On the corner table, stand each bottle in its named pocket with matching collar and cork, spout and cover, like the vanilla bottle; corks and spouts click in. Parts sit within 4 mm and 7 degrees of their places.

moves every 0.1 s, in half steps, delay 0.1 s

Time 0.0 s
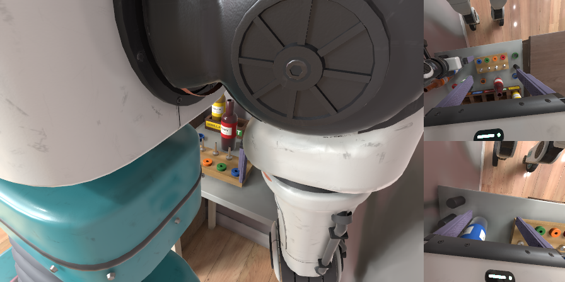C534 R537616371500600500413500549128e533576301 L500556404500600500413500549128e427494419

hold
B497500500
B488500499
B476500498
B464500498
B454500498
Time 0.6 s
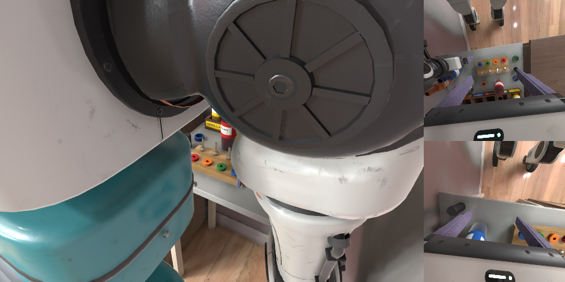C534 R534616364500600500413500550128e530576296 L497556398500600500413500550128e425494415

B446500497
B441500496
B438500496
B437500497
B438501497
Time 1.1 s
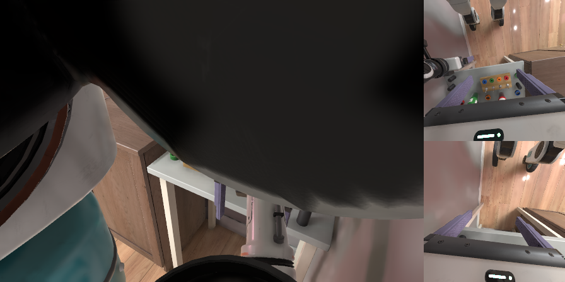C534 R519616336500600500414500551128e515576269 L482556370500600500414500551128e411494389

B441501496
B447500496
B455500497
B465500498
B476500499
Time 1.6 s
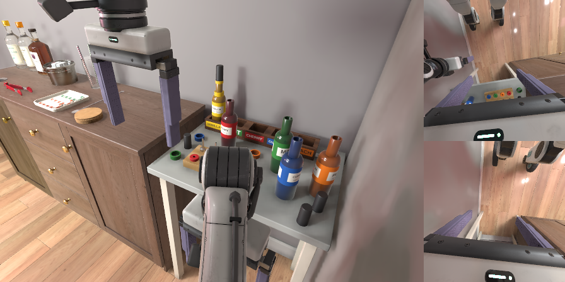C534 R505616309500600500414500552128e499576241 L468555343500600500414500552128e397494363

B488500500
B497500502
B502500507
B503500516
B504500525
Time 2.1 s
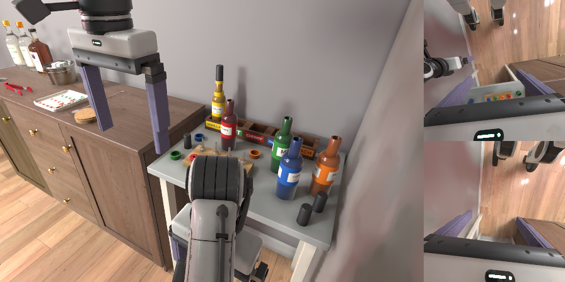C534 R502616307500600500414500550128e496576236 L465556341500600500414500551128e392494357

B505500533
R499500502 L499500502 B506500540
B507500547
B508501554
B509501560
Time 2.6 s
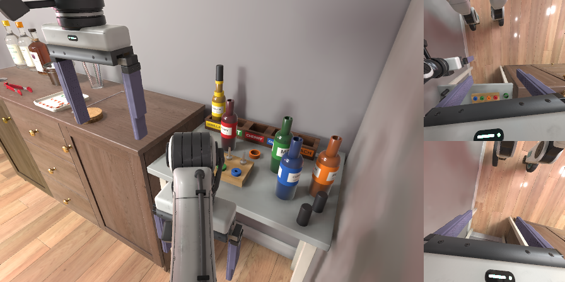C534 R491616324500600500406500535128e497576254 L448555351500600500406500535128e374494354

R499500502 B510501565
L498500499 B511500570
B512500574
B512501577
B512501579
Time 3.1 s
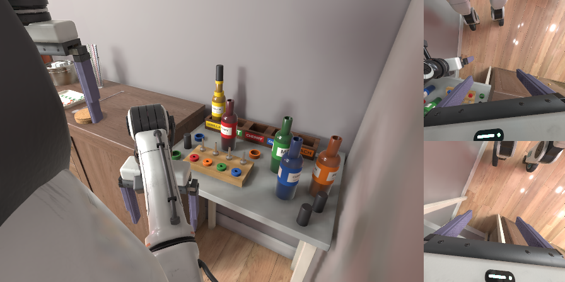C534 R471616344500600500401500511128e494576275 L423555360500600500401500511128e352494346

R498500499 B513501580
L500500500 B513501580
B513501580
B512501579
B512501576
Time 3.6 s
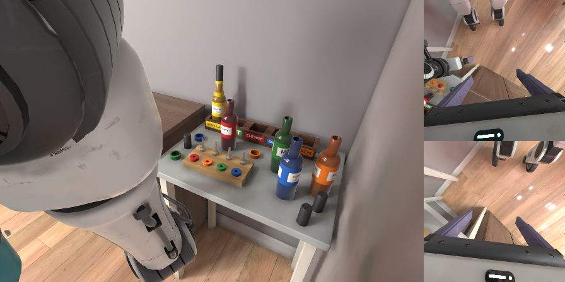C534 R439616361500600500402500480128e483576303 L389555362500600500402500480128e326494327

B512501573
B511501569
B510501565
B509500559
B508500553
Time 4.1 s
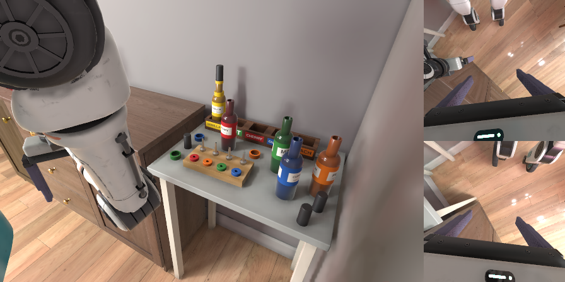C534 R408616368500600500411500454128e465576324 L360555355500600500411500455128e308494304

R502500501 B507500546
B506500539
B505500531
L502500501 B504500523
B503500515
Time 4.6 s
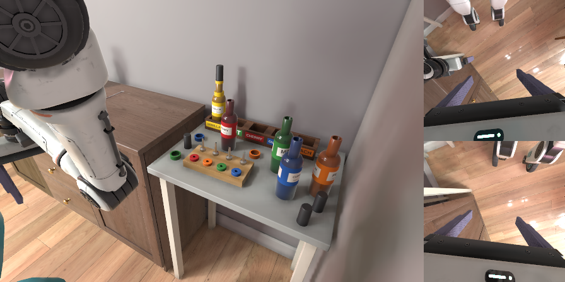C534 R390616368500600500419500441128e453576334 L344555348500600500419500441128e300494288

R502500501 L502500501 B501500507
L502500501
hold
hold
R500500500
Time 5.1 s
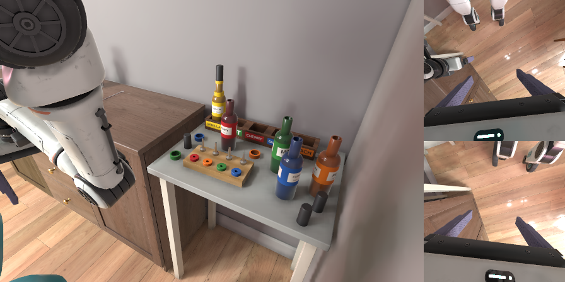C534 R388616368500600500420500440128e450576336 L343556347500600500420500440128e300494285

hold
hold
R511488512e525488538
R524472525502502501500e546476569
R539456543505508503500e558466579
R552442556508512503500e565458576
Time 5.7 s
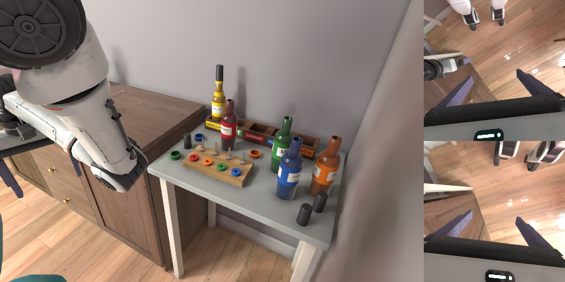C534 R392612372499600501419500441128e455573343 L343556347500600500420500440128e300494286

R556434564509516504500e566454567
R558432565513520506500e561456553
R558434565516522506500e559458541
R557434566516524506500e562446544
R557434566516526506500e569430548
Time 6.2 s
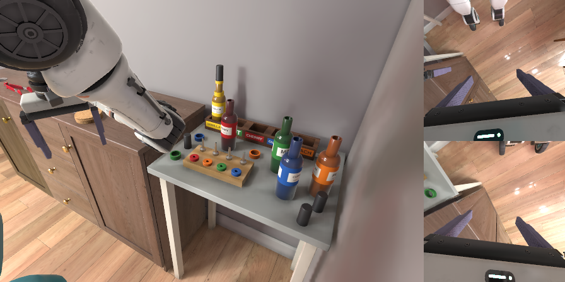C534 R409591391495599516409502459128e477558362 L343555347500600500420500440128e300494285

R558432565516526506500e574420544
R558432565516524506500e574414537
R560432566516522506500e573408527
R560434566516522506500e568406516
R558434565514520504500e554422505
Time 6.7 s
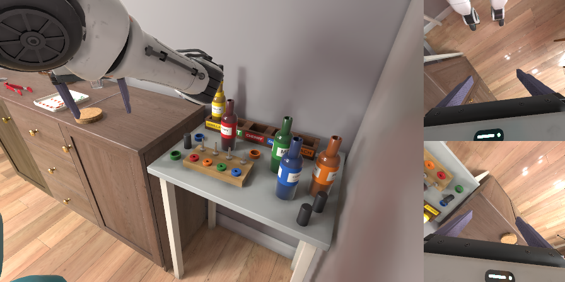C534 R424574408495595530402502479128e493539371 L343556347500600500420500440128e300494285

R556436561512516503500
R550442555509512504500
R538458540504508501500
R522474524
R509488511
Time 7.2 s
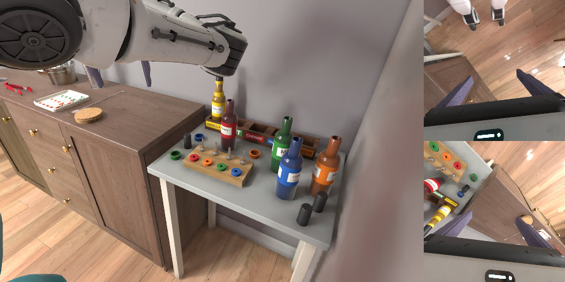C534 R436559422497592538400500491128e504524371 L343556347500600500420500440128e300493285

hold
R502500501
hold
B500500499
B504500494
B512500483
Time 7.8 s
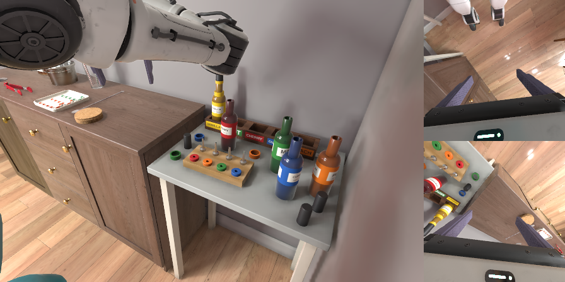C534 R438559423497592539400500492128e504523371 L343555347500600500420500440128e300493286

B520499470
R501502503 L499502504 B528499459
B535499449
B541498441
R502502501 L501502503 B545497434
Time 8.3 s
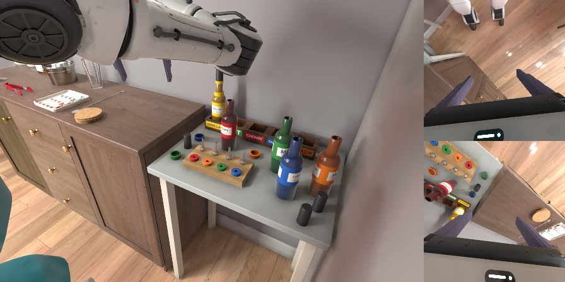C534 R453558430503592539400500506128e510523369 L348555369500600500412500452128e296493311

B548497429
B550497426
B550496425
B550496426
B548497429
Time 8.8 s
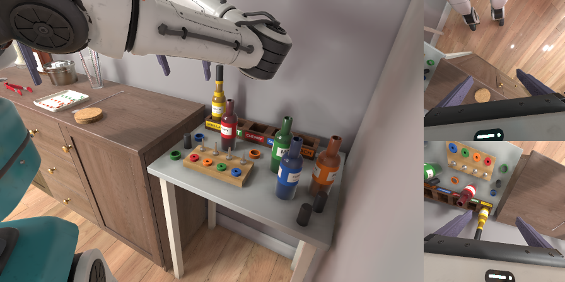C534 R484558438513592536406500534128e522523363 L366556409500600500402500479128e300494365

B544497434
B539497442
B533498450
B527499460
R498498499 B519500471
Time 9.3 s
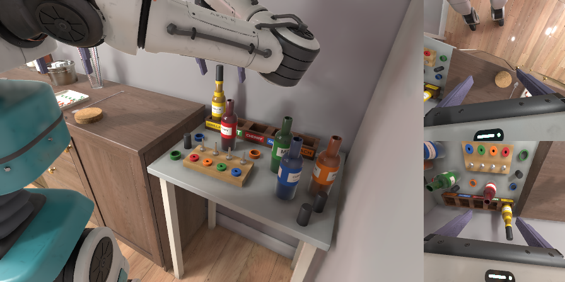C534 R510559437521592532416500554128e531523355 L389556436500600500400500502128e316494411

R497498501 L497498498 B511500483
R497500501
hold
hold
hold
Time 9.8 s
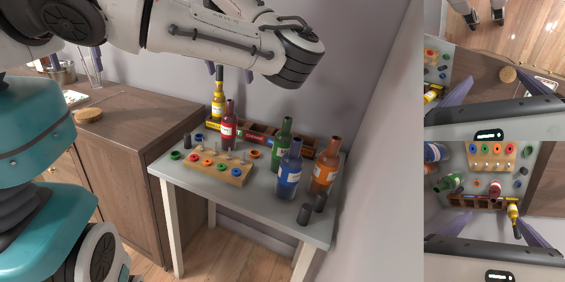C534 R515559436523592531418500558128e532523353 L394555440500600500400500506128e321493421

R500500500
hold
hold
R501514498500502500460
R504530498500506500460
R506548494500512500460
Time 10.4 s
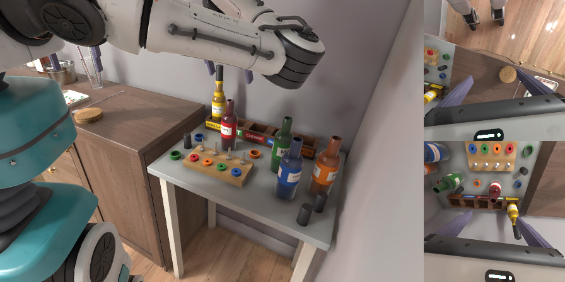C534 R515560436523592531419500558128e532523353 L394555440500600500400500506128e321493421

R509558489500518500500
R506548492502514501500
R502528494500506500460
R502512497500502500464
R500506500
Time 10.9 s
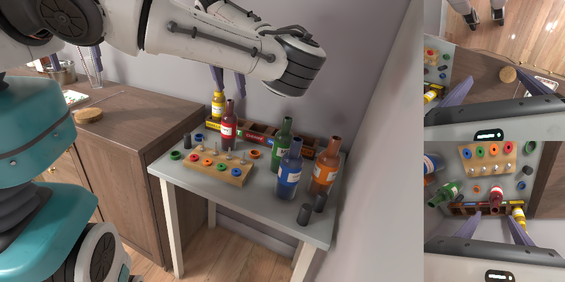C534 R516572435526592529426500567068e532526350 L394555440500600500400500506128e321493421

hold
hold
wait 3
R500502500
hold
hold
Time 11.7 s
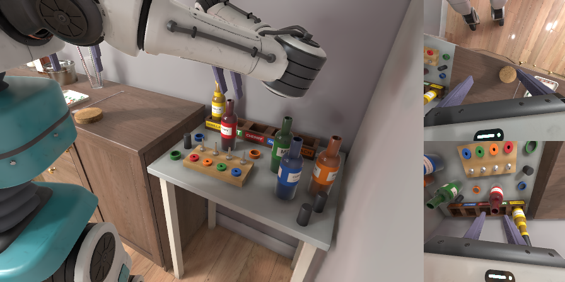C534 R516573435526592529426500567052e532526349 L394555440500600500400500506128e321493421

hold
R498514499
R498528499
R501542498
R501548498
R500540500
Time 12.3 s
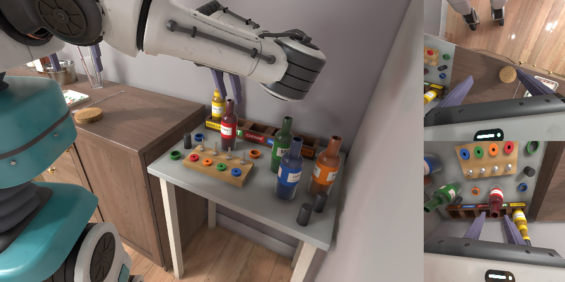C534 R516578434526592529426500567052e532527348 L394555440500600500400500506128e321493421

R500526500
R500512500
R500504500
hold
hold
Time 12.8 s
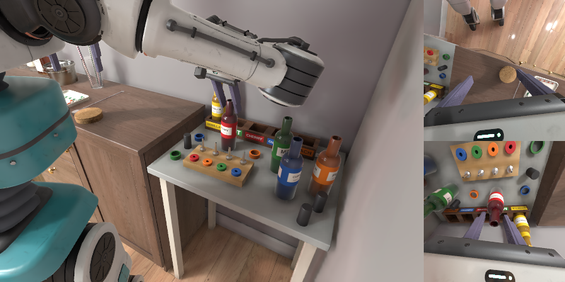C534 R516585434526592529426500567052e531529347 L394555440500600500400500506128e321493421

R500498500500500500464
hold
hold
R500500500
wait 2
R500498500
R502480501
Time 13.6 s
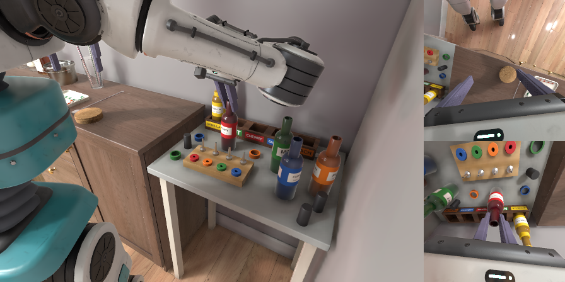C534 R516585434526592529426500567026e531529347 L394556440500600500400500506128e321493421

R508458503
R534432510501502498500
R558422517
R580436531501502498500
R590460545
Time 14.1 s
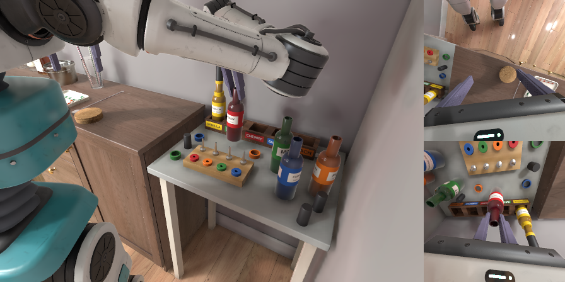C534 R523573436526593528426500568026e533524349 L394555440500600500400500506128e321493421

R586486552501502498500
R577502554
R553510540502502497500
R529510524
R512506511
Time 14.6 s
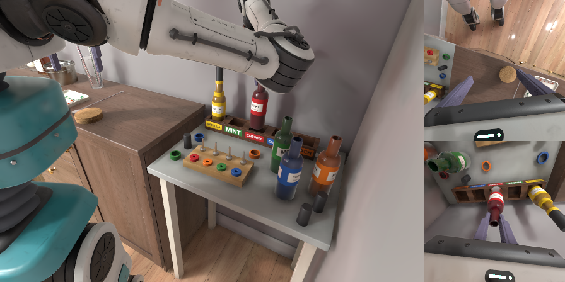C534 R544569449527592527428500569026e530527358 L394556440500600500400500506128e321493421

R504500505
hold
R500496500
hold
hold
R500512500
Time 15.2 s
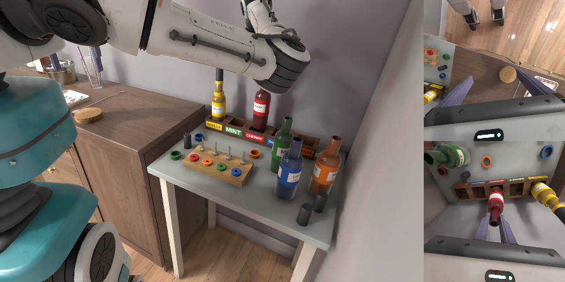C534 R546571450527592528428501569026e529527359 L394556440500600500400500506128e321493421

R500528500
R498540499
R498546499
R498540499500500500500
R498526499
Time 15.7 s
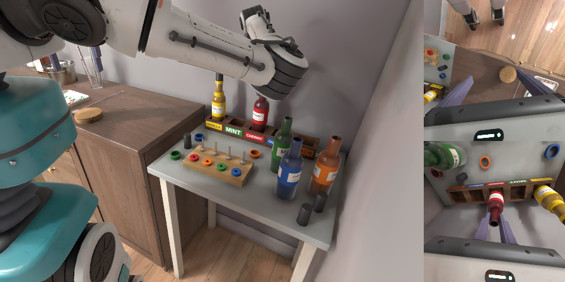C534 R546582451527592528428500569026e529531357 L394556440500600500400500506128e321493421

R498512499
hold
R498500499
hold
R500502500500500500526
hold
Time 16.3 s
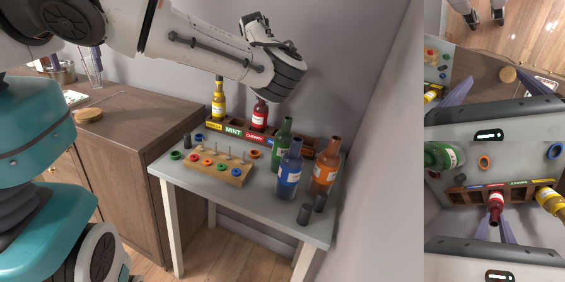C534 R546583451528592528428500569026e528531357 L394556440500600500400500506128e321493421

hold
R500502500
hold
R497490498
R491480492
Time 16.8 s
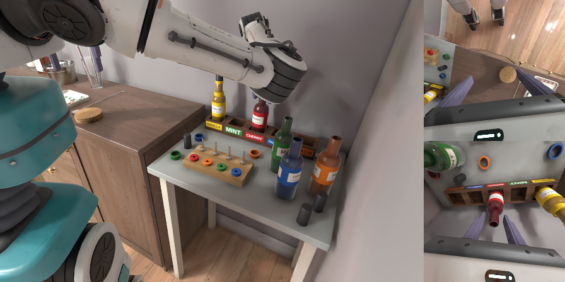C534 R546583451528592528428500569052e528531357 L394556440500600500400500506128e321493421

R475476469500502500500
R463480444500504500500
R463484425499506502500e530440433
R473484415499508502500e532402430
R481486423500506500500e526358438
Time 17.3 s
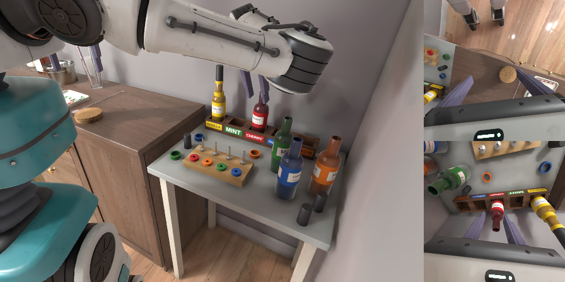C534 R538577435529592527431500572052e535517343 L394556440500600500400500506128e321494421

R487490436499504502500e510322466
R492490444498506503500e491330484
R502488439499508502500
R509490422499508502500
R518486404499512502500
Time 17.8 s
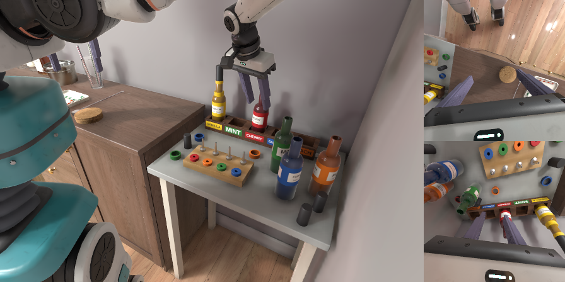C534 R537575419530592526435500576052e534483337 L393556440500600500400500506128e321494421

R525486397499512502500
R530488397500512500500
R537490400500512500500
R542492403497510501500
R545496410497508501500
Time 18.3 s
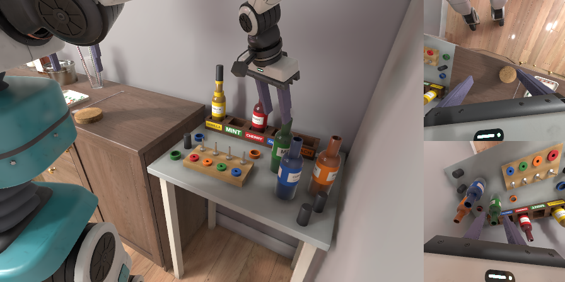C534 R545571391533592523444499583052e521459323 L394556440500600500400500506128e321493421

R545500422497506501500
R532506444
R517510471
R509508487
R506506494
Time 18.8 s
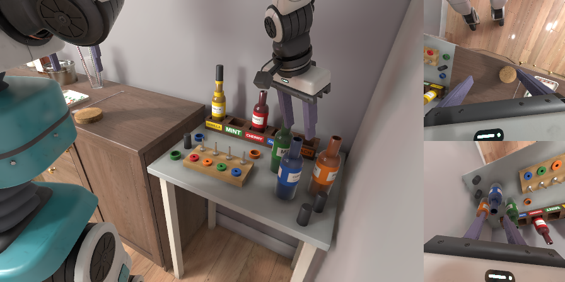C534 R554572375533592521446500584052e515453316 L394556440500600500400500506128e321493421

hold
hold
hold
R500514500
R500528500
R500542500
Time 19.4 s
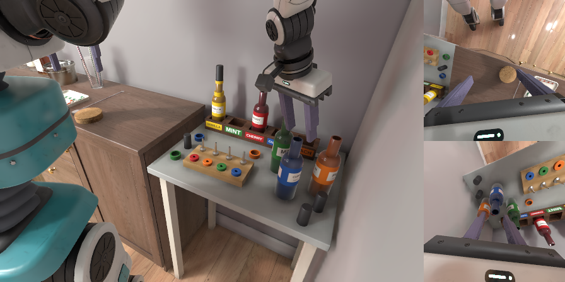C534 R554574375533592520446500584052e516454316 L393555440500600500400500506128e321493421

R500548500
R499540502
R501526503
R502512501
R500504500
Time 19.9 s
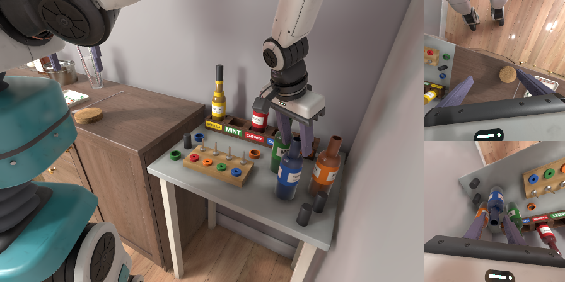C534 R554584376533592520446500584052e522463317 L394555440500600500400500506128e321493421

hold
hold
R500500500501500498464
hold
R498500499500500500500
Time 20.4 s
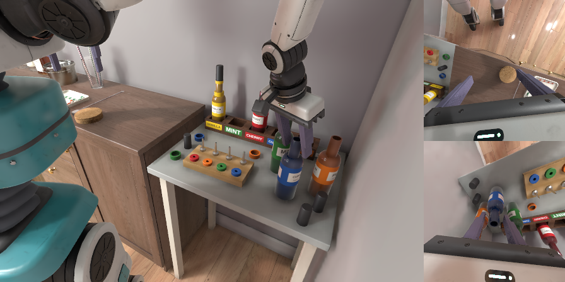C534 R554585376534592521447500585052e523464316 L394556440500600500400500506128e321493421

hold
hold
hold
R502488501
R502468501
R504440501
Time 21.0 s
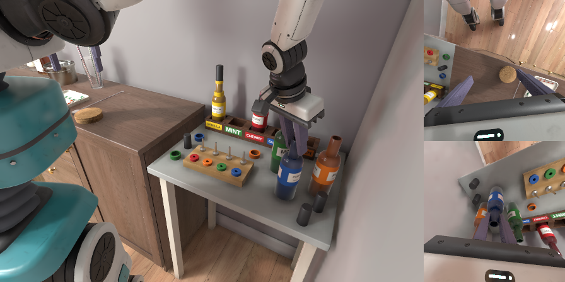C534 R554584376533592521447500585026e522463316 L394556440500600500400500506128e321493421

R509412504
R517398514e444436501
R526396522501498498500e462480460
R532400531e488520435
R536406536503496499500e508538448
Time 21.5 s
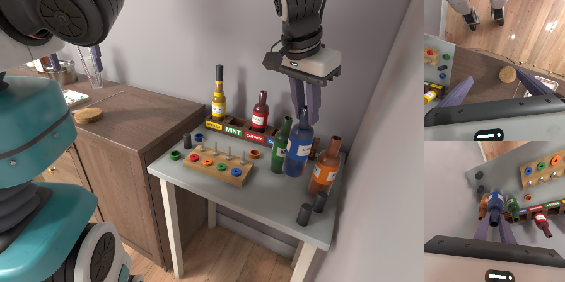C534 R558562378533592520446501584026e511450314 L393556440500600500400500506128e321494421

R539416550e522538481
R542426564501496498500
R541446580502496497500
R536470591502496497500
R527496597
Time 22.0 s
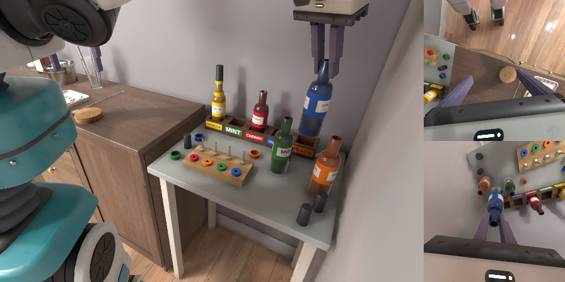C534 R568541394532592521443500582026e518458313 L394555440500600500400500506128e321494421

R516520599503496499500
R505540597
R495554590503496499500e532544574
R488562583501496498500e525544571
R481568579501496498500
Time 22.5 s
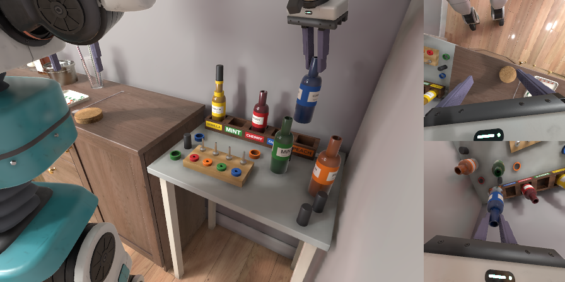C534 R572548420531592522441500581026e529469335 L394555440500600500400500506128e321493421

R479572572503496499500e517552562
R478572562e508538560
R481558547
R485538531
R488518518
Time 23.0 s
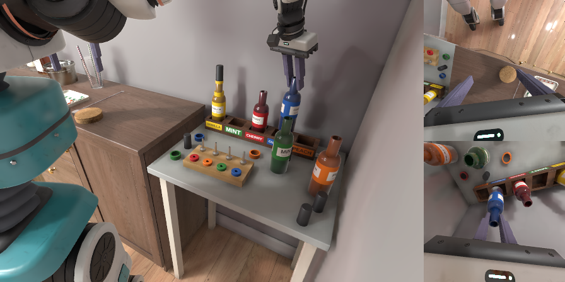C534 R567568437531592523440501580026e532480352 L394556440500600500400500506128e321493421

R493506507
R496500502
hold
hold
hold
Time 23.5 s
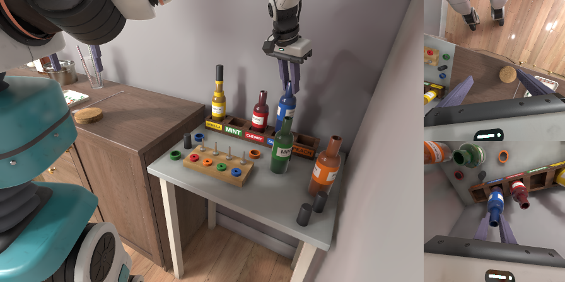C534 R566571440531592524439500579026e531480355 L394556440500600500400500506128e321493421

R500514500
R500530500
R498542499
R497544501
R498538499
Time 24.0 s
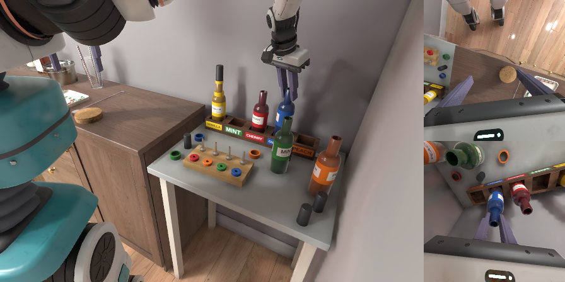C534 R566578440531592524439500579026e531481357 L394556440500600500400500506128e321493421

R498528499
R499514502
R500502500
hold
hold
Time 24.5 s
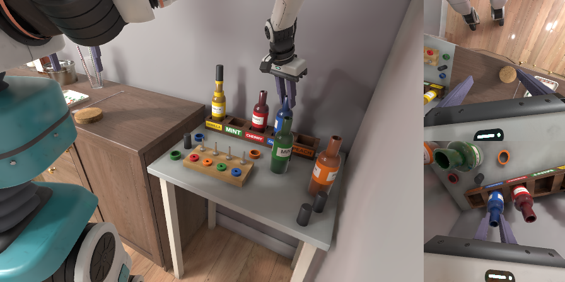C534 R565584440531592524439500579026e531483361 L394556440500600500400500506128e321493421

R500500500500500500526
hold
hold
hold
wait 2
R498500499
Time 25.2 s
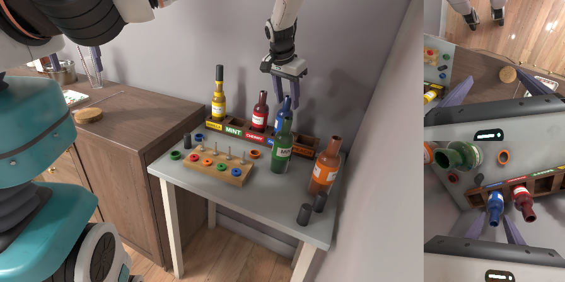C534 R565583440531592524439500579052e531483360 L394556440500600500400500506128e321493421

R497488498
R492476494
R472466477500502500500
R454464457500504500500e507482442
R453466445500506500500e498462446
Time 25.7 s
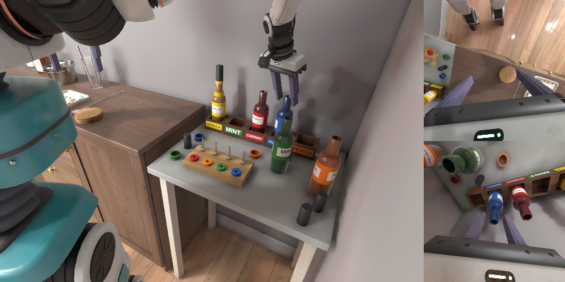C534 R562579438531592524440500580052e532482356 L394556440500600500400500506128e321493421

R462470434500508500500e490452450
R475472421497508501500e485448447
R490476407497510501500e480446439
R509482400499512502500
R525488401499514502500
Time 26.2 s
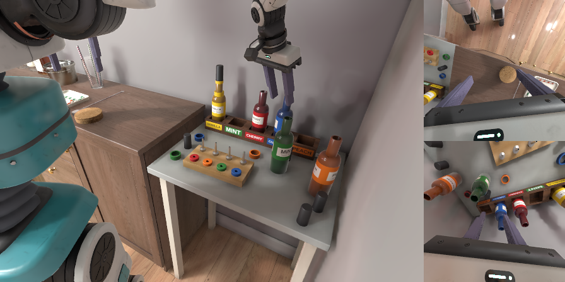C534 R554570415533592522446499584052e528466336 L394555440500600500400500506128e321493421

R537492404497514501500
R546496408498512499500
R556500415498512499500
R563502419497512501500
R563508427497510501500
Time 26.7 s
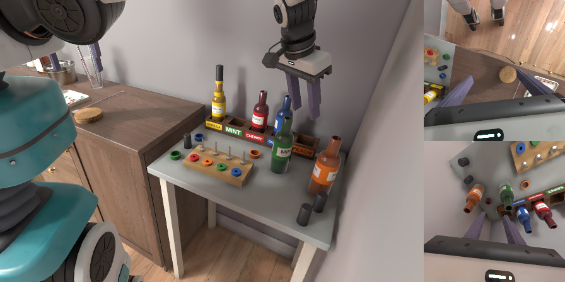C534 R565569393535592518455499590052e522458326 L394556440500600500400500506128e321493421

R562512435500506500500
R548514453500504500500
R529514474
R515512488
R506506494
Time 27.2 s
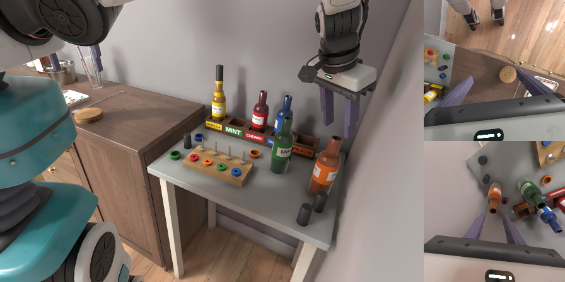C534 R579572378535592516460499592052e522461321 L394555440500600500400500506128e321493421

hold
R500500500
hold
hold
R500502500
R500514500
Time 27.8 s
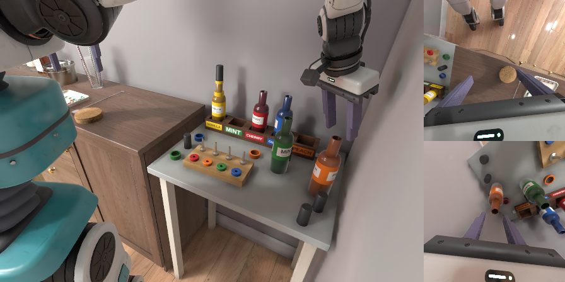C534 R579573377536592516461500592052e522461321 L394556440500600500400500506128e321493421

R500528500
R500540500
R498548499
R498540499
R500526500
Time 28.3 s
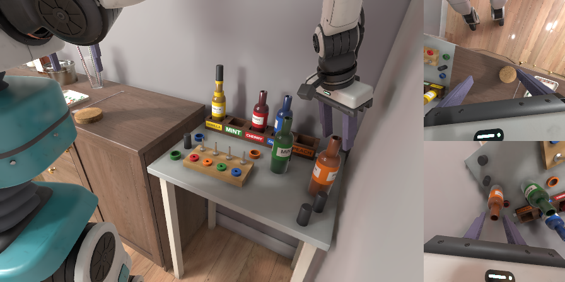C534 R579581377535592516461500592052e526465324 L394555440500600500400500506128e321493421

R500512500
R500504500
hold
hold
R500500500500500500464
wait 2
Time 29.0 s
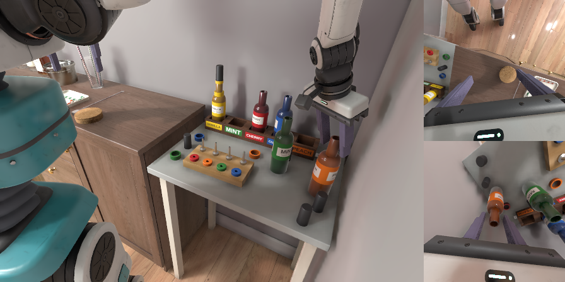C534 R579585377536592516461500592052e527467325 L394555440500600500400500506128e321493421

hold
hold
hold
R500496500
R500482500
R501464506
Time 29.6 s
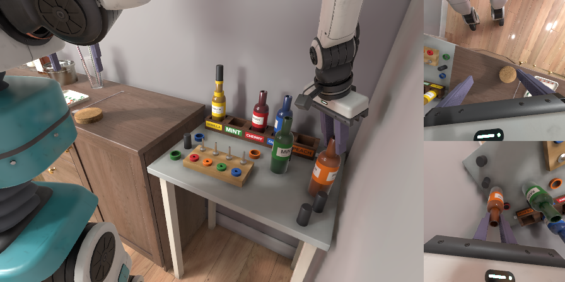C534 R579585377535592515461500592027e527467325 L394556440500600500400500506128e321493421

R506446530
R508438556
R511444577e506504521
R511458589
R511472596502498497500
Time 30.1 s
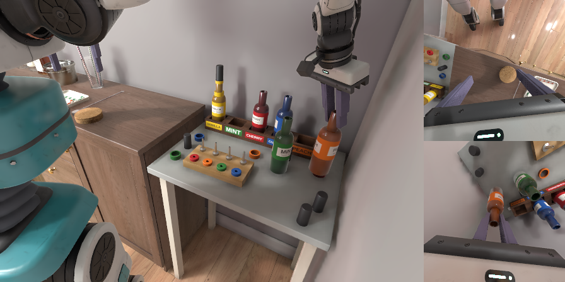C534 R581572390535593514461500592027e526465326 L394556440500600500400500506128e321493421

R511480599
R509488599503498499500
R508492596503496499500
R506494571e524584525
R503496543e515568510
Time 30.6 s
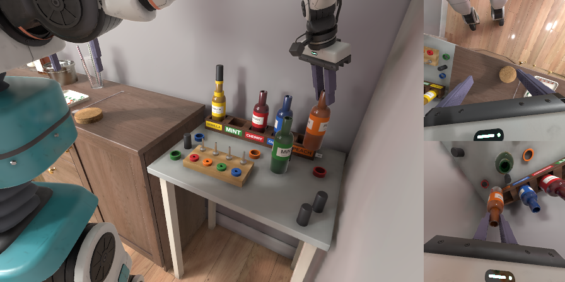C534 R583569416536592514459502591027e534482338 L394556440500600500400500506128e321493421

R499494538504496498500e512588503
R500492536502494497500e505646511
R503498524503502499500e491658521
R507504514503506502500e486602529
R504500519
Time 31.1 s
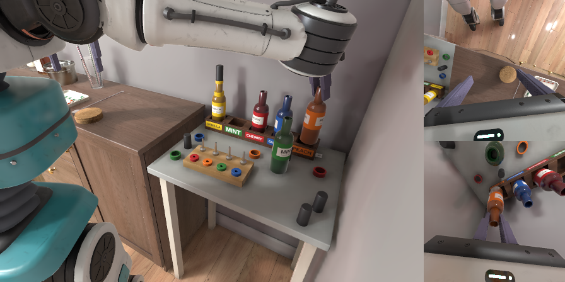C534 R584569423536592516459500591027e536514341 L394556440500600500400500506128e321494421

R502500523
R501504524
R501504517
hold
R499496502
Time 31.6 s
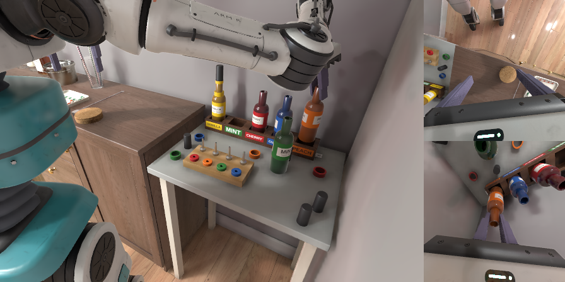C534 R585571429536592516460500591027e533522349 L394556440500600500400500506128e321493421

hold
hold
hold
R500510500
R500528500
R498542499
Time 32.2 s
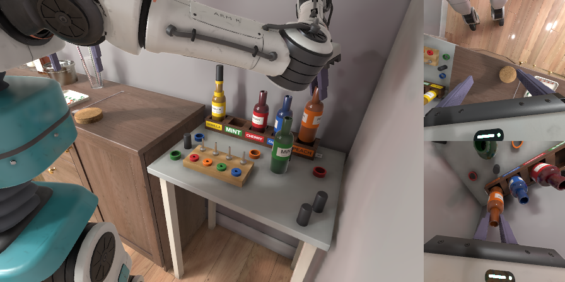C534 R585572429536592516459500591027e533522349 L394556440500600500400500506128e321493421

R498544499
R498536499
R498526499
R500512500
R500502500
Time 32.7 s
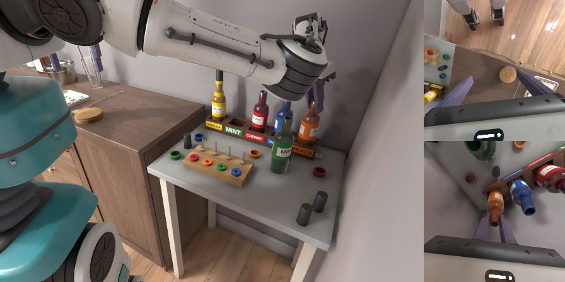C534 R585583429536592516459500591027e532526348 L394556440500600500400500506128e321493421

hold
hold
R500502500500500500525
hold
hold
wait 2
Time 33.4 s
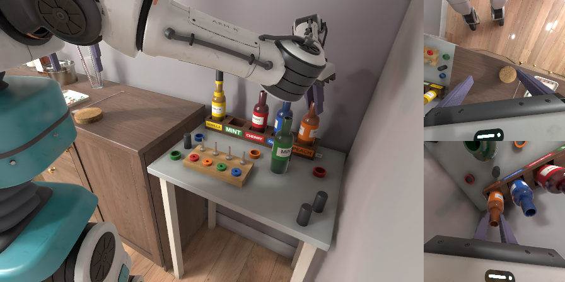C534 R585584429536592516460500591047e532527349 L394556440500600500400500506128e321493421

hold
R497490501
R493474500
R482464491
R463464476500498500500e517454456
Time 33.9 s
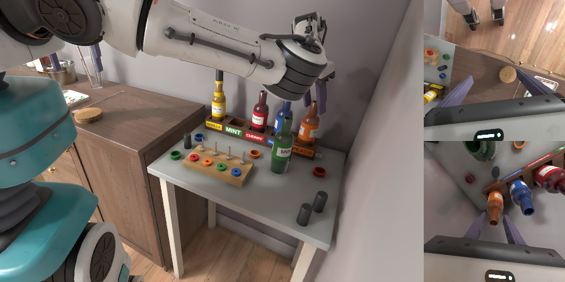C534 R584581429536592516459500591052e532526348 L394556440500600500400500506128e321493421

R450468467500496500500e516452443
R446476466499496502500e504486450
R449486461499496502500
R452490456499496502500
R451492451499496502500
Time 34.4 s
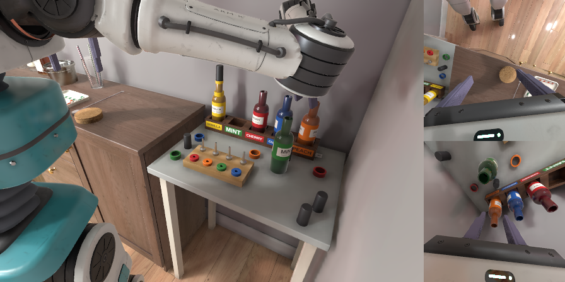C534 R570573419536592518456500590052e533524333 L394556440500600500400500506128e321494421

R444496439499496502500
R443502434498496499500
R458506448
R475508469
R488506485
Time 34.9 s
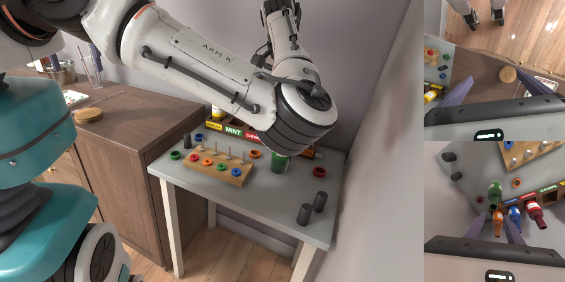C534 R558572406536592519453500588052e527536323 L394555440500600500400500506128e321494421

R496504492
R499502497499500502500
hold
R500500500
hold
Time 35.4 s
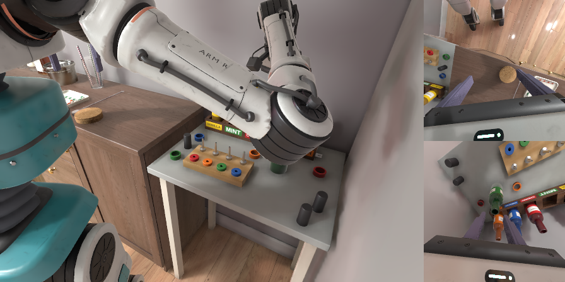C534 R556573403535592518453500588052e526537321 L394556440500600500400500506128e321494421

R500502500
R500514500
R500528500
R500542500e492506487
R500548500
R500540500
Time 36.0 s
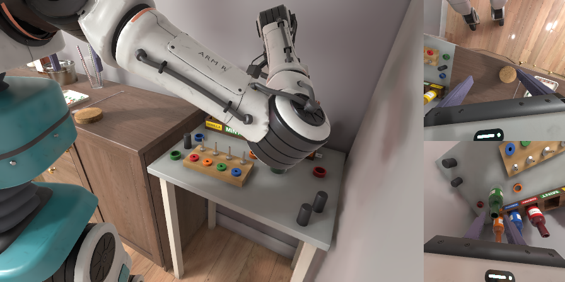C534 R556579404535592518453500588052e525538320 L394555440500600500400500506128e321493421

R500526500
R500512500
hold
R500500500
hold
R500500500500500500465
hold
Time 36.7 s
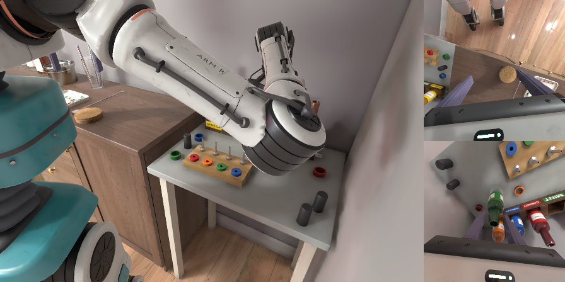C534 R556585404535592518453500588052e523540319 L394556440500600500400500506128e321493421

hold
hold
hold
hold
R500496500
R499482502
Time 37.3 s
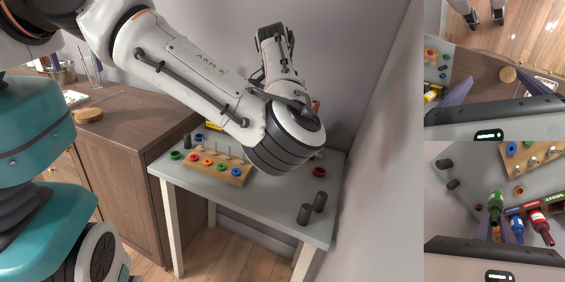C534 R556585403535592518453500588027e523540319 L394556440500600500400500506128e321493421

R493468507
R475454527501496498500
R455450547501490498500
R442452565503484499500
R439460575502480501500e535444552
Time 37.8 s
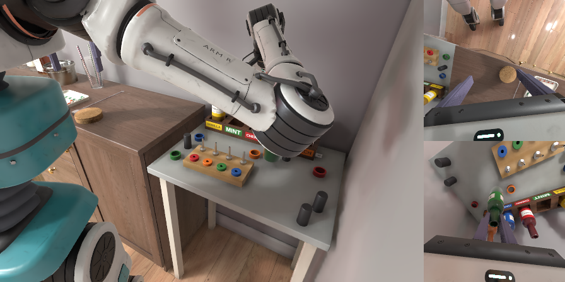C534 R549576411534592519449501586027e527536324 L394555440500600500400500506128e321493421

R442468577500476500500
R449474574501476498500
R459480566503480499500e517440550
R468486556502482501500e502490547
R471488555502484501500e488540550
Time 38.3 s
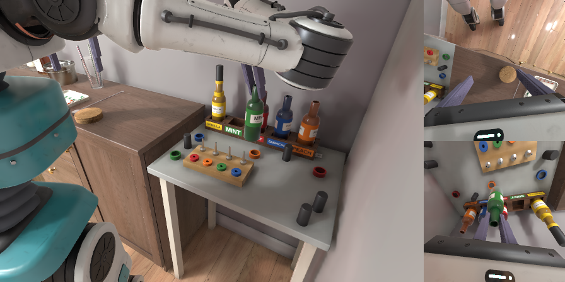C534 R535570430529592526433501574027e535518339 L394555440500600500400500506128e321493421

R470490564502484501500
R469492580502480501500e475546574
R469494594503478499500e469536583
R476498597503480499500e466526583
R487502585503486499500
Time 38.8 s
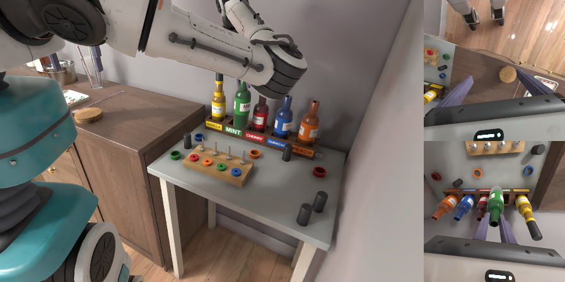C534 R527569451524592530421501561027e528530358 L394555440500600500400500506128e321493421

R497504555503492499500
R502502530
R503498514
R501498506502500501500
hold
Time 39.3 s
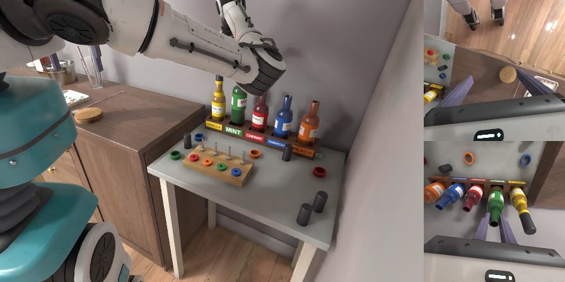C534 R527571462523592532418500557027e523533370 L394556440500600500400500506128e321493421

hold
R498494499
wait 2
R498510499
R498528499
R499542497
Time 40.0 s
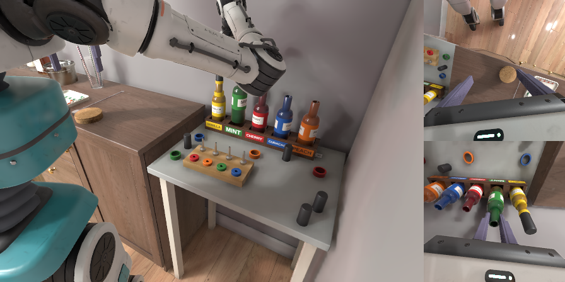C534 R527572462522592533418500557027e523533370 L394556440500600500400500506128e321493421

R501544498
R501538498
R498528499
R498512499
R498500499
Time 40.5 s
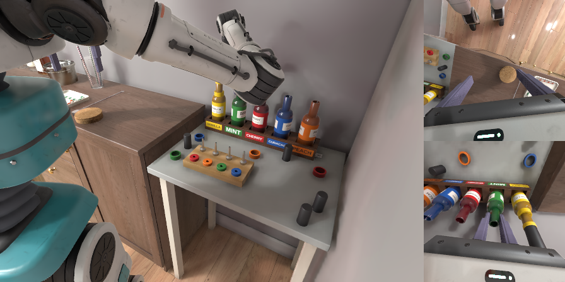C534 R527584462522592533418500557027e522537367 L394556440500600500400500506128e321493421

hold
hold
R500502500500500500530
hold
hold
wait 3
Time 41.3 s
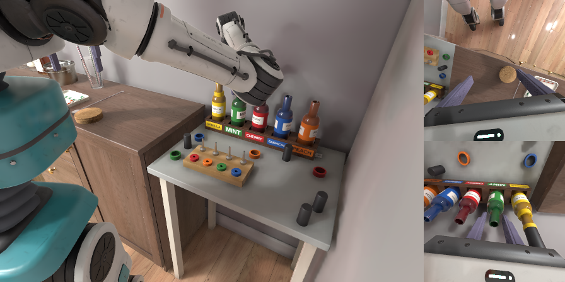C534 R527584462522592532418500557057e522537367 L394556440500600500400500506128e321493421

R499494497
R498482496
R483482482
R460492459
R442508442497498501500
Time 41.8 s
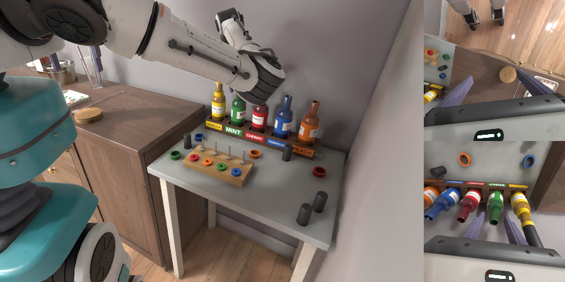C534 R525581460522592533418500557057e523537366 L394556440500600500400500506128e321493421

R429522436
R422530436496496502500
R421536438
R422540441498496503500
R421542443498496503500
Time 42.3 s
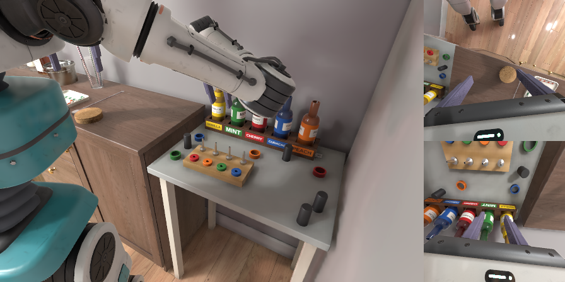C534 R504588442521592532416500555057e525540354 L394556440500600500400500506128e321493421

R421544445496496502500e489522488
R420548447496496502500
R421550450497496501500
R422554451497496501500
R428558457
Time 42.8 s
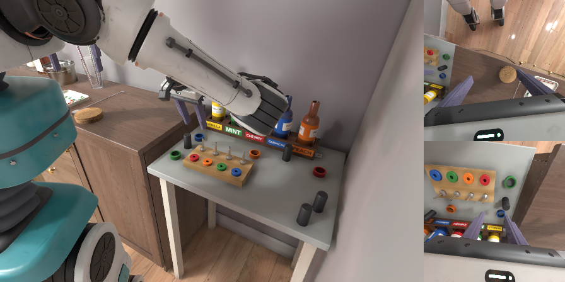C534 R482601427519593531414500552057e519549351 L394556440500600500400500506128e321493421

R436560462499498502500
R452552471
R472538484499498502500
R487524494
R497512498
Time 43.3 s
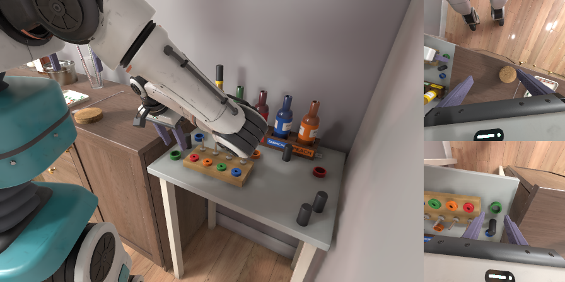C534 R469614419518594530414500550057e513556349 L394555440500600500400500506128e321493421

R501504498
hold
R500500500
hold
hold
R500516500
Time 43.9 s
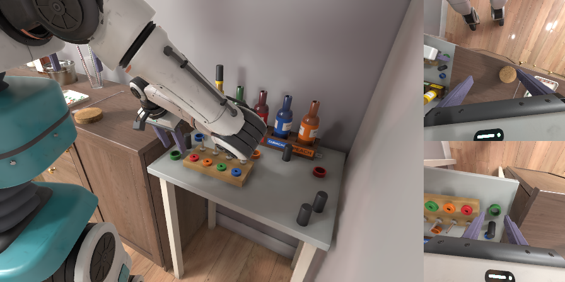C534 R469616419517594530413500550057e513557348 L394556440500600500400500506128e321493421

R500532500
R500534500
R500528500
R500518500
hold
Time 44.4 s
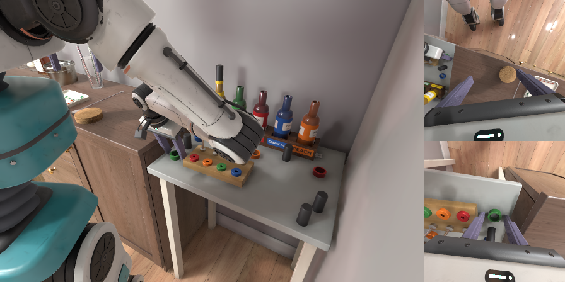C534 R469623419517594530413500550057e512558347 L394556440500600500400500506128e321493421

hold
hold
R500500500500500500478
hold
hold
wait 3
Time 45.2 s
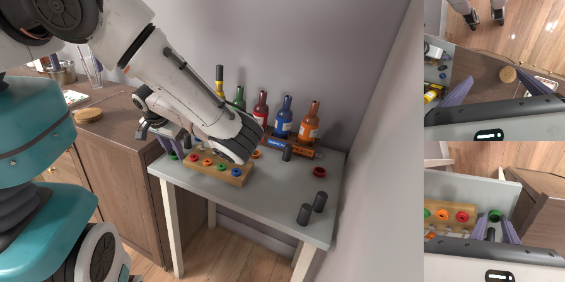C534 R469623419517594530413500550038e512558347 L394555440500600500400500506128e321493421

R500490500
R502472501500500500495
R511450509e516482515
R524428518
R536418529500502500500
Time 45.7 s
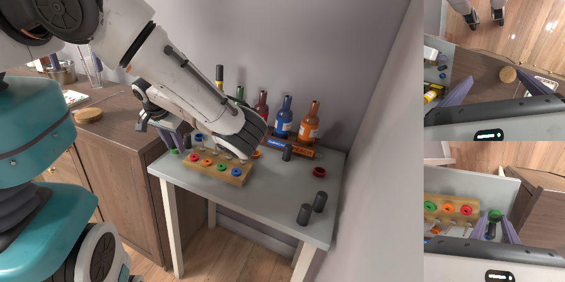C534 R471615420517594530413500550038e513556348 L394555440500600500400500506128e321493421

R543420536
R550422540498504499500
R555426544
R558432546500504500500
R562434548
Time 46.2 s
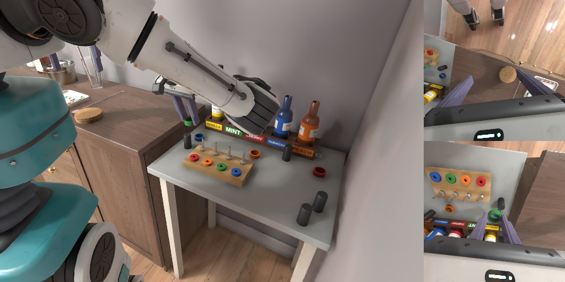C534 R486591432518594529415500553038e520546357 L394556440500600500400500506128e321493421

R563438549500504500500
R565442550501504498500
R568446552501504498500
R571452552
R574458554501502498500
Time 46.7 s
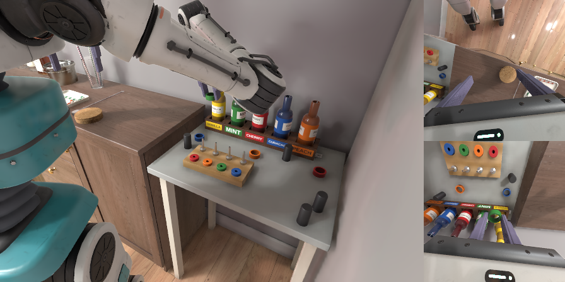C534 R502577445519594528416500555038e522540363 L394555440500600500400500506128e321493421

R579464555503504499500
R577474554
R574486551501502498500
R560498540
R537506524
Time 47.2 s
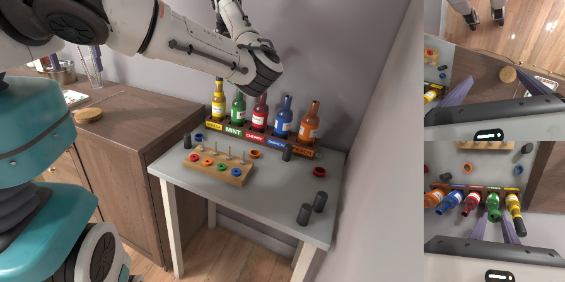C534 R524570460519594528418500557038e522533372 L394556440500600500400500506128e321493421

R520508513
R508504506
R503502502
hold
hold
hold
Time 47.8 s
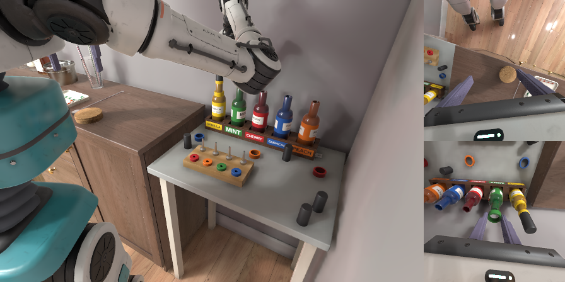C534 R527571462520594528418500557038e521533373 L394555440500600500400500506128e321493421

R500510500
R501520498
R499522497
R498518499
R500510500
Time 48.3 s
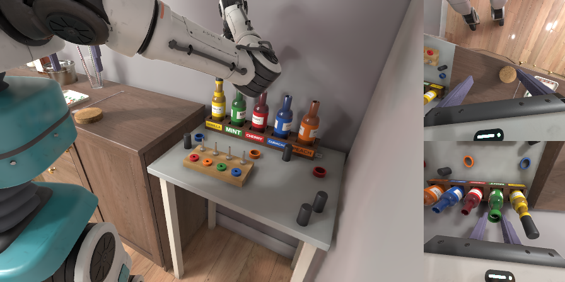C534 R527575462520594528418500557038e521534372 L394556440500600500400500506128e321493421

R500504500
hold
hold
R500512500
R500526500
R500540500
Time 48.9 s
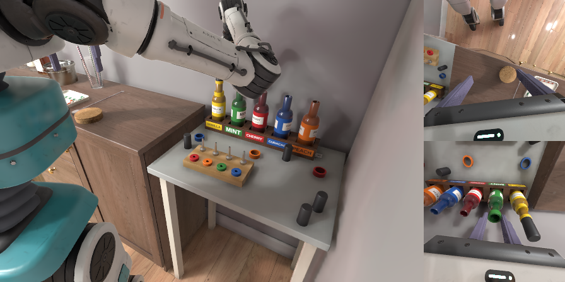C534 R527577462520594528418500557038e521535371 L394555440500600500400500506128e321493421

R500544500
R500536500
R500524500
R500514500
hold
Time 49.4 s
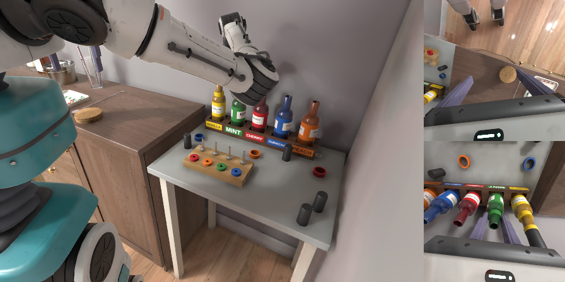C534 R527586462520594528418500557038e520538369 L394555440500600500400500506128e321493421

hold
R500500500500500500518
hold
hold
R500500500
R500498500
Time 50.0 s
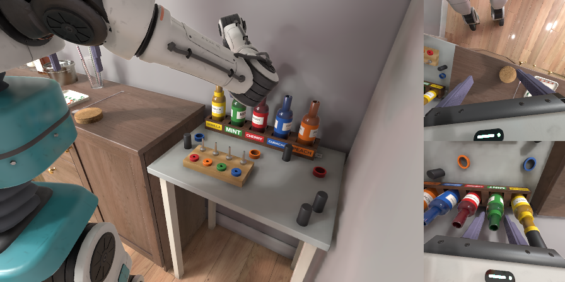C534 R527587462520594528418500557056e520539369 L394556440500600500400500506128e321493421

R498490499
R494482494
R481492475e513492480
R461512457
R444532451500498500500
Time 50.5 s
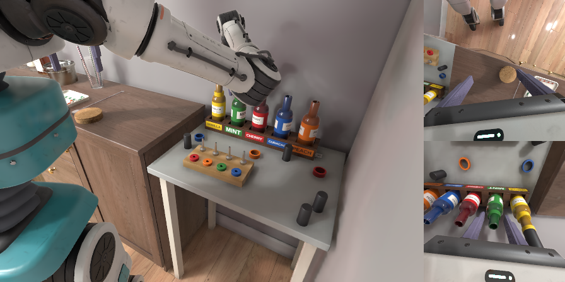C534 R524585458520594529418500557056e522538365 L394555440500600500400500506128e321493421

R433548456
R429558465499498502500
R426564475499496502500
R426566485
R426566492499496502500
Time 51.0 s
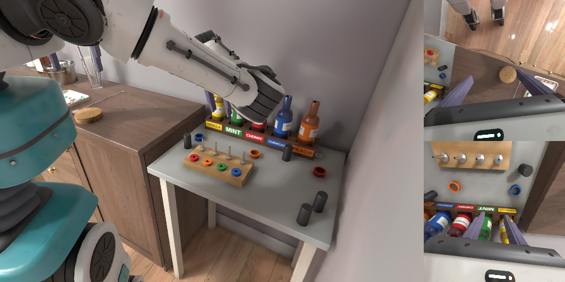C534 R507598448519594529417500555056e521544359 L394556440500600500400500506128e321493421

R432564501
R441558506500498500500
R460542507
R478526505
R491514503
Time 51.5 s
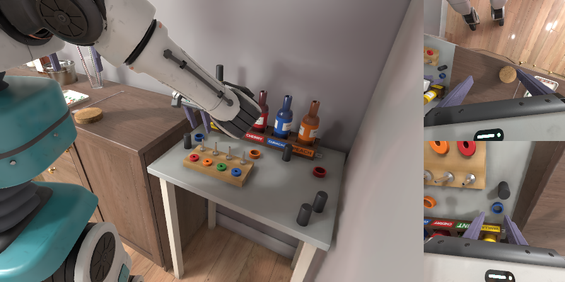C534 R490614448519594529415500553056e512554362 L394556440500600500400500506128e321493421

R496506502
hold
hold
R500516500
R500532500
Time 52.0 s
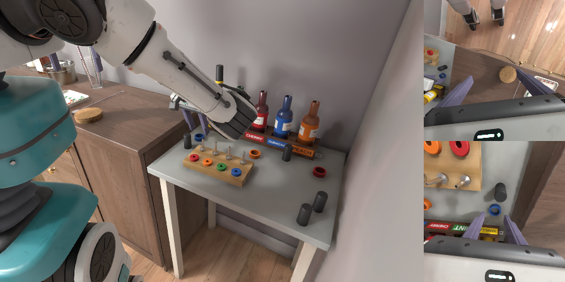C534 R489616449518594529415500553056e511555362 L394555440500600500400500506128e321493421

R498536499
R498530499
R500518500
R500504500
hold
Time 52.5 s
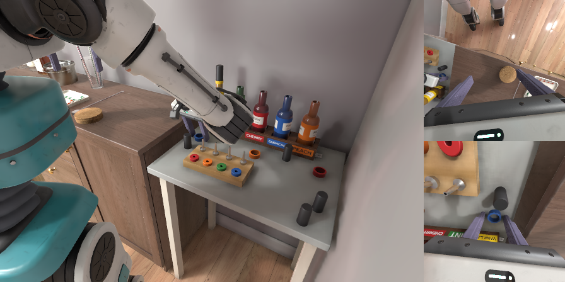C534 R488623449518594529415500553056e509557361 L394555440500600500400500506128e321493421

hold
R500500500500500500478
hold
hold
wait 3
R500496500
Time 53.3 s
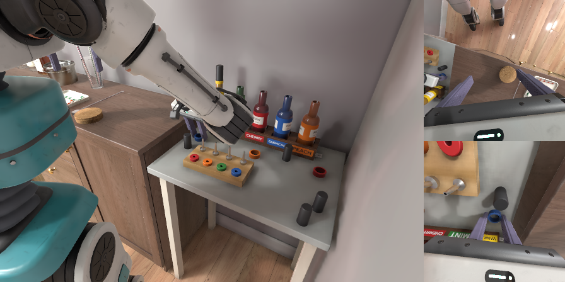C534 R488623449518594529415500553038e509557361 L394555440500600500400500506128e321493421

R504482498500500500495
R511464495
R529442488500504500500
R551426481500506500500
R562424476500508500500e549452480
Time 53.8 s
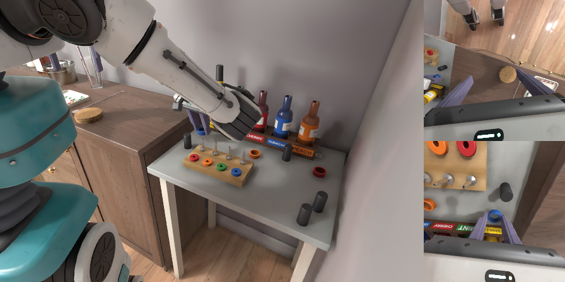C534 R493613447519594529416500555038e512554360 L394556440500600500400500506128e321493421

R567426475498510499500
R573428476497512501500
R576430479499514502500
R578434480500514500500
R581436482498514499500
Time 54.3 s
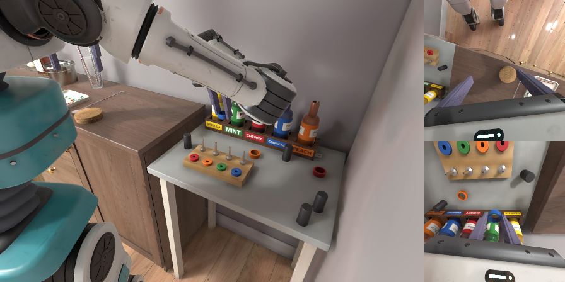C534 R513593440521594527423499564038e525540354 L394555440500600500400500506128e321494421

R585438487498514499500
R587442488500514500500
R590448490501514498500
R593452494501514498500
R595458498500514500500
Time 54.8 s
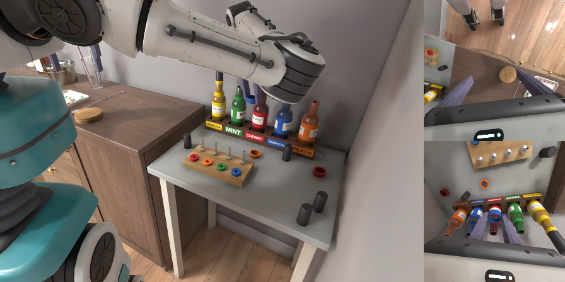C534 R537577437525594524432500573038e532527348 L394555440500600500400500506128e321493421

R597464502498512499500
R595476508499508497500
R586488511501506498500
R560500511501504498500
R533508508
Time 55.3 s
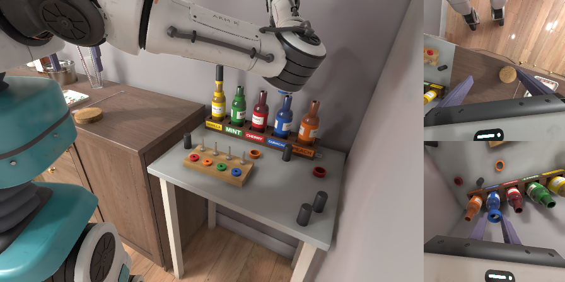C534 R562570439526594521439499579038e532524352 L394555440500600500400500506128e321493421

R514508504
R506504502
R502502501
hold
hold
hold
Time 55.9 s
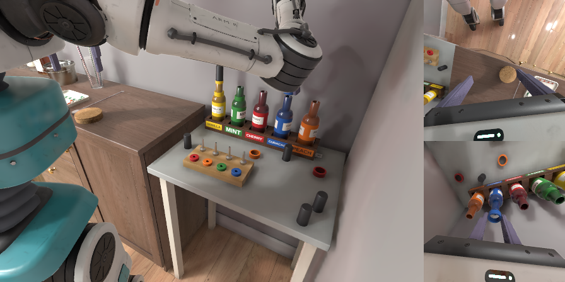C534 R565571440527594521439500579038e532525354 L394555440500600500400500506128e321493421

R500510500
R500518500
R500520500
R500518500
R500512500
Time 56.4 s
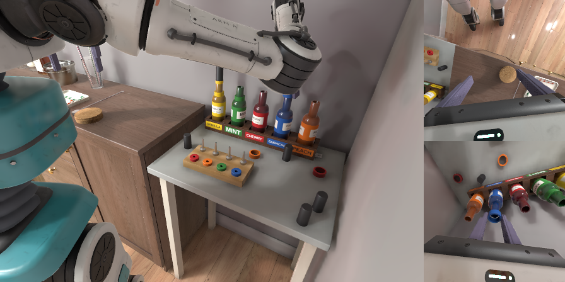C534 R565575440527594521439500579038e531525353 L394555440500600500400500506128e321493421

hold
hold
hold
R500512500
R500526500
R500538500
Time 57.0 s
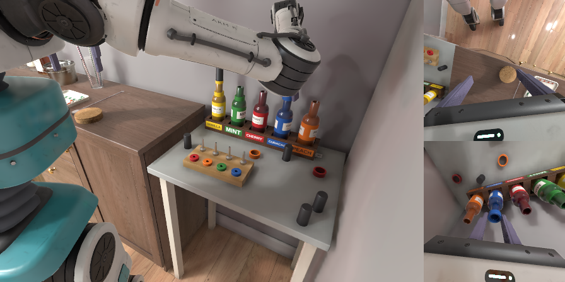C534 R565578440527594521439500579038e531526353 L394555440500600500400500506128e321493421

R500544500
R500536500
R500526500
R500512500
hold
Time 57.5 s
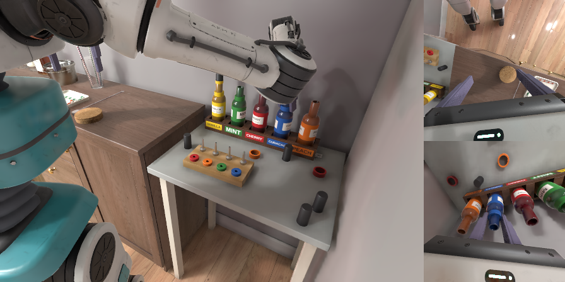C534 R565587440527594521439500579038e530529353 L394555440500600500400500506128e321493421

hold
R500500500500500500518
hold
hold
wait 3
R498494499
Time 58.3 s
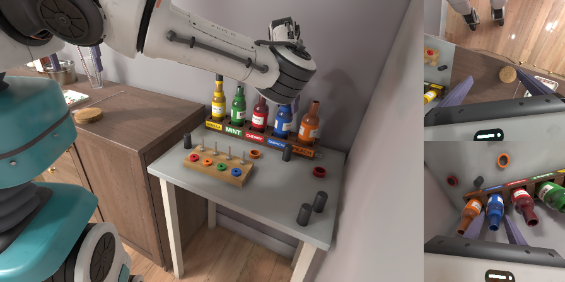C534 R565587440527594521439500579056e530530352 L394555440500600500400500506128e321493421

R497482498
R484486485
R460506466
R443530452500498500500e516468439
R432546448e515462441
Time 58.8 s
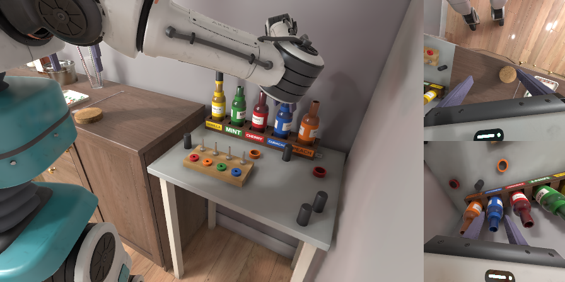C534 R561585436527594521439500579056e532527347 L394556440500600500400500506128e321493421

R428562450499498502500e509470453
R431574456499496502500e500494467
R444582465499496502500
R459586475
R474574485500498500500
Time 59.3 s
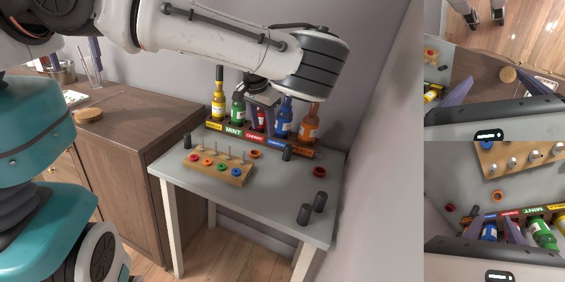C534 R542605423527594522436500577056e532526335 L394555440500600500400500506128e321493421

R487550494
R497528498
R500514500
R500506500
hold
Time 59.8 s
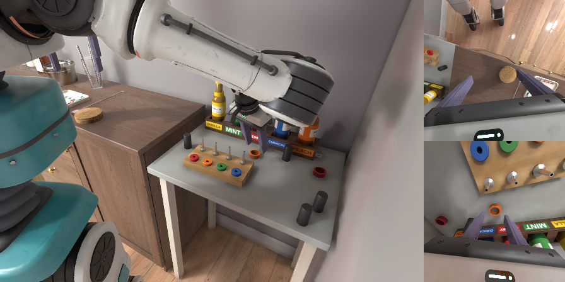C534 R539616421527594522436500577056e530532335 L394556440500600500400500506128e321493421

hold
R500516500
R500532500
R500536500
R498530499
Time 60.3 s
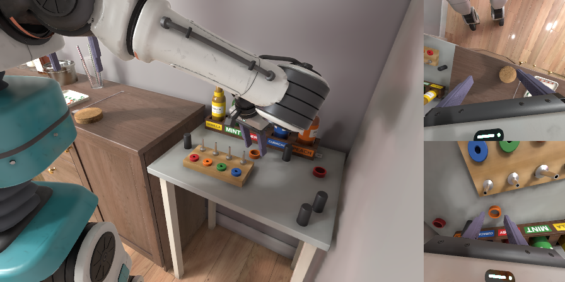C534 R539619421527594522436500577056e529534335 L394556440500600500400500506128e321493421

R500518500
hold
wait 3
R500500500500500500478
hold
hold
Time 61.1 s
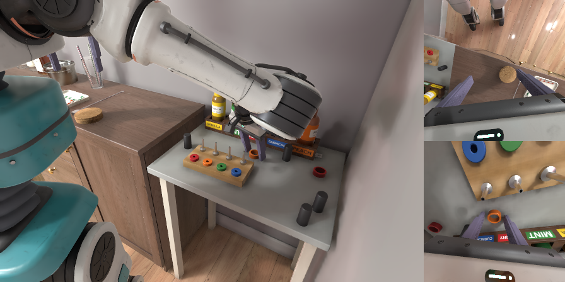C534 R539623421527594522436500577056e528537335 L394556440500600500400500506128e321493421

hold
hold
hold
R500490500500500500495
R501470498
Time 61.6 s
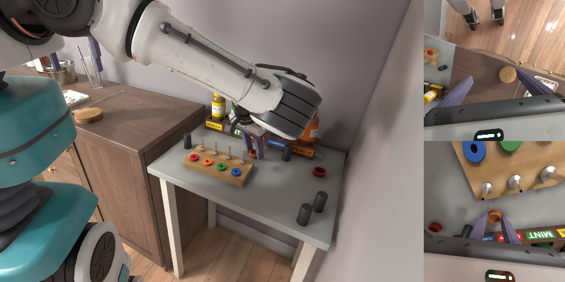C534 R539623421527594522436500577038e528537335 L394556440500600500400500506128e321493421

R508444498
R520418499499504502500
R532404499499506502500
R540402500500508500500
R548406500500508500500
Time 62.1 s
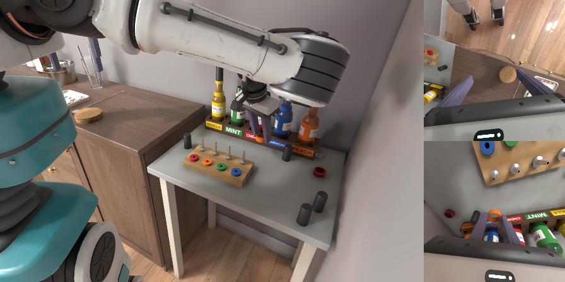C534 R544603421527594522438500579038e533524334 L394556440500600500400500506128e321493421

R554408502498508499500
R562414505498510499500
R570418506500510500500
R577424510500510500500
R582434514498510499500
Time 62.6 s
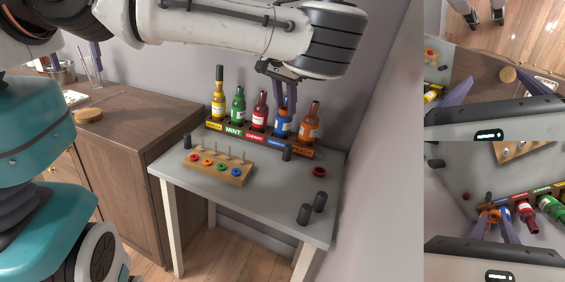C534 R561579422528594519445499584038e535513334 L394556440500600500400500506128e321493421

R587450517498508499500
R589468521501506498500e497402555
R574486523
R543504519
R521510512
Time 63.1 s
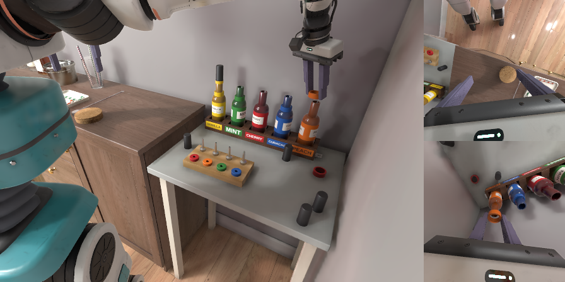C534 R583570428529594517450500587038e535491347 L394556440500600500400500506128e321494421

R508508506
R503504502
hold
R500500500
hold
R500500500500502500500
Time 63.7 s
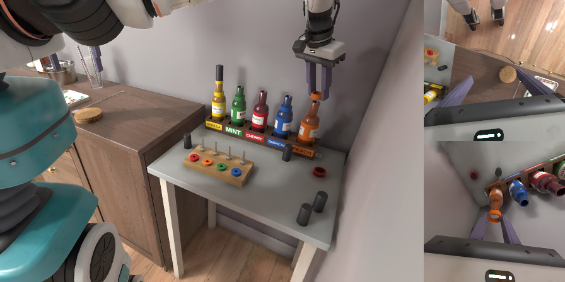C534 R584571429530594517450500586038e535489351 L394555440500600500400500506128e321493421

hold
hold
R501510498
R501520498
R500522500
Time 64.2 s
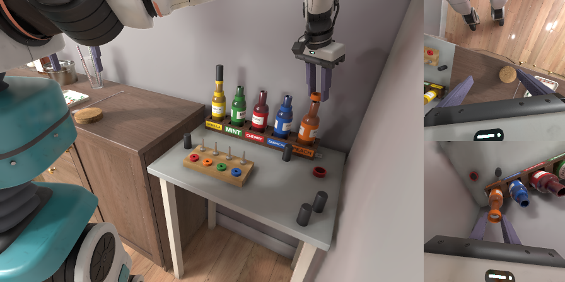C534 R585573429530594517451500587038e534489351 L394555440500600500400500506128e321494421

R500518500
hold
R498502499
hold
hold
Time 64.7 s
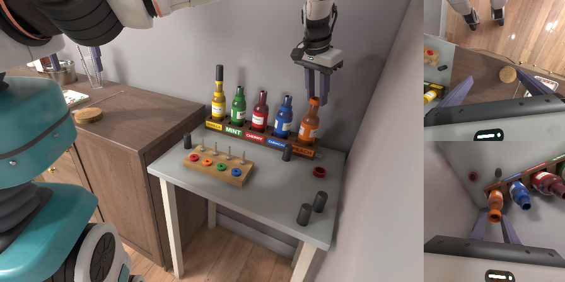C534 R584576429530594517451500587038e534490352 L394555440500600500400500506128e321494421

R500512500
R500526500
R502538501
R502544501
R500536500
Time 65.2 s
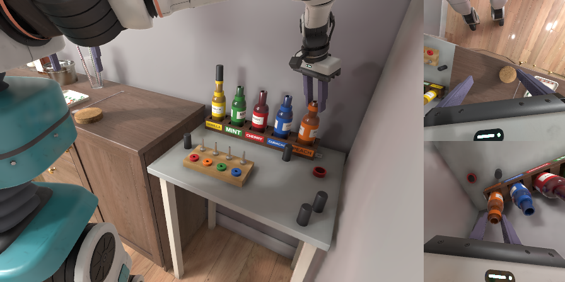C534 R585584429530594517451500587038e534491355 L394555440500600500400500506128e321494421

R500524500
R500512500
hold
hold
R498500499500500500518
hold
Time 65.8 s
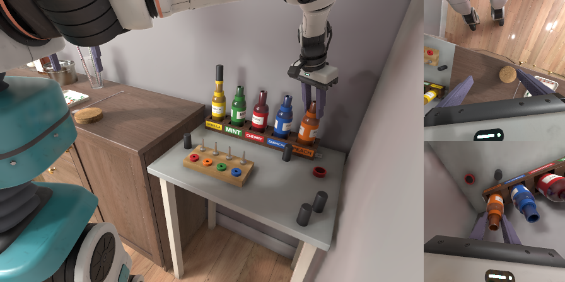C534 R585587429530594517451500587038e534492357 L394555440500600500400500506128e321494421

hold
hold
R500498500
R498488499
R492480494
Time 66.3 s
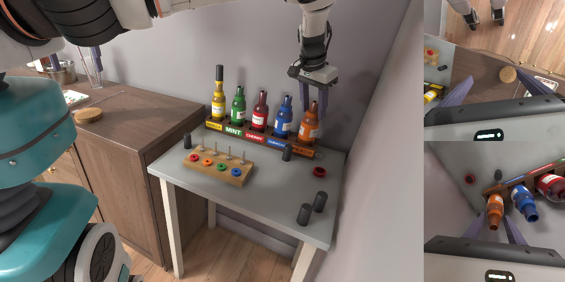C534 R584586429530594517451500587056e534492356 L394556440500600500400500506128e321494421

R472486477
R454502460500502500500
R452528449500504500500
R461548443500504500500e498630410
R482562440500506500500e485618428
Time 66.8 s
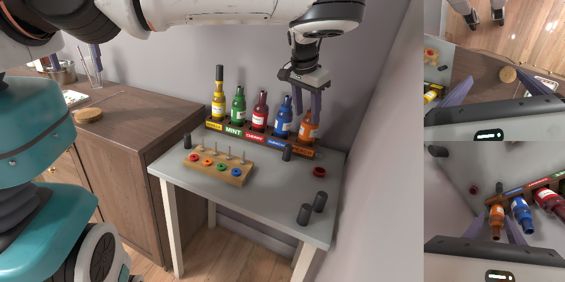C534 R575588419530594517452500588056e537502340 L394555440500600500400500506128e321494421

R508570433498508499500e482578445
R525574440500506500500e485548461
R539572444500506500500
R546566452
R548560460500504500500
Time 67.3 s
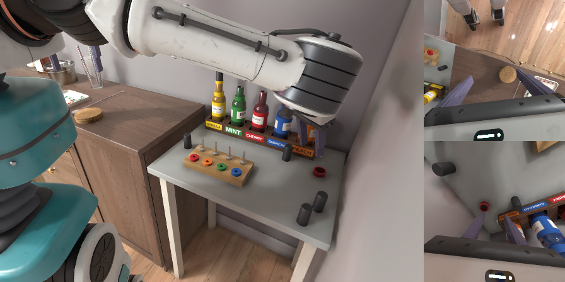C534 R580607403531594515457500590056e533523326 L394555440500600500400500506128e321494421

R539542473
R524524485
R512512493
R506506499
hold
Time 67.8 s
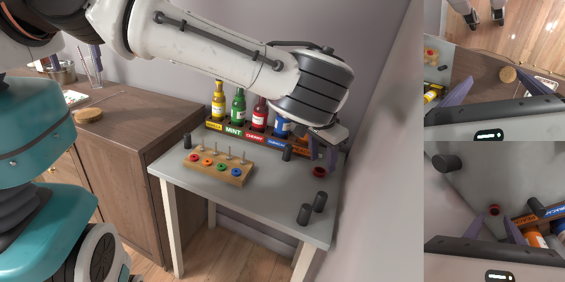C534 R588616398531594514458500591056e532527327 L394555440500600500400500506128e321494421

hold
R500516500
R501532498
R501536498
R500528500
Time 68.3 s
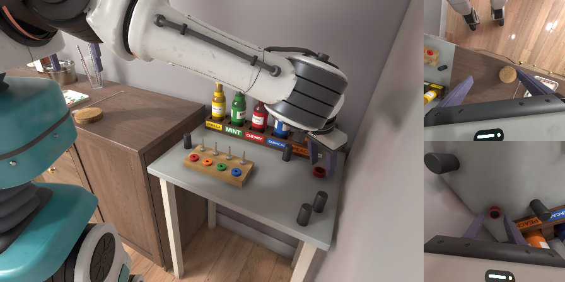C534 R588621398531594514458500591056e531530328 L394556440500600500400500506128e321494421

R500516500
hold
R500500500
hold
R500500500500500500479
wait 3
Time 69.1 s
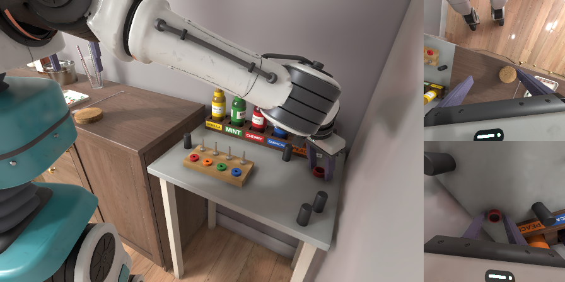C534 R588623398531594514458500591056e530531329 L394555440500600500400500506128e321494421

hold
hold
R500496500
R497480501500500500496
R489460505
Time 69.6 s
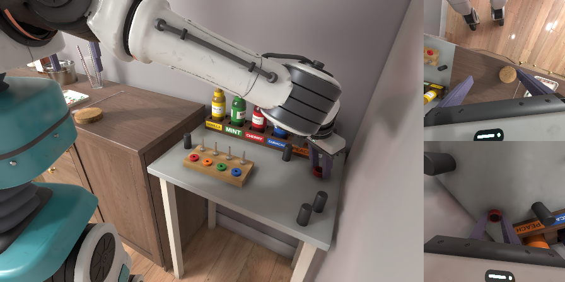C534 R588623398531594514459500591037e530531329 L394556440500600500400500506128e321494421

R472436517500496500500
R454420530500492500500
R445416540499488502500
R445418547499486502500
R444422552500484500500
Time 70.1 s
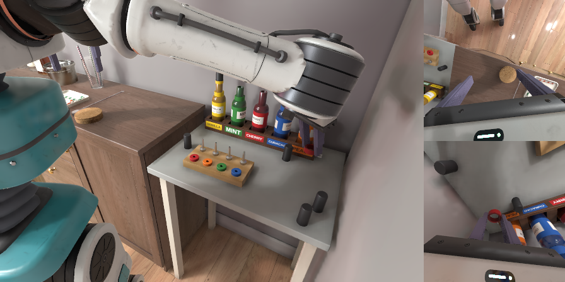C534 R577603405530594517452500588037e532523325 L394555440500600500400500506128e321494421

R445426555500484500500
R446428560500484500500e514458533
R446430567499482502500
R446436570499482502500
R449440574500484500500
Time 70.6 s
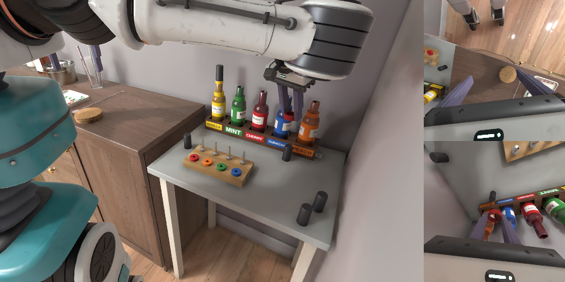C534 R562583422527594521439501579037e535513332 L394555440500600500400500506128e321493421

R453444579502484501500
R454450584502484501500e490404580
R458462585500488500500e480420585
R462478583500492500500
R475496560502494501500
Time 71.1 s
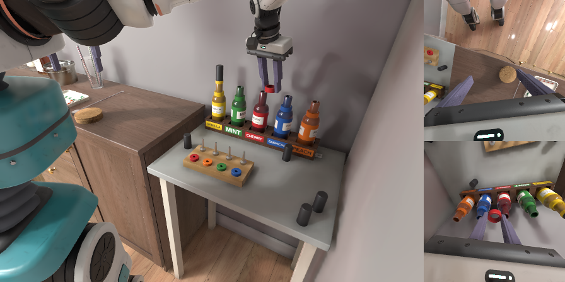C534 R549570444525594524429501571037e534488353 L394556440500600500400500506128e321493421

R488508533
R497510512
R499504504
hold
hold
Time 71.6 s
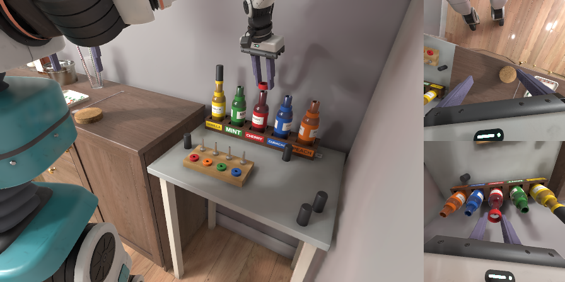C534 R546571451524594525428500569037e530484363 L394555440500600500400500506128e321493421

hold
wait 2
R500510500
R500520500
R502522501
R502520501
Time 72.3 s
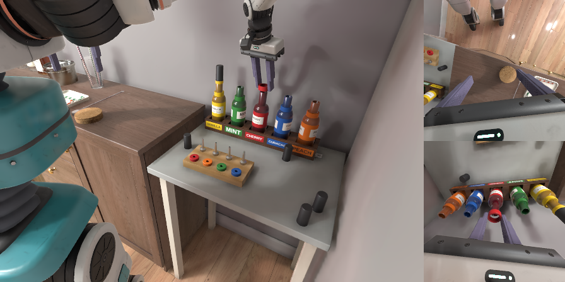C534 R546573451524594525428500569037e530484363 L394555440500600500400500506128e321494421

R500512500
hold
hold
R500512500
R500526500
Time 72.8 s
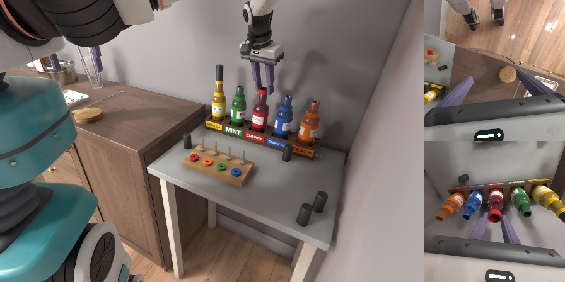C534 R546576451524594525428500569037e530485364 L394555440500600500400500506128e321494421

R500538500
R500542500
R500536500e492498519
R500526500e492494516
R500512500e495496511
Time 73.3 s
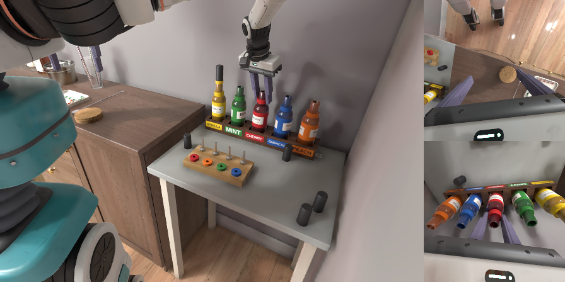C534 R546586451524594525428500569037e529486368 L394555440500600500400500506128e321493421

Re499498502
hold
hold
R500500500500500500510
hold
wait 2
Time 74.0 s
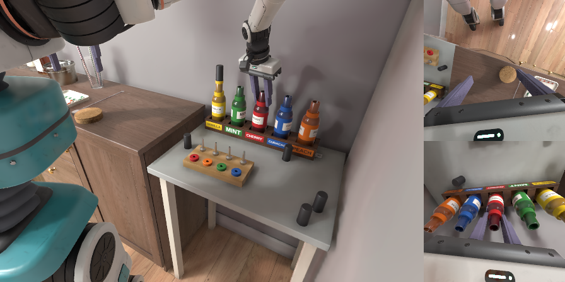C534 R546587451524594525428500569037e528485369 L394556440500600500400500506128e321493421

hold
hold
R498498499
R497488498
R491482492
R471488471499506502500
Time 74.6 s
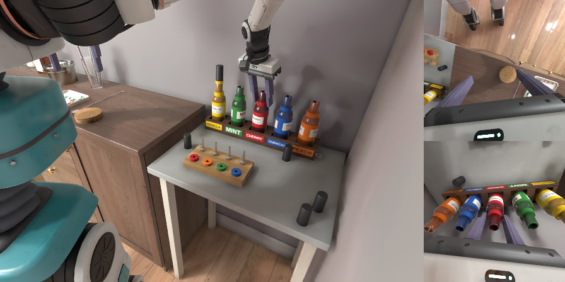C534 R546586450524594525428500569047e529485369 L394556440500600500400500506128e321493421

R450504448498512503500
R438516435497518505500
R429524429497524505500
R426530427496528507500
R429532426494532508500
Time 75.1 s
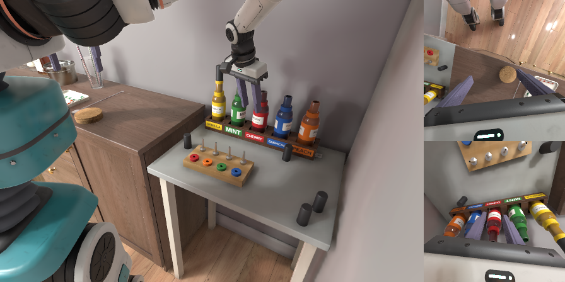C534 R532588436524595520438499578047e531484361 L394555440500600500400500506128e321493421

R429534426494534508500
R428534428494534508500
R428536428494532508500
R428536428497528508500
R432536433498524506500
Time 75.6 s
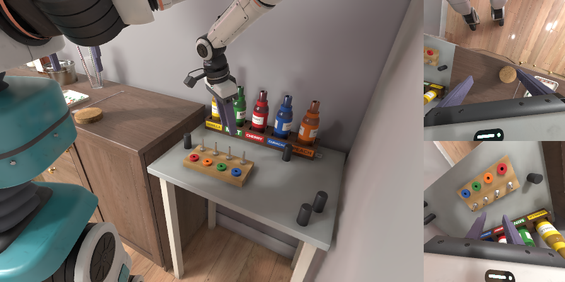C534 R512597416522597509464500593047e532486361 L394555440500600500400500506128e321493421

R439532440497520505500
R457526460
R477520477498504503500
R491512489e495496511
Re492490512
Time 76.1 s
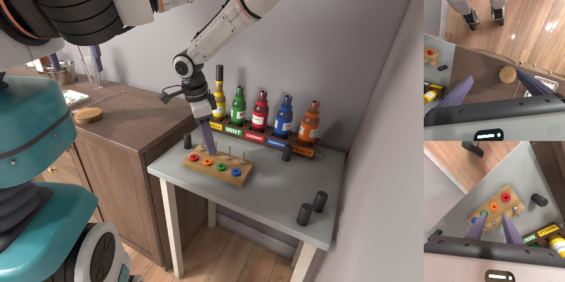C534 R499605402520598504478500598047e530489366 L394556440500600500400500506128e321493421

R498500499
hold
hold
hold
R500514500
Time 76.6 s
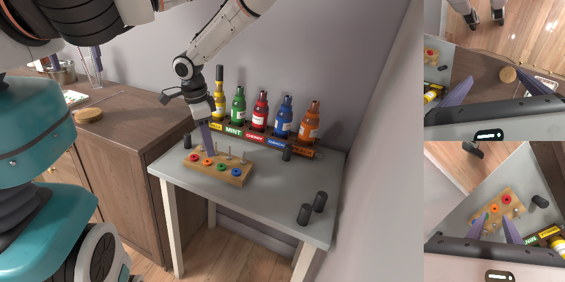C534 R498605402519598504478500598047e530487367 L394555440500600500400500506128e321494421

R500530500
R500542500501500498500e488512536
R500548500e471504558
R498540499e458482571
R498526499e454474566
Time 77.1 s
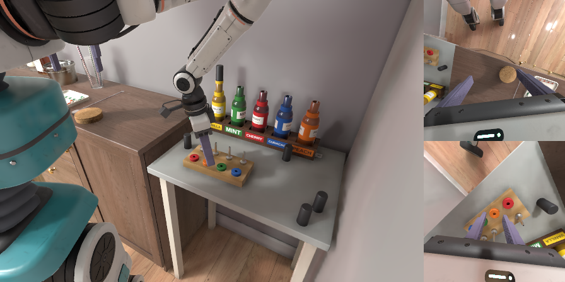C534 R498615402520598504478500598047e526489376 L394556440500600500400500506128e321493421

R500512500e469482539
Re489492512
hold
hold
R500500500500500500473
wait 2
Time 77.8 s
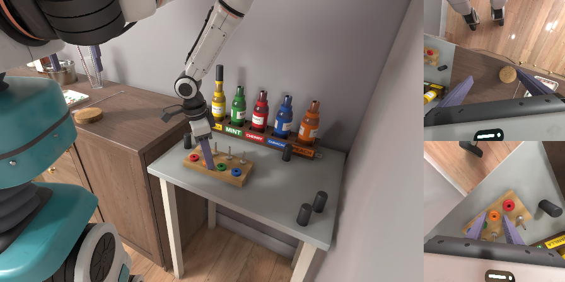C534 R498617402520598504478500598047e519486385 L394556440500600500400500506128e321494421

hold
hold
hold
R500498500
R500482500e512490482
R503462499e524480461
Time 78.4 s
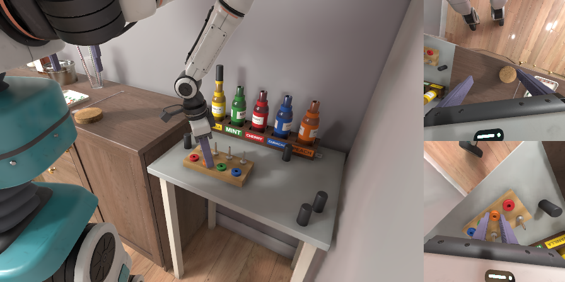C534 R498617402520598504478500598029e519486385 L394555440500600500400500506128e321494421

R517440499500498500500
R537426498
R560428504498496499500e509430432
R579436507498494499500e498432438
R590444512498492499500e491438448
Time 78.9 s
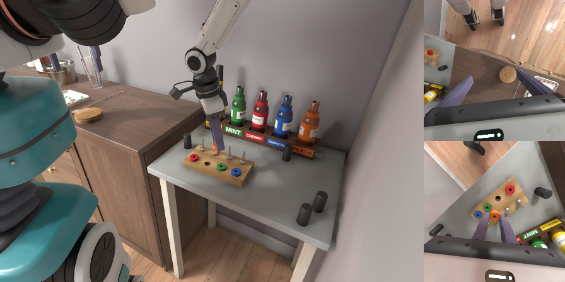C534 R508600402519598505475500597029e524473369 L394556440500600500400500506128e321493421

R593448516499490497500e488450456
R592450520499490497500e493468460
R593452523498490499500e503484459
R592454527500488500500e512500457
R593456530501486498500e514512464
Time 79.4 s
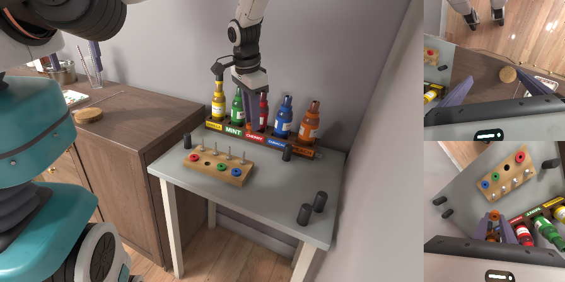C534 R536584409518598507466500594029e524462353 L394555440500600500400500506128e321493421

R593458530499488497500
R592458532498488499500
R589458535500488500500
R591460536501488498500
R593464537499490497500e511532524
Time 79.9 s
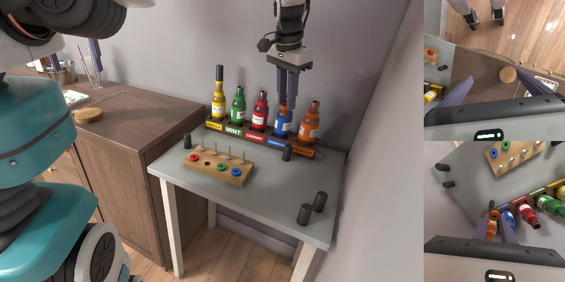C534 R559573417517598509456499590029e529469348 L394555440500600500400500506128e321494421

R592466539499492497500e505530539
R588470541501494498500e502530552
R581478537501494498500
R559492527
R532506517
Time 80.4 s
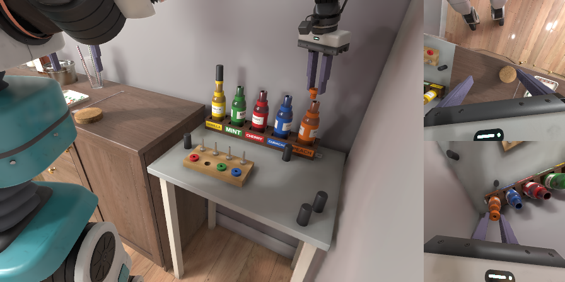C534 R582566427516598509450500587029e530478360 L394555440500600500400500506128e321493421

R515506510
R507502504
hold
hold
hold
R501510498
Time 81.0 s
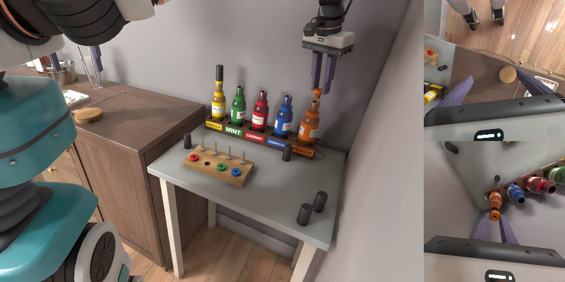C534 R585567429517598510450500587029e529481364 L394555440500600500400500506128e321493421

R500520500
R500526500
R502528501
R500526500
R500520500
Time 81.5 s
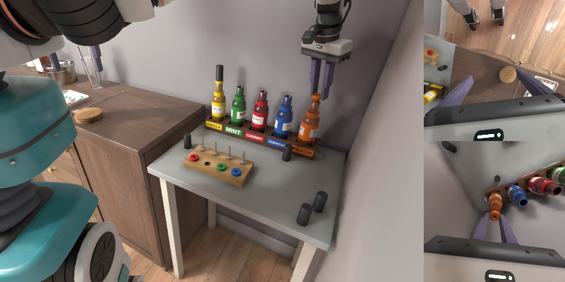C534 R585572429517598510450500587029e530484366 L394555440500600500400500506128e321493421

R500512500
hold
hold
R500504500500500500510
R500504500500500500508
hold
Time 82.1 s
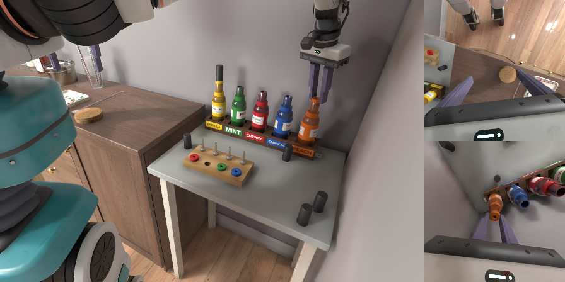C534 R585575429517598510450500587029e530485366 L393555440500600500400500506128e321493421

hold
hold
hold
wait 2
R500496500
R500488500
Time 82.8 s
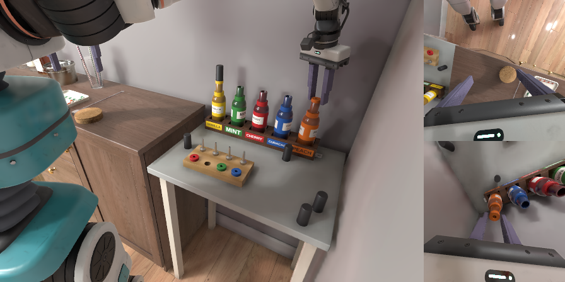C534 R585575429517598510450500587037e530485366 L394556440500600500400500506128e321493421

R503482499
R506484502
R510490507
R507496507
R503498502
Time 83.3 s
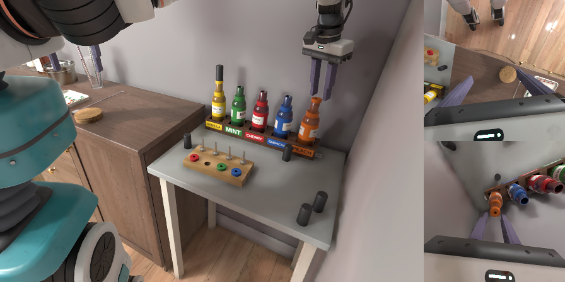C534 R586572430517598510450500587037e529484367 L394555440500600500400500506128e321493421

hold
hold
R500500500500500500472
hold
hold
hold
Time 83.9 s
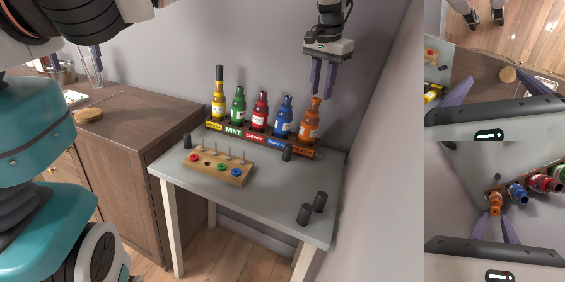C534 R586571430517598510450500587021e529485367 L394555440500600500400500506128e321493421

hold
hold
R500502500
R500506500
R500512500
R502520494
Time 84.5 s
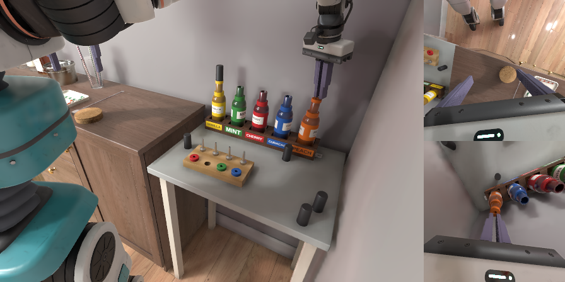C534 R586572430517598510450500587009e529485367 L394555440500600500400500506128e321493421

R504534491496502502500
R504550486
R505562482493500503500
R505564482
R505560482
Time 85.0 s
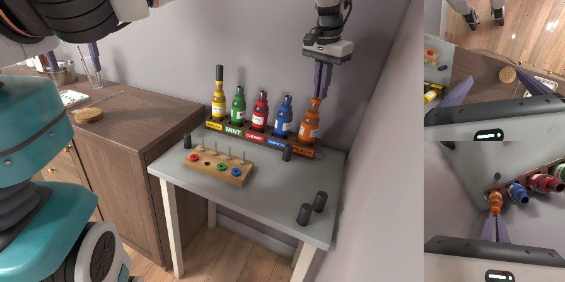C534 R586572430518598510451500587009e529487369 L392555439501600500400500506128e321493421

R503542488496500502500
R502524494
R501508496499500502500
R501496498
R500492500
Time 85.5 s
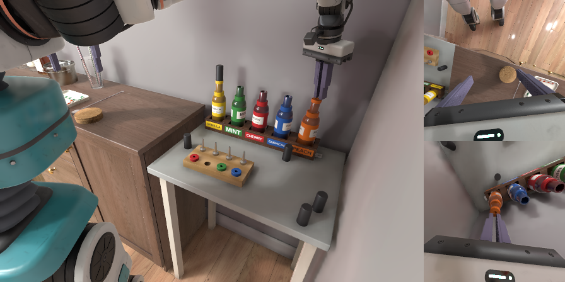C534 R587572430517598510451500587009e529485367 L394556440500600500400500506128e321494421

hold
hold
hold
hold
R497500501501498498500
R494498501
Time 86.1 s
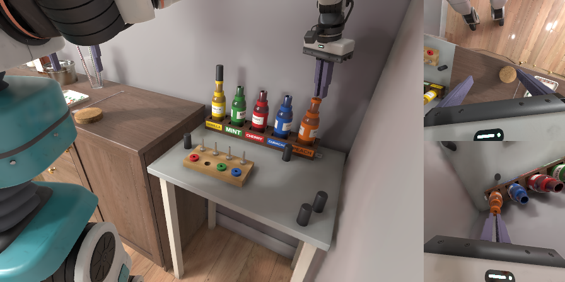C534 R586571430517598510451500587009e529485367 L394555440500600500400500506128e321493421

R492494502498498499500
R486492503497494498500e494484501
R481488504497492498500e494478498
R477484502498492499500e496476492
R473480501497492498500
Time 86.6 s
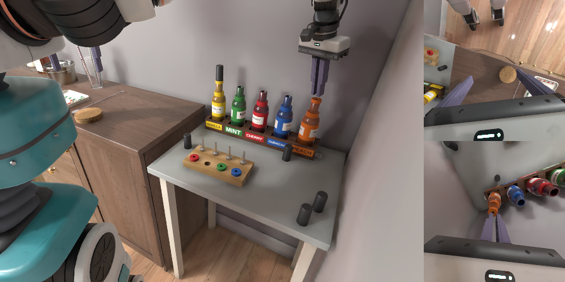C534 R583569431518598509446502584009e528480366 L394555440500600500400500506128e321493421

R471480497496490495500
R468478493496488495500
R464476488496488495500e494464477
R463474483496488495500e492460476
R462474477496488495500e492462468
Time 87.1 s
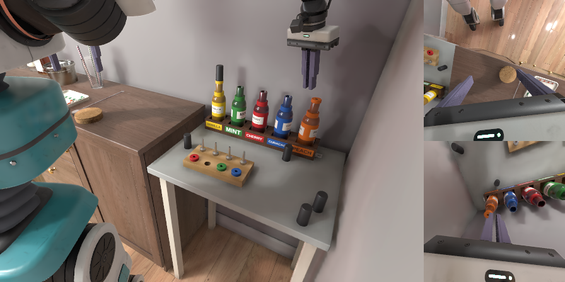C534 R574563429522597508438508578009e527470359 L394555440500600500400500506128e321493421

R461478472496488495500e492464461
R461480465498488496500e491466456
R460480459498490496500e490468453
R456484454498490496500e491472448
R454488453498490496500e490476446
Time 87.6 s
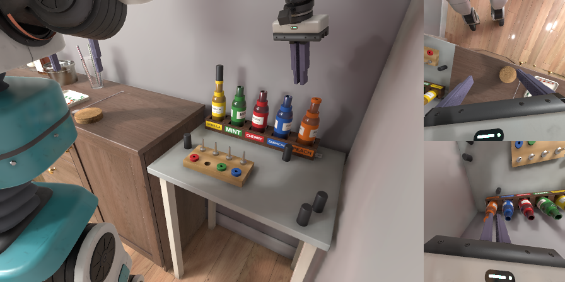C534 R563557419526596509430513570009e524461346 L394555440500600500400500506128e321493421

R451494451498490499500e490482443
R449498450500490500500e489486440
R447502450502492501500e490490438
R443504452503492502500e492496440
R441506456502492504500e491502441
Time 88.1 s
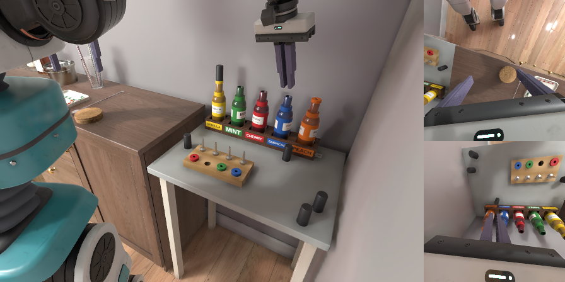C534 R550556407527596512425513564009e522457332 L394555440500600500400500506128e321493421

R440510460504492505500e492508444
R441512463504492505500e492510447
R442510469504492505500e493512452
R443510474506494506500e493514457
R447510479506494506500e494514462
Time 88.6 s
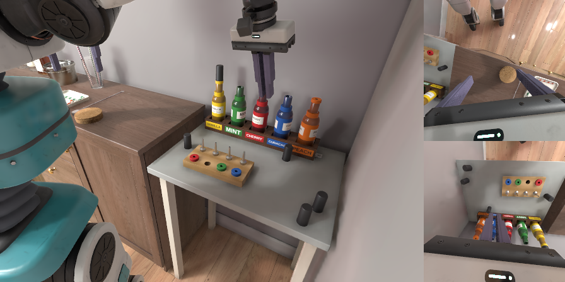C534 R534558396523596519419508558009e519459316 L394555440500600500400500506128e321493421

R453508481504494505500e495514468
R459506485504496505500e496512473
R469506489502496504500e498510482
R478504493502496504500e497508486
R488502497e498506492
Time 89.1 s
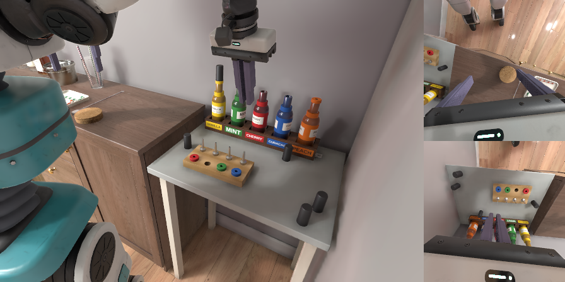C534 R522560391517595524416501555009e518462308 L394555440500600500400500506128e321493421

R494500498
hold
hold
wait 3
R502498501
hold
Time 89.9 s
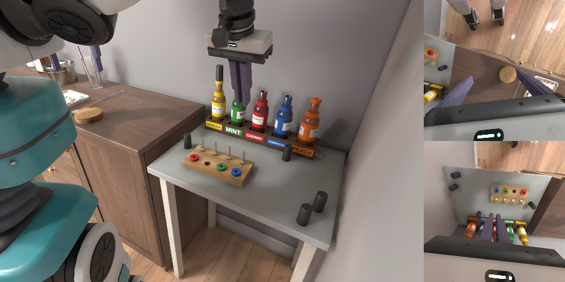C534 R520560391516595525416500554009e518463307 L394555440500600500400500506128e321493421

hold
hold
R500518500500504500531
R500538500500510500500
R500556500500520500500
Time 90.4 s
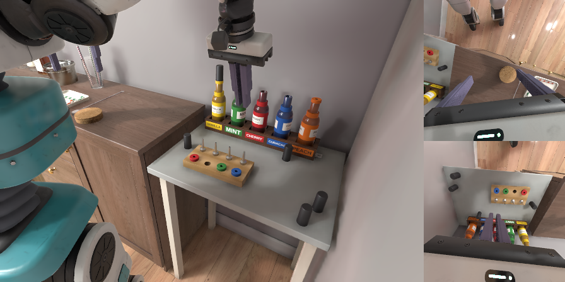C534 R520563391517596524417500556009e518463308 L394555440500600500400500506128e321493421

R503568499501528498500
R503568499502532497500
R501562498502534497500
R500558500501536498500
R500556500501536498500
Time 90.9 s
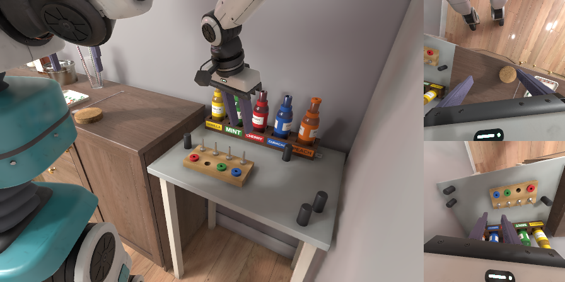C534 R521582391525595519439501579040e530475321 L394555440500600500400500506128e321493421

R501558498502536497500
R499562497502536497500
R499566497501534498500
R501568498501530498500
R498554499501518498500
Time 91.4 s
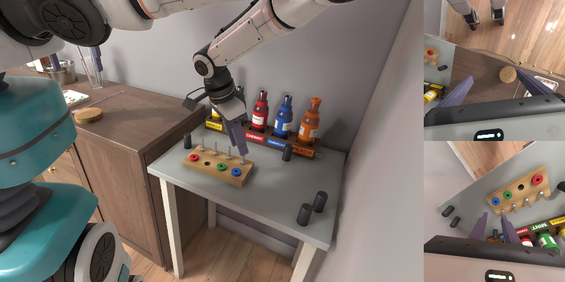C534 R521598390532594511465501594040e535490331 L394555440500600500400500506128e321493421

R498534499500508500500
R500516500
R500506500
R500502500502500501500
hold
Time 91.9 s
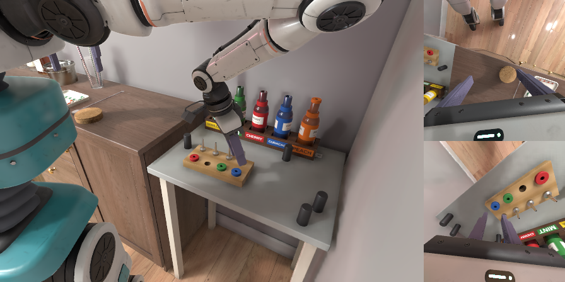C534 R520604390532594510471500596040e536498335 L394555440500600500400500506128e321493421

hold
R500514500
R500530500
R500542500
R500548500
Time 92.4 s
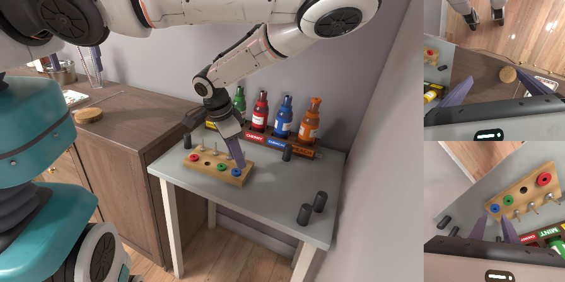C534 R521610390532594510471500596040e536502336 L394555440500600500400500506128e321493421

R498542499501500498500
R498528499
R500514500
hold
hold
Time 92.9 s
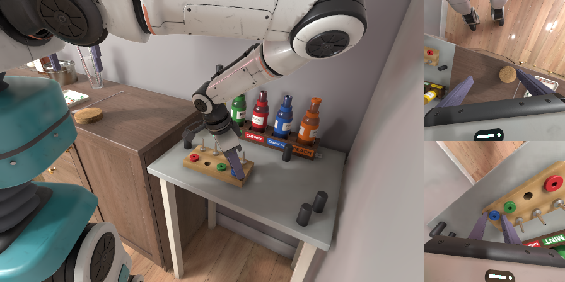C534 R520617390533594510471500596040e536507338 L394556440500600500400500506128e321493421

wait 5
R502502501500500500481
hold
hold
hold
hold
R500502500500500500500
R500490500
R500472500
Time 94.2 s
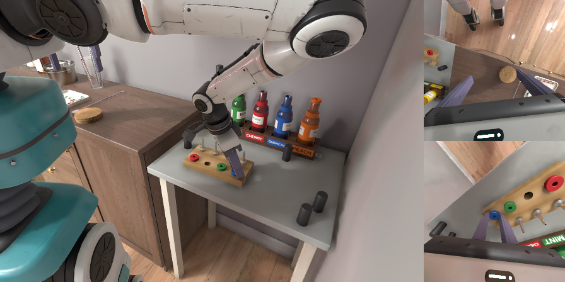C534 R521617390533594510471500596029e536507338 L394556440500600500400500506128e321493421

R507446507500498500500
R519422515500496500500
R533414527499494502500
R548416539500490500500
R558424550500486500500
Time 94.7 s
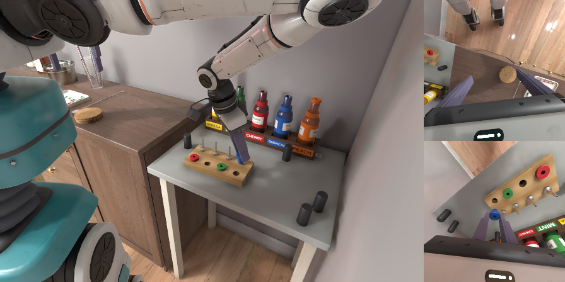C534 R526598394532594511467500594029e536492332 L394555440500600500400500506128e321493421

R562430555500486500500
R564434559500484500500
R565438562501482498500
R564442566501482498500
R563444571498482499500
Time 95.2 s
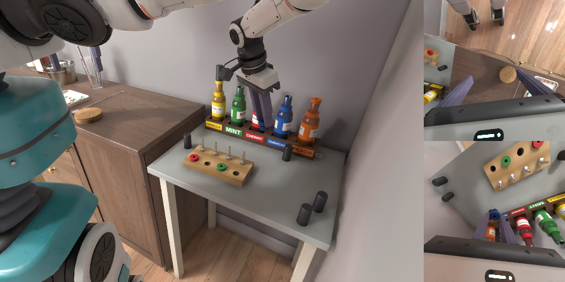C534 R542581409530594516455500589029e535489330 L394555440500600500400500506128e321493421

R564448574499484497500
R563452578501484498500
R561458579501486498500
R557470576501490498500e496568572
R546484564501494496500e491552568
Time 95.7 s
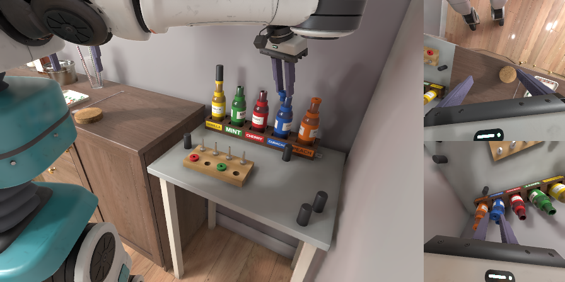C534 R559567430527594520442500581029e536504341 L394555440500600500400500506128e321493421

R527500542501496496500e492528545
R513508520
R507506507
R503504502
hold
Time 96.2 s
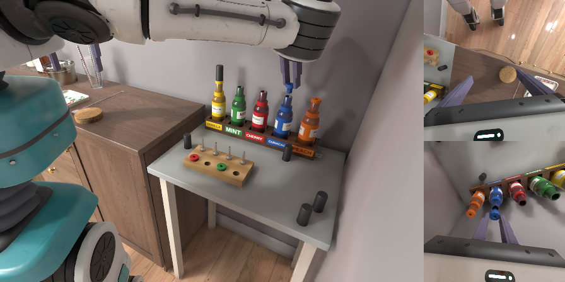C534 R566566440527594521439500579029e535512352 L394555440500600500400500506128e321493421

hold
hold
R500510500
R500520500
R499526502
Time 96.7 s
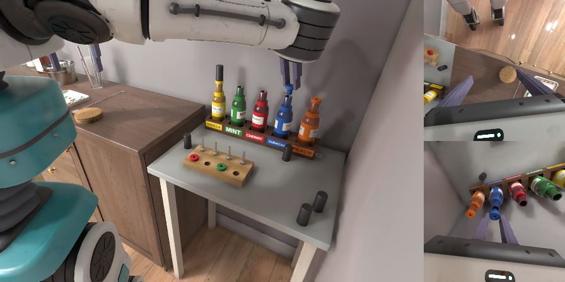C534 R566568440528594521439500579029e535512352 L394555440500600500400500506128e321493421

R500528500
R500526500
R500520500
hold
hold
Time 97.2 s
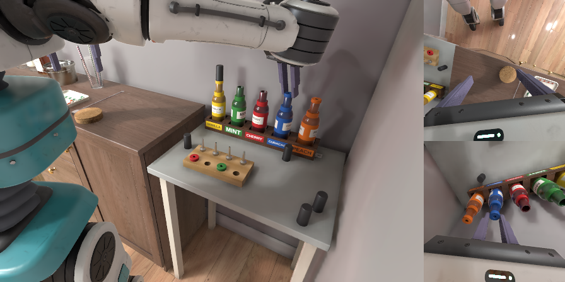C534 R566574440528594521439500579029e534514352 L394555440500600500400500506128e321493421

R500504500
hold
R500504500499500502510
R500504500499500502509
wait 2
R500498500
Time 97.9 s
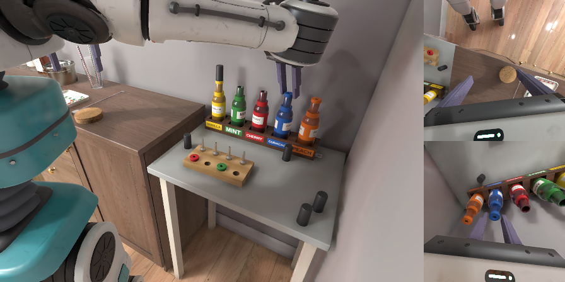C534 R565575440527594521439500579039e534514352 L394556440500600500400500506128e321493421

R500488500
R502480501
R507482504
R510488507
hold
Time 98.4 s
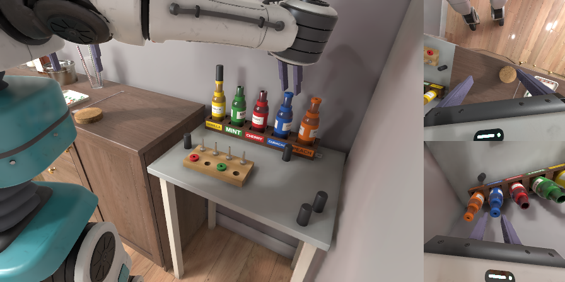C534 R566571441527594521439500579038e534513353 L394555440500600500400500506128e321493421

R502500501
hold
hold
R500500500500500500471
hold
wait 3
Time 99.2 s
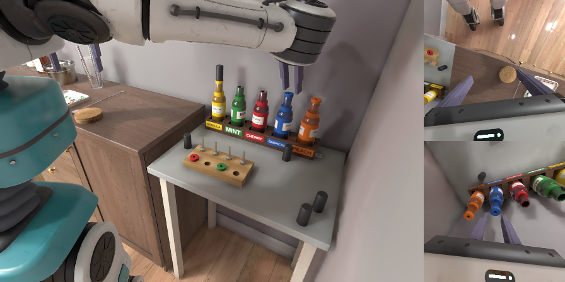C534 R567571441527594521439500579030e534514354 L394555440500600500400500506128e321493421

hold
R500504500
R500508500
R500516500
R498530499497500501500
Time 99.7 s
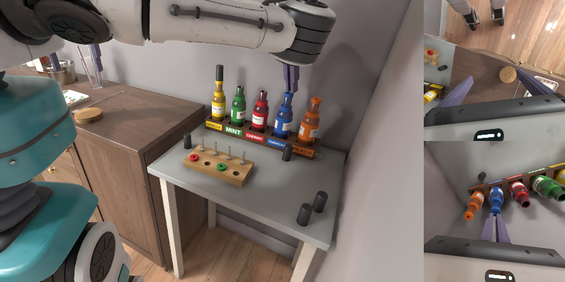C534 R567572441527594521439500579008e534514353 L394555440500600500400500506128e321493421

R497546498493498503500
R495562497492498504500
R496570495491498506500
R496570495
R495558497492500504500
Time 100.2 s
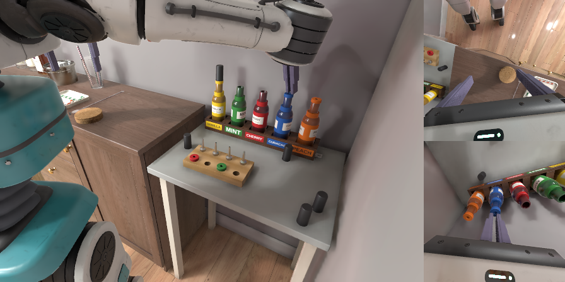C534 R567572441527594521439500579008e534515354 L393555439500600500400500506128e321493421

R497536498494500501500
R500516500497500501500
R500500500499500502500
R500494500
R501492503
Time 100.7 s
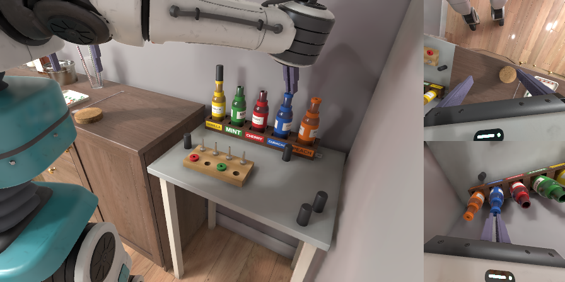C534 R567572441527594520439501579008e534514354 L394556440500600500400500506128e321493421

hold
hold
R501500498501500498500
hold
hold
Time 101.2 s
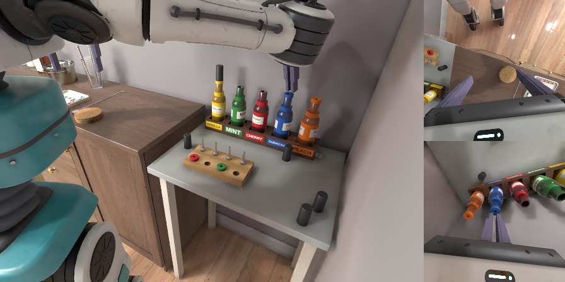C534 R567571441527594521439500579008e534514354 L394555440500600500400500506128e321493421

R483506489500500500532
R464510474
R445518456
R428530443
R417548433498500503500
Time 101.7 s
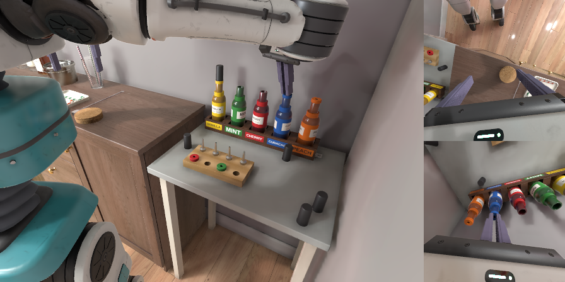C534 R558573434528593521439500579021e536507343 L393555440500600500400500506128e321493421

R419544437
R417542438
R418544439
R421548438
R423550439
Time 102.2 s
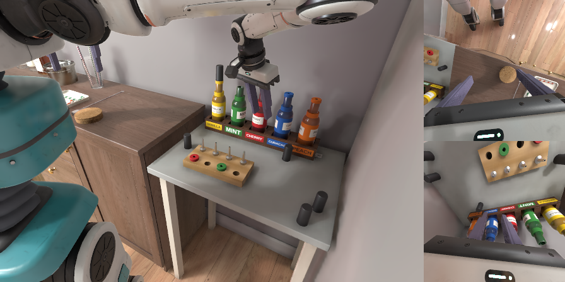C534 R537584418528594521439500579040e536496335 L393555440500600500400500506128e321493421

R423552442
R424552445
R427552447
R434550451
R454538465
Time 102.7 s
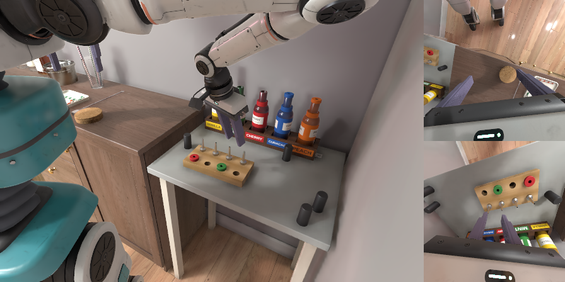C534 R517598402528594521439500579040e536497336 L394555440500600500400500506128e321493421

R474524481
R488514489
R493506496
R498502499
hold
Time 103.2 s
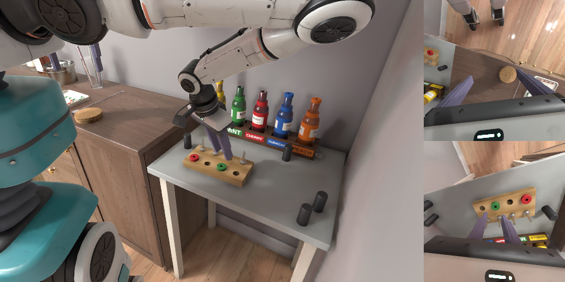C534 R509605396527594521439500579040e536502337 L394555440500600500400500506128e321493421

hold
hold
R500514500
R500530500
R500542500
R500548500
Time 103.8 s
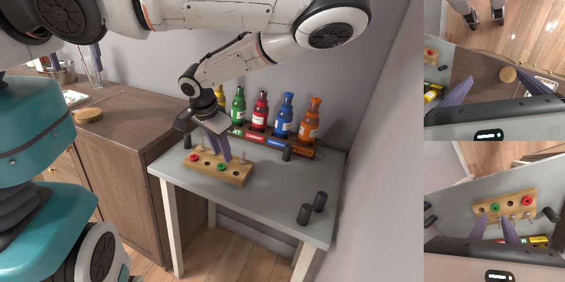C534 R509609396527594521439500579040e536506338 L394555440500600500400500506128e321493421

R498542499
R498528499
R500514500
hold
hold
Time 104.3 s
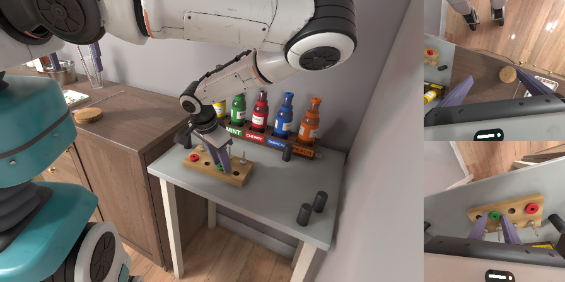C534 R509617396527594521439500579040e536511339 L394555440500600500400500506128e321493421

hold
R503500499500500500480
hold
R500500500
hold
hold
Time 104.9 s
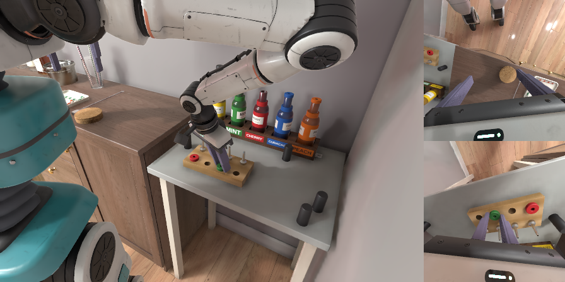C534 R509617396527594521439500579030e536511339 L394556440500600500400500506128e321493421

hold
R500490500
R500472500
R504446508
R509420523500498500500
R512410539500494500500
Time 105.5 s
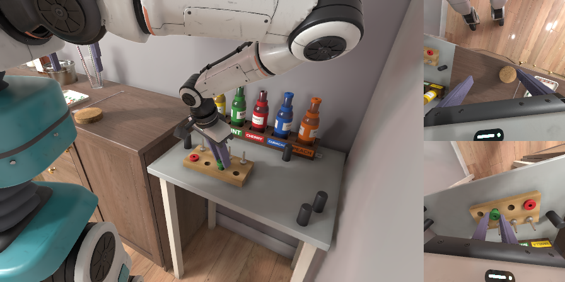C534 R510608398527594521439500579030e537503338 L394555440500600500400500506128e321493421

R518412555500490500500
R524420569500488500500
R525428579500488500500
R524434583500486500500
R526440587500486500500
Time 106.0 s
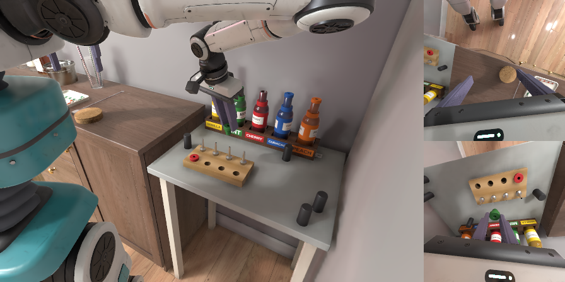C534 R515585415524594523431500572030e537502339 L394555440500600500400500506128e321493421

R526444591501486498500
R525448593501484498500e492554555
R525452596501484498500e487546566
R524456598501486498500e481544576
R524464598501490498500e475538582
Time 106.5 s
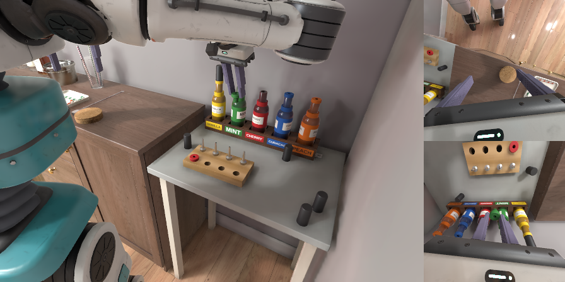C534 R521572438521594526422500563030e535514351 L394556440500600500400500506128e321493421

R524472595501492498500
R519484577501494498500
R513500549
R508506524
R505506511
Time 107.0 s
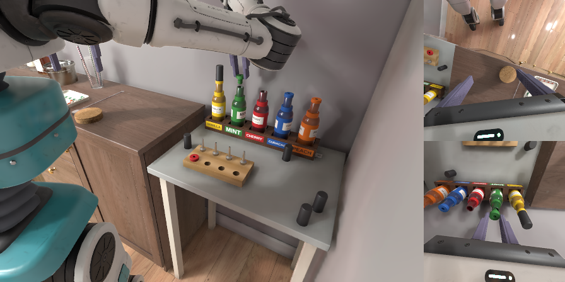C534 R526566461519594527418500557030e527521371 L394555440500600500400500506128e321493421

hold
hold
R500500500
hold
hold
R500510500
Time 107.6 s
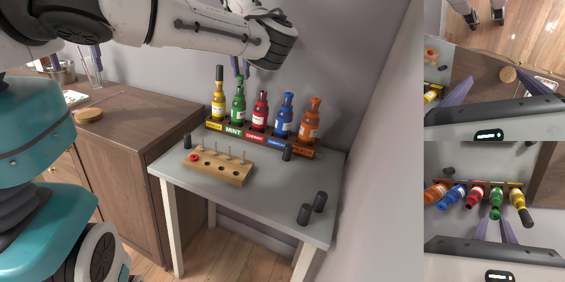C534 R527567462519594528418500557030e527521371 L394555440500600500400500506128e321493421

R500520500
R500526500
R500528500
R500526500
R500520500
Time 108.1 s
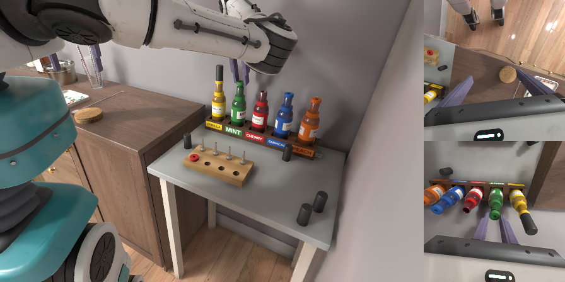C534 R527573462519594528418500557030e527523370 L394556440500600500400500506128e321493421

R500512500
hold
R500504500500498500500
hold
R500504500500500500500
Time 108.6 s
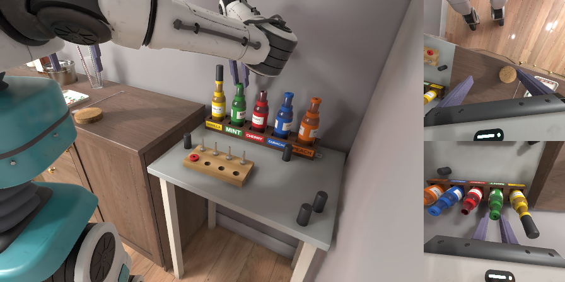C534 R527574462519594528418500557030e527523370 L394555440500600500400500506128e321493421

hold
R501504498500500500510
R501504498500500500508
hold
R500504500
hold
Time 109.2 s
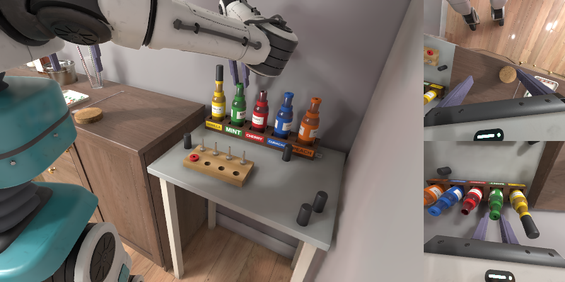C534 R527575462520594528418500557039e527523370 L394556440500600500400500506128e321493421

hold
R500496500
R500488500
R502480501
R504482505
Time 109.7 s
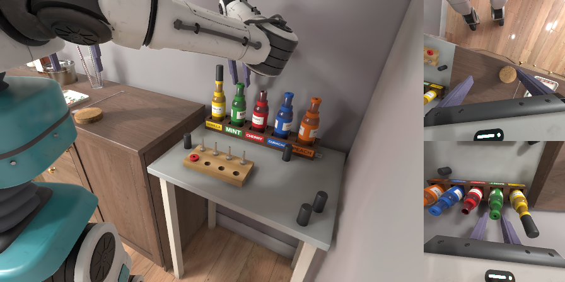C534 R527573462520594528418500557038e527523370 L394555440500600500400500506128e321493421

R506490509
R504496508
hold
hold
hold
R500500500500500500471
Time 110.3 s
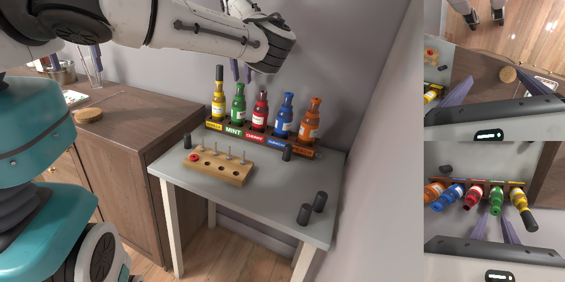C534 R528571463519594528418500557038e526523371 L394555440500600500400500506128e321493421

hold
hold
hold
hold
hold
R500504500
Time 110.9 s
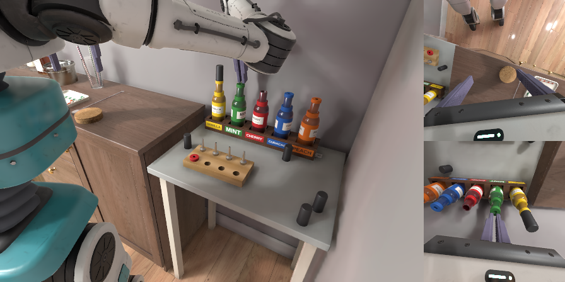C534 R528571463519594528418500557007e526523371 L394555440500600500400500506128e321493421

R500508500
R500516500
R499530497497500501500
R499546494492500502500
R498562492489498502500
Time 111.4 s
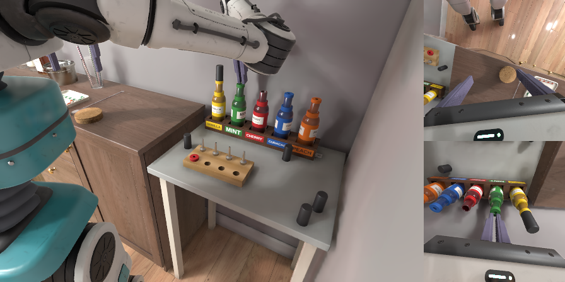C534 R528572463520594529418500557007e526523372 L393555439500600500400500506128e321493421

R498570492
hold
R500556493
R501536496494500501500
R499516497497500501500
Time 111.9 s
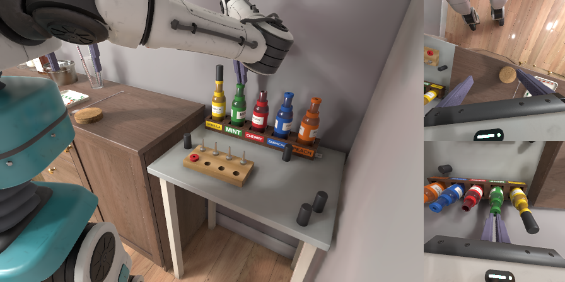C534 R528572463520594528418500557007e526523372 L393555439500600500400500506128e321494421

R500500500499500502500
R500494500
R500492500500500500500
hold
hold
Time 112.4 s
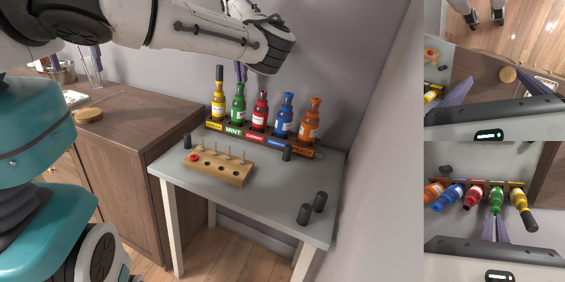C534 R528571463519594528418500557007e526523372 L394555440500600500400500506128e321494421

hold
R490504486500500500533
R476508467500502500500e514494471
R463520444500506500500e520494456
R449530428500508500500e521494447
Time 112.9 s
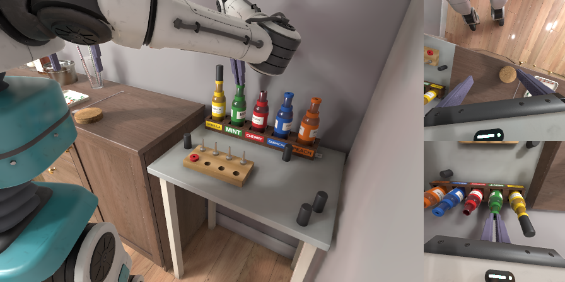C534 R524572458520594528418500558018e528522369 L394555440500600500400500506128e321493421

R444538422500510500500
R444542422499512502500
R444544422499514502500
R443546424499514502500
R443548424499514502500
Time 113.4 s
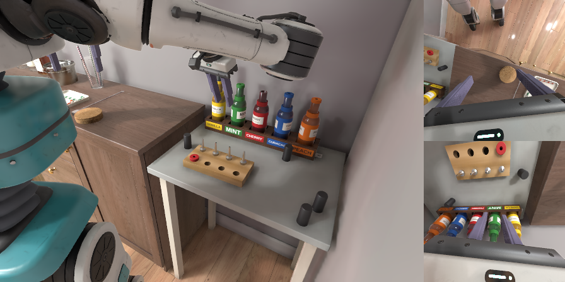C534 R509583437523594526425500567040e532521356 L394555440500600500400500506128e321493421

R443550426499514502500
R445552427497514501500
R445554430497512501500
R448552434500510500500
R453550440500508500500
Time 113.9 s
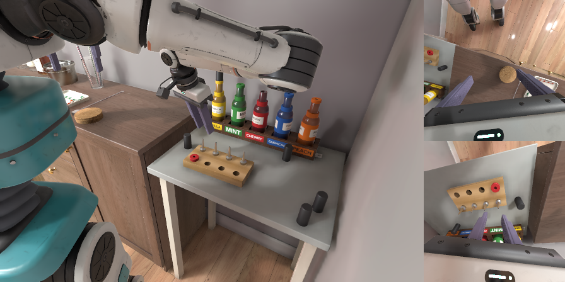C534 R494597417526594523434500575040e532525351 L394555440500600500400500506128e321493421

R465536458
R479522477
R491512489
R496506495
hold
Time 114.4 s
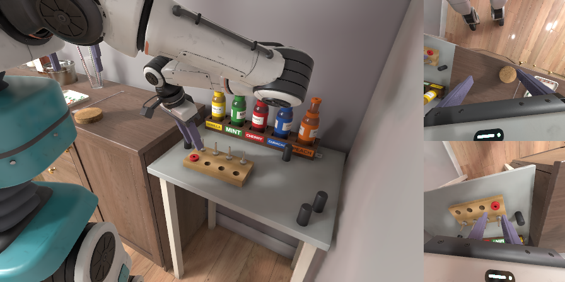C534 R487605408527594522436500577040e530531350 L394555440500600500400500506128e321493421

hold
R502514501
R502530501e498506503
R498544499
R500548500
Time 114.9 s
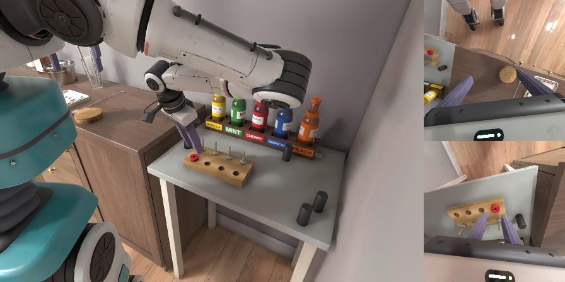C534 R487609408527594522436500577040e530532350 L394556440500600500400500506128e321493421

R498542499
R498528499
R500514500
hold
hold
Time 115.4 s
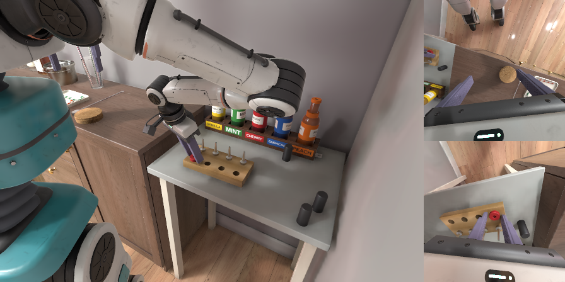C534 R487617408527594522436500577040e528536350 L394555440500600500400500506128e321493421

R500502500500500500480
hold
hold
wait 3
R501492498
R501476498
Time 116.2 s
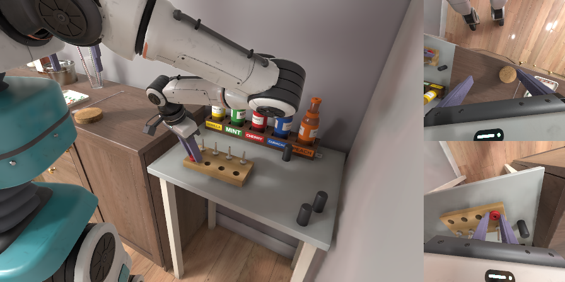C534 R487617408527594522436500577030e528536350 L394555440500600500400500506128e321494421

R506452506
R514428514
R529418524500498500500
R545420537
R555426544500496500500
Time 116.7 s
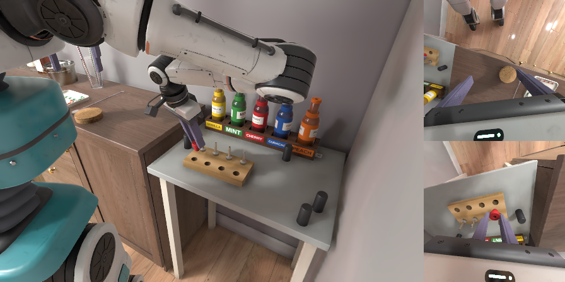C534 R490602411526594522436500576030e531528350 L394555440500600500400500506128e321494421

R562434548
R564440552500496500500
R567442551500494500500
R571446552500494500500
R573450553500496500500
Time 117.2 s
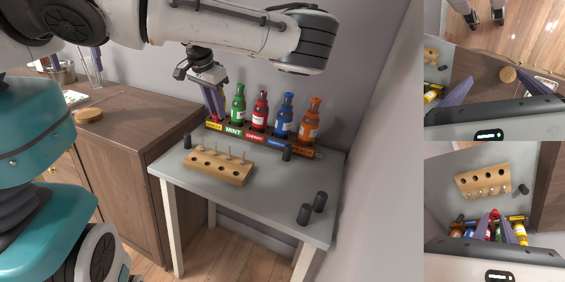C534 R507584424525594523432500574030e535516348 L394556440500600500400500506128e321494421

R573452553501496498500
R576454552501496498500
R578458552501496498500
R578464552501496498500
R579470550501496498500e493504532
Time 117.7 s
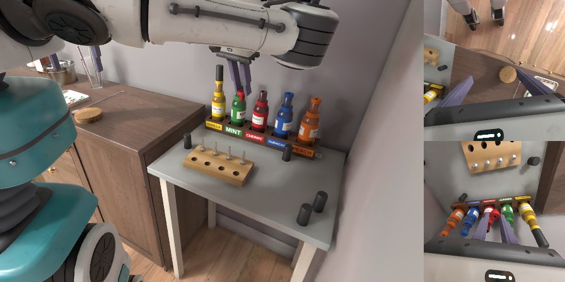C534 R528571439523594524429500571030e534515352 L394555440500600500400500506128e321494421

R576476548501496498500
R561486538
R539500521
R519506510
R508506506
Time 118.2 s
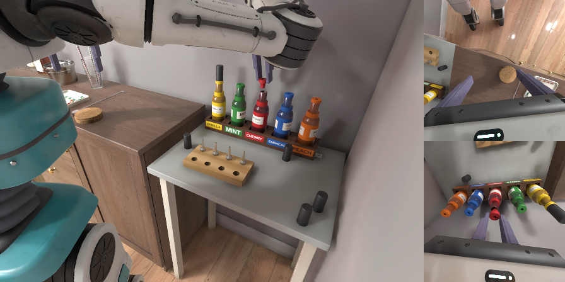C534 R545566450523594525428500569030e532517360 L394556440500600500400500506128e321494421

hold
hold
R500500500
hold
hold
R500510500
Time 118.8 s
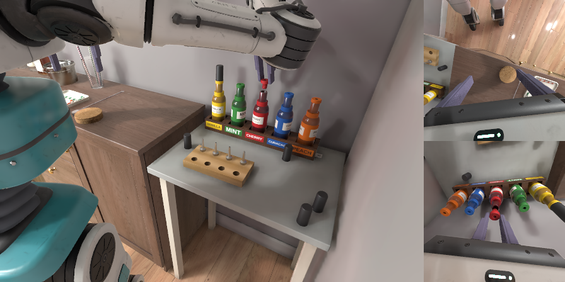C534 R547567451524594525428500569030e532517360 L394555440500600500400500506128e321494421

R500520500
R500526500
R500528500
R498526499
R500520500
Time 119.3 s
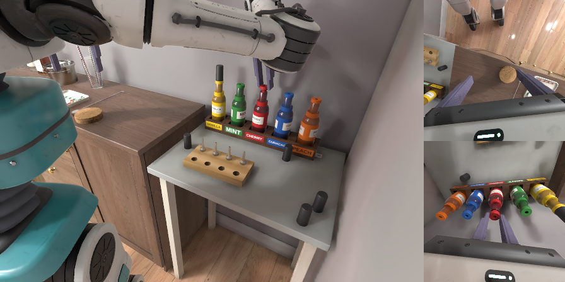C534 R546573451524594525428500569029e532519359 L394555440500600500400500506128e321494421

R500512500
hold
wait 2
R500504500500500500510
R500504500500500500508
hold
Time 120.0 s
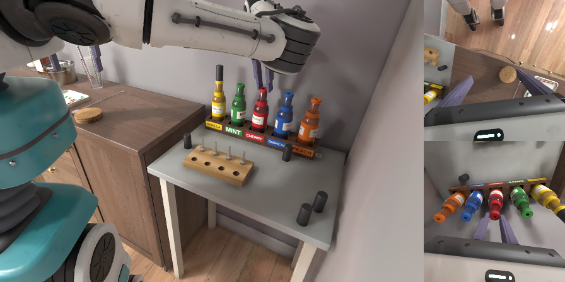C534 R546574451524594525428500569030e532519359 L394555440500600500400500506128e321494421

hold
R500494500
R500482500
R503480502
R507486507
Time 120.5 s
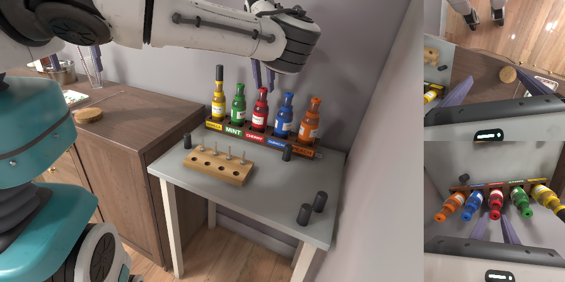C534 R546573451524594525428500569038e532519359 L394555440500600500400500506128e321494421

R506494509
hold
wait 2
R500500500500500500471
hold
hold
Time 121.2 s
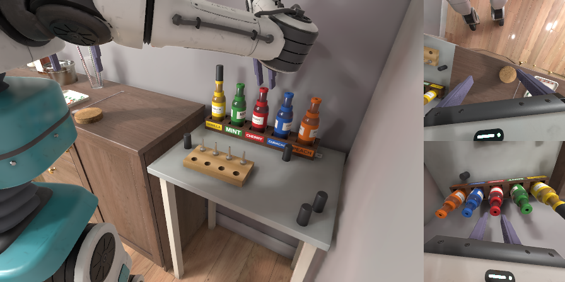C534 R547571452524594525428500569038e531519361 L394555440500600500400500506128e321494421

hold
hold
hold
R500502500
R501506498
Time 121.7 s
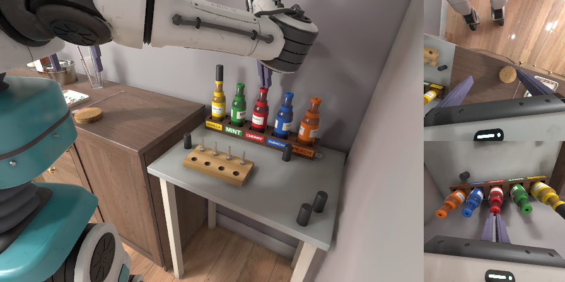C534 R547571452524594525428500569007e531519361 L394555440500600500400500506128e321494421

R501516498497500501500
R499530497
R498546496494498501500
R497562493491498503500
R497570493
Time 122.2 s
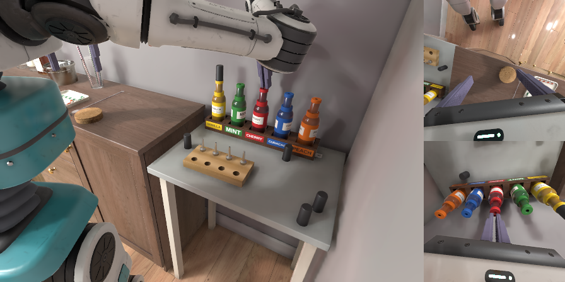C534 R547572452524594526427500569007e531519361 L393555439500600500400500506128e321493421

hold
R499558494
R499536497493500503500
R501516498496500502500
R502500501499500502500
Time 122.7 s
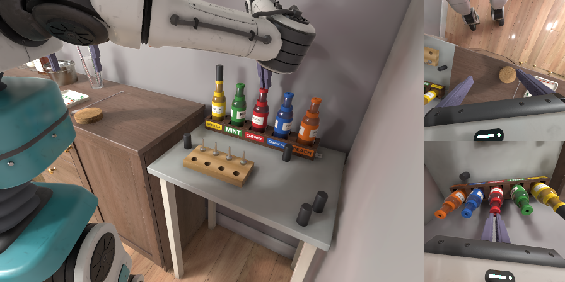C534 R547572452524594525427500569007e531520361 L393556439500600500400500506128e321494421

R502494501500500500500
R500492500
hold
hold
hold
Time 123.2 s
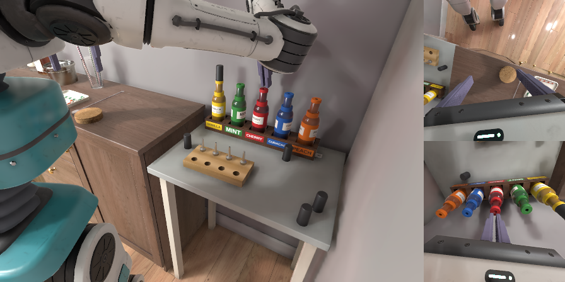C534 R547571452524594525427500569007e531519361 L394555440500600500400500506128e321494421

R487500487500500500521
R472502470
R454516453500498500500
R437532439500496500500
R430542435500494500500
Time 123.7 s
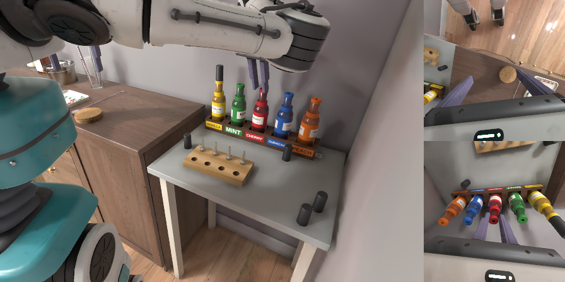C534 R538574442524594525427500568028e534515351 L394555440500600500400500506128e321494421

R429550436499492502500
R430556439499492502500
R429558444499492502500
R431560445499494502500
R433564449499494502500
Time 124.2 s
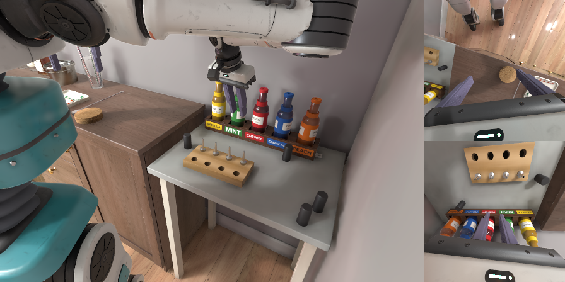C534 R519590425522594527422500563028e536509342 L394555440500600500400500506128e321494421

R437564454499494502500
R443558460
R459542471500498500500
R475526483500498500500
R488514492
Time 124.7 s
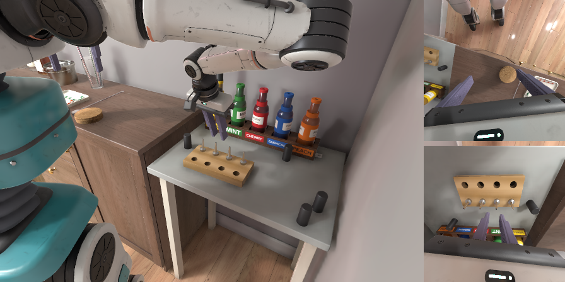C534 R506602416521594527420500560028e536513342 L394555440500600500400500506128e321494421

R495508497
hold
hold
hold
R502512501
R500526500
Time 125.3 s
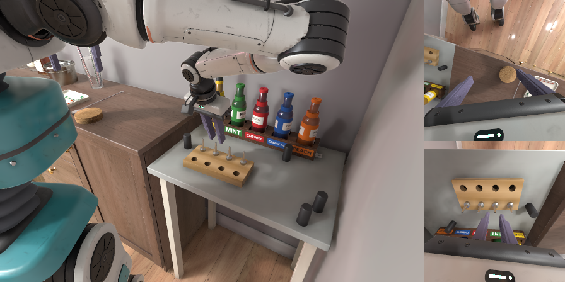C534 R505604416521594527420500560028e535515343 L394555440500600500400500506128e321494421

R498540499
R500544500
R500538500
R498526499e498506506
R500512500e501496506
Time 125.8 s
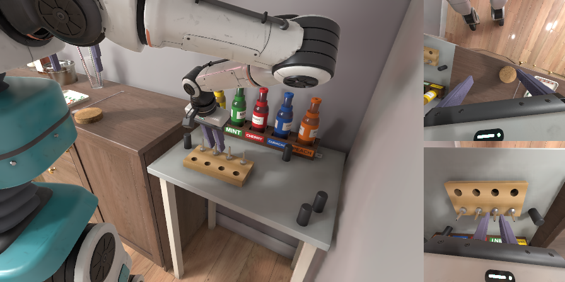C534 R505613416521594527420500560028e534520344 L394555440500600500400500506128e321494421

Re501500498
hold
hold
R500500500500500500472
hold
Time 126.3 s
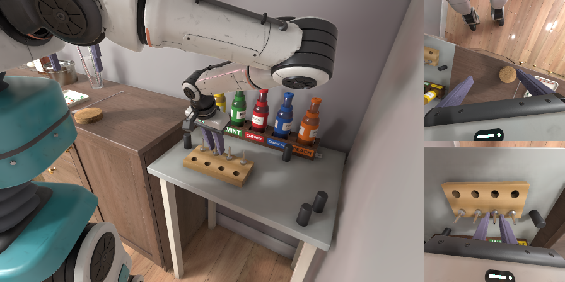C534 R505615415521594527420500560028e534520344 L394556440500600500400500506128e321493421

hold
hold
hold
hold
R501502498
R501486498
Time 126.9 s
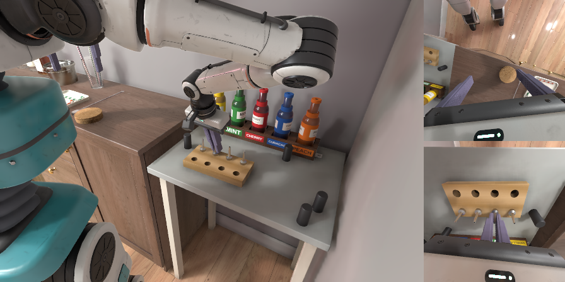C534 R505614416521594528420500560007e534520344 L393555440500600500400500506128e321493421

R501462503
R507432519
R513412535500498500500
R520408549
R525414560
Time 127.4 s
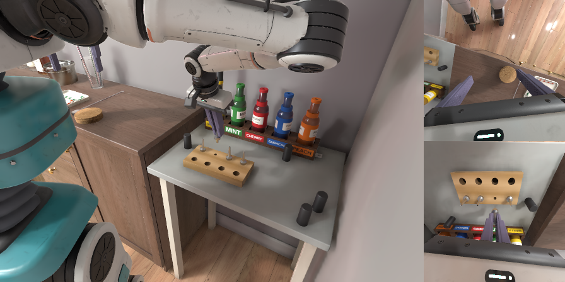C534 R507598421520594528419500559007e535514344 L394555440500600500400500506128e321493421

R526418565500498500500
R528420569
R532424571
R532428574500498500500
R536432576
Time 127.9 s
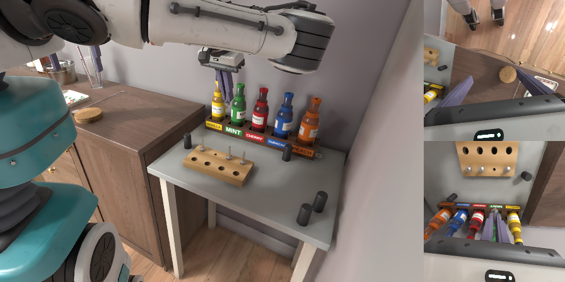C534 R515576440519594528419500558007e534517352 L394555440500600500400500506128e321493421

R537436578501498498500
R542446578e477502567
R542460574
R533484551
R523504527
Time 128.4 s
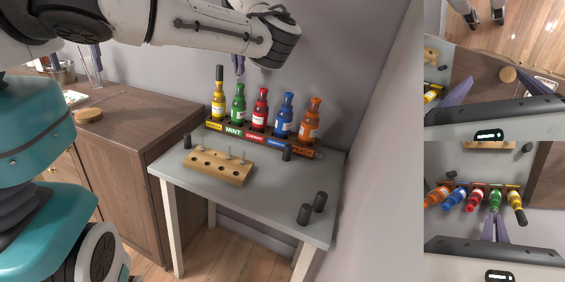C534 R525561460518594527418500557007e528520370 L394555440500600500400500506128e321493421

R513508513
R506504506
hold
hold
hold
R500508500
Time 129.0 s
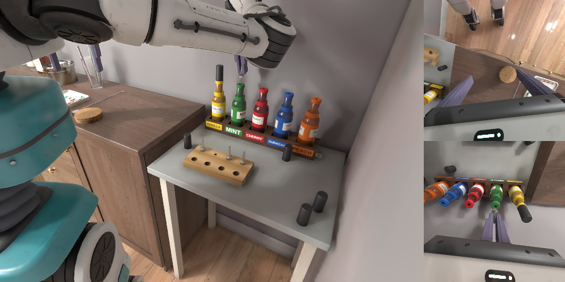C534 R527563463519594528418500557007e526520373 L394556440500600500400500506128e321493421

R500518500
R500526500
R501528498
R500524500
R500518500
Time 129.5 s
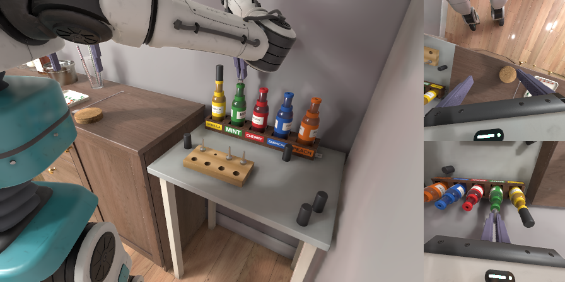C534 R527568463519594528418500557007e526522372 L394556440500600500400500506128e321493421

R500510500
hold
hold
R501522498497498501500
R501536496494498501500
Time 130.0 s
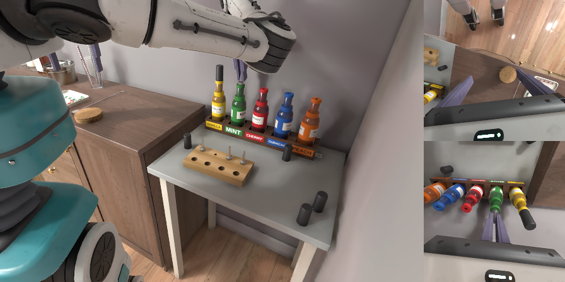C534 R527569463520594529418500557007e526522371 L393555440500600500400500506128e321493421

R499550494492500502500
R500564493489500502500
R498568492
R498568492489498502500
hold
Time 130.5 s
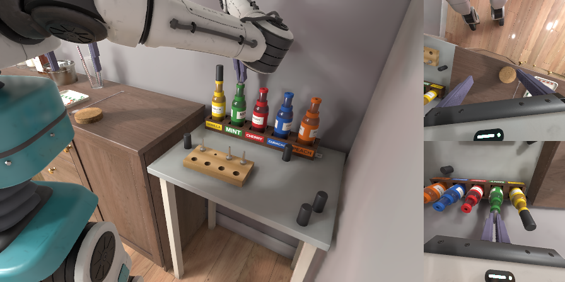C534 R527569463520594528418500557007e526523372 L393555439500600500400500506128e321493421

R506510506499500502500
hold
hold
L500498500
hold
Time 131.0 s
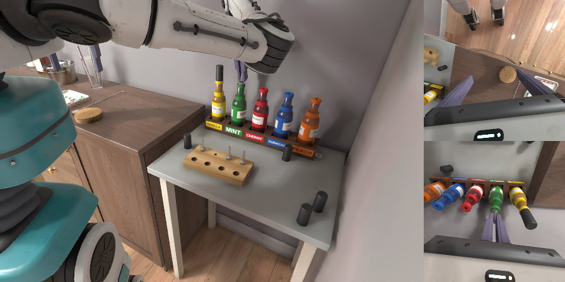C534 R528569463519594528418500557007e526523372 L393555439500600500400500506128e321494421

R502510501
R499506497
R498504496501500498500
R498502499
R500500500
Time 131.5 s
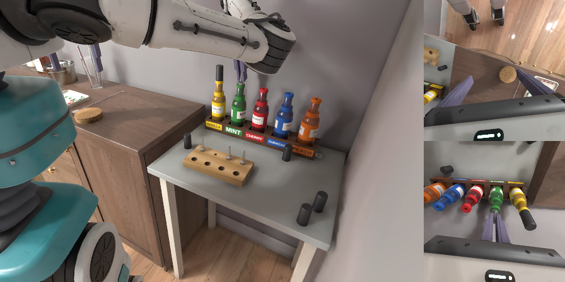C534 R527569463520594528418500557007e526523371 L394556440500600500400500506128e321493421

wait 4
R500502500
R500504500
hold
hold
R502504501500500500521
hold
hold
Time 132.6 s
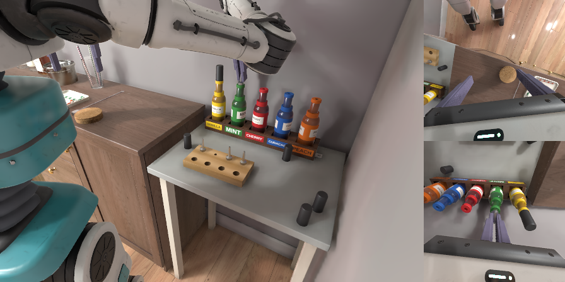C534 R527569463520594529418500557007e526523371 L394556440500600500400500506128e321493421

R500504500
hold
hold
R498494499
R499486497
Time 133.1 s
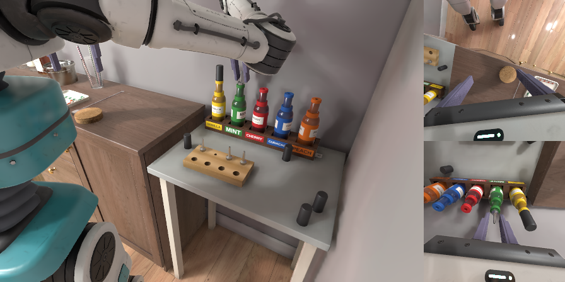C534 R527569463520594528418500557028e526523371 L394556440500600500400500506128e321493421

R490486486
R472502467
R458522448
R450540438
R446550433
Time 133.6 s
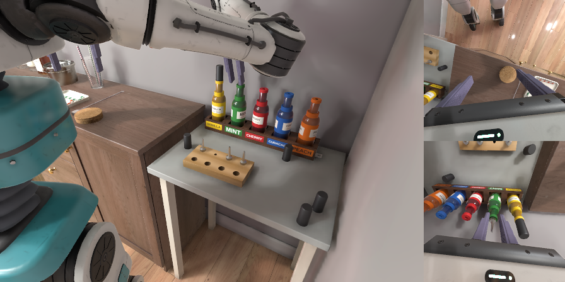C534 R521571454520594529418500557028e529522366 L394556440500600500400500506128e321493421

R445554435
R447556436
R448560437497498501500
R448562437
R450562438
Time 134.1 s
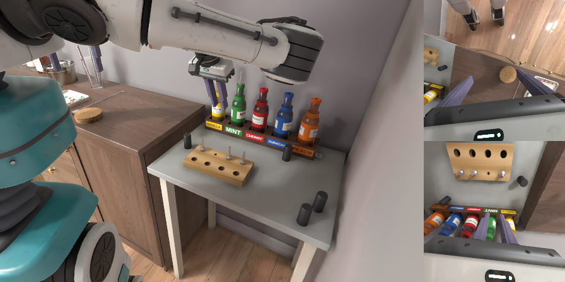C534 R506586436520594529417501556028e532522354 L394556440500600500400500506128e321493421

R452564442
R457562450
R466554461
R479538477
R489522491
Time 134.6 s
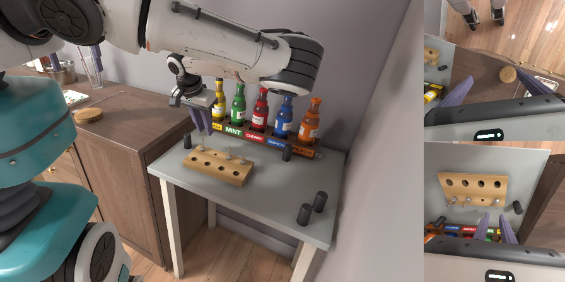C534 R495602422520594528417501556028e532526349 L394556440500600500400500506128e321493421

R498512496
R500506500
R500502500
hold
hold
R500512500e501496503
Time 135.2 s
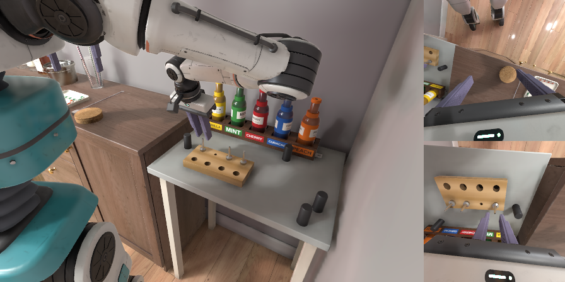C534 R494605421520594528417501556028e531527349 L394556440500600500400500506128e321493421

R500526500
R500538500
R500544500
R501538498
R500526500
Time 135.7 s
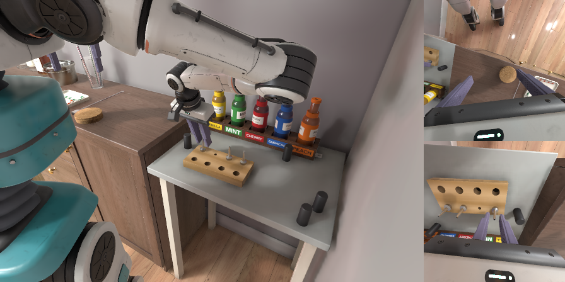C534 R494612422520594528417501556028e530530350 L394556440500600500400500506128e321493421

R500512500
hold
R500500500
hold
R500500500500500500472
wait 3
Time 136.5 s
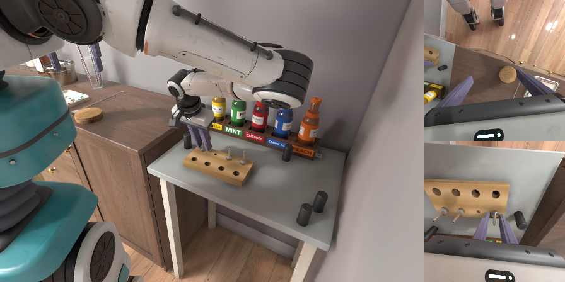C534 R494616421520594528417501556020e530532350 L394556440500600500400500506128e321493421

hold
hold
R500498500
R500482500
R502462501
R514438507
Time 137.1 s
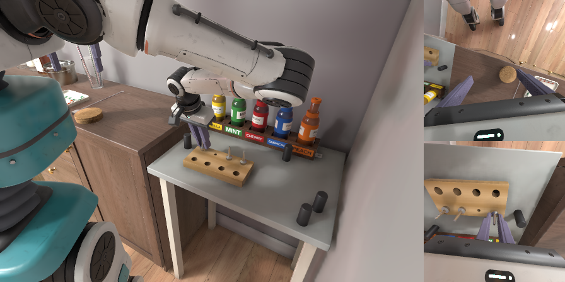C534 R494613422520594528417501556019e530531350 L394556440500600500400500506128e321493421

R531420515500502500500
R545416523499504502500
R554420526499506502500
R561424531500508500500
R564428533501508498500
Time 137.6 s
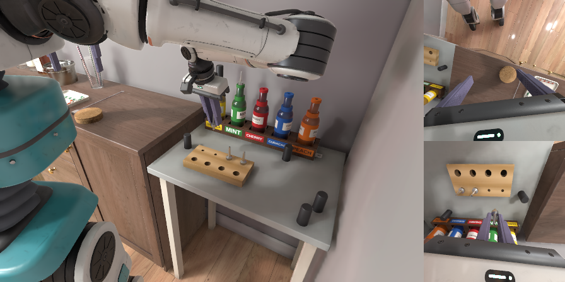C534 R507590428520594527420500560019e534517348 L394556440500600500400500506128e321493421

R568430535500508500500
R569434536500508500500
R572438540501508498500
R575442542501508498500
R577448544500508500500
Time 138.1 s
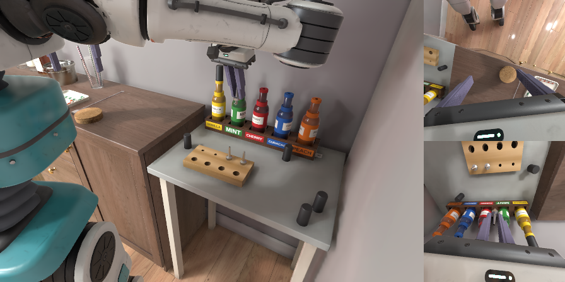C534 R526571439522594526425500566019e535514350 L394556440500600500400500506128e321493421

R578456545499506497500
R577468546499506497500
R572480543
R553492533501502498500
R530502520
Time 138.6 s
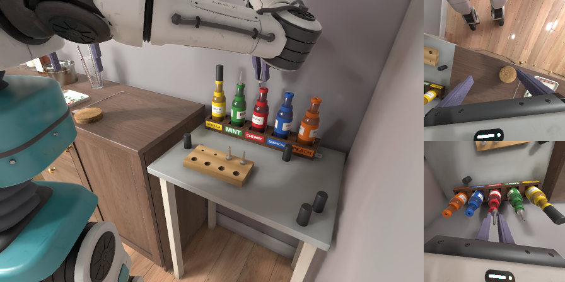C534 R544564450523594524427500569019e532517360 L394556440500600500400500506128e321493421

R515504510
R507504504
hold
hold
hold
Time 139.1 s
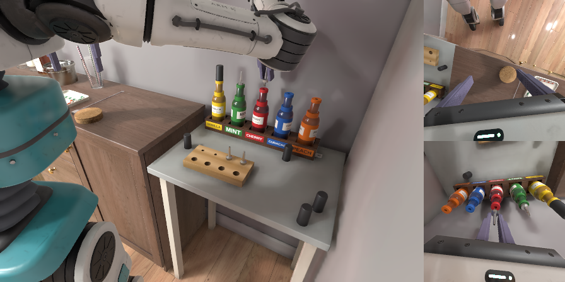C534 R547565452524594524428500569019e531518362 L394556440500600500400500506128e321493421

hold
R500512500
R500524500
R498528499
R498524499503500499500
hold
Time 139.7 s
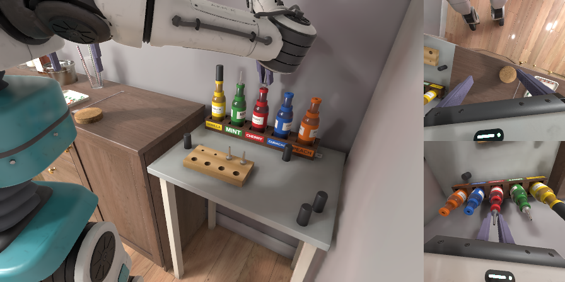C534 R547569452524594525428500569019e531519361 L394556440500600500400500506128e321493421

R500502500
hold
hold
R500500500500500500510
R500500500500500500507
hold
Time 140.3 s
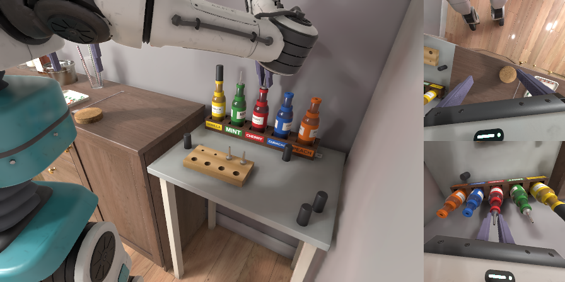C534 R547570452524594525428500569019e531520360 L394556440500600500400500506128e321493421

hold
hold
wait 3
R500498500
R500494500
R500492500
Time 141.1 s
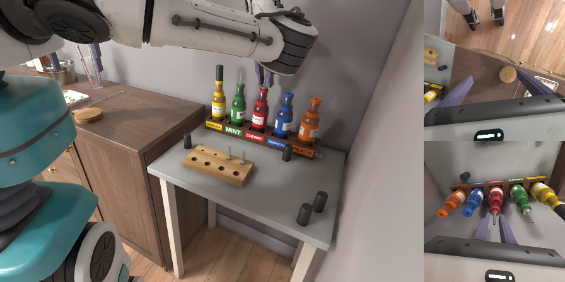C534 R547570452524594525428500569026e531519360 L394556440500600500400500506128e321493421

hold
hold
hold
R500500500500500500474
hold
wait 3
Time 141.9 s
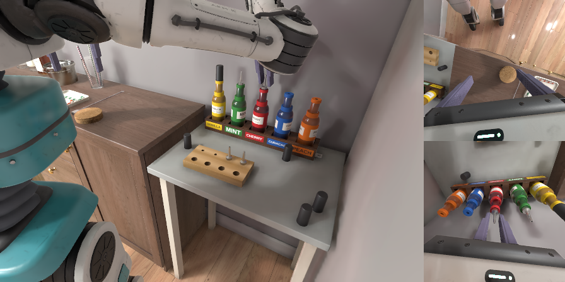C534 R547569452524594526428500569016e531519360 L394556440500600500400500506128e321493421

hold
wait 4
R498516499496500502500
R499532497493500503500
R498548496493500503500
R494560494491498503500
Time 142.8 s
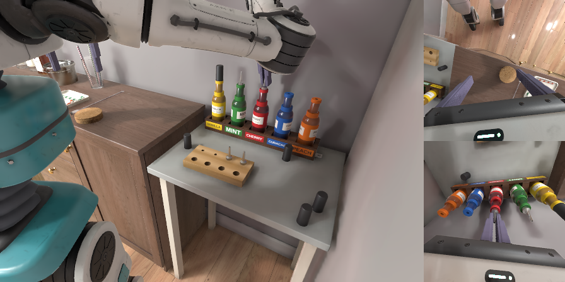C534 R547569452524594525428500569007e531520361 L393555439500600500400500506128e321493421

R496562492e497510505
Re498508503
hold
hold
R498542496493500503500
R499522497496500502500
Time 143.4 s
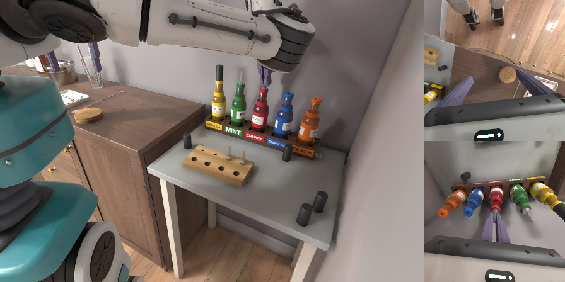C534 R547569452524594525428500569007e531519361 L393556439500600500400500506128e321493421

R500508500499500502500
R500498500502500501500
R500496500
R500496500
hold
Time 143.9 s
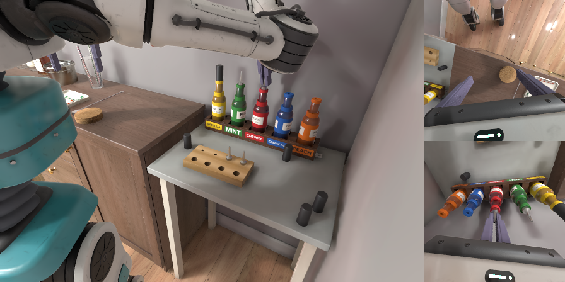C534 R547569451523594525428500569008e531519360 L394556440500600500400500506128e321493421

hold
R500496500501500498520
hold
hold
hold
R500496500
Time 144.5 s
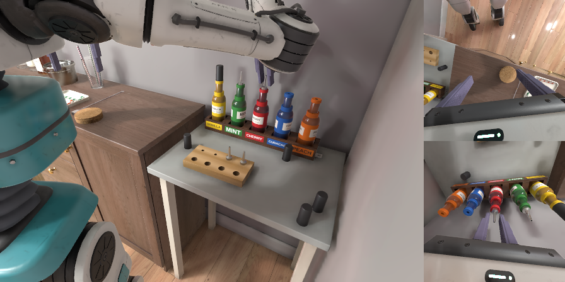C534 R547568452524594526428500569028e532519360 L394555440500600500400500506128e321493421

R500482500
R494464498500498500500
R482446495500494500500
R467446500497490501500
R445466518497486501500
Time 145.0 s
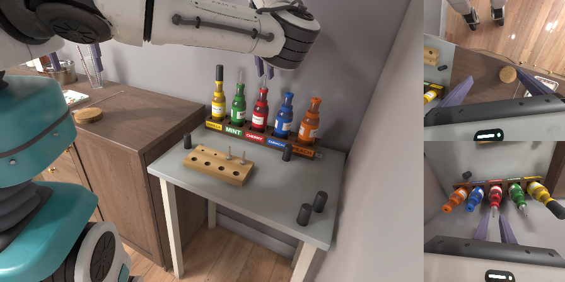C534 R544559451523594526426500567028e532516362 L394556440500600500400500506128e321493421

R432490537500484500500
R435506548500486500500
R449512545499490502500
R469514532
R486512517500498500500
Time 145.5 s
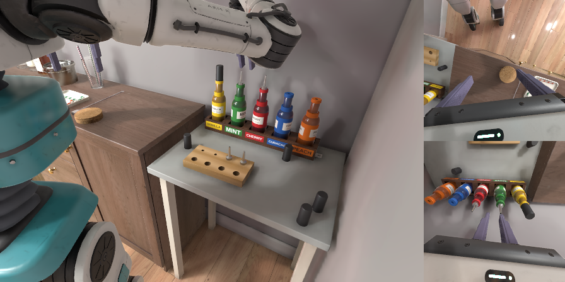C534 R529558460520594528418500558028e527520372 L394556440500600500400500506128e321493421

R493506507
R498502503
hold
hold
hold
R501512498
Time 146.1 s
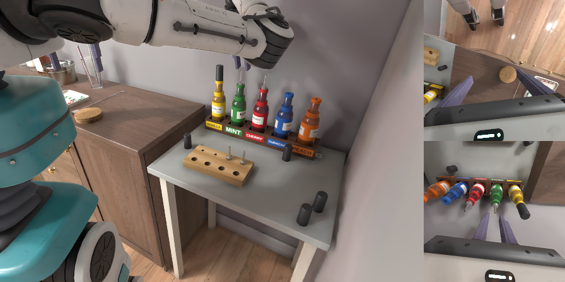C534 R527559463519594528418500557028e525521374 L394556440500600500400500506128e321493421

R500526500
R500534500
R500536500
R500532500
R500524500
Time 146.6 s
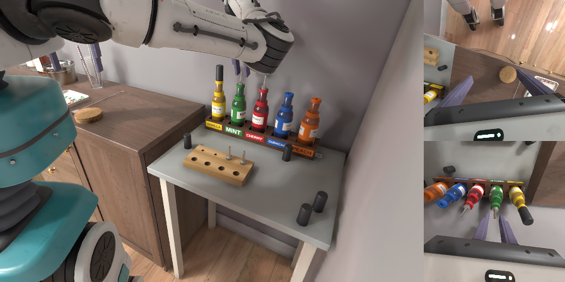C534 R527566463519594528418500557028e526523372 L394556440500600500400500506128e321493421

R498514499
R500504500
R500500500
hold
R500500500500500500472
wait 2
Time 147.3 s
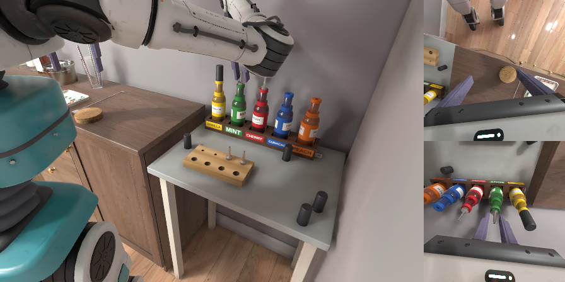C534 R527569463519594528418500557028e526524372 L394556440500600500400500506128e321493421

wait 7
R500498500
R500496500
Re504492498
hold
hold
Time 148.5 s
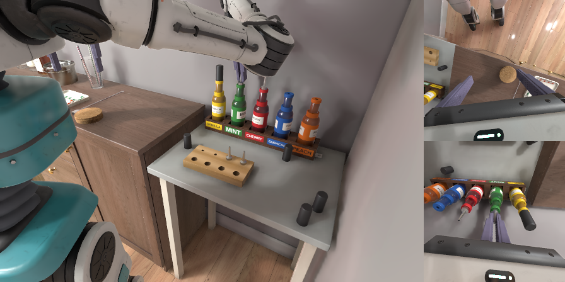C534 R527569463519594528418500557007e526523372 L394556440500600500400500506128e321493421

hold
R500496500501500498521
hold
hold
R500496500
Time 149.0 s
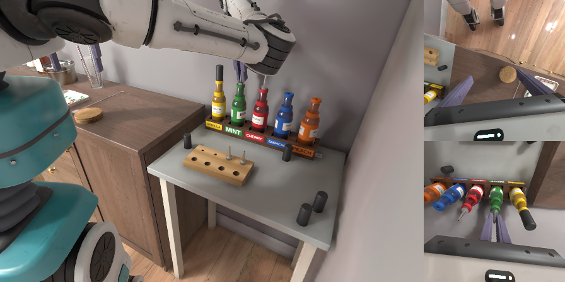C534 R527568463520594528418500557028e526523371 L394556440500600500400500506128e321493421

hold
hold
R498496499
R495482497
R486482481
R472494455500504500500
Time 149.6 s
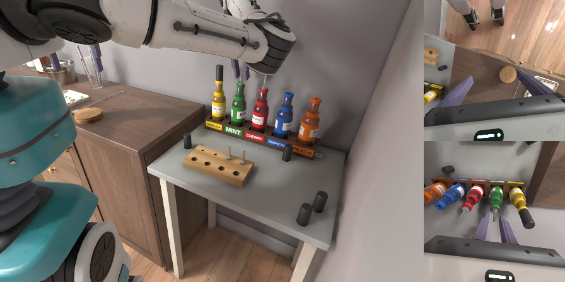C534 R527567462520594528418500557028e526522372 L394556440500600500400500506128e321493421

R469516431500510500500
R469536420499514502500
R475550414499518502500
R481558416499520502500
R486562416499520502500
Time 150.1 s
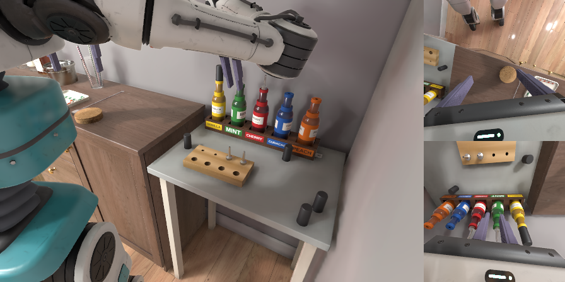C534 R520573444523594527424500565028e532520357 L394556440500600500400500506128e321493421

R489564418499522502500
R493566421499522502500
R493568421499520502500
R495568425500516500500
R498566431500512500500
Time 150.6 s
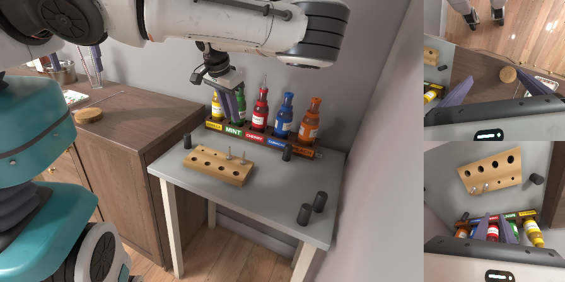C534 R517592419528594521440500580028e536511342 L394556440500600500400500506128e321493421

R499554447499508502500
R499536468499504502500
R498520484
R500510493
hold
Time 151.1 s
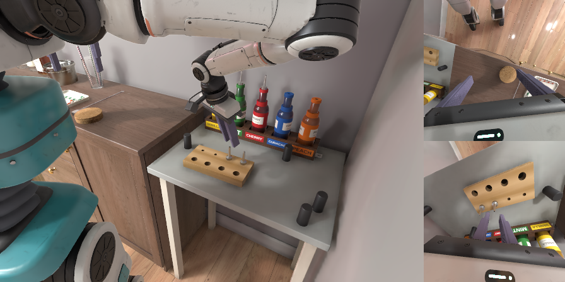C534 R516603409528594520444499583028e536508340 L394556440500600500400500506128e321493421

hold
R500500500
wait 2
R500512500
R500526500
R500538500
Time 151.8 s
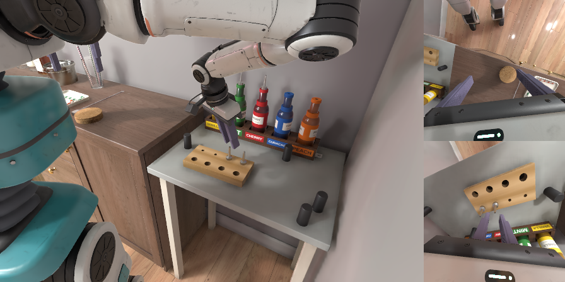C534 R517605409528594519444500583028e536509340 L394556440500600500400500506128e321493421

R500544500
R498538499
R500524500
R500512500
hold
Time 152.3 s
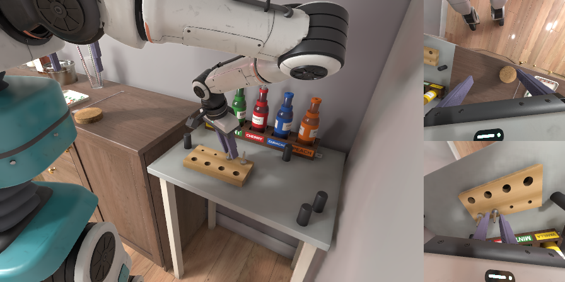C534 R516614409528594519444500583028e535516341 L394556440500600500400500506128e321493421

hold
hold
R500500500498502499472
hold
R499500502500500500500
hold
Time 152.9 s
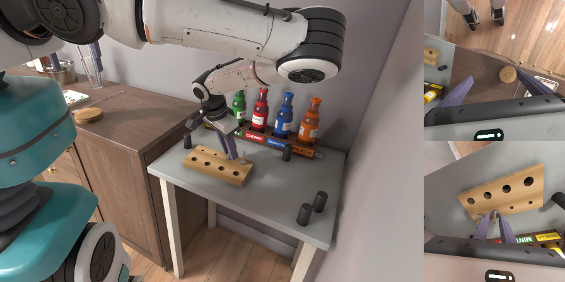C534 R516615409529594519445501583018e535517341 L394556440500600500400500506128e321493421

R501504498
hold
R501494498
R501478498
R508452506
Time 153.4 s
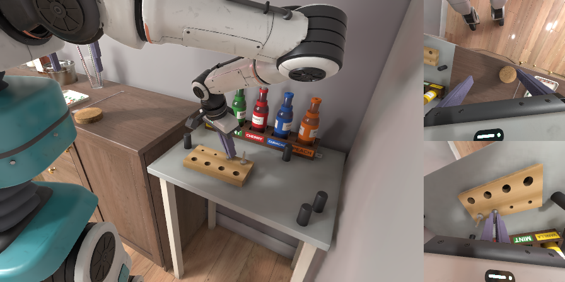C534 R516613409529594519445500583007e535515341 L394556440500600500400500506128e321493421

R523428513
R538418518
R551418524
R559422530500502500500
R563426532
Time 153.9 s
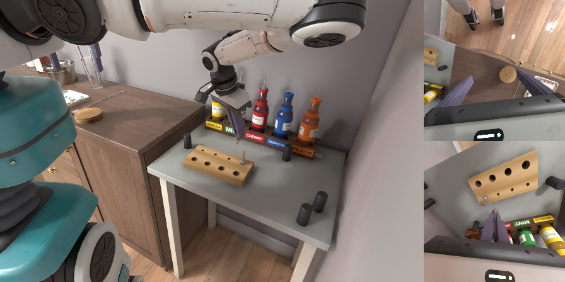C534 R526593414529594519445500583007e537500338 L394556440500600500400500506128e321493421

R566430534500502500500
R567432537
R568436538
R569440541501502498500
R570442546
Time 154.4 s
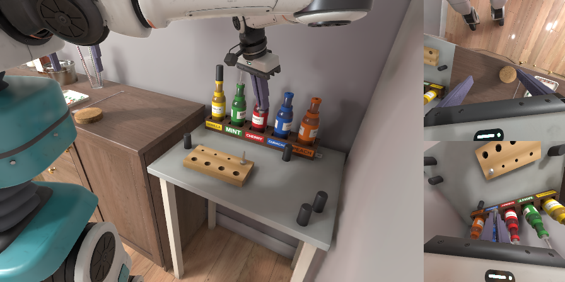C534 R544574424528594518446500584007e537500339 L394556440500600500400500506128e321493421

R572444550e497556544
R572454550499502497500e491558557
R569464551
R553480543
R532498528
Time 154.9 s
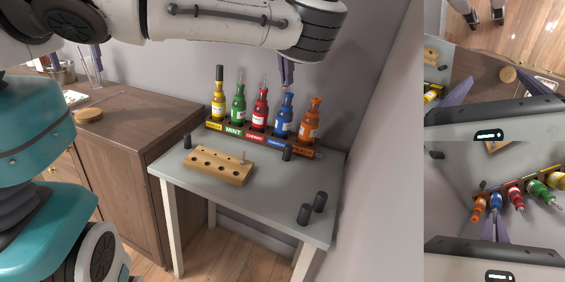C534 R562562436528594518447500585007e535513351 L394556440500600500400500506128e321493421

R516508515
R507506507
R503502502
hold
hold
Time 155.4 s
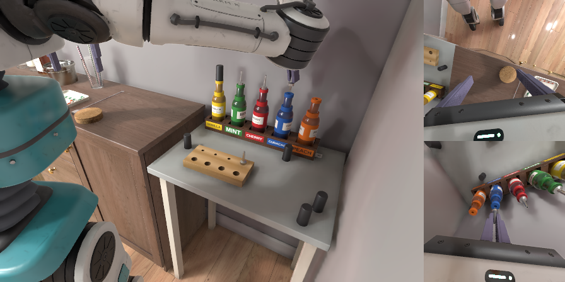C534 R566562440529594518447500585007e533516356 L394556440500600500400500506128e321493421

R500510500
R500518500
R500524500
R500526500
R500524500
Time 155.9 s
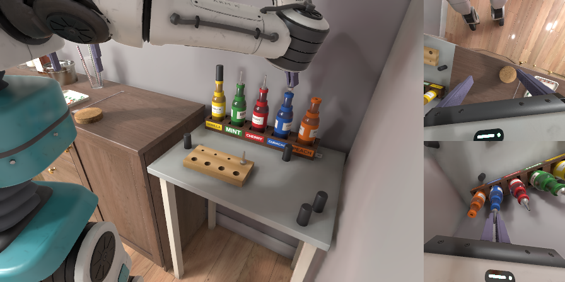C534 R566566440530594518447501585007e533517356 L394556440500600500400500506128e321493421

R500518500
R500512500
hold
R500508500499500502500
hold
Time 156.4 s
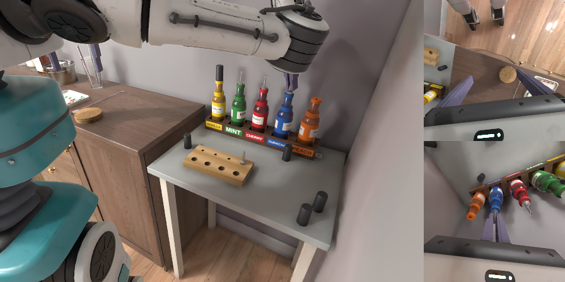C534 R566569440530594518447500585007e533517355 L393556440500600500400500506128e321493421

R500510500
R498520499498500503500
R497532498495500504500
R497548498492498504500
R495560497
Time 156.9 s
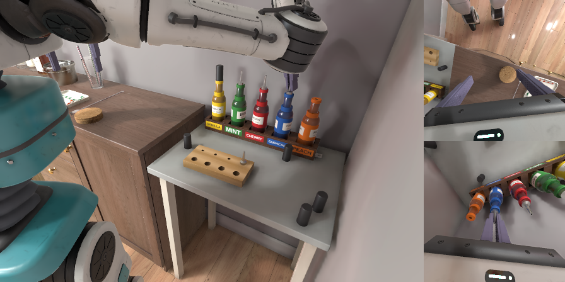C534 R566569440529594518447500585007e533518356 L393555439500600500400500506128e321493421

R495564497492498504500
hold
hold
R497542498495500504500
R500522500496500502500
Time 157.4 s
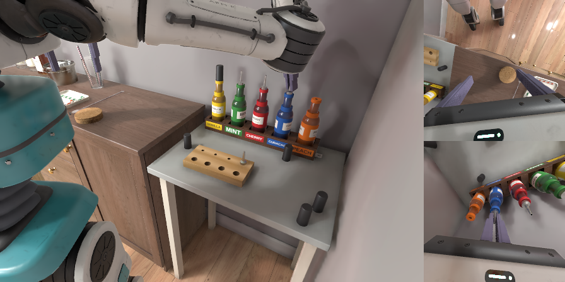C534 R566569440529594518447500585007e533518356 L393556439500600500400500506128e321493421

R500508500499500502500
R501498498500500500500
R501496498501500498500
hold
R500496500
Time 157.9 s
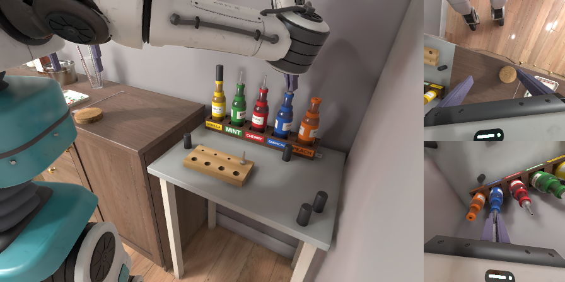C534 R566569440529594518447500585007e533517355 L394556440500600500400500506128e321493421

hold
R500496500500500500521
hold
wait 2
R500500500
R498492499
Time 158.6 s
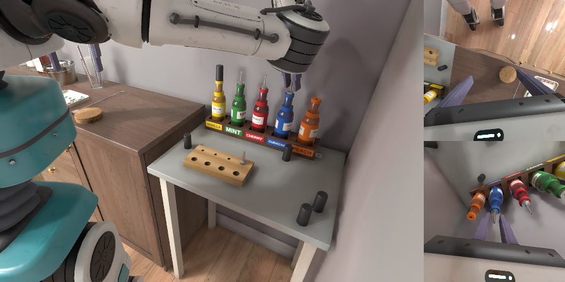C534 R566569440529594518447500585028e533517355 L394556440500600500400500506128e321493421

R491484496
R468494483
R446514469
R432532457
R425542450
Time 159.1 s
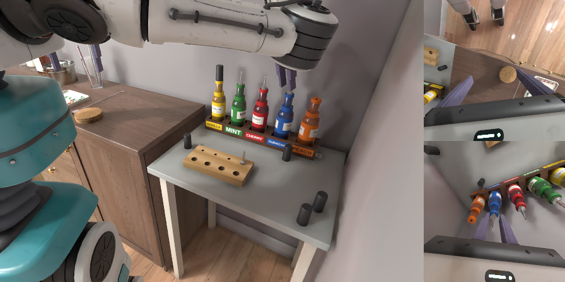C534 R560568437530594518447500585028e535514350 L394556440500600500400500506128e321493421

R424548445
R428552443
R433556441
R437558439
R444560436
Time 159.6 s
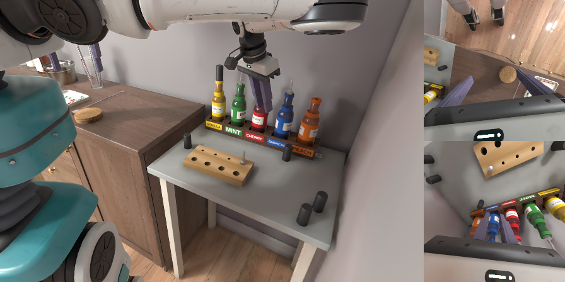C534 R540581421530594518447501585028e536499338 L394556440500600500400500506128e321493421

R451564436
R464566442
R474566452
R484550470
R494532487
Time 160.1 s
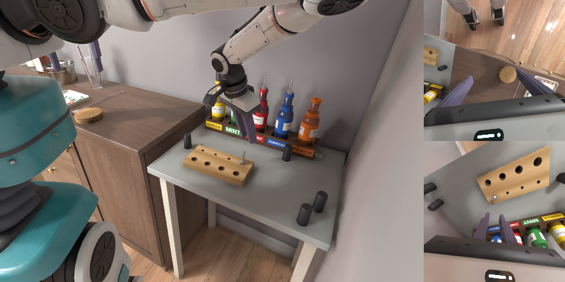C534 R528599405530594518447500585028e536494336 L394556440500600500400500506128e321493421

R499518494
R501508498
hold
hold
hold
R500512500
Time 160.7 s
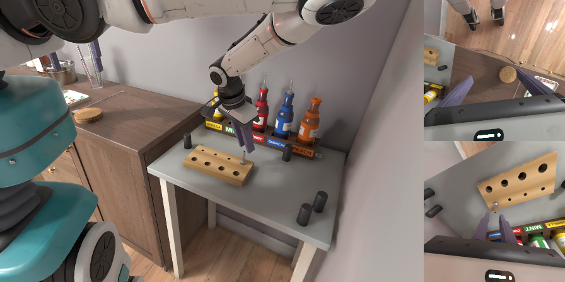C534 R528604403529594518447500585028e536496337 L394556440500600500400500506128e321493421

R500526500
R500540500
R500546500
R500538500
R500524500
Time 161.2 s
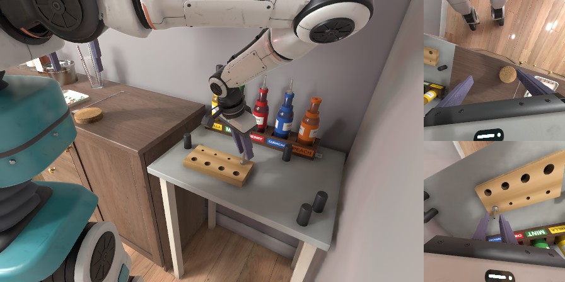C534 R528611403529594518447500585028e536503338 L394556440500600500400500506128e321493421

R500512500
R500504500
hold
hold
R500498500500500500472
hold
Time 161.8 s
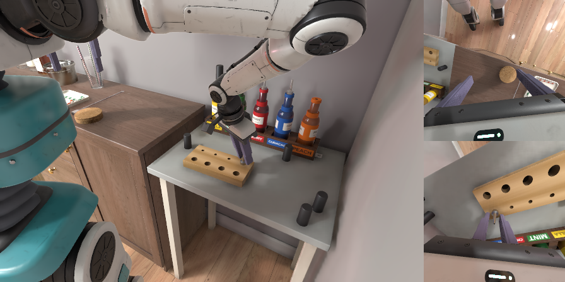C534 R528615403529594518447500585028e536506338 L394556440500600500400500506128e321493421

hold
hold
hold
hold
hold
hold
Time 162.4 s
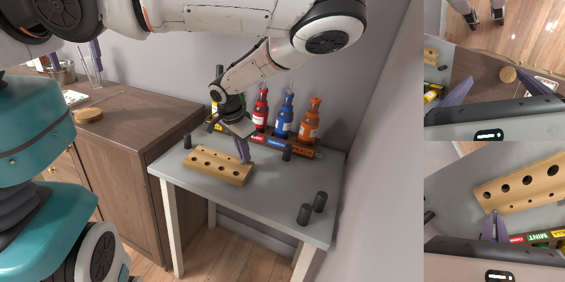C534 R527614403529594518447500585007e536506338 L394556440500600500400500506128e321493421

R500494500
R500476500 L500500500
R509450504
R527428510
R543418519499502502500
R554418524e493444481
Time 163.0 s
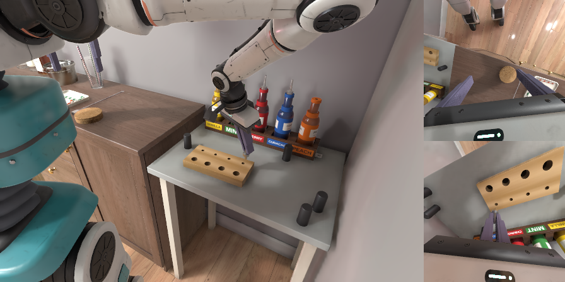C534 R530604404530594518447500585007e536497337 L394556440500600500400500506128e321493421

R564420526500502500500e493456481
R569424529
R573430531
R576434531500502500500
R576436534
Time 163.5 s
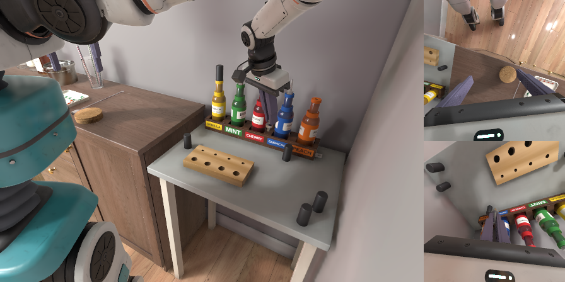C534 R548582412529594517448500586007e535486333 L394556440500600500400500506128e321493421

R579440536501502498500
R583444538
R584448539
R586454540499502497500
R586466537
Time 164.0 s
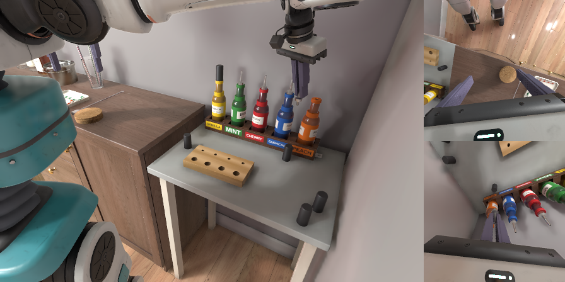C534 R570566422529594517449499586007e536496337 L394556440500600500400500506128e321493421

R567486530499502497500
R542500520
R522504510
R511504505
R505502503
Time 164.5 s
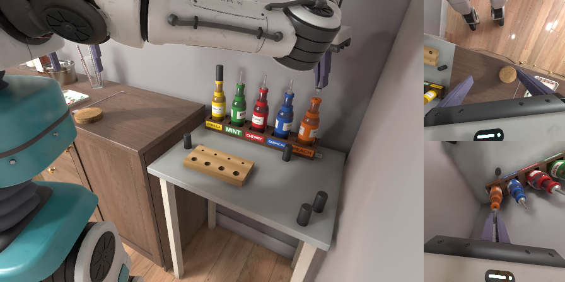C534 R585562429529594517450500587007e534515351 L394556440500600500400500506128e321493421

hold
hold
hold
R500508500
R500518500
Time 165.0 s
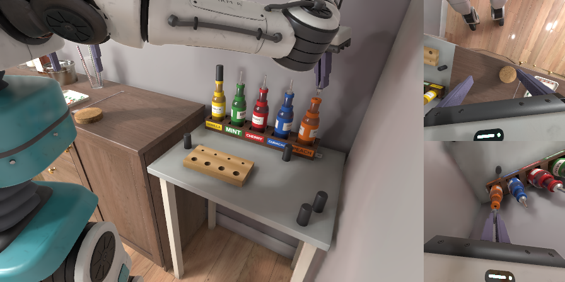C534 R585563429530594517450500587007e534515351 L394556440500600500400500506128e321493421

R500524500
R502526501
R500524500
R500520500
R500510500
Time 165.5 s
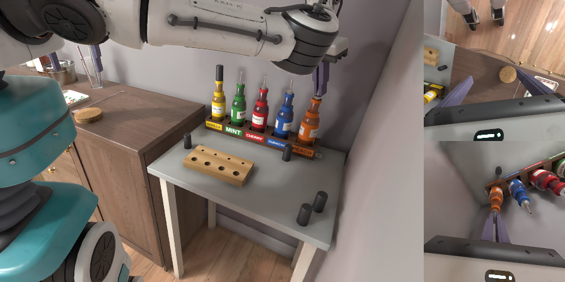C534 R585569429530594517450500587007e534516351 L394556440500600500400500506128e321493421

hold
hold
R499520502498500503500
R497534501495500504500
R496550499494498506500
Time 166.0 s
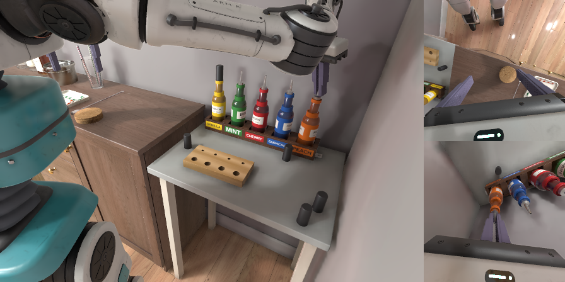C534 R585569429529594517451500587007e534517351 L393555439500600500400500506128e321493421

R494564498493498507500
R494566498
hold
hold
hold
R497544501495500504500
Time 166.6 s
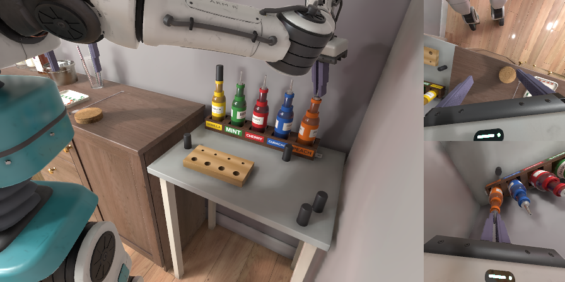C534 R585569429529594517450500587007e534518352 L393556439500600500400500506128e321493421

R500522500499500502500
R502508501500500500500
R503498499
R503496499501500498500
hold
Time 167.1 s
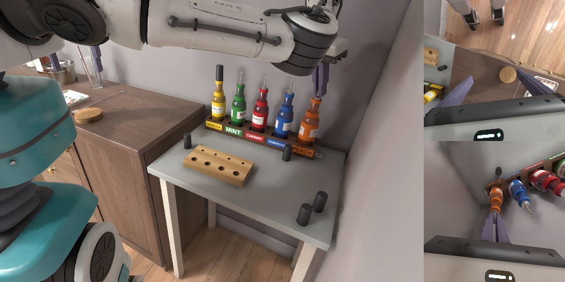C534 R585569429529594517450500587007e534517351 L394556440500600500400500506128e321493421

hold
hold
R500496500500500500540
hold
hold
hold
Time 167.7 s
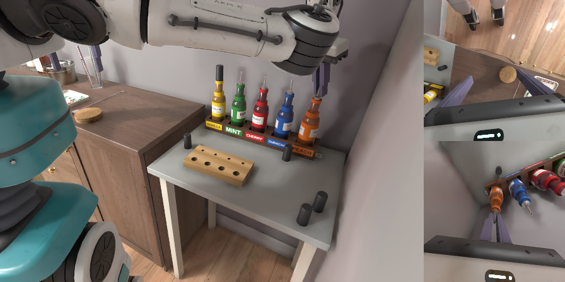C534 R586569429530594517450500587022e534516350 L394556440500600500400500506128e321493421

hold
hold
R500500500
R497492501
R491488496
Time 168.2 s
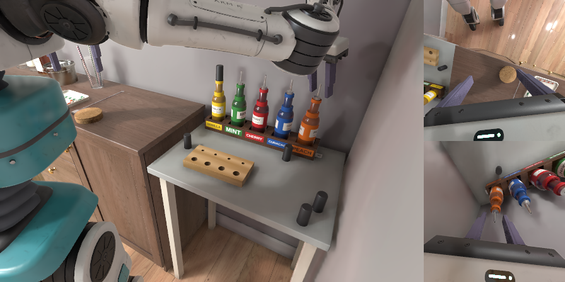C534 R586568429530594517450500587047e534516350 L394556440500600500400500506128e321493421

R472502484500502500500e509464461
R452524468501504498500
R448542449501506498500
R450554434500510500500
R459558420501512503500
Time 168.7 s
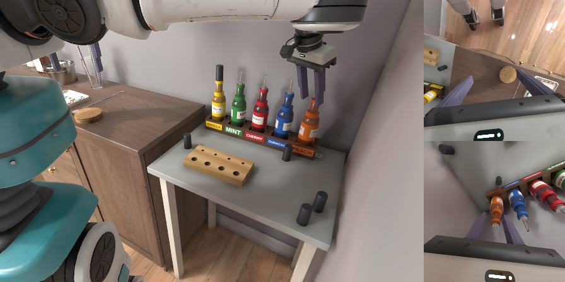C534 R576574420533593516454501589047e537500339 L394556440500600500400500506128e321493421

R470558411502514501500
R482556404500516500500
R489554404500516500500
R495554406500516500500
R501552405500516500500
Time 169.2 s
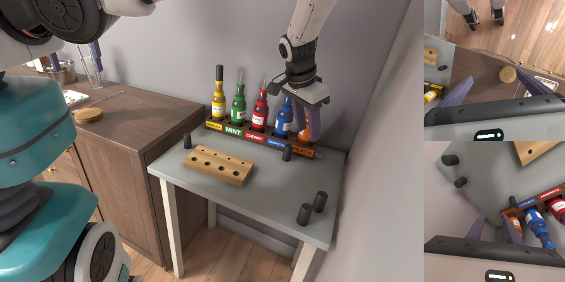C534 R570589395535593513467500594047e532477333 L394556440500600500400500506128e321493421

R505552402499514497500
R506550403499512497500
R510548408500512500500
R514542418500510500500
R511532440
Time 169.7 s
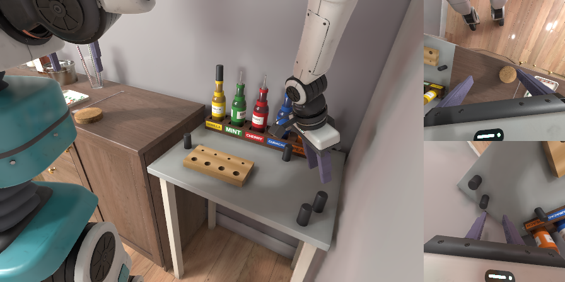C534 R572603369538592508479500598047e531475330 L394556440500600500400500506128e321493421

R505520463
R503510481
R503506492
hold
hold
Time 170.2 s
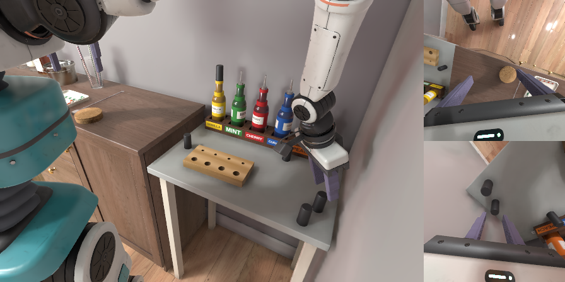C534 R574607362538592508480500598047e532477329 L394556440500600500400500506128e321493421

hold
R500520500
R500540500
R500546500
R500538500
R500520500
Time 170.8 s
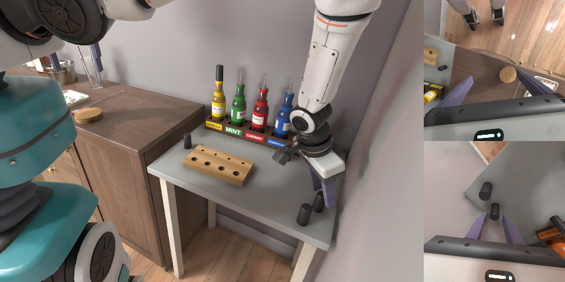C534 R574614362538592508480500598047e534483329 L394556440500600500400500506128e321493421

hold
hold
hold
hold
R500500500500500500476
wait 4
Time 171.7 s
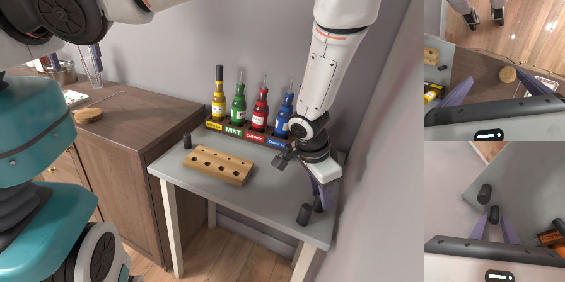C534 R574617362538592508480500598027e534486330 L394556440500600500400500506128e321493421

hold
R499490502500500500495
R501474506
R508452517500502500500
R515430536
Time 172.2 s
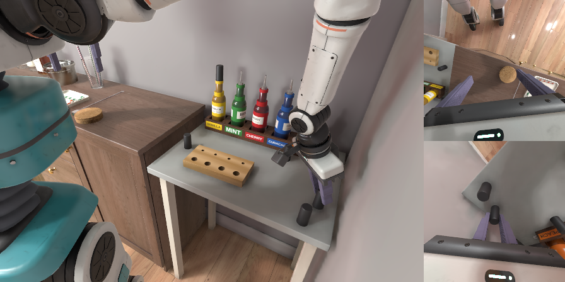C534 R574611364538592508481500598027e533481329 L394556440500600500400500506128e321493421

R519418551
R521418559500502500500
R520420564
R519422565500502500500
R518424567500504500500
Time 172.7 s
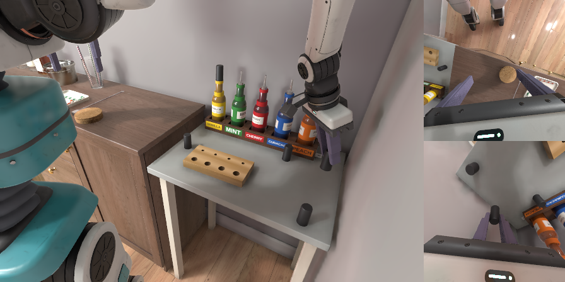C534 R579590378538592507482500598027e530471332 L394556440500600500400500506128e321493421

R519426570
R517428572500504500500
R514428574
R512430575501502498500
R513432578501502498500
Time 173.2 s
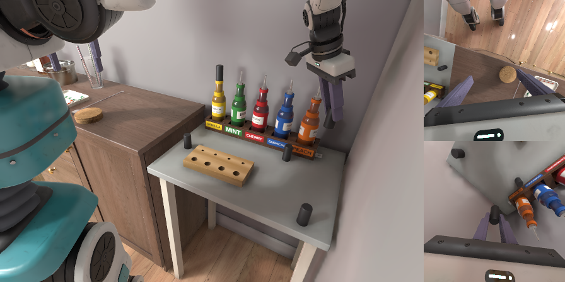C534 R583570398538592505485500599027e530471333 L394556440500600500400500506128e321493421

R510436579500504500500
R509440578
R507444577501502498500e498502561
R503452579e485476574
R497464573
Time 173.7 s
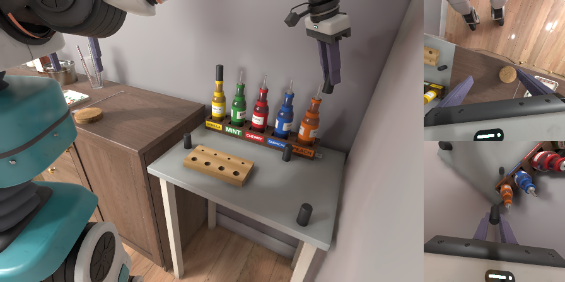C534 R586553419538592504488501599027e532478346 L394556440500600500400500506128e321493421

R496488550
R498504528
R499506512
R499502504
R499500502
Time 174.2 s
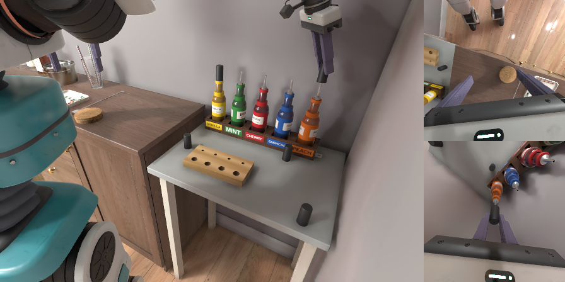C534 R585551429539592504488500599027e529474358 L394556440500600500400500506128e321493421

hold
hold
R500516500
R500534500
R500548500
R498552499
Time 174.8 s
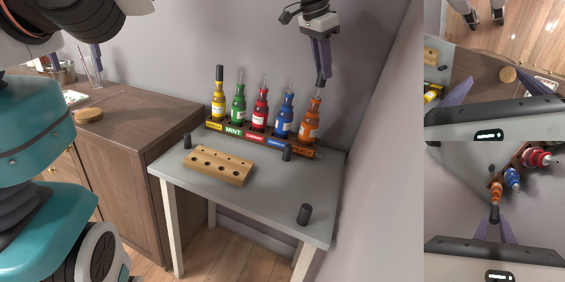C534 R585558429539592504488501599027e530476359 L394556440500600500400500506128e321493421

R500544500
R500532500
R500518500
hold
hold
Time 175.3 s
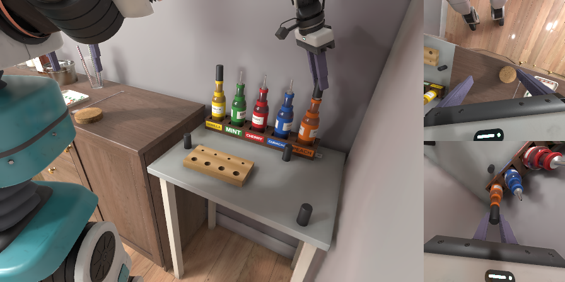C534 R584563429540592504488501599027e530478360 L393555439500600500400500506128e321493421

R501506498
R501498498
R501492498
R501486498
R500488500
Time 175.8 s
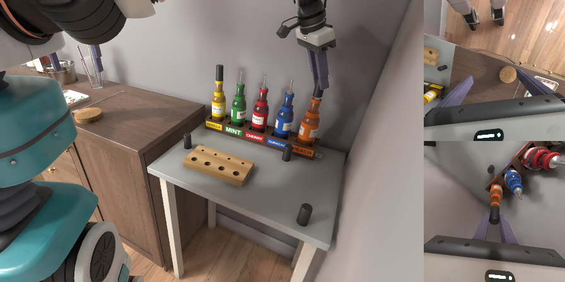C534 R585562429539592505488500599027e530478360 L394556440500600500400500506128e321493421

hold
hold
hold
R500498500
hold
hold
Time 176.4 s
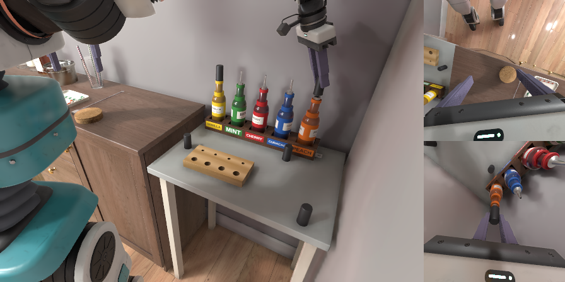C534 R585561429539592504488500599027e530478359 L394556440500600500400500506128e321493421

hold
R498504499
R498506499
R498510499
R498514499
R500514500
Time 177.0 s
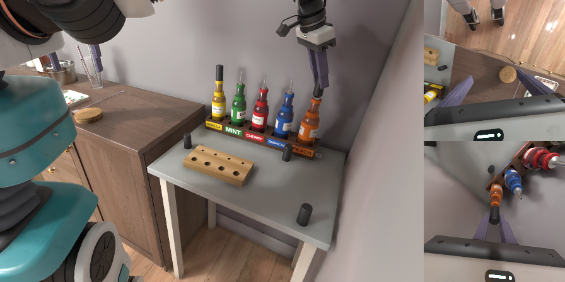C534 R584563428539592504488500599027e530478359 L394556440500600500400500506128e321493421

R499510502
R498512499
hold
hold
R500500500
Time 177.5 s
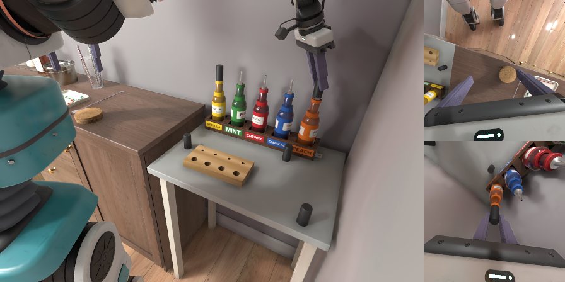C534 R584563428540592504488501599027e530478360 L393556440500600500400500506128e321493421

R500490500
R503490502
R504494501
R504504501
R502510501
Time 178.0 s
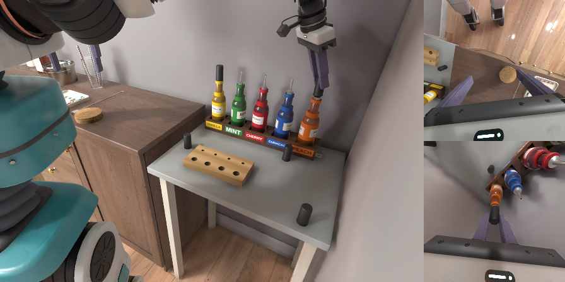C534 R585562429539592504488500599027e530478360 L394556440500600500400500506128e321493421

R500512500
R500512500
hold
hold
R501502498
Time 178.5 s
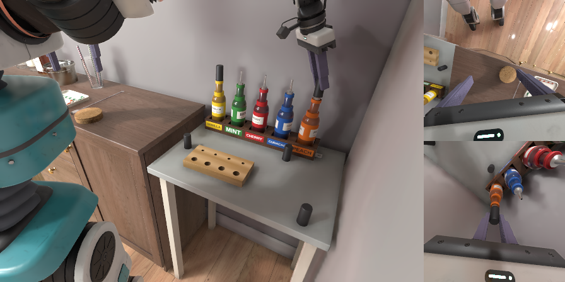C534 R585563429539592504488500599027e530479360 L393556440500600500400500506128e321493421

R498494499
R496490499
R492494497
R494504498
R498512499
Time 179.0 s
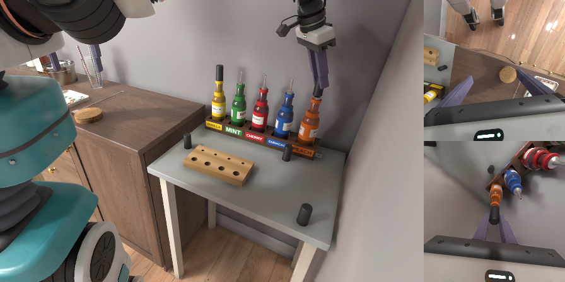C534 R584562428539592505488500599027e530478359 L394556440500600500400500506128e321493421

R500514500
R499512502
hold
R500512500501500503500
hold
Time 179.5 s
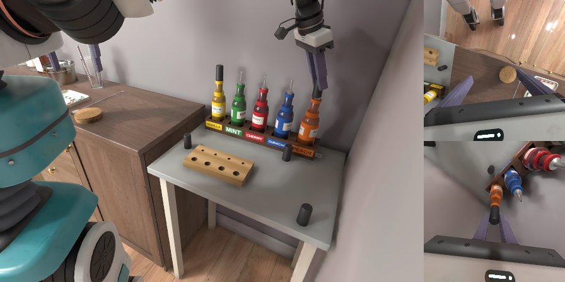C534 R584563429540592504488500599027e530478360 L393556440500600500400500506128e321493421

hold
R501500498
R501492498
R503490502
R504494505
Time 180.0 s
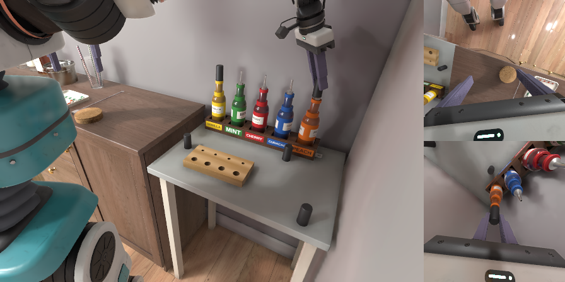C534 R584562428538592505488500599027e530478359 L394556440500600500400500506128e321493421

R502504504
R502510501
R500512500
R500512500
hold
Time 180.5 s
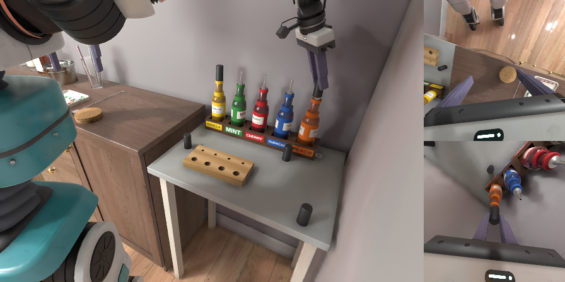C534 R584563429539592505488500599027e530479360 L393555440500600500400500506128e321493421

hold
hold
R501502498
R501492498
R502490497
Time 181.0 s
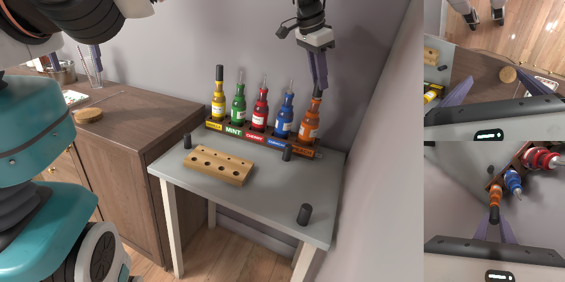C534 R585563429538592505488500599027e530479360 L394556440500600500400500506128e321493421

R501494496
R501504496
R501512498
R500514500
R499510502
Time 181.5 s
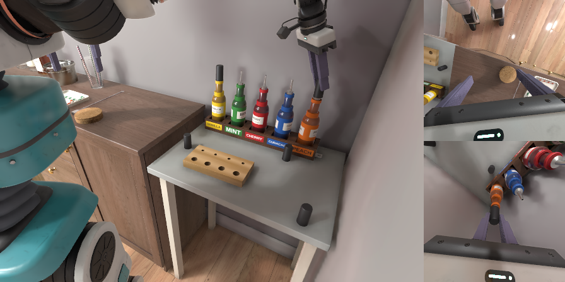C534 R585563428539592505488500599027e530479359 L394556440500600500400500506128e321493421

R500512500
hold
hold
R501504498
R501496498
R500488500
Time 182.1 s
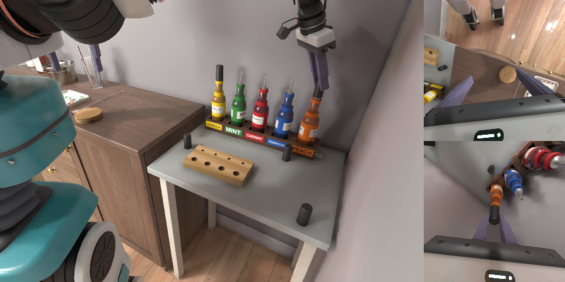C534 R585564428539592505488500599027e530479359 L394556440500600500400500506128e321493421

R498486499
R500492500
R501496503
hold
hold
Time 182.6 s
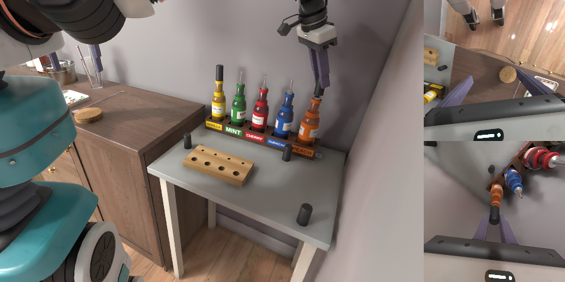C534 R585561428538592505488500599027e530478359 L394556440500600500400500506128e321493421

hold
R502504501
R505508503
R505510503
R502510501
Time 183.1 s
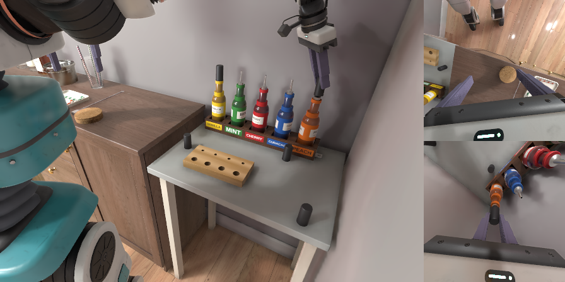C534 R585562429538592505488500599027e530479359 L394556440500600500400500506128e321493421

R500512500
R498514499
hold
hold
hold
R501504498
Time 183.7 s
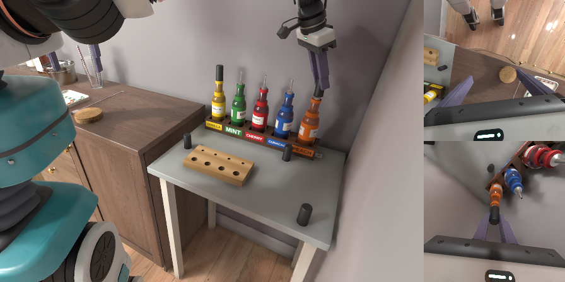C534 R585563429539592505488500599027e530479360 L393556440500600500400500506128e321493421

R498496499
R497492501
R492494502
R493502500
R497510501
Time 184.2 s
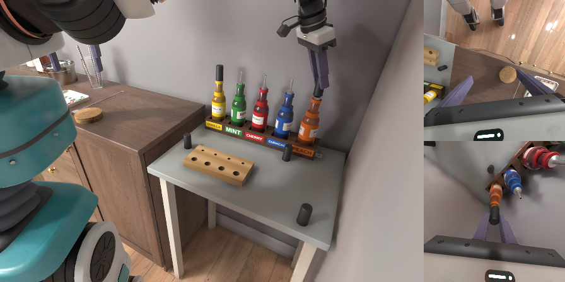C534 R584562429539592505488500599027e530479359 L394556440500600500400500506128e321493421

R500514500
R500512500
hold
hold
R500502500
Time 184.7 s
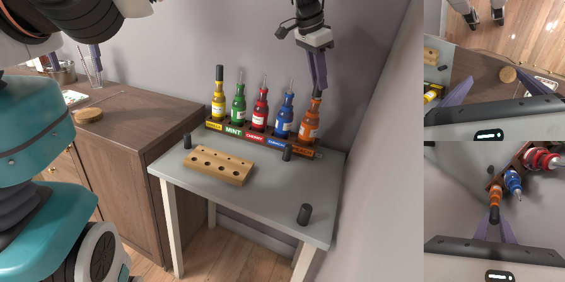C534 R584563429539592504488500599027e530479360 L393556440500600500400500506128e321493421

R501494498
R502492497
R501494496
R499502497e497494501
R501510498
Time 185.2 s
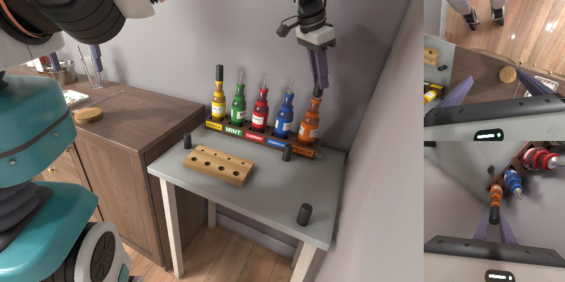C534 R584562428538592505488500599027e530478359 L394556440500600500400500506128e321493421

R500512500
R500512500
hold
hold
hold
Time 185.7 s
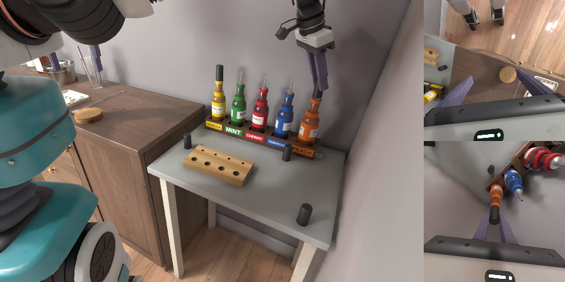C534 R584564428539592505488500599027e530478360 L393556440500600500400500506128e321493421

R499500497
R501490498
R502490504
R503494507
R504504505
R502510504
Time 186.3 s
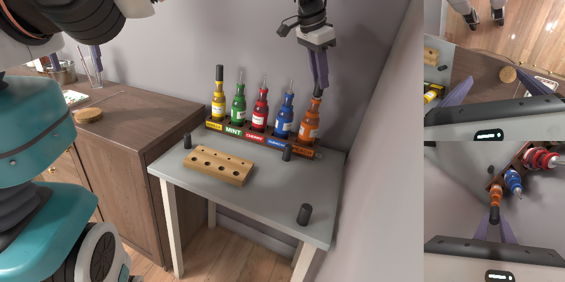C534 R585562429538592504488500599027e530478360 L394556440500600500400500506128e321493421

R500512500
R498512499
R500514500
hold
hold
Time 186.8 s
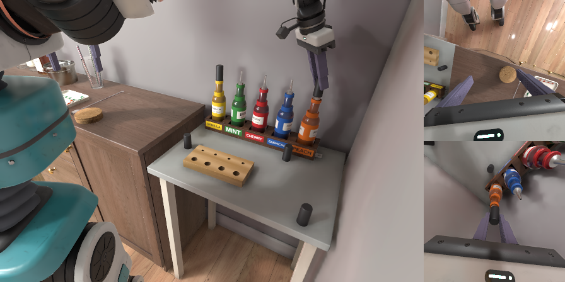C534 R585563429539592505488500599027e530478361 L393555440500600500400500506128e321493421

R501502498
R501494498
R502490497
R499494494
R499504497
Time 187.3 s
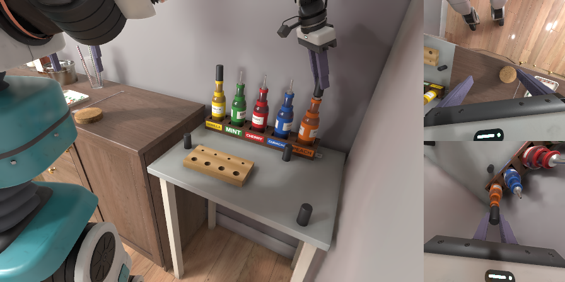C534 R585562429538592505488500599027e530478360 L394556440500600500400500506128e321493421

R501512498
R500512500
R500510500
R500510500
hold
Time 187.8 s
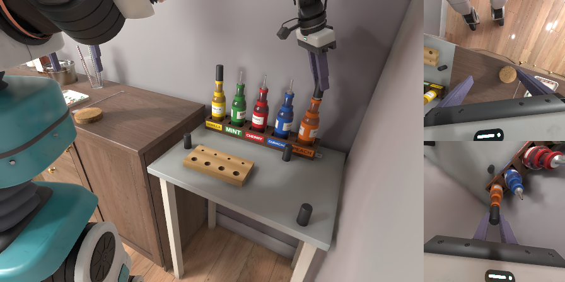C534 R585564428539592505488500599027e530479360 L393555440500600500400500506128e321493421

hold
hold
hold
hold
R500502500
R500504500
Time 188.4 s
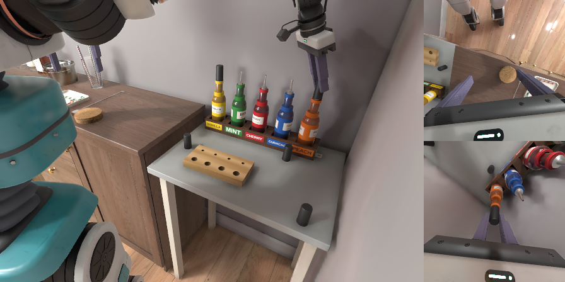C534 R585565428539592505488500599027e530479360 L394556440500600500400500506128e321493421

hold
hold
hold
R500500500500500500521
hold
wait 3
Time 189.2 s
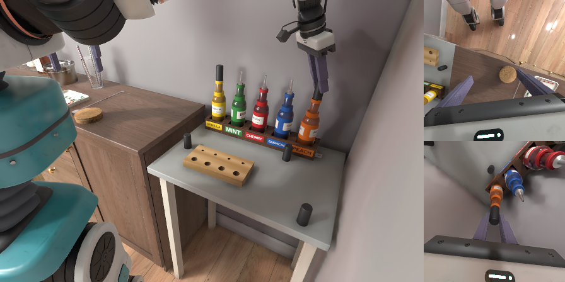C534 R585565428539592505488500599027e530479360 L394556440500600500400500506128e321493421

hold
hold
hold
R500490500
R498472499
R489458488
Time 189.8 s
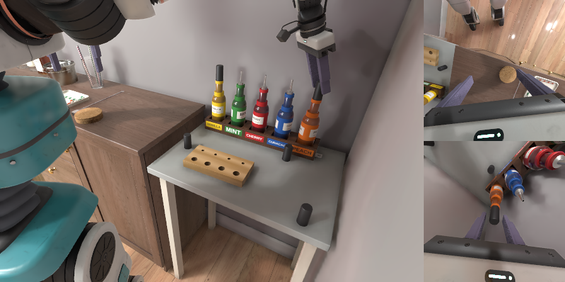C534 R585564428539592505488500599048e530479360 L394556440500600500400500506128e321493421

R475454469500502500500
R464470450e510490430
R455496437e504482428
R454518429500502500500e496474433
R458534419498504499500e493478435
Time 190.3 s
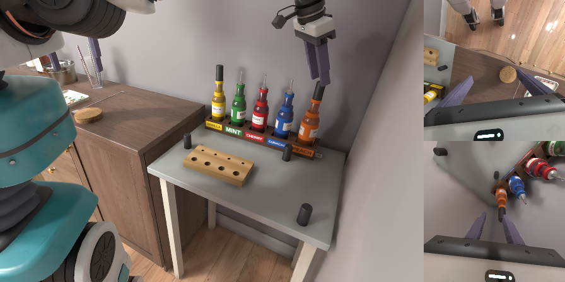C534 R578556418539592505488499599048e532475345 L394556440500600500400500506128e321493421

R460544416497504501500e489474445
R464552416499504502500e484468458
R471556416499506502500e482468469
R473560417
R476560420499504502500
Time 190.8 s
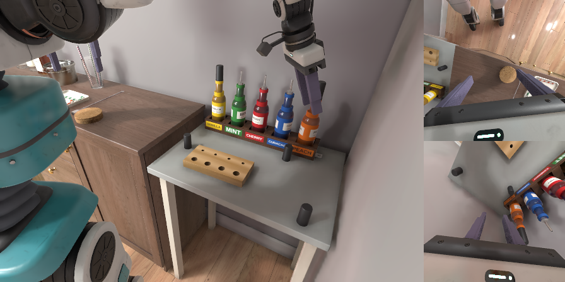C534 R567569396539592504492499600048e528467331 L394556440500600500400500506128e321493421

R479562419499504502500
R483562421499504502500
R484564422500504500500
R487566422498504499500
R489568423
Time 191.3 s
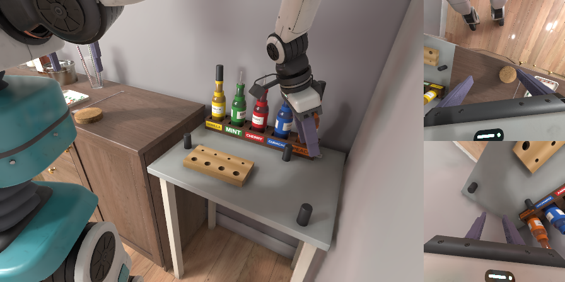C534 R562586374539592502496499600048e526464327 L394556440500600500400500506128e321493421

R491568427499504502500
R493564431
R496556440
R498538460
R500522478
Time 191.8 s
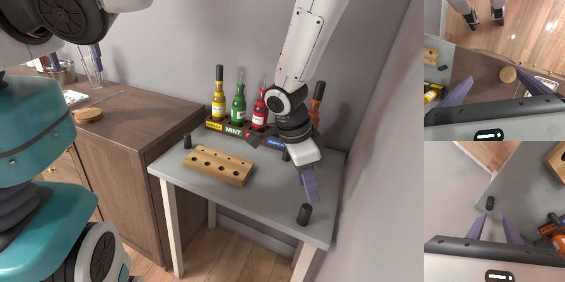C534 R560605353538592501498500600048e530474324 L394556440500600500400500506128e321493421

R501510491
R501504496
hold
hold
R500520500
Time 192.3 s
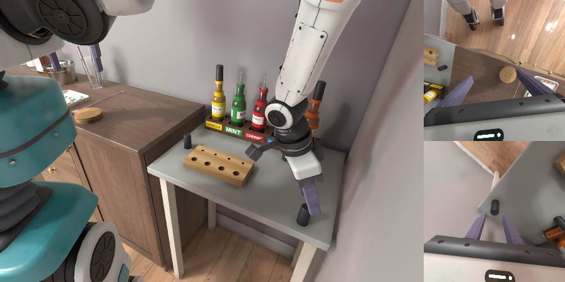C534 R560607351539592501498500600048e530475324 L394556440500600500400500506128e321493421

R501540498
R500546500
R500538500
R499520497
hold
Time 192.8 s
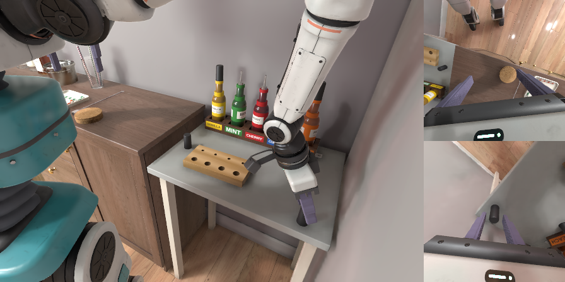C534 R560616351538592501498500600048e533483326 L394556440500600500400500506128e321493421

R500500500
hold
R500500500501500498475
hold
hold
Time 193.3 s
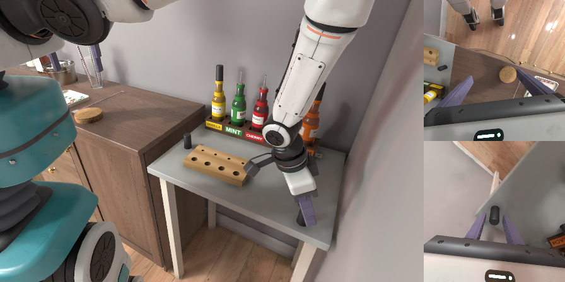C534 R560617351539592501498500600048e533484326 L394556440500600500400500506128e321493421

hold
hold
hold
R502496501
R502480504499500502494
R502462511
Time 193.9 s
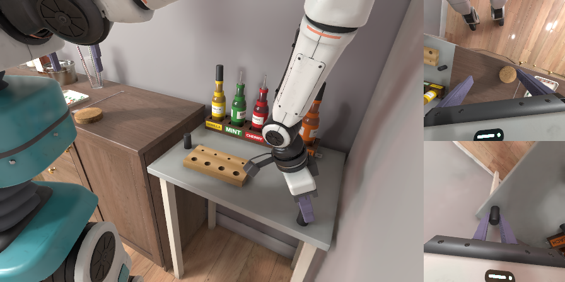C534 R560616351539592501498500600027e533483326 L394556440500600500400500506128e321493421

R507442533500498500500
R511426555500496500500
R514422569500494500500
R514424577500490500500
R513428578500490500500
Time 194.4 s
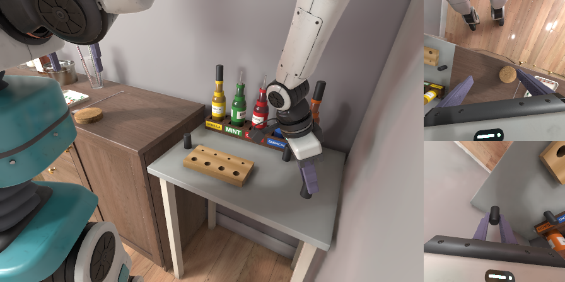C534 R562600362539592502495500600027e529471326 L394556440500600500400500506128e321493421

R512430580500490500500
R511432582500488500500
R509434585500488500500
R509436585501488498500
R507438587503486499500
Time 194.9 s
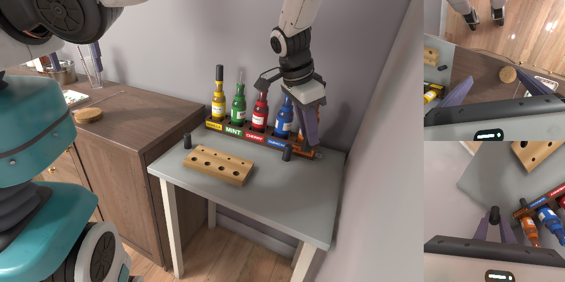C534 R565578387538592506484501599027e527466329 L394556440500600500400500506128e321493421

R506438588502486501500e509512518
R505440590500488500500
R504444592500488500500
R505444594501490498500
R503446593501490498500e513530549
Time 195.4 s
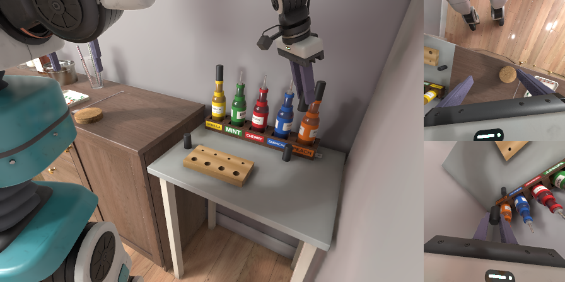C534 R566563409537592510473501596027e530471334 L394556440500600500400500506128e321493421

R502450590503490499500e502510562
R500456591503492499500e490488573
R496464589503494499500
R495484569
R497500541
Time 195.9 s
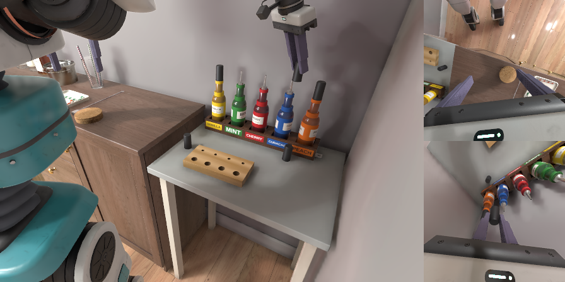C534 R566551434536592512466501594027e529472353 L394556440500600500400500506128e321493421

R498506521
hold
hold
R499500502
hold
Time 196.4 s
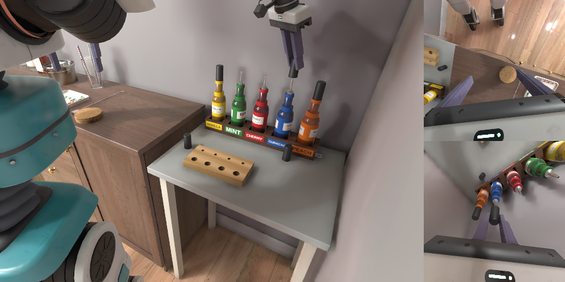C534 R566551440536592514465500594027e528471359 L394556440500600500400500506128e321493421

hold
R500516500
R501534498
R501548498
R500552500
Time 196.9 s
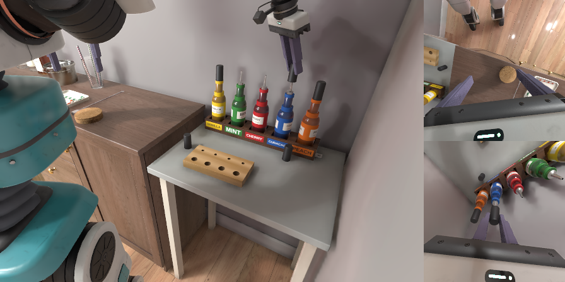C534 R566556440536592514465500594027e528472359 L394556440500600500400500506128e321493421

R500544500
R500532500
R499518502
hold
hold
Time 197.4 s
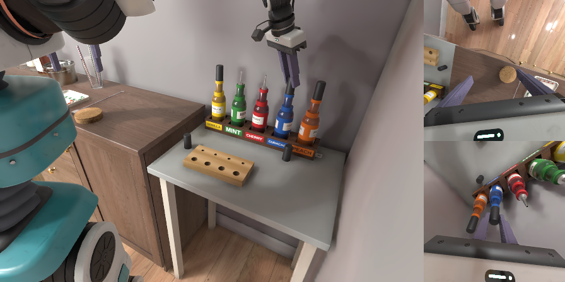C534 R566565440536592514465500594027e528476362 L394556440500600500400500506128e321493421

hold
R500500500500500500521
hold
hold
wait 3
R500498500
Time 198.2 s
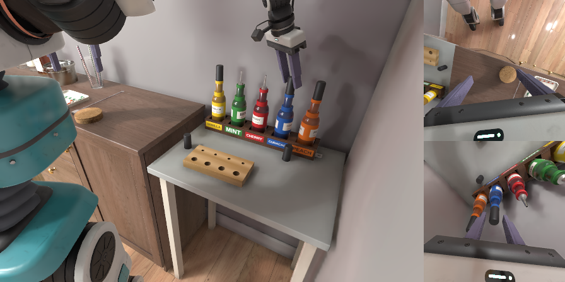C534 R566565440536592514465500594048e528476362 L394556440500600500400500506128e321493421

R498492499
R493488496500498500500
R472502484500496500500
R455526470500492500500
R459552456500486500500
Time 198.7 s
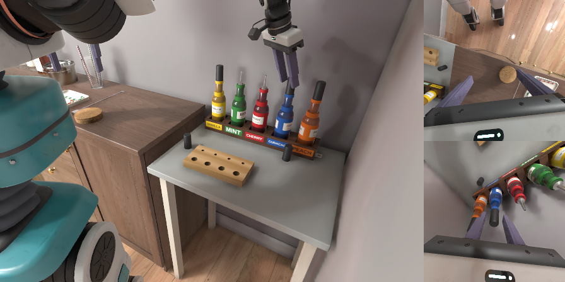C534 R562565437536592515463500593048e529475359 L394556440500600500400500506128e321493421

R475572447500482500500
R494584448500478500500e521544449
R510586452499474502500e516542458
R523586458499474502500e511538469
R533588462500476500500e509536479
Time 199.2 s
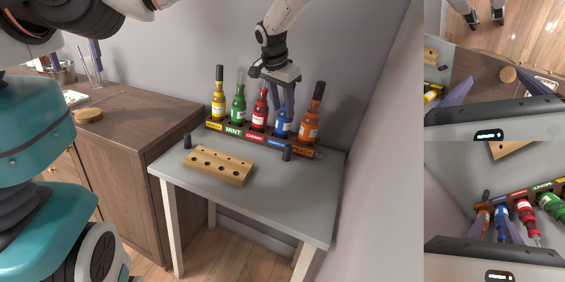C534 R559586424532592522445500583048e534484346 L394556440500600500400500506128e321493421

R533586469500480500500e509544487
R530576477500486500500
R520556484498492499500
R509532494
R504516498501500498500
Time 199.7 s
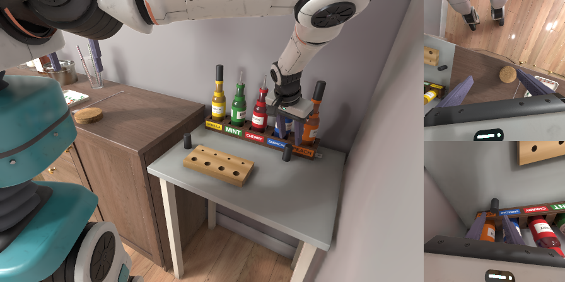C534 R566606418529592526433500575048e536498341 L394556440500600500400500506128e321493421

R503508499
hold
hold
hold
R500518500
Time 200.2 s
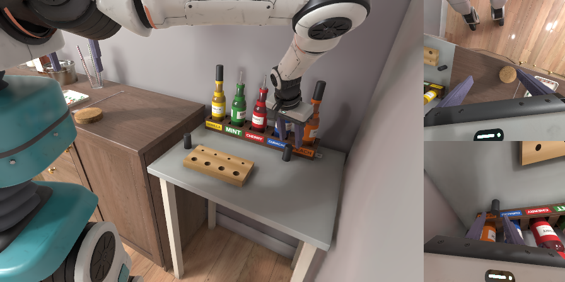C534 R566607417529592526434500575048e537501340 L394556440500600500400500506128e321493421

R500540500
R501546498
R500538500
R499520502
R500506500
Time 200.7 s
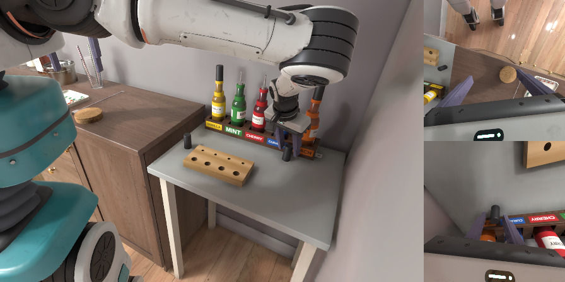C534 R566617417529592526434500575048e535516336 L394556440500600500400500506128e321493421

hold
hold
R499500502500500500475
hold
hold
hold
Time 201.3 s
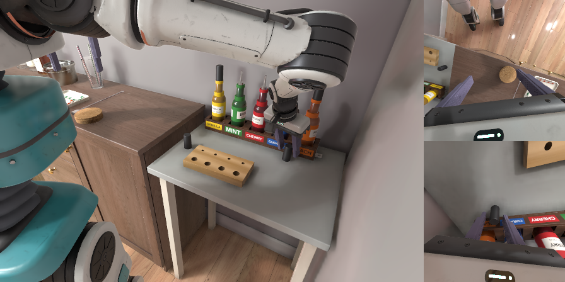C534 R566617417529592526434500575048e535517336 L394556440500600500400500506128e321493421

hold
hold
R500498500
R500482500500500500495
R497462501
R488436507500498500500
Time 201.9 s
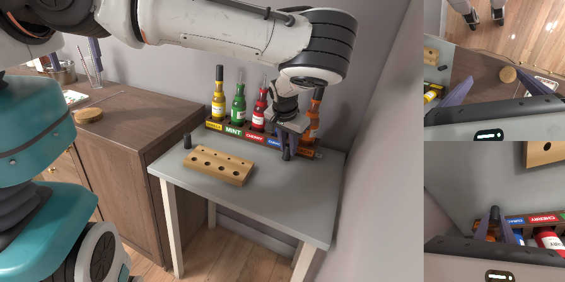C534 R566615417529592526434500575027e535515336 L394556440500600500400500506128e321493421

R477416516
R472408520499498502500
R472408520499498502500
R473408523499496502500
R472410527
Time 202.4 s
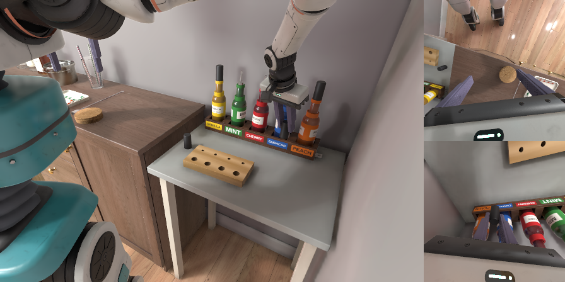C534 R561593421529592527432500574027e534484345 L394556440500600500400500506128e321493421

R472410532500496500500
R472412534500496500500e483456503
R473412540500496500500e484462509
R471416543499496502500e486470514
R473420552500496500500
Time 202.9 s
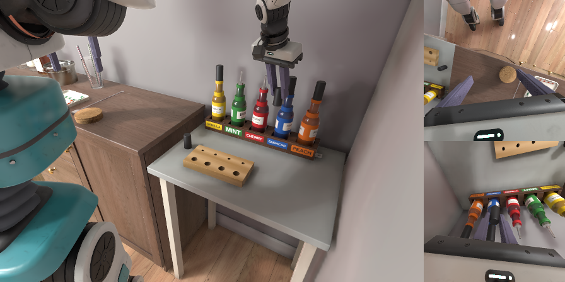C534 R553568430528592528430500571027e530471346 L394556440500600500400500506128e321493421

R476426558500496500500
R481442564
R485460567500498500500
R491486549
R497504529
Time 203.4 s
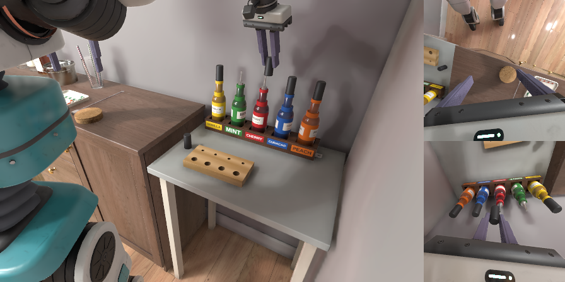C534 R547550447527592527428501569027e525465357 L394556440500600500400500506128e321493421

R501508513
R501504506
hold
hold
hold
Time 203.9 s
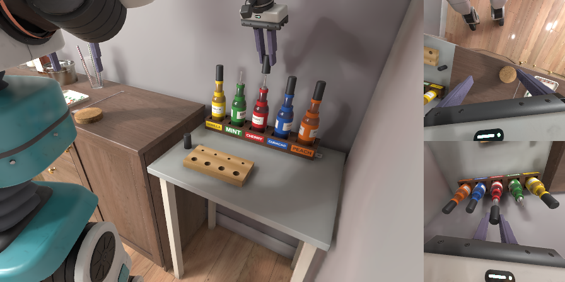C534 R546551451527592528428500569027e524465361 L394556440500600500400500506128e321493421

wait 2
R500516500
R500534500
R500548500
R500552500
R500544500
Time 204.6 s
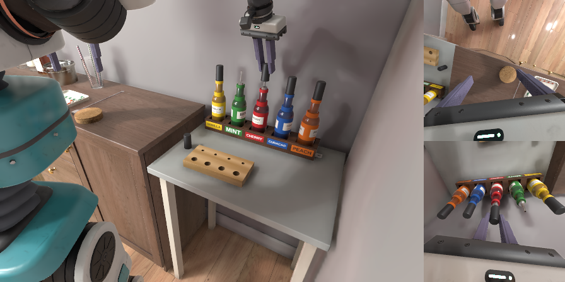C534 R546559451527592528428500569027e524467363 L394556440500600500400500506128e321493421

R500532500
R500518500
hold
hold
R500500500500500500521
hold
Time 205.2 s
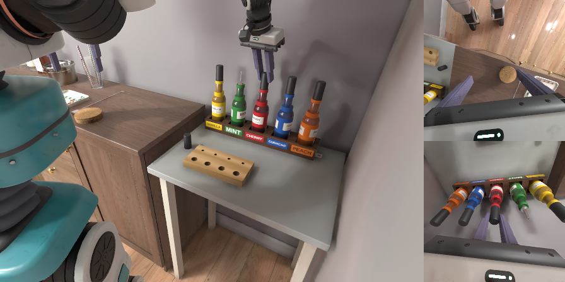C534 R546565451527592528428500569027e525469365 L394556440500600500400500506128e321493421

hold
hold
hold
hold
R498496499
R498480496500498500500e499488490
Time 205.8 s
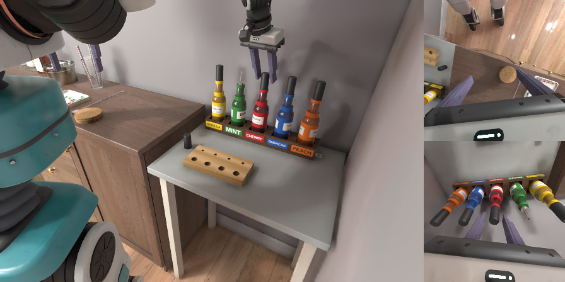C534 R546565451527592528428500569048e525469365 L394556440500600500400500506128e321493421

R495462489500494500500e499482476
R473450468500488500500
R451454444500480500500
R431476438500472500500
R416504439499468502500
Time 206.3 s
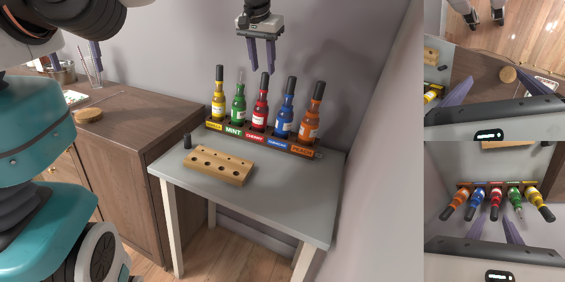C534 R539555442524592532420500560048e527465349 L394556440500600500400500506128e321493421

R408528451497466501500e506500458
R406544464498464499500e503502485
R406556476500466500500e506510506
R407564484499470502500
R413570490499476502500
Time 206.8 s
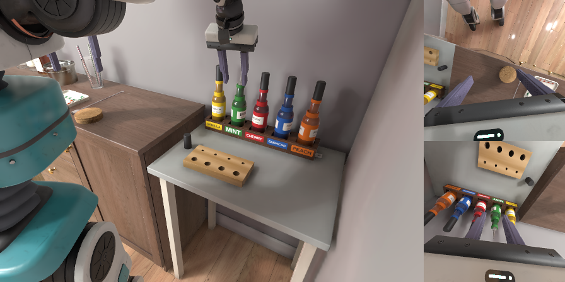C534 R516563432514592537406501534048e528467344 L393556440500600500400500506128e321493421

R417572498499482502500
R426574504500490500500e494522578
R431574507500496500500e479512597
R428578510e476526604
R432582512e474546600
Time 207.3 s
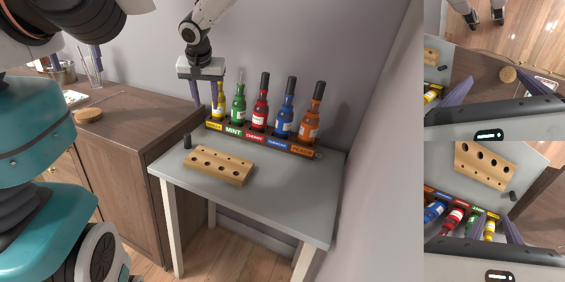C534 R494583431509592538402501520048e527473363 L394556440500600500400500506128e321493421

R441584513e466550595
R451580516e455540590
R467560510e451516573
R484538506e451490556
R496520502e464486536
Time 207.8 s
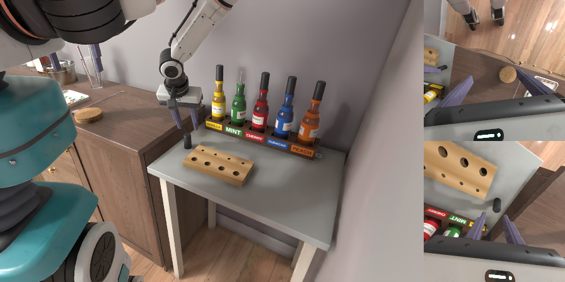C534 R479604434508592538402501520048e516483389 L394556440500600500400500506128e321493421

R499508502e483490515
R502502501e491494506
Re496496502
R500500500
hold
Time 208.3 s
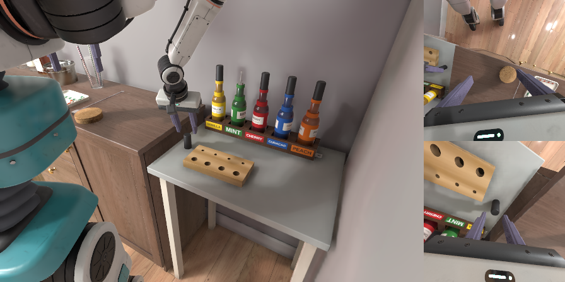C534 R478607435508592538402501520048e510481394 L394556440500600500400500506128e321493421

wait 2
R500516500e464488529
R500518500e452486536
R500508500e480492516
Re496498502
hold
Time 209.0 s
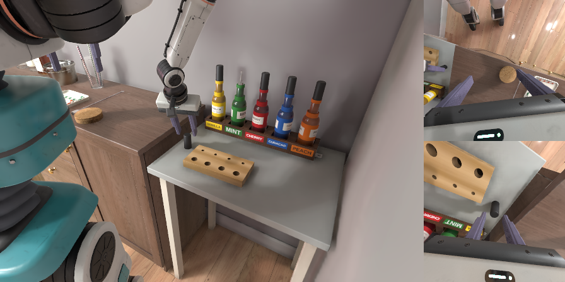C534 R478610435508592538402500520048e504480399 L393556440500600500400500506128e321493421

hold
R500480500e511484488
R500460500e517472475
R500458500e522472471
R500466500e519482474
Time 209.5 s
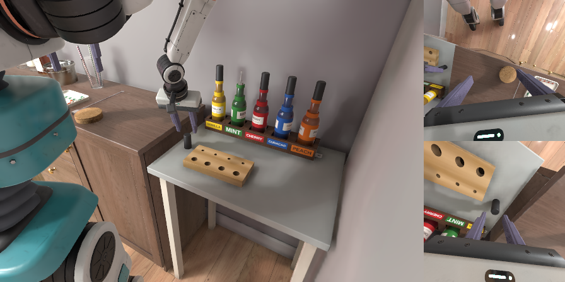C534 R478605435508592538402500520048e506477396 L394556440500600500400500506128e321493421

R500480500e517490482
R500492500e512498489
hold
R500498500
hold
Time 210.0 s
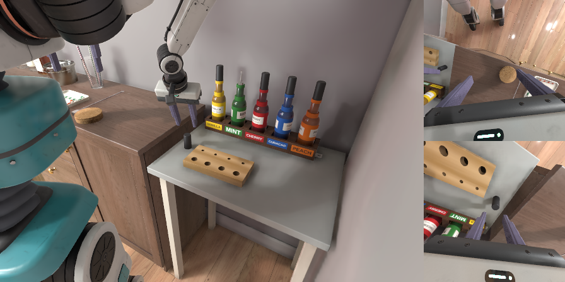C534 R478600434508592538402500520048e509475391 L394556440500600500400500506128e321493421

hold
R500522500e513526502
R500542500e513544509
R500544500e496532521
R499536502e460504538
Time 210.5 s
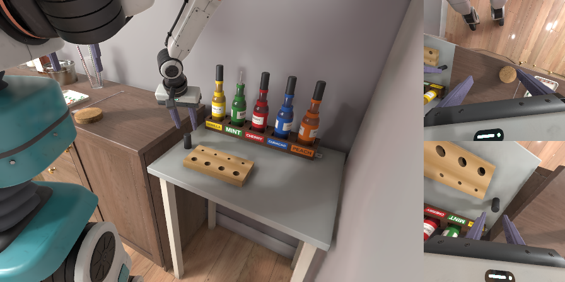C534 R478605434508592538402501520048e511480393 L394556440500600500400500506128e321493421

R499520502e463492531
R500506500499500502500e486494510
Re497496501
hold
R500496500
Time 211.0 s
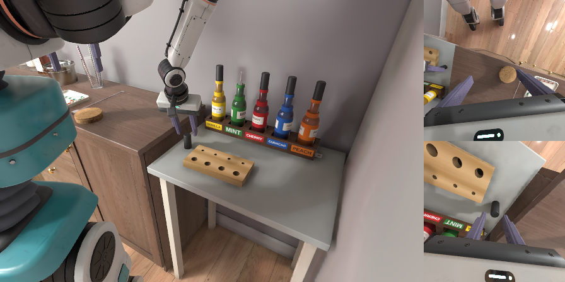C534 R478610435508592538402500520048e505480398 L394556440500600500400500506128e321493421

R500480500e511488488
R500464500e518478476
R500460500e519476474
R500466500e518482476
R500478500e517492482
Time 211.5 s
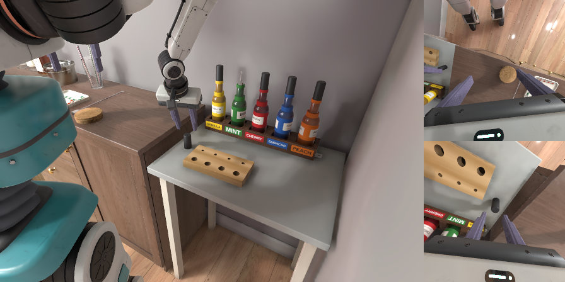C534 R478602435508592538402500520048e509475392 L394556440500600500400500506128e321493421

R500490500e512500489
Re506502494
hold
hold
hold
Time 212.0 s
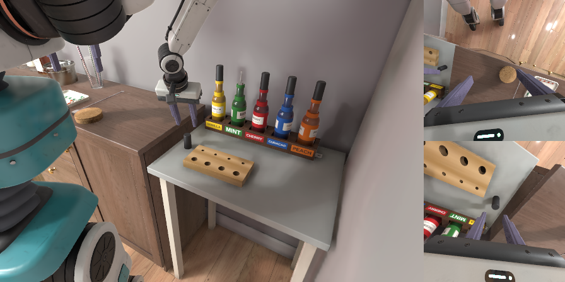C534 R478600435508592538402500520048e510475391 L394556440500600500400500506128e321493421

R500520500
R500540500
R500544500e492534523
R500538500e458506542
R500522500e455494535
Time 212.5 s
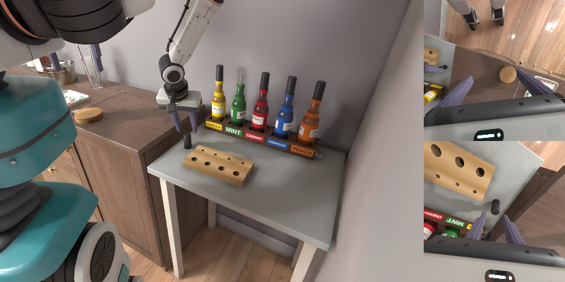C534 R478608435508592538402500520048e510481394 L394556440500600500400500506128e321493421

Re481496514
R501500498
hold
hold
hold
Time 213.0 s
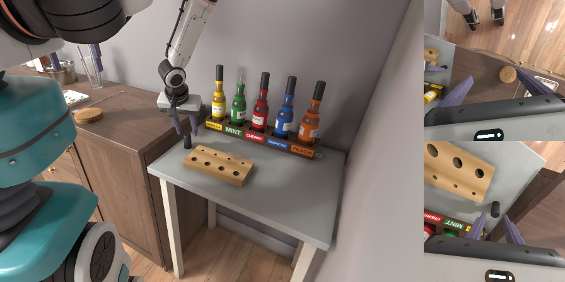C534 R478610435508592538402500520048e504480398 L394556440500600500400500506128e321493421

hold
R498500499
hold
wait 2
R500480500
R500460500e513472477
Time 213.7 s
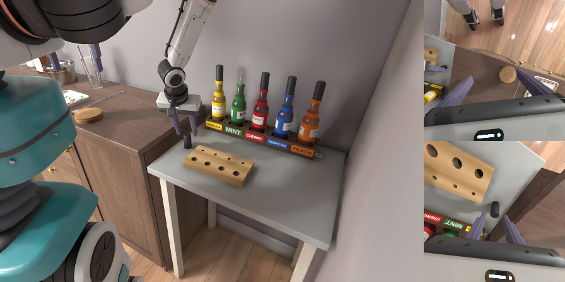C534 R478610434508592538402500520048e504480398 L394556440500600500400500506128e321493421

R500458500e522476471
R500466500e521484476
R500480500e517492482
R502490501e512500489
Re506502494
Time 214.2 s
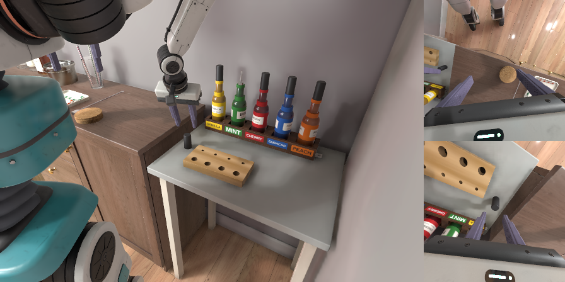C534 R478601434508592538402500520048e509474392 L394556440500600500400500506128e321493421

hold
hold
R500506500 L500504500
R500518500e500518500 L500518500e500516500
R500532500e500534500 L500534500e500534500
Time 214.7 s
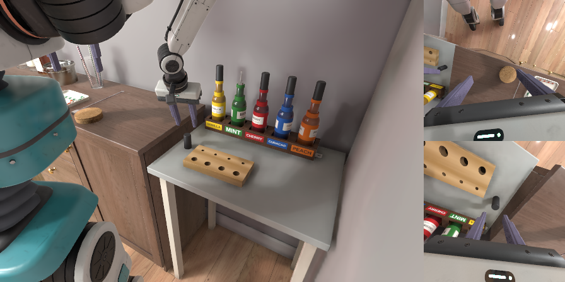C534 R478601434508592538402500520048e509475392 L394556440500600500400500506128e321493421

R500544500e501544503 L500544500e500544500
R499546502e501546503 L500544500e500542500
R500544500e502546501 L500546500e500542500
R500538500e500540500 L500540500e500538500
R500532500e498532499 L500532500e500534500
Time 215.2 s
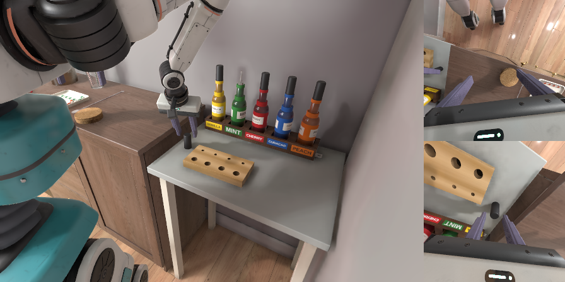C534 R478612434508592538402500520048e510486392 L394568440500600500400500506128e321504421

R500522500e498522496 L500520500e500528500
Re498508496
hold
hold
hold
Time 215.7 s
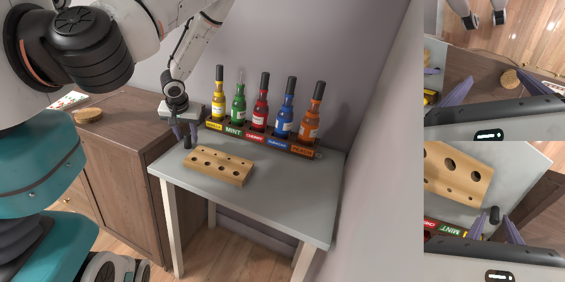C534 R478617435508592538402500520048e509491391 L394572440500600500400500506128e321510421

hold
R500500500500500500475
hold
hold
hold
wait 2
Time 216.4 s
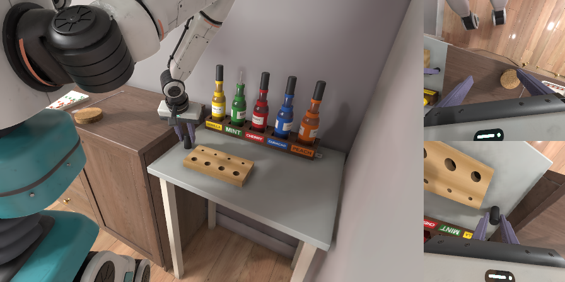C534 R478617434508592538402500520028e509491391 L394572440500600500400500506128e321510421

hold
hold
R502492501500500500494
R503474502e513486480
R512450508500502500500e525476459
R527424518501506498500e533466440
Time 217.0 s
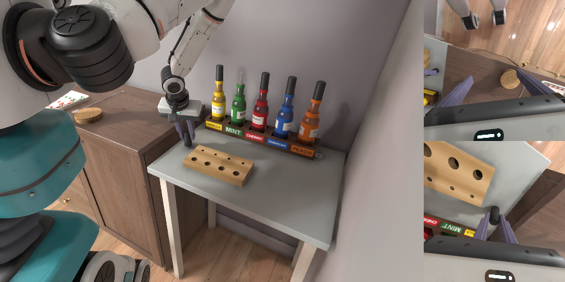C534 R479611435508592538402500520028e512488387 L394572440500600500400500506128e321510421

R538412523501510498500e531460432
R543408526500514500500e528468432
R549410528500516500500e519472438
R551412529500516500500e507468450
R552414530498518499500e499470461
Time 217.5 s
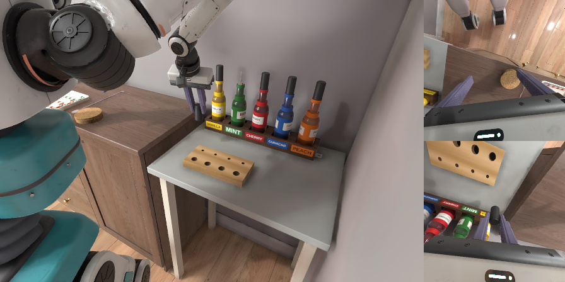C534 R492586443512592537405499533028e519479369 L394572440500600500400500506128e321510421

R554416531498520499500
R557418533501518498500
R562420534501518498500
R566424534500518500500
R567428537501516498500
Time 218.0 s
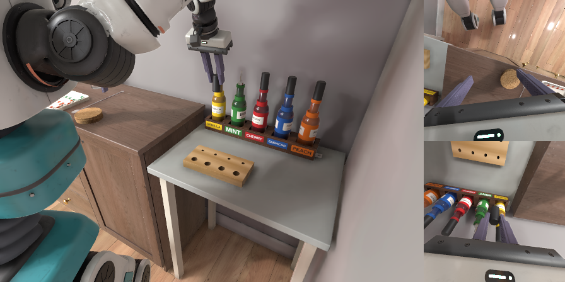C534 R508563452519592534413500549028e519475362 L394572440500600500400500506128e321510421

R571436538501514498500
R574446537499512497500
R564464533501508498500
R543486522501504498500
R526500512
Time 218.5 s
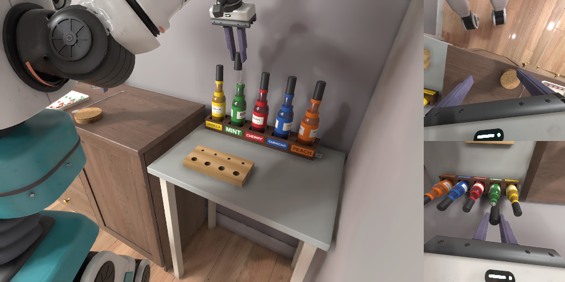C534 R524551460522592532417500556028e518475365 L394572440500600500400500506128e321510421

R513502506
R505502503
hold
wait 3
R500498500
R500496500
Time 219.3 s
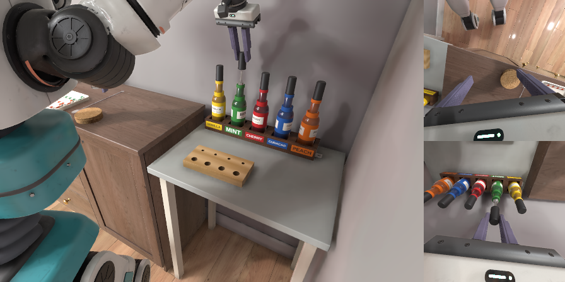C534 R527551462523592533417500557028e518476366 L394572440500600500400500506128e321510421

R500496500
hold
hold
R500502500
R500516500
R500534500
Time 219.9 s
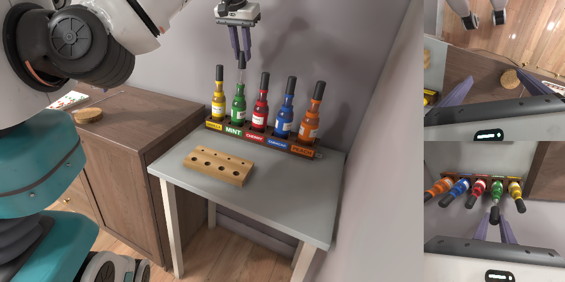C534 R527551462523592533417500557028e518476366 L394572440500600500400500506128e321510421

R500548500
R500552500
R498546499499500502500
R500534500
R500520500
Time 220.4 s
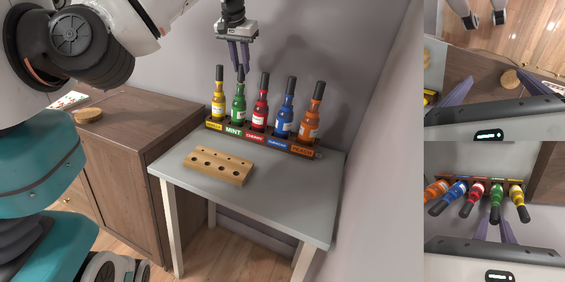C534 R527562462522592532418500557028e519479368 L394572440500600500400500506128e321510421

hold
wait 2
R500500500500500500540
R500500500500500500540
R500500500500500500540
R500500500500500500540
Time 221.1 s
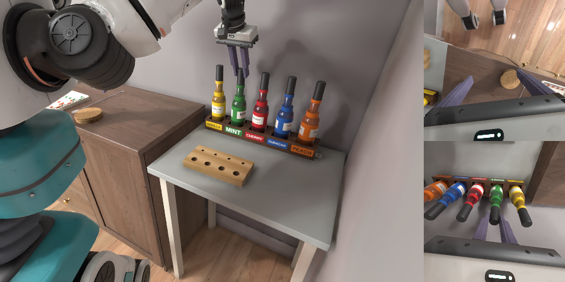C534 R526565462522592532418500557028e519480369 L394572440500600500400500506128e321510421

R500500500500500500540
R500500500500500500521
hold
hold
R499488497
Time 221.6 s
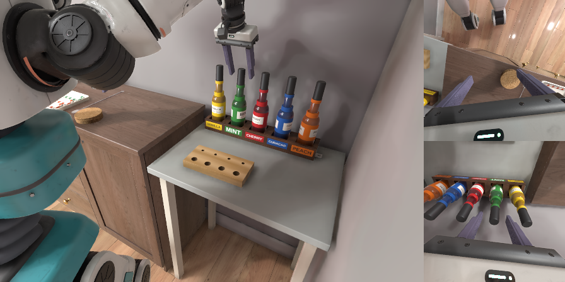C534 R526565462522592532418500557069e519480369 L394572440500600500400500506128e321510421

R498468496
R488444485
R476422467
R471412457
R469412456
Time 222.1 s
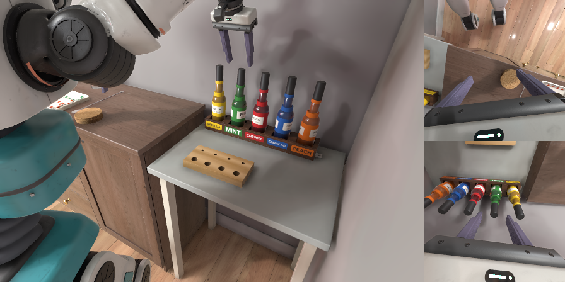C534 R522548455522592533417500556069e520475360 L394572440500600500400500506128e321510421

R474428463
R484452477
R492474487
R496490495
R498496499
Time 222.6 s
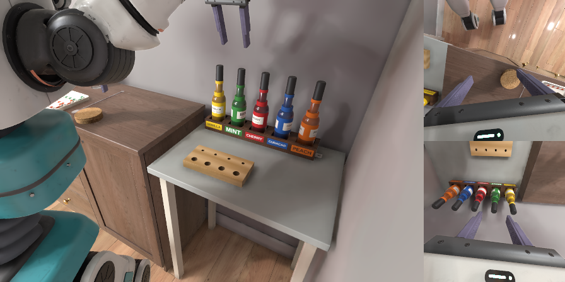C534 R518536449522592532417500557069e519471354 L394572440500600500400500506128e321510421

hold
hold
hold
hold
hold
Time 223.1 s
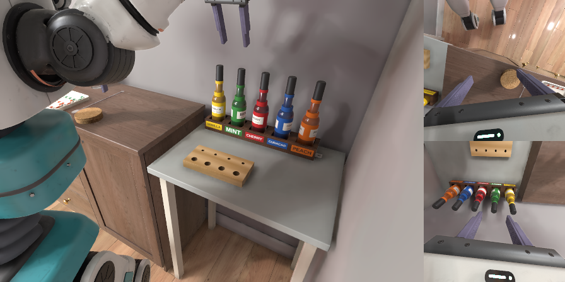C534 R518536449522592532418500557069e519471354 L394572440500600500400500506128e321510421

hold
hold
hold
hold
hold
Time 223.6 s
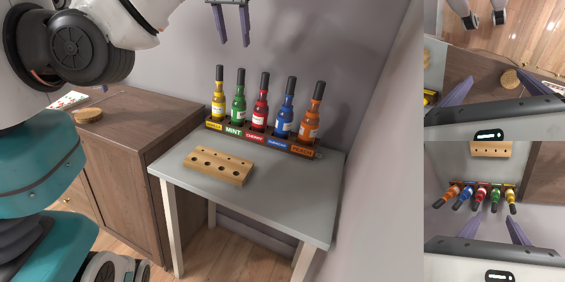C534 R518536449522592532418500557069e519471354 L394572440500600500400500506128e321510421

done
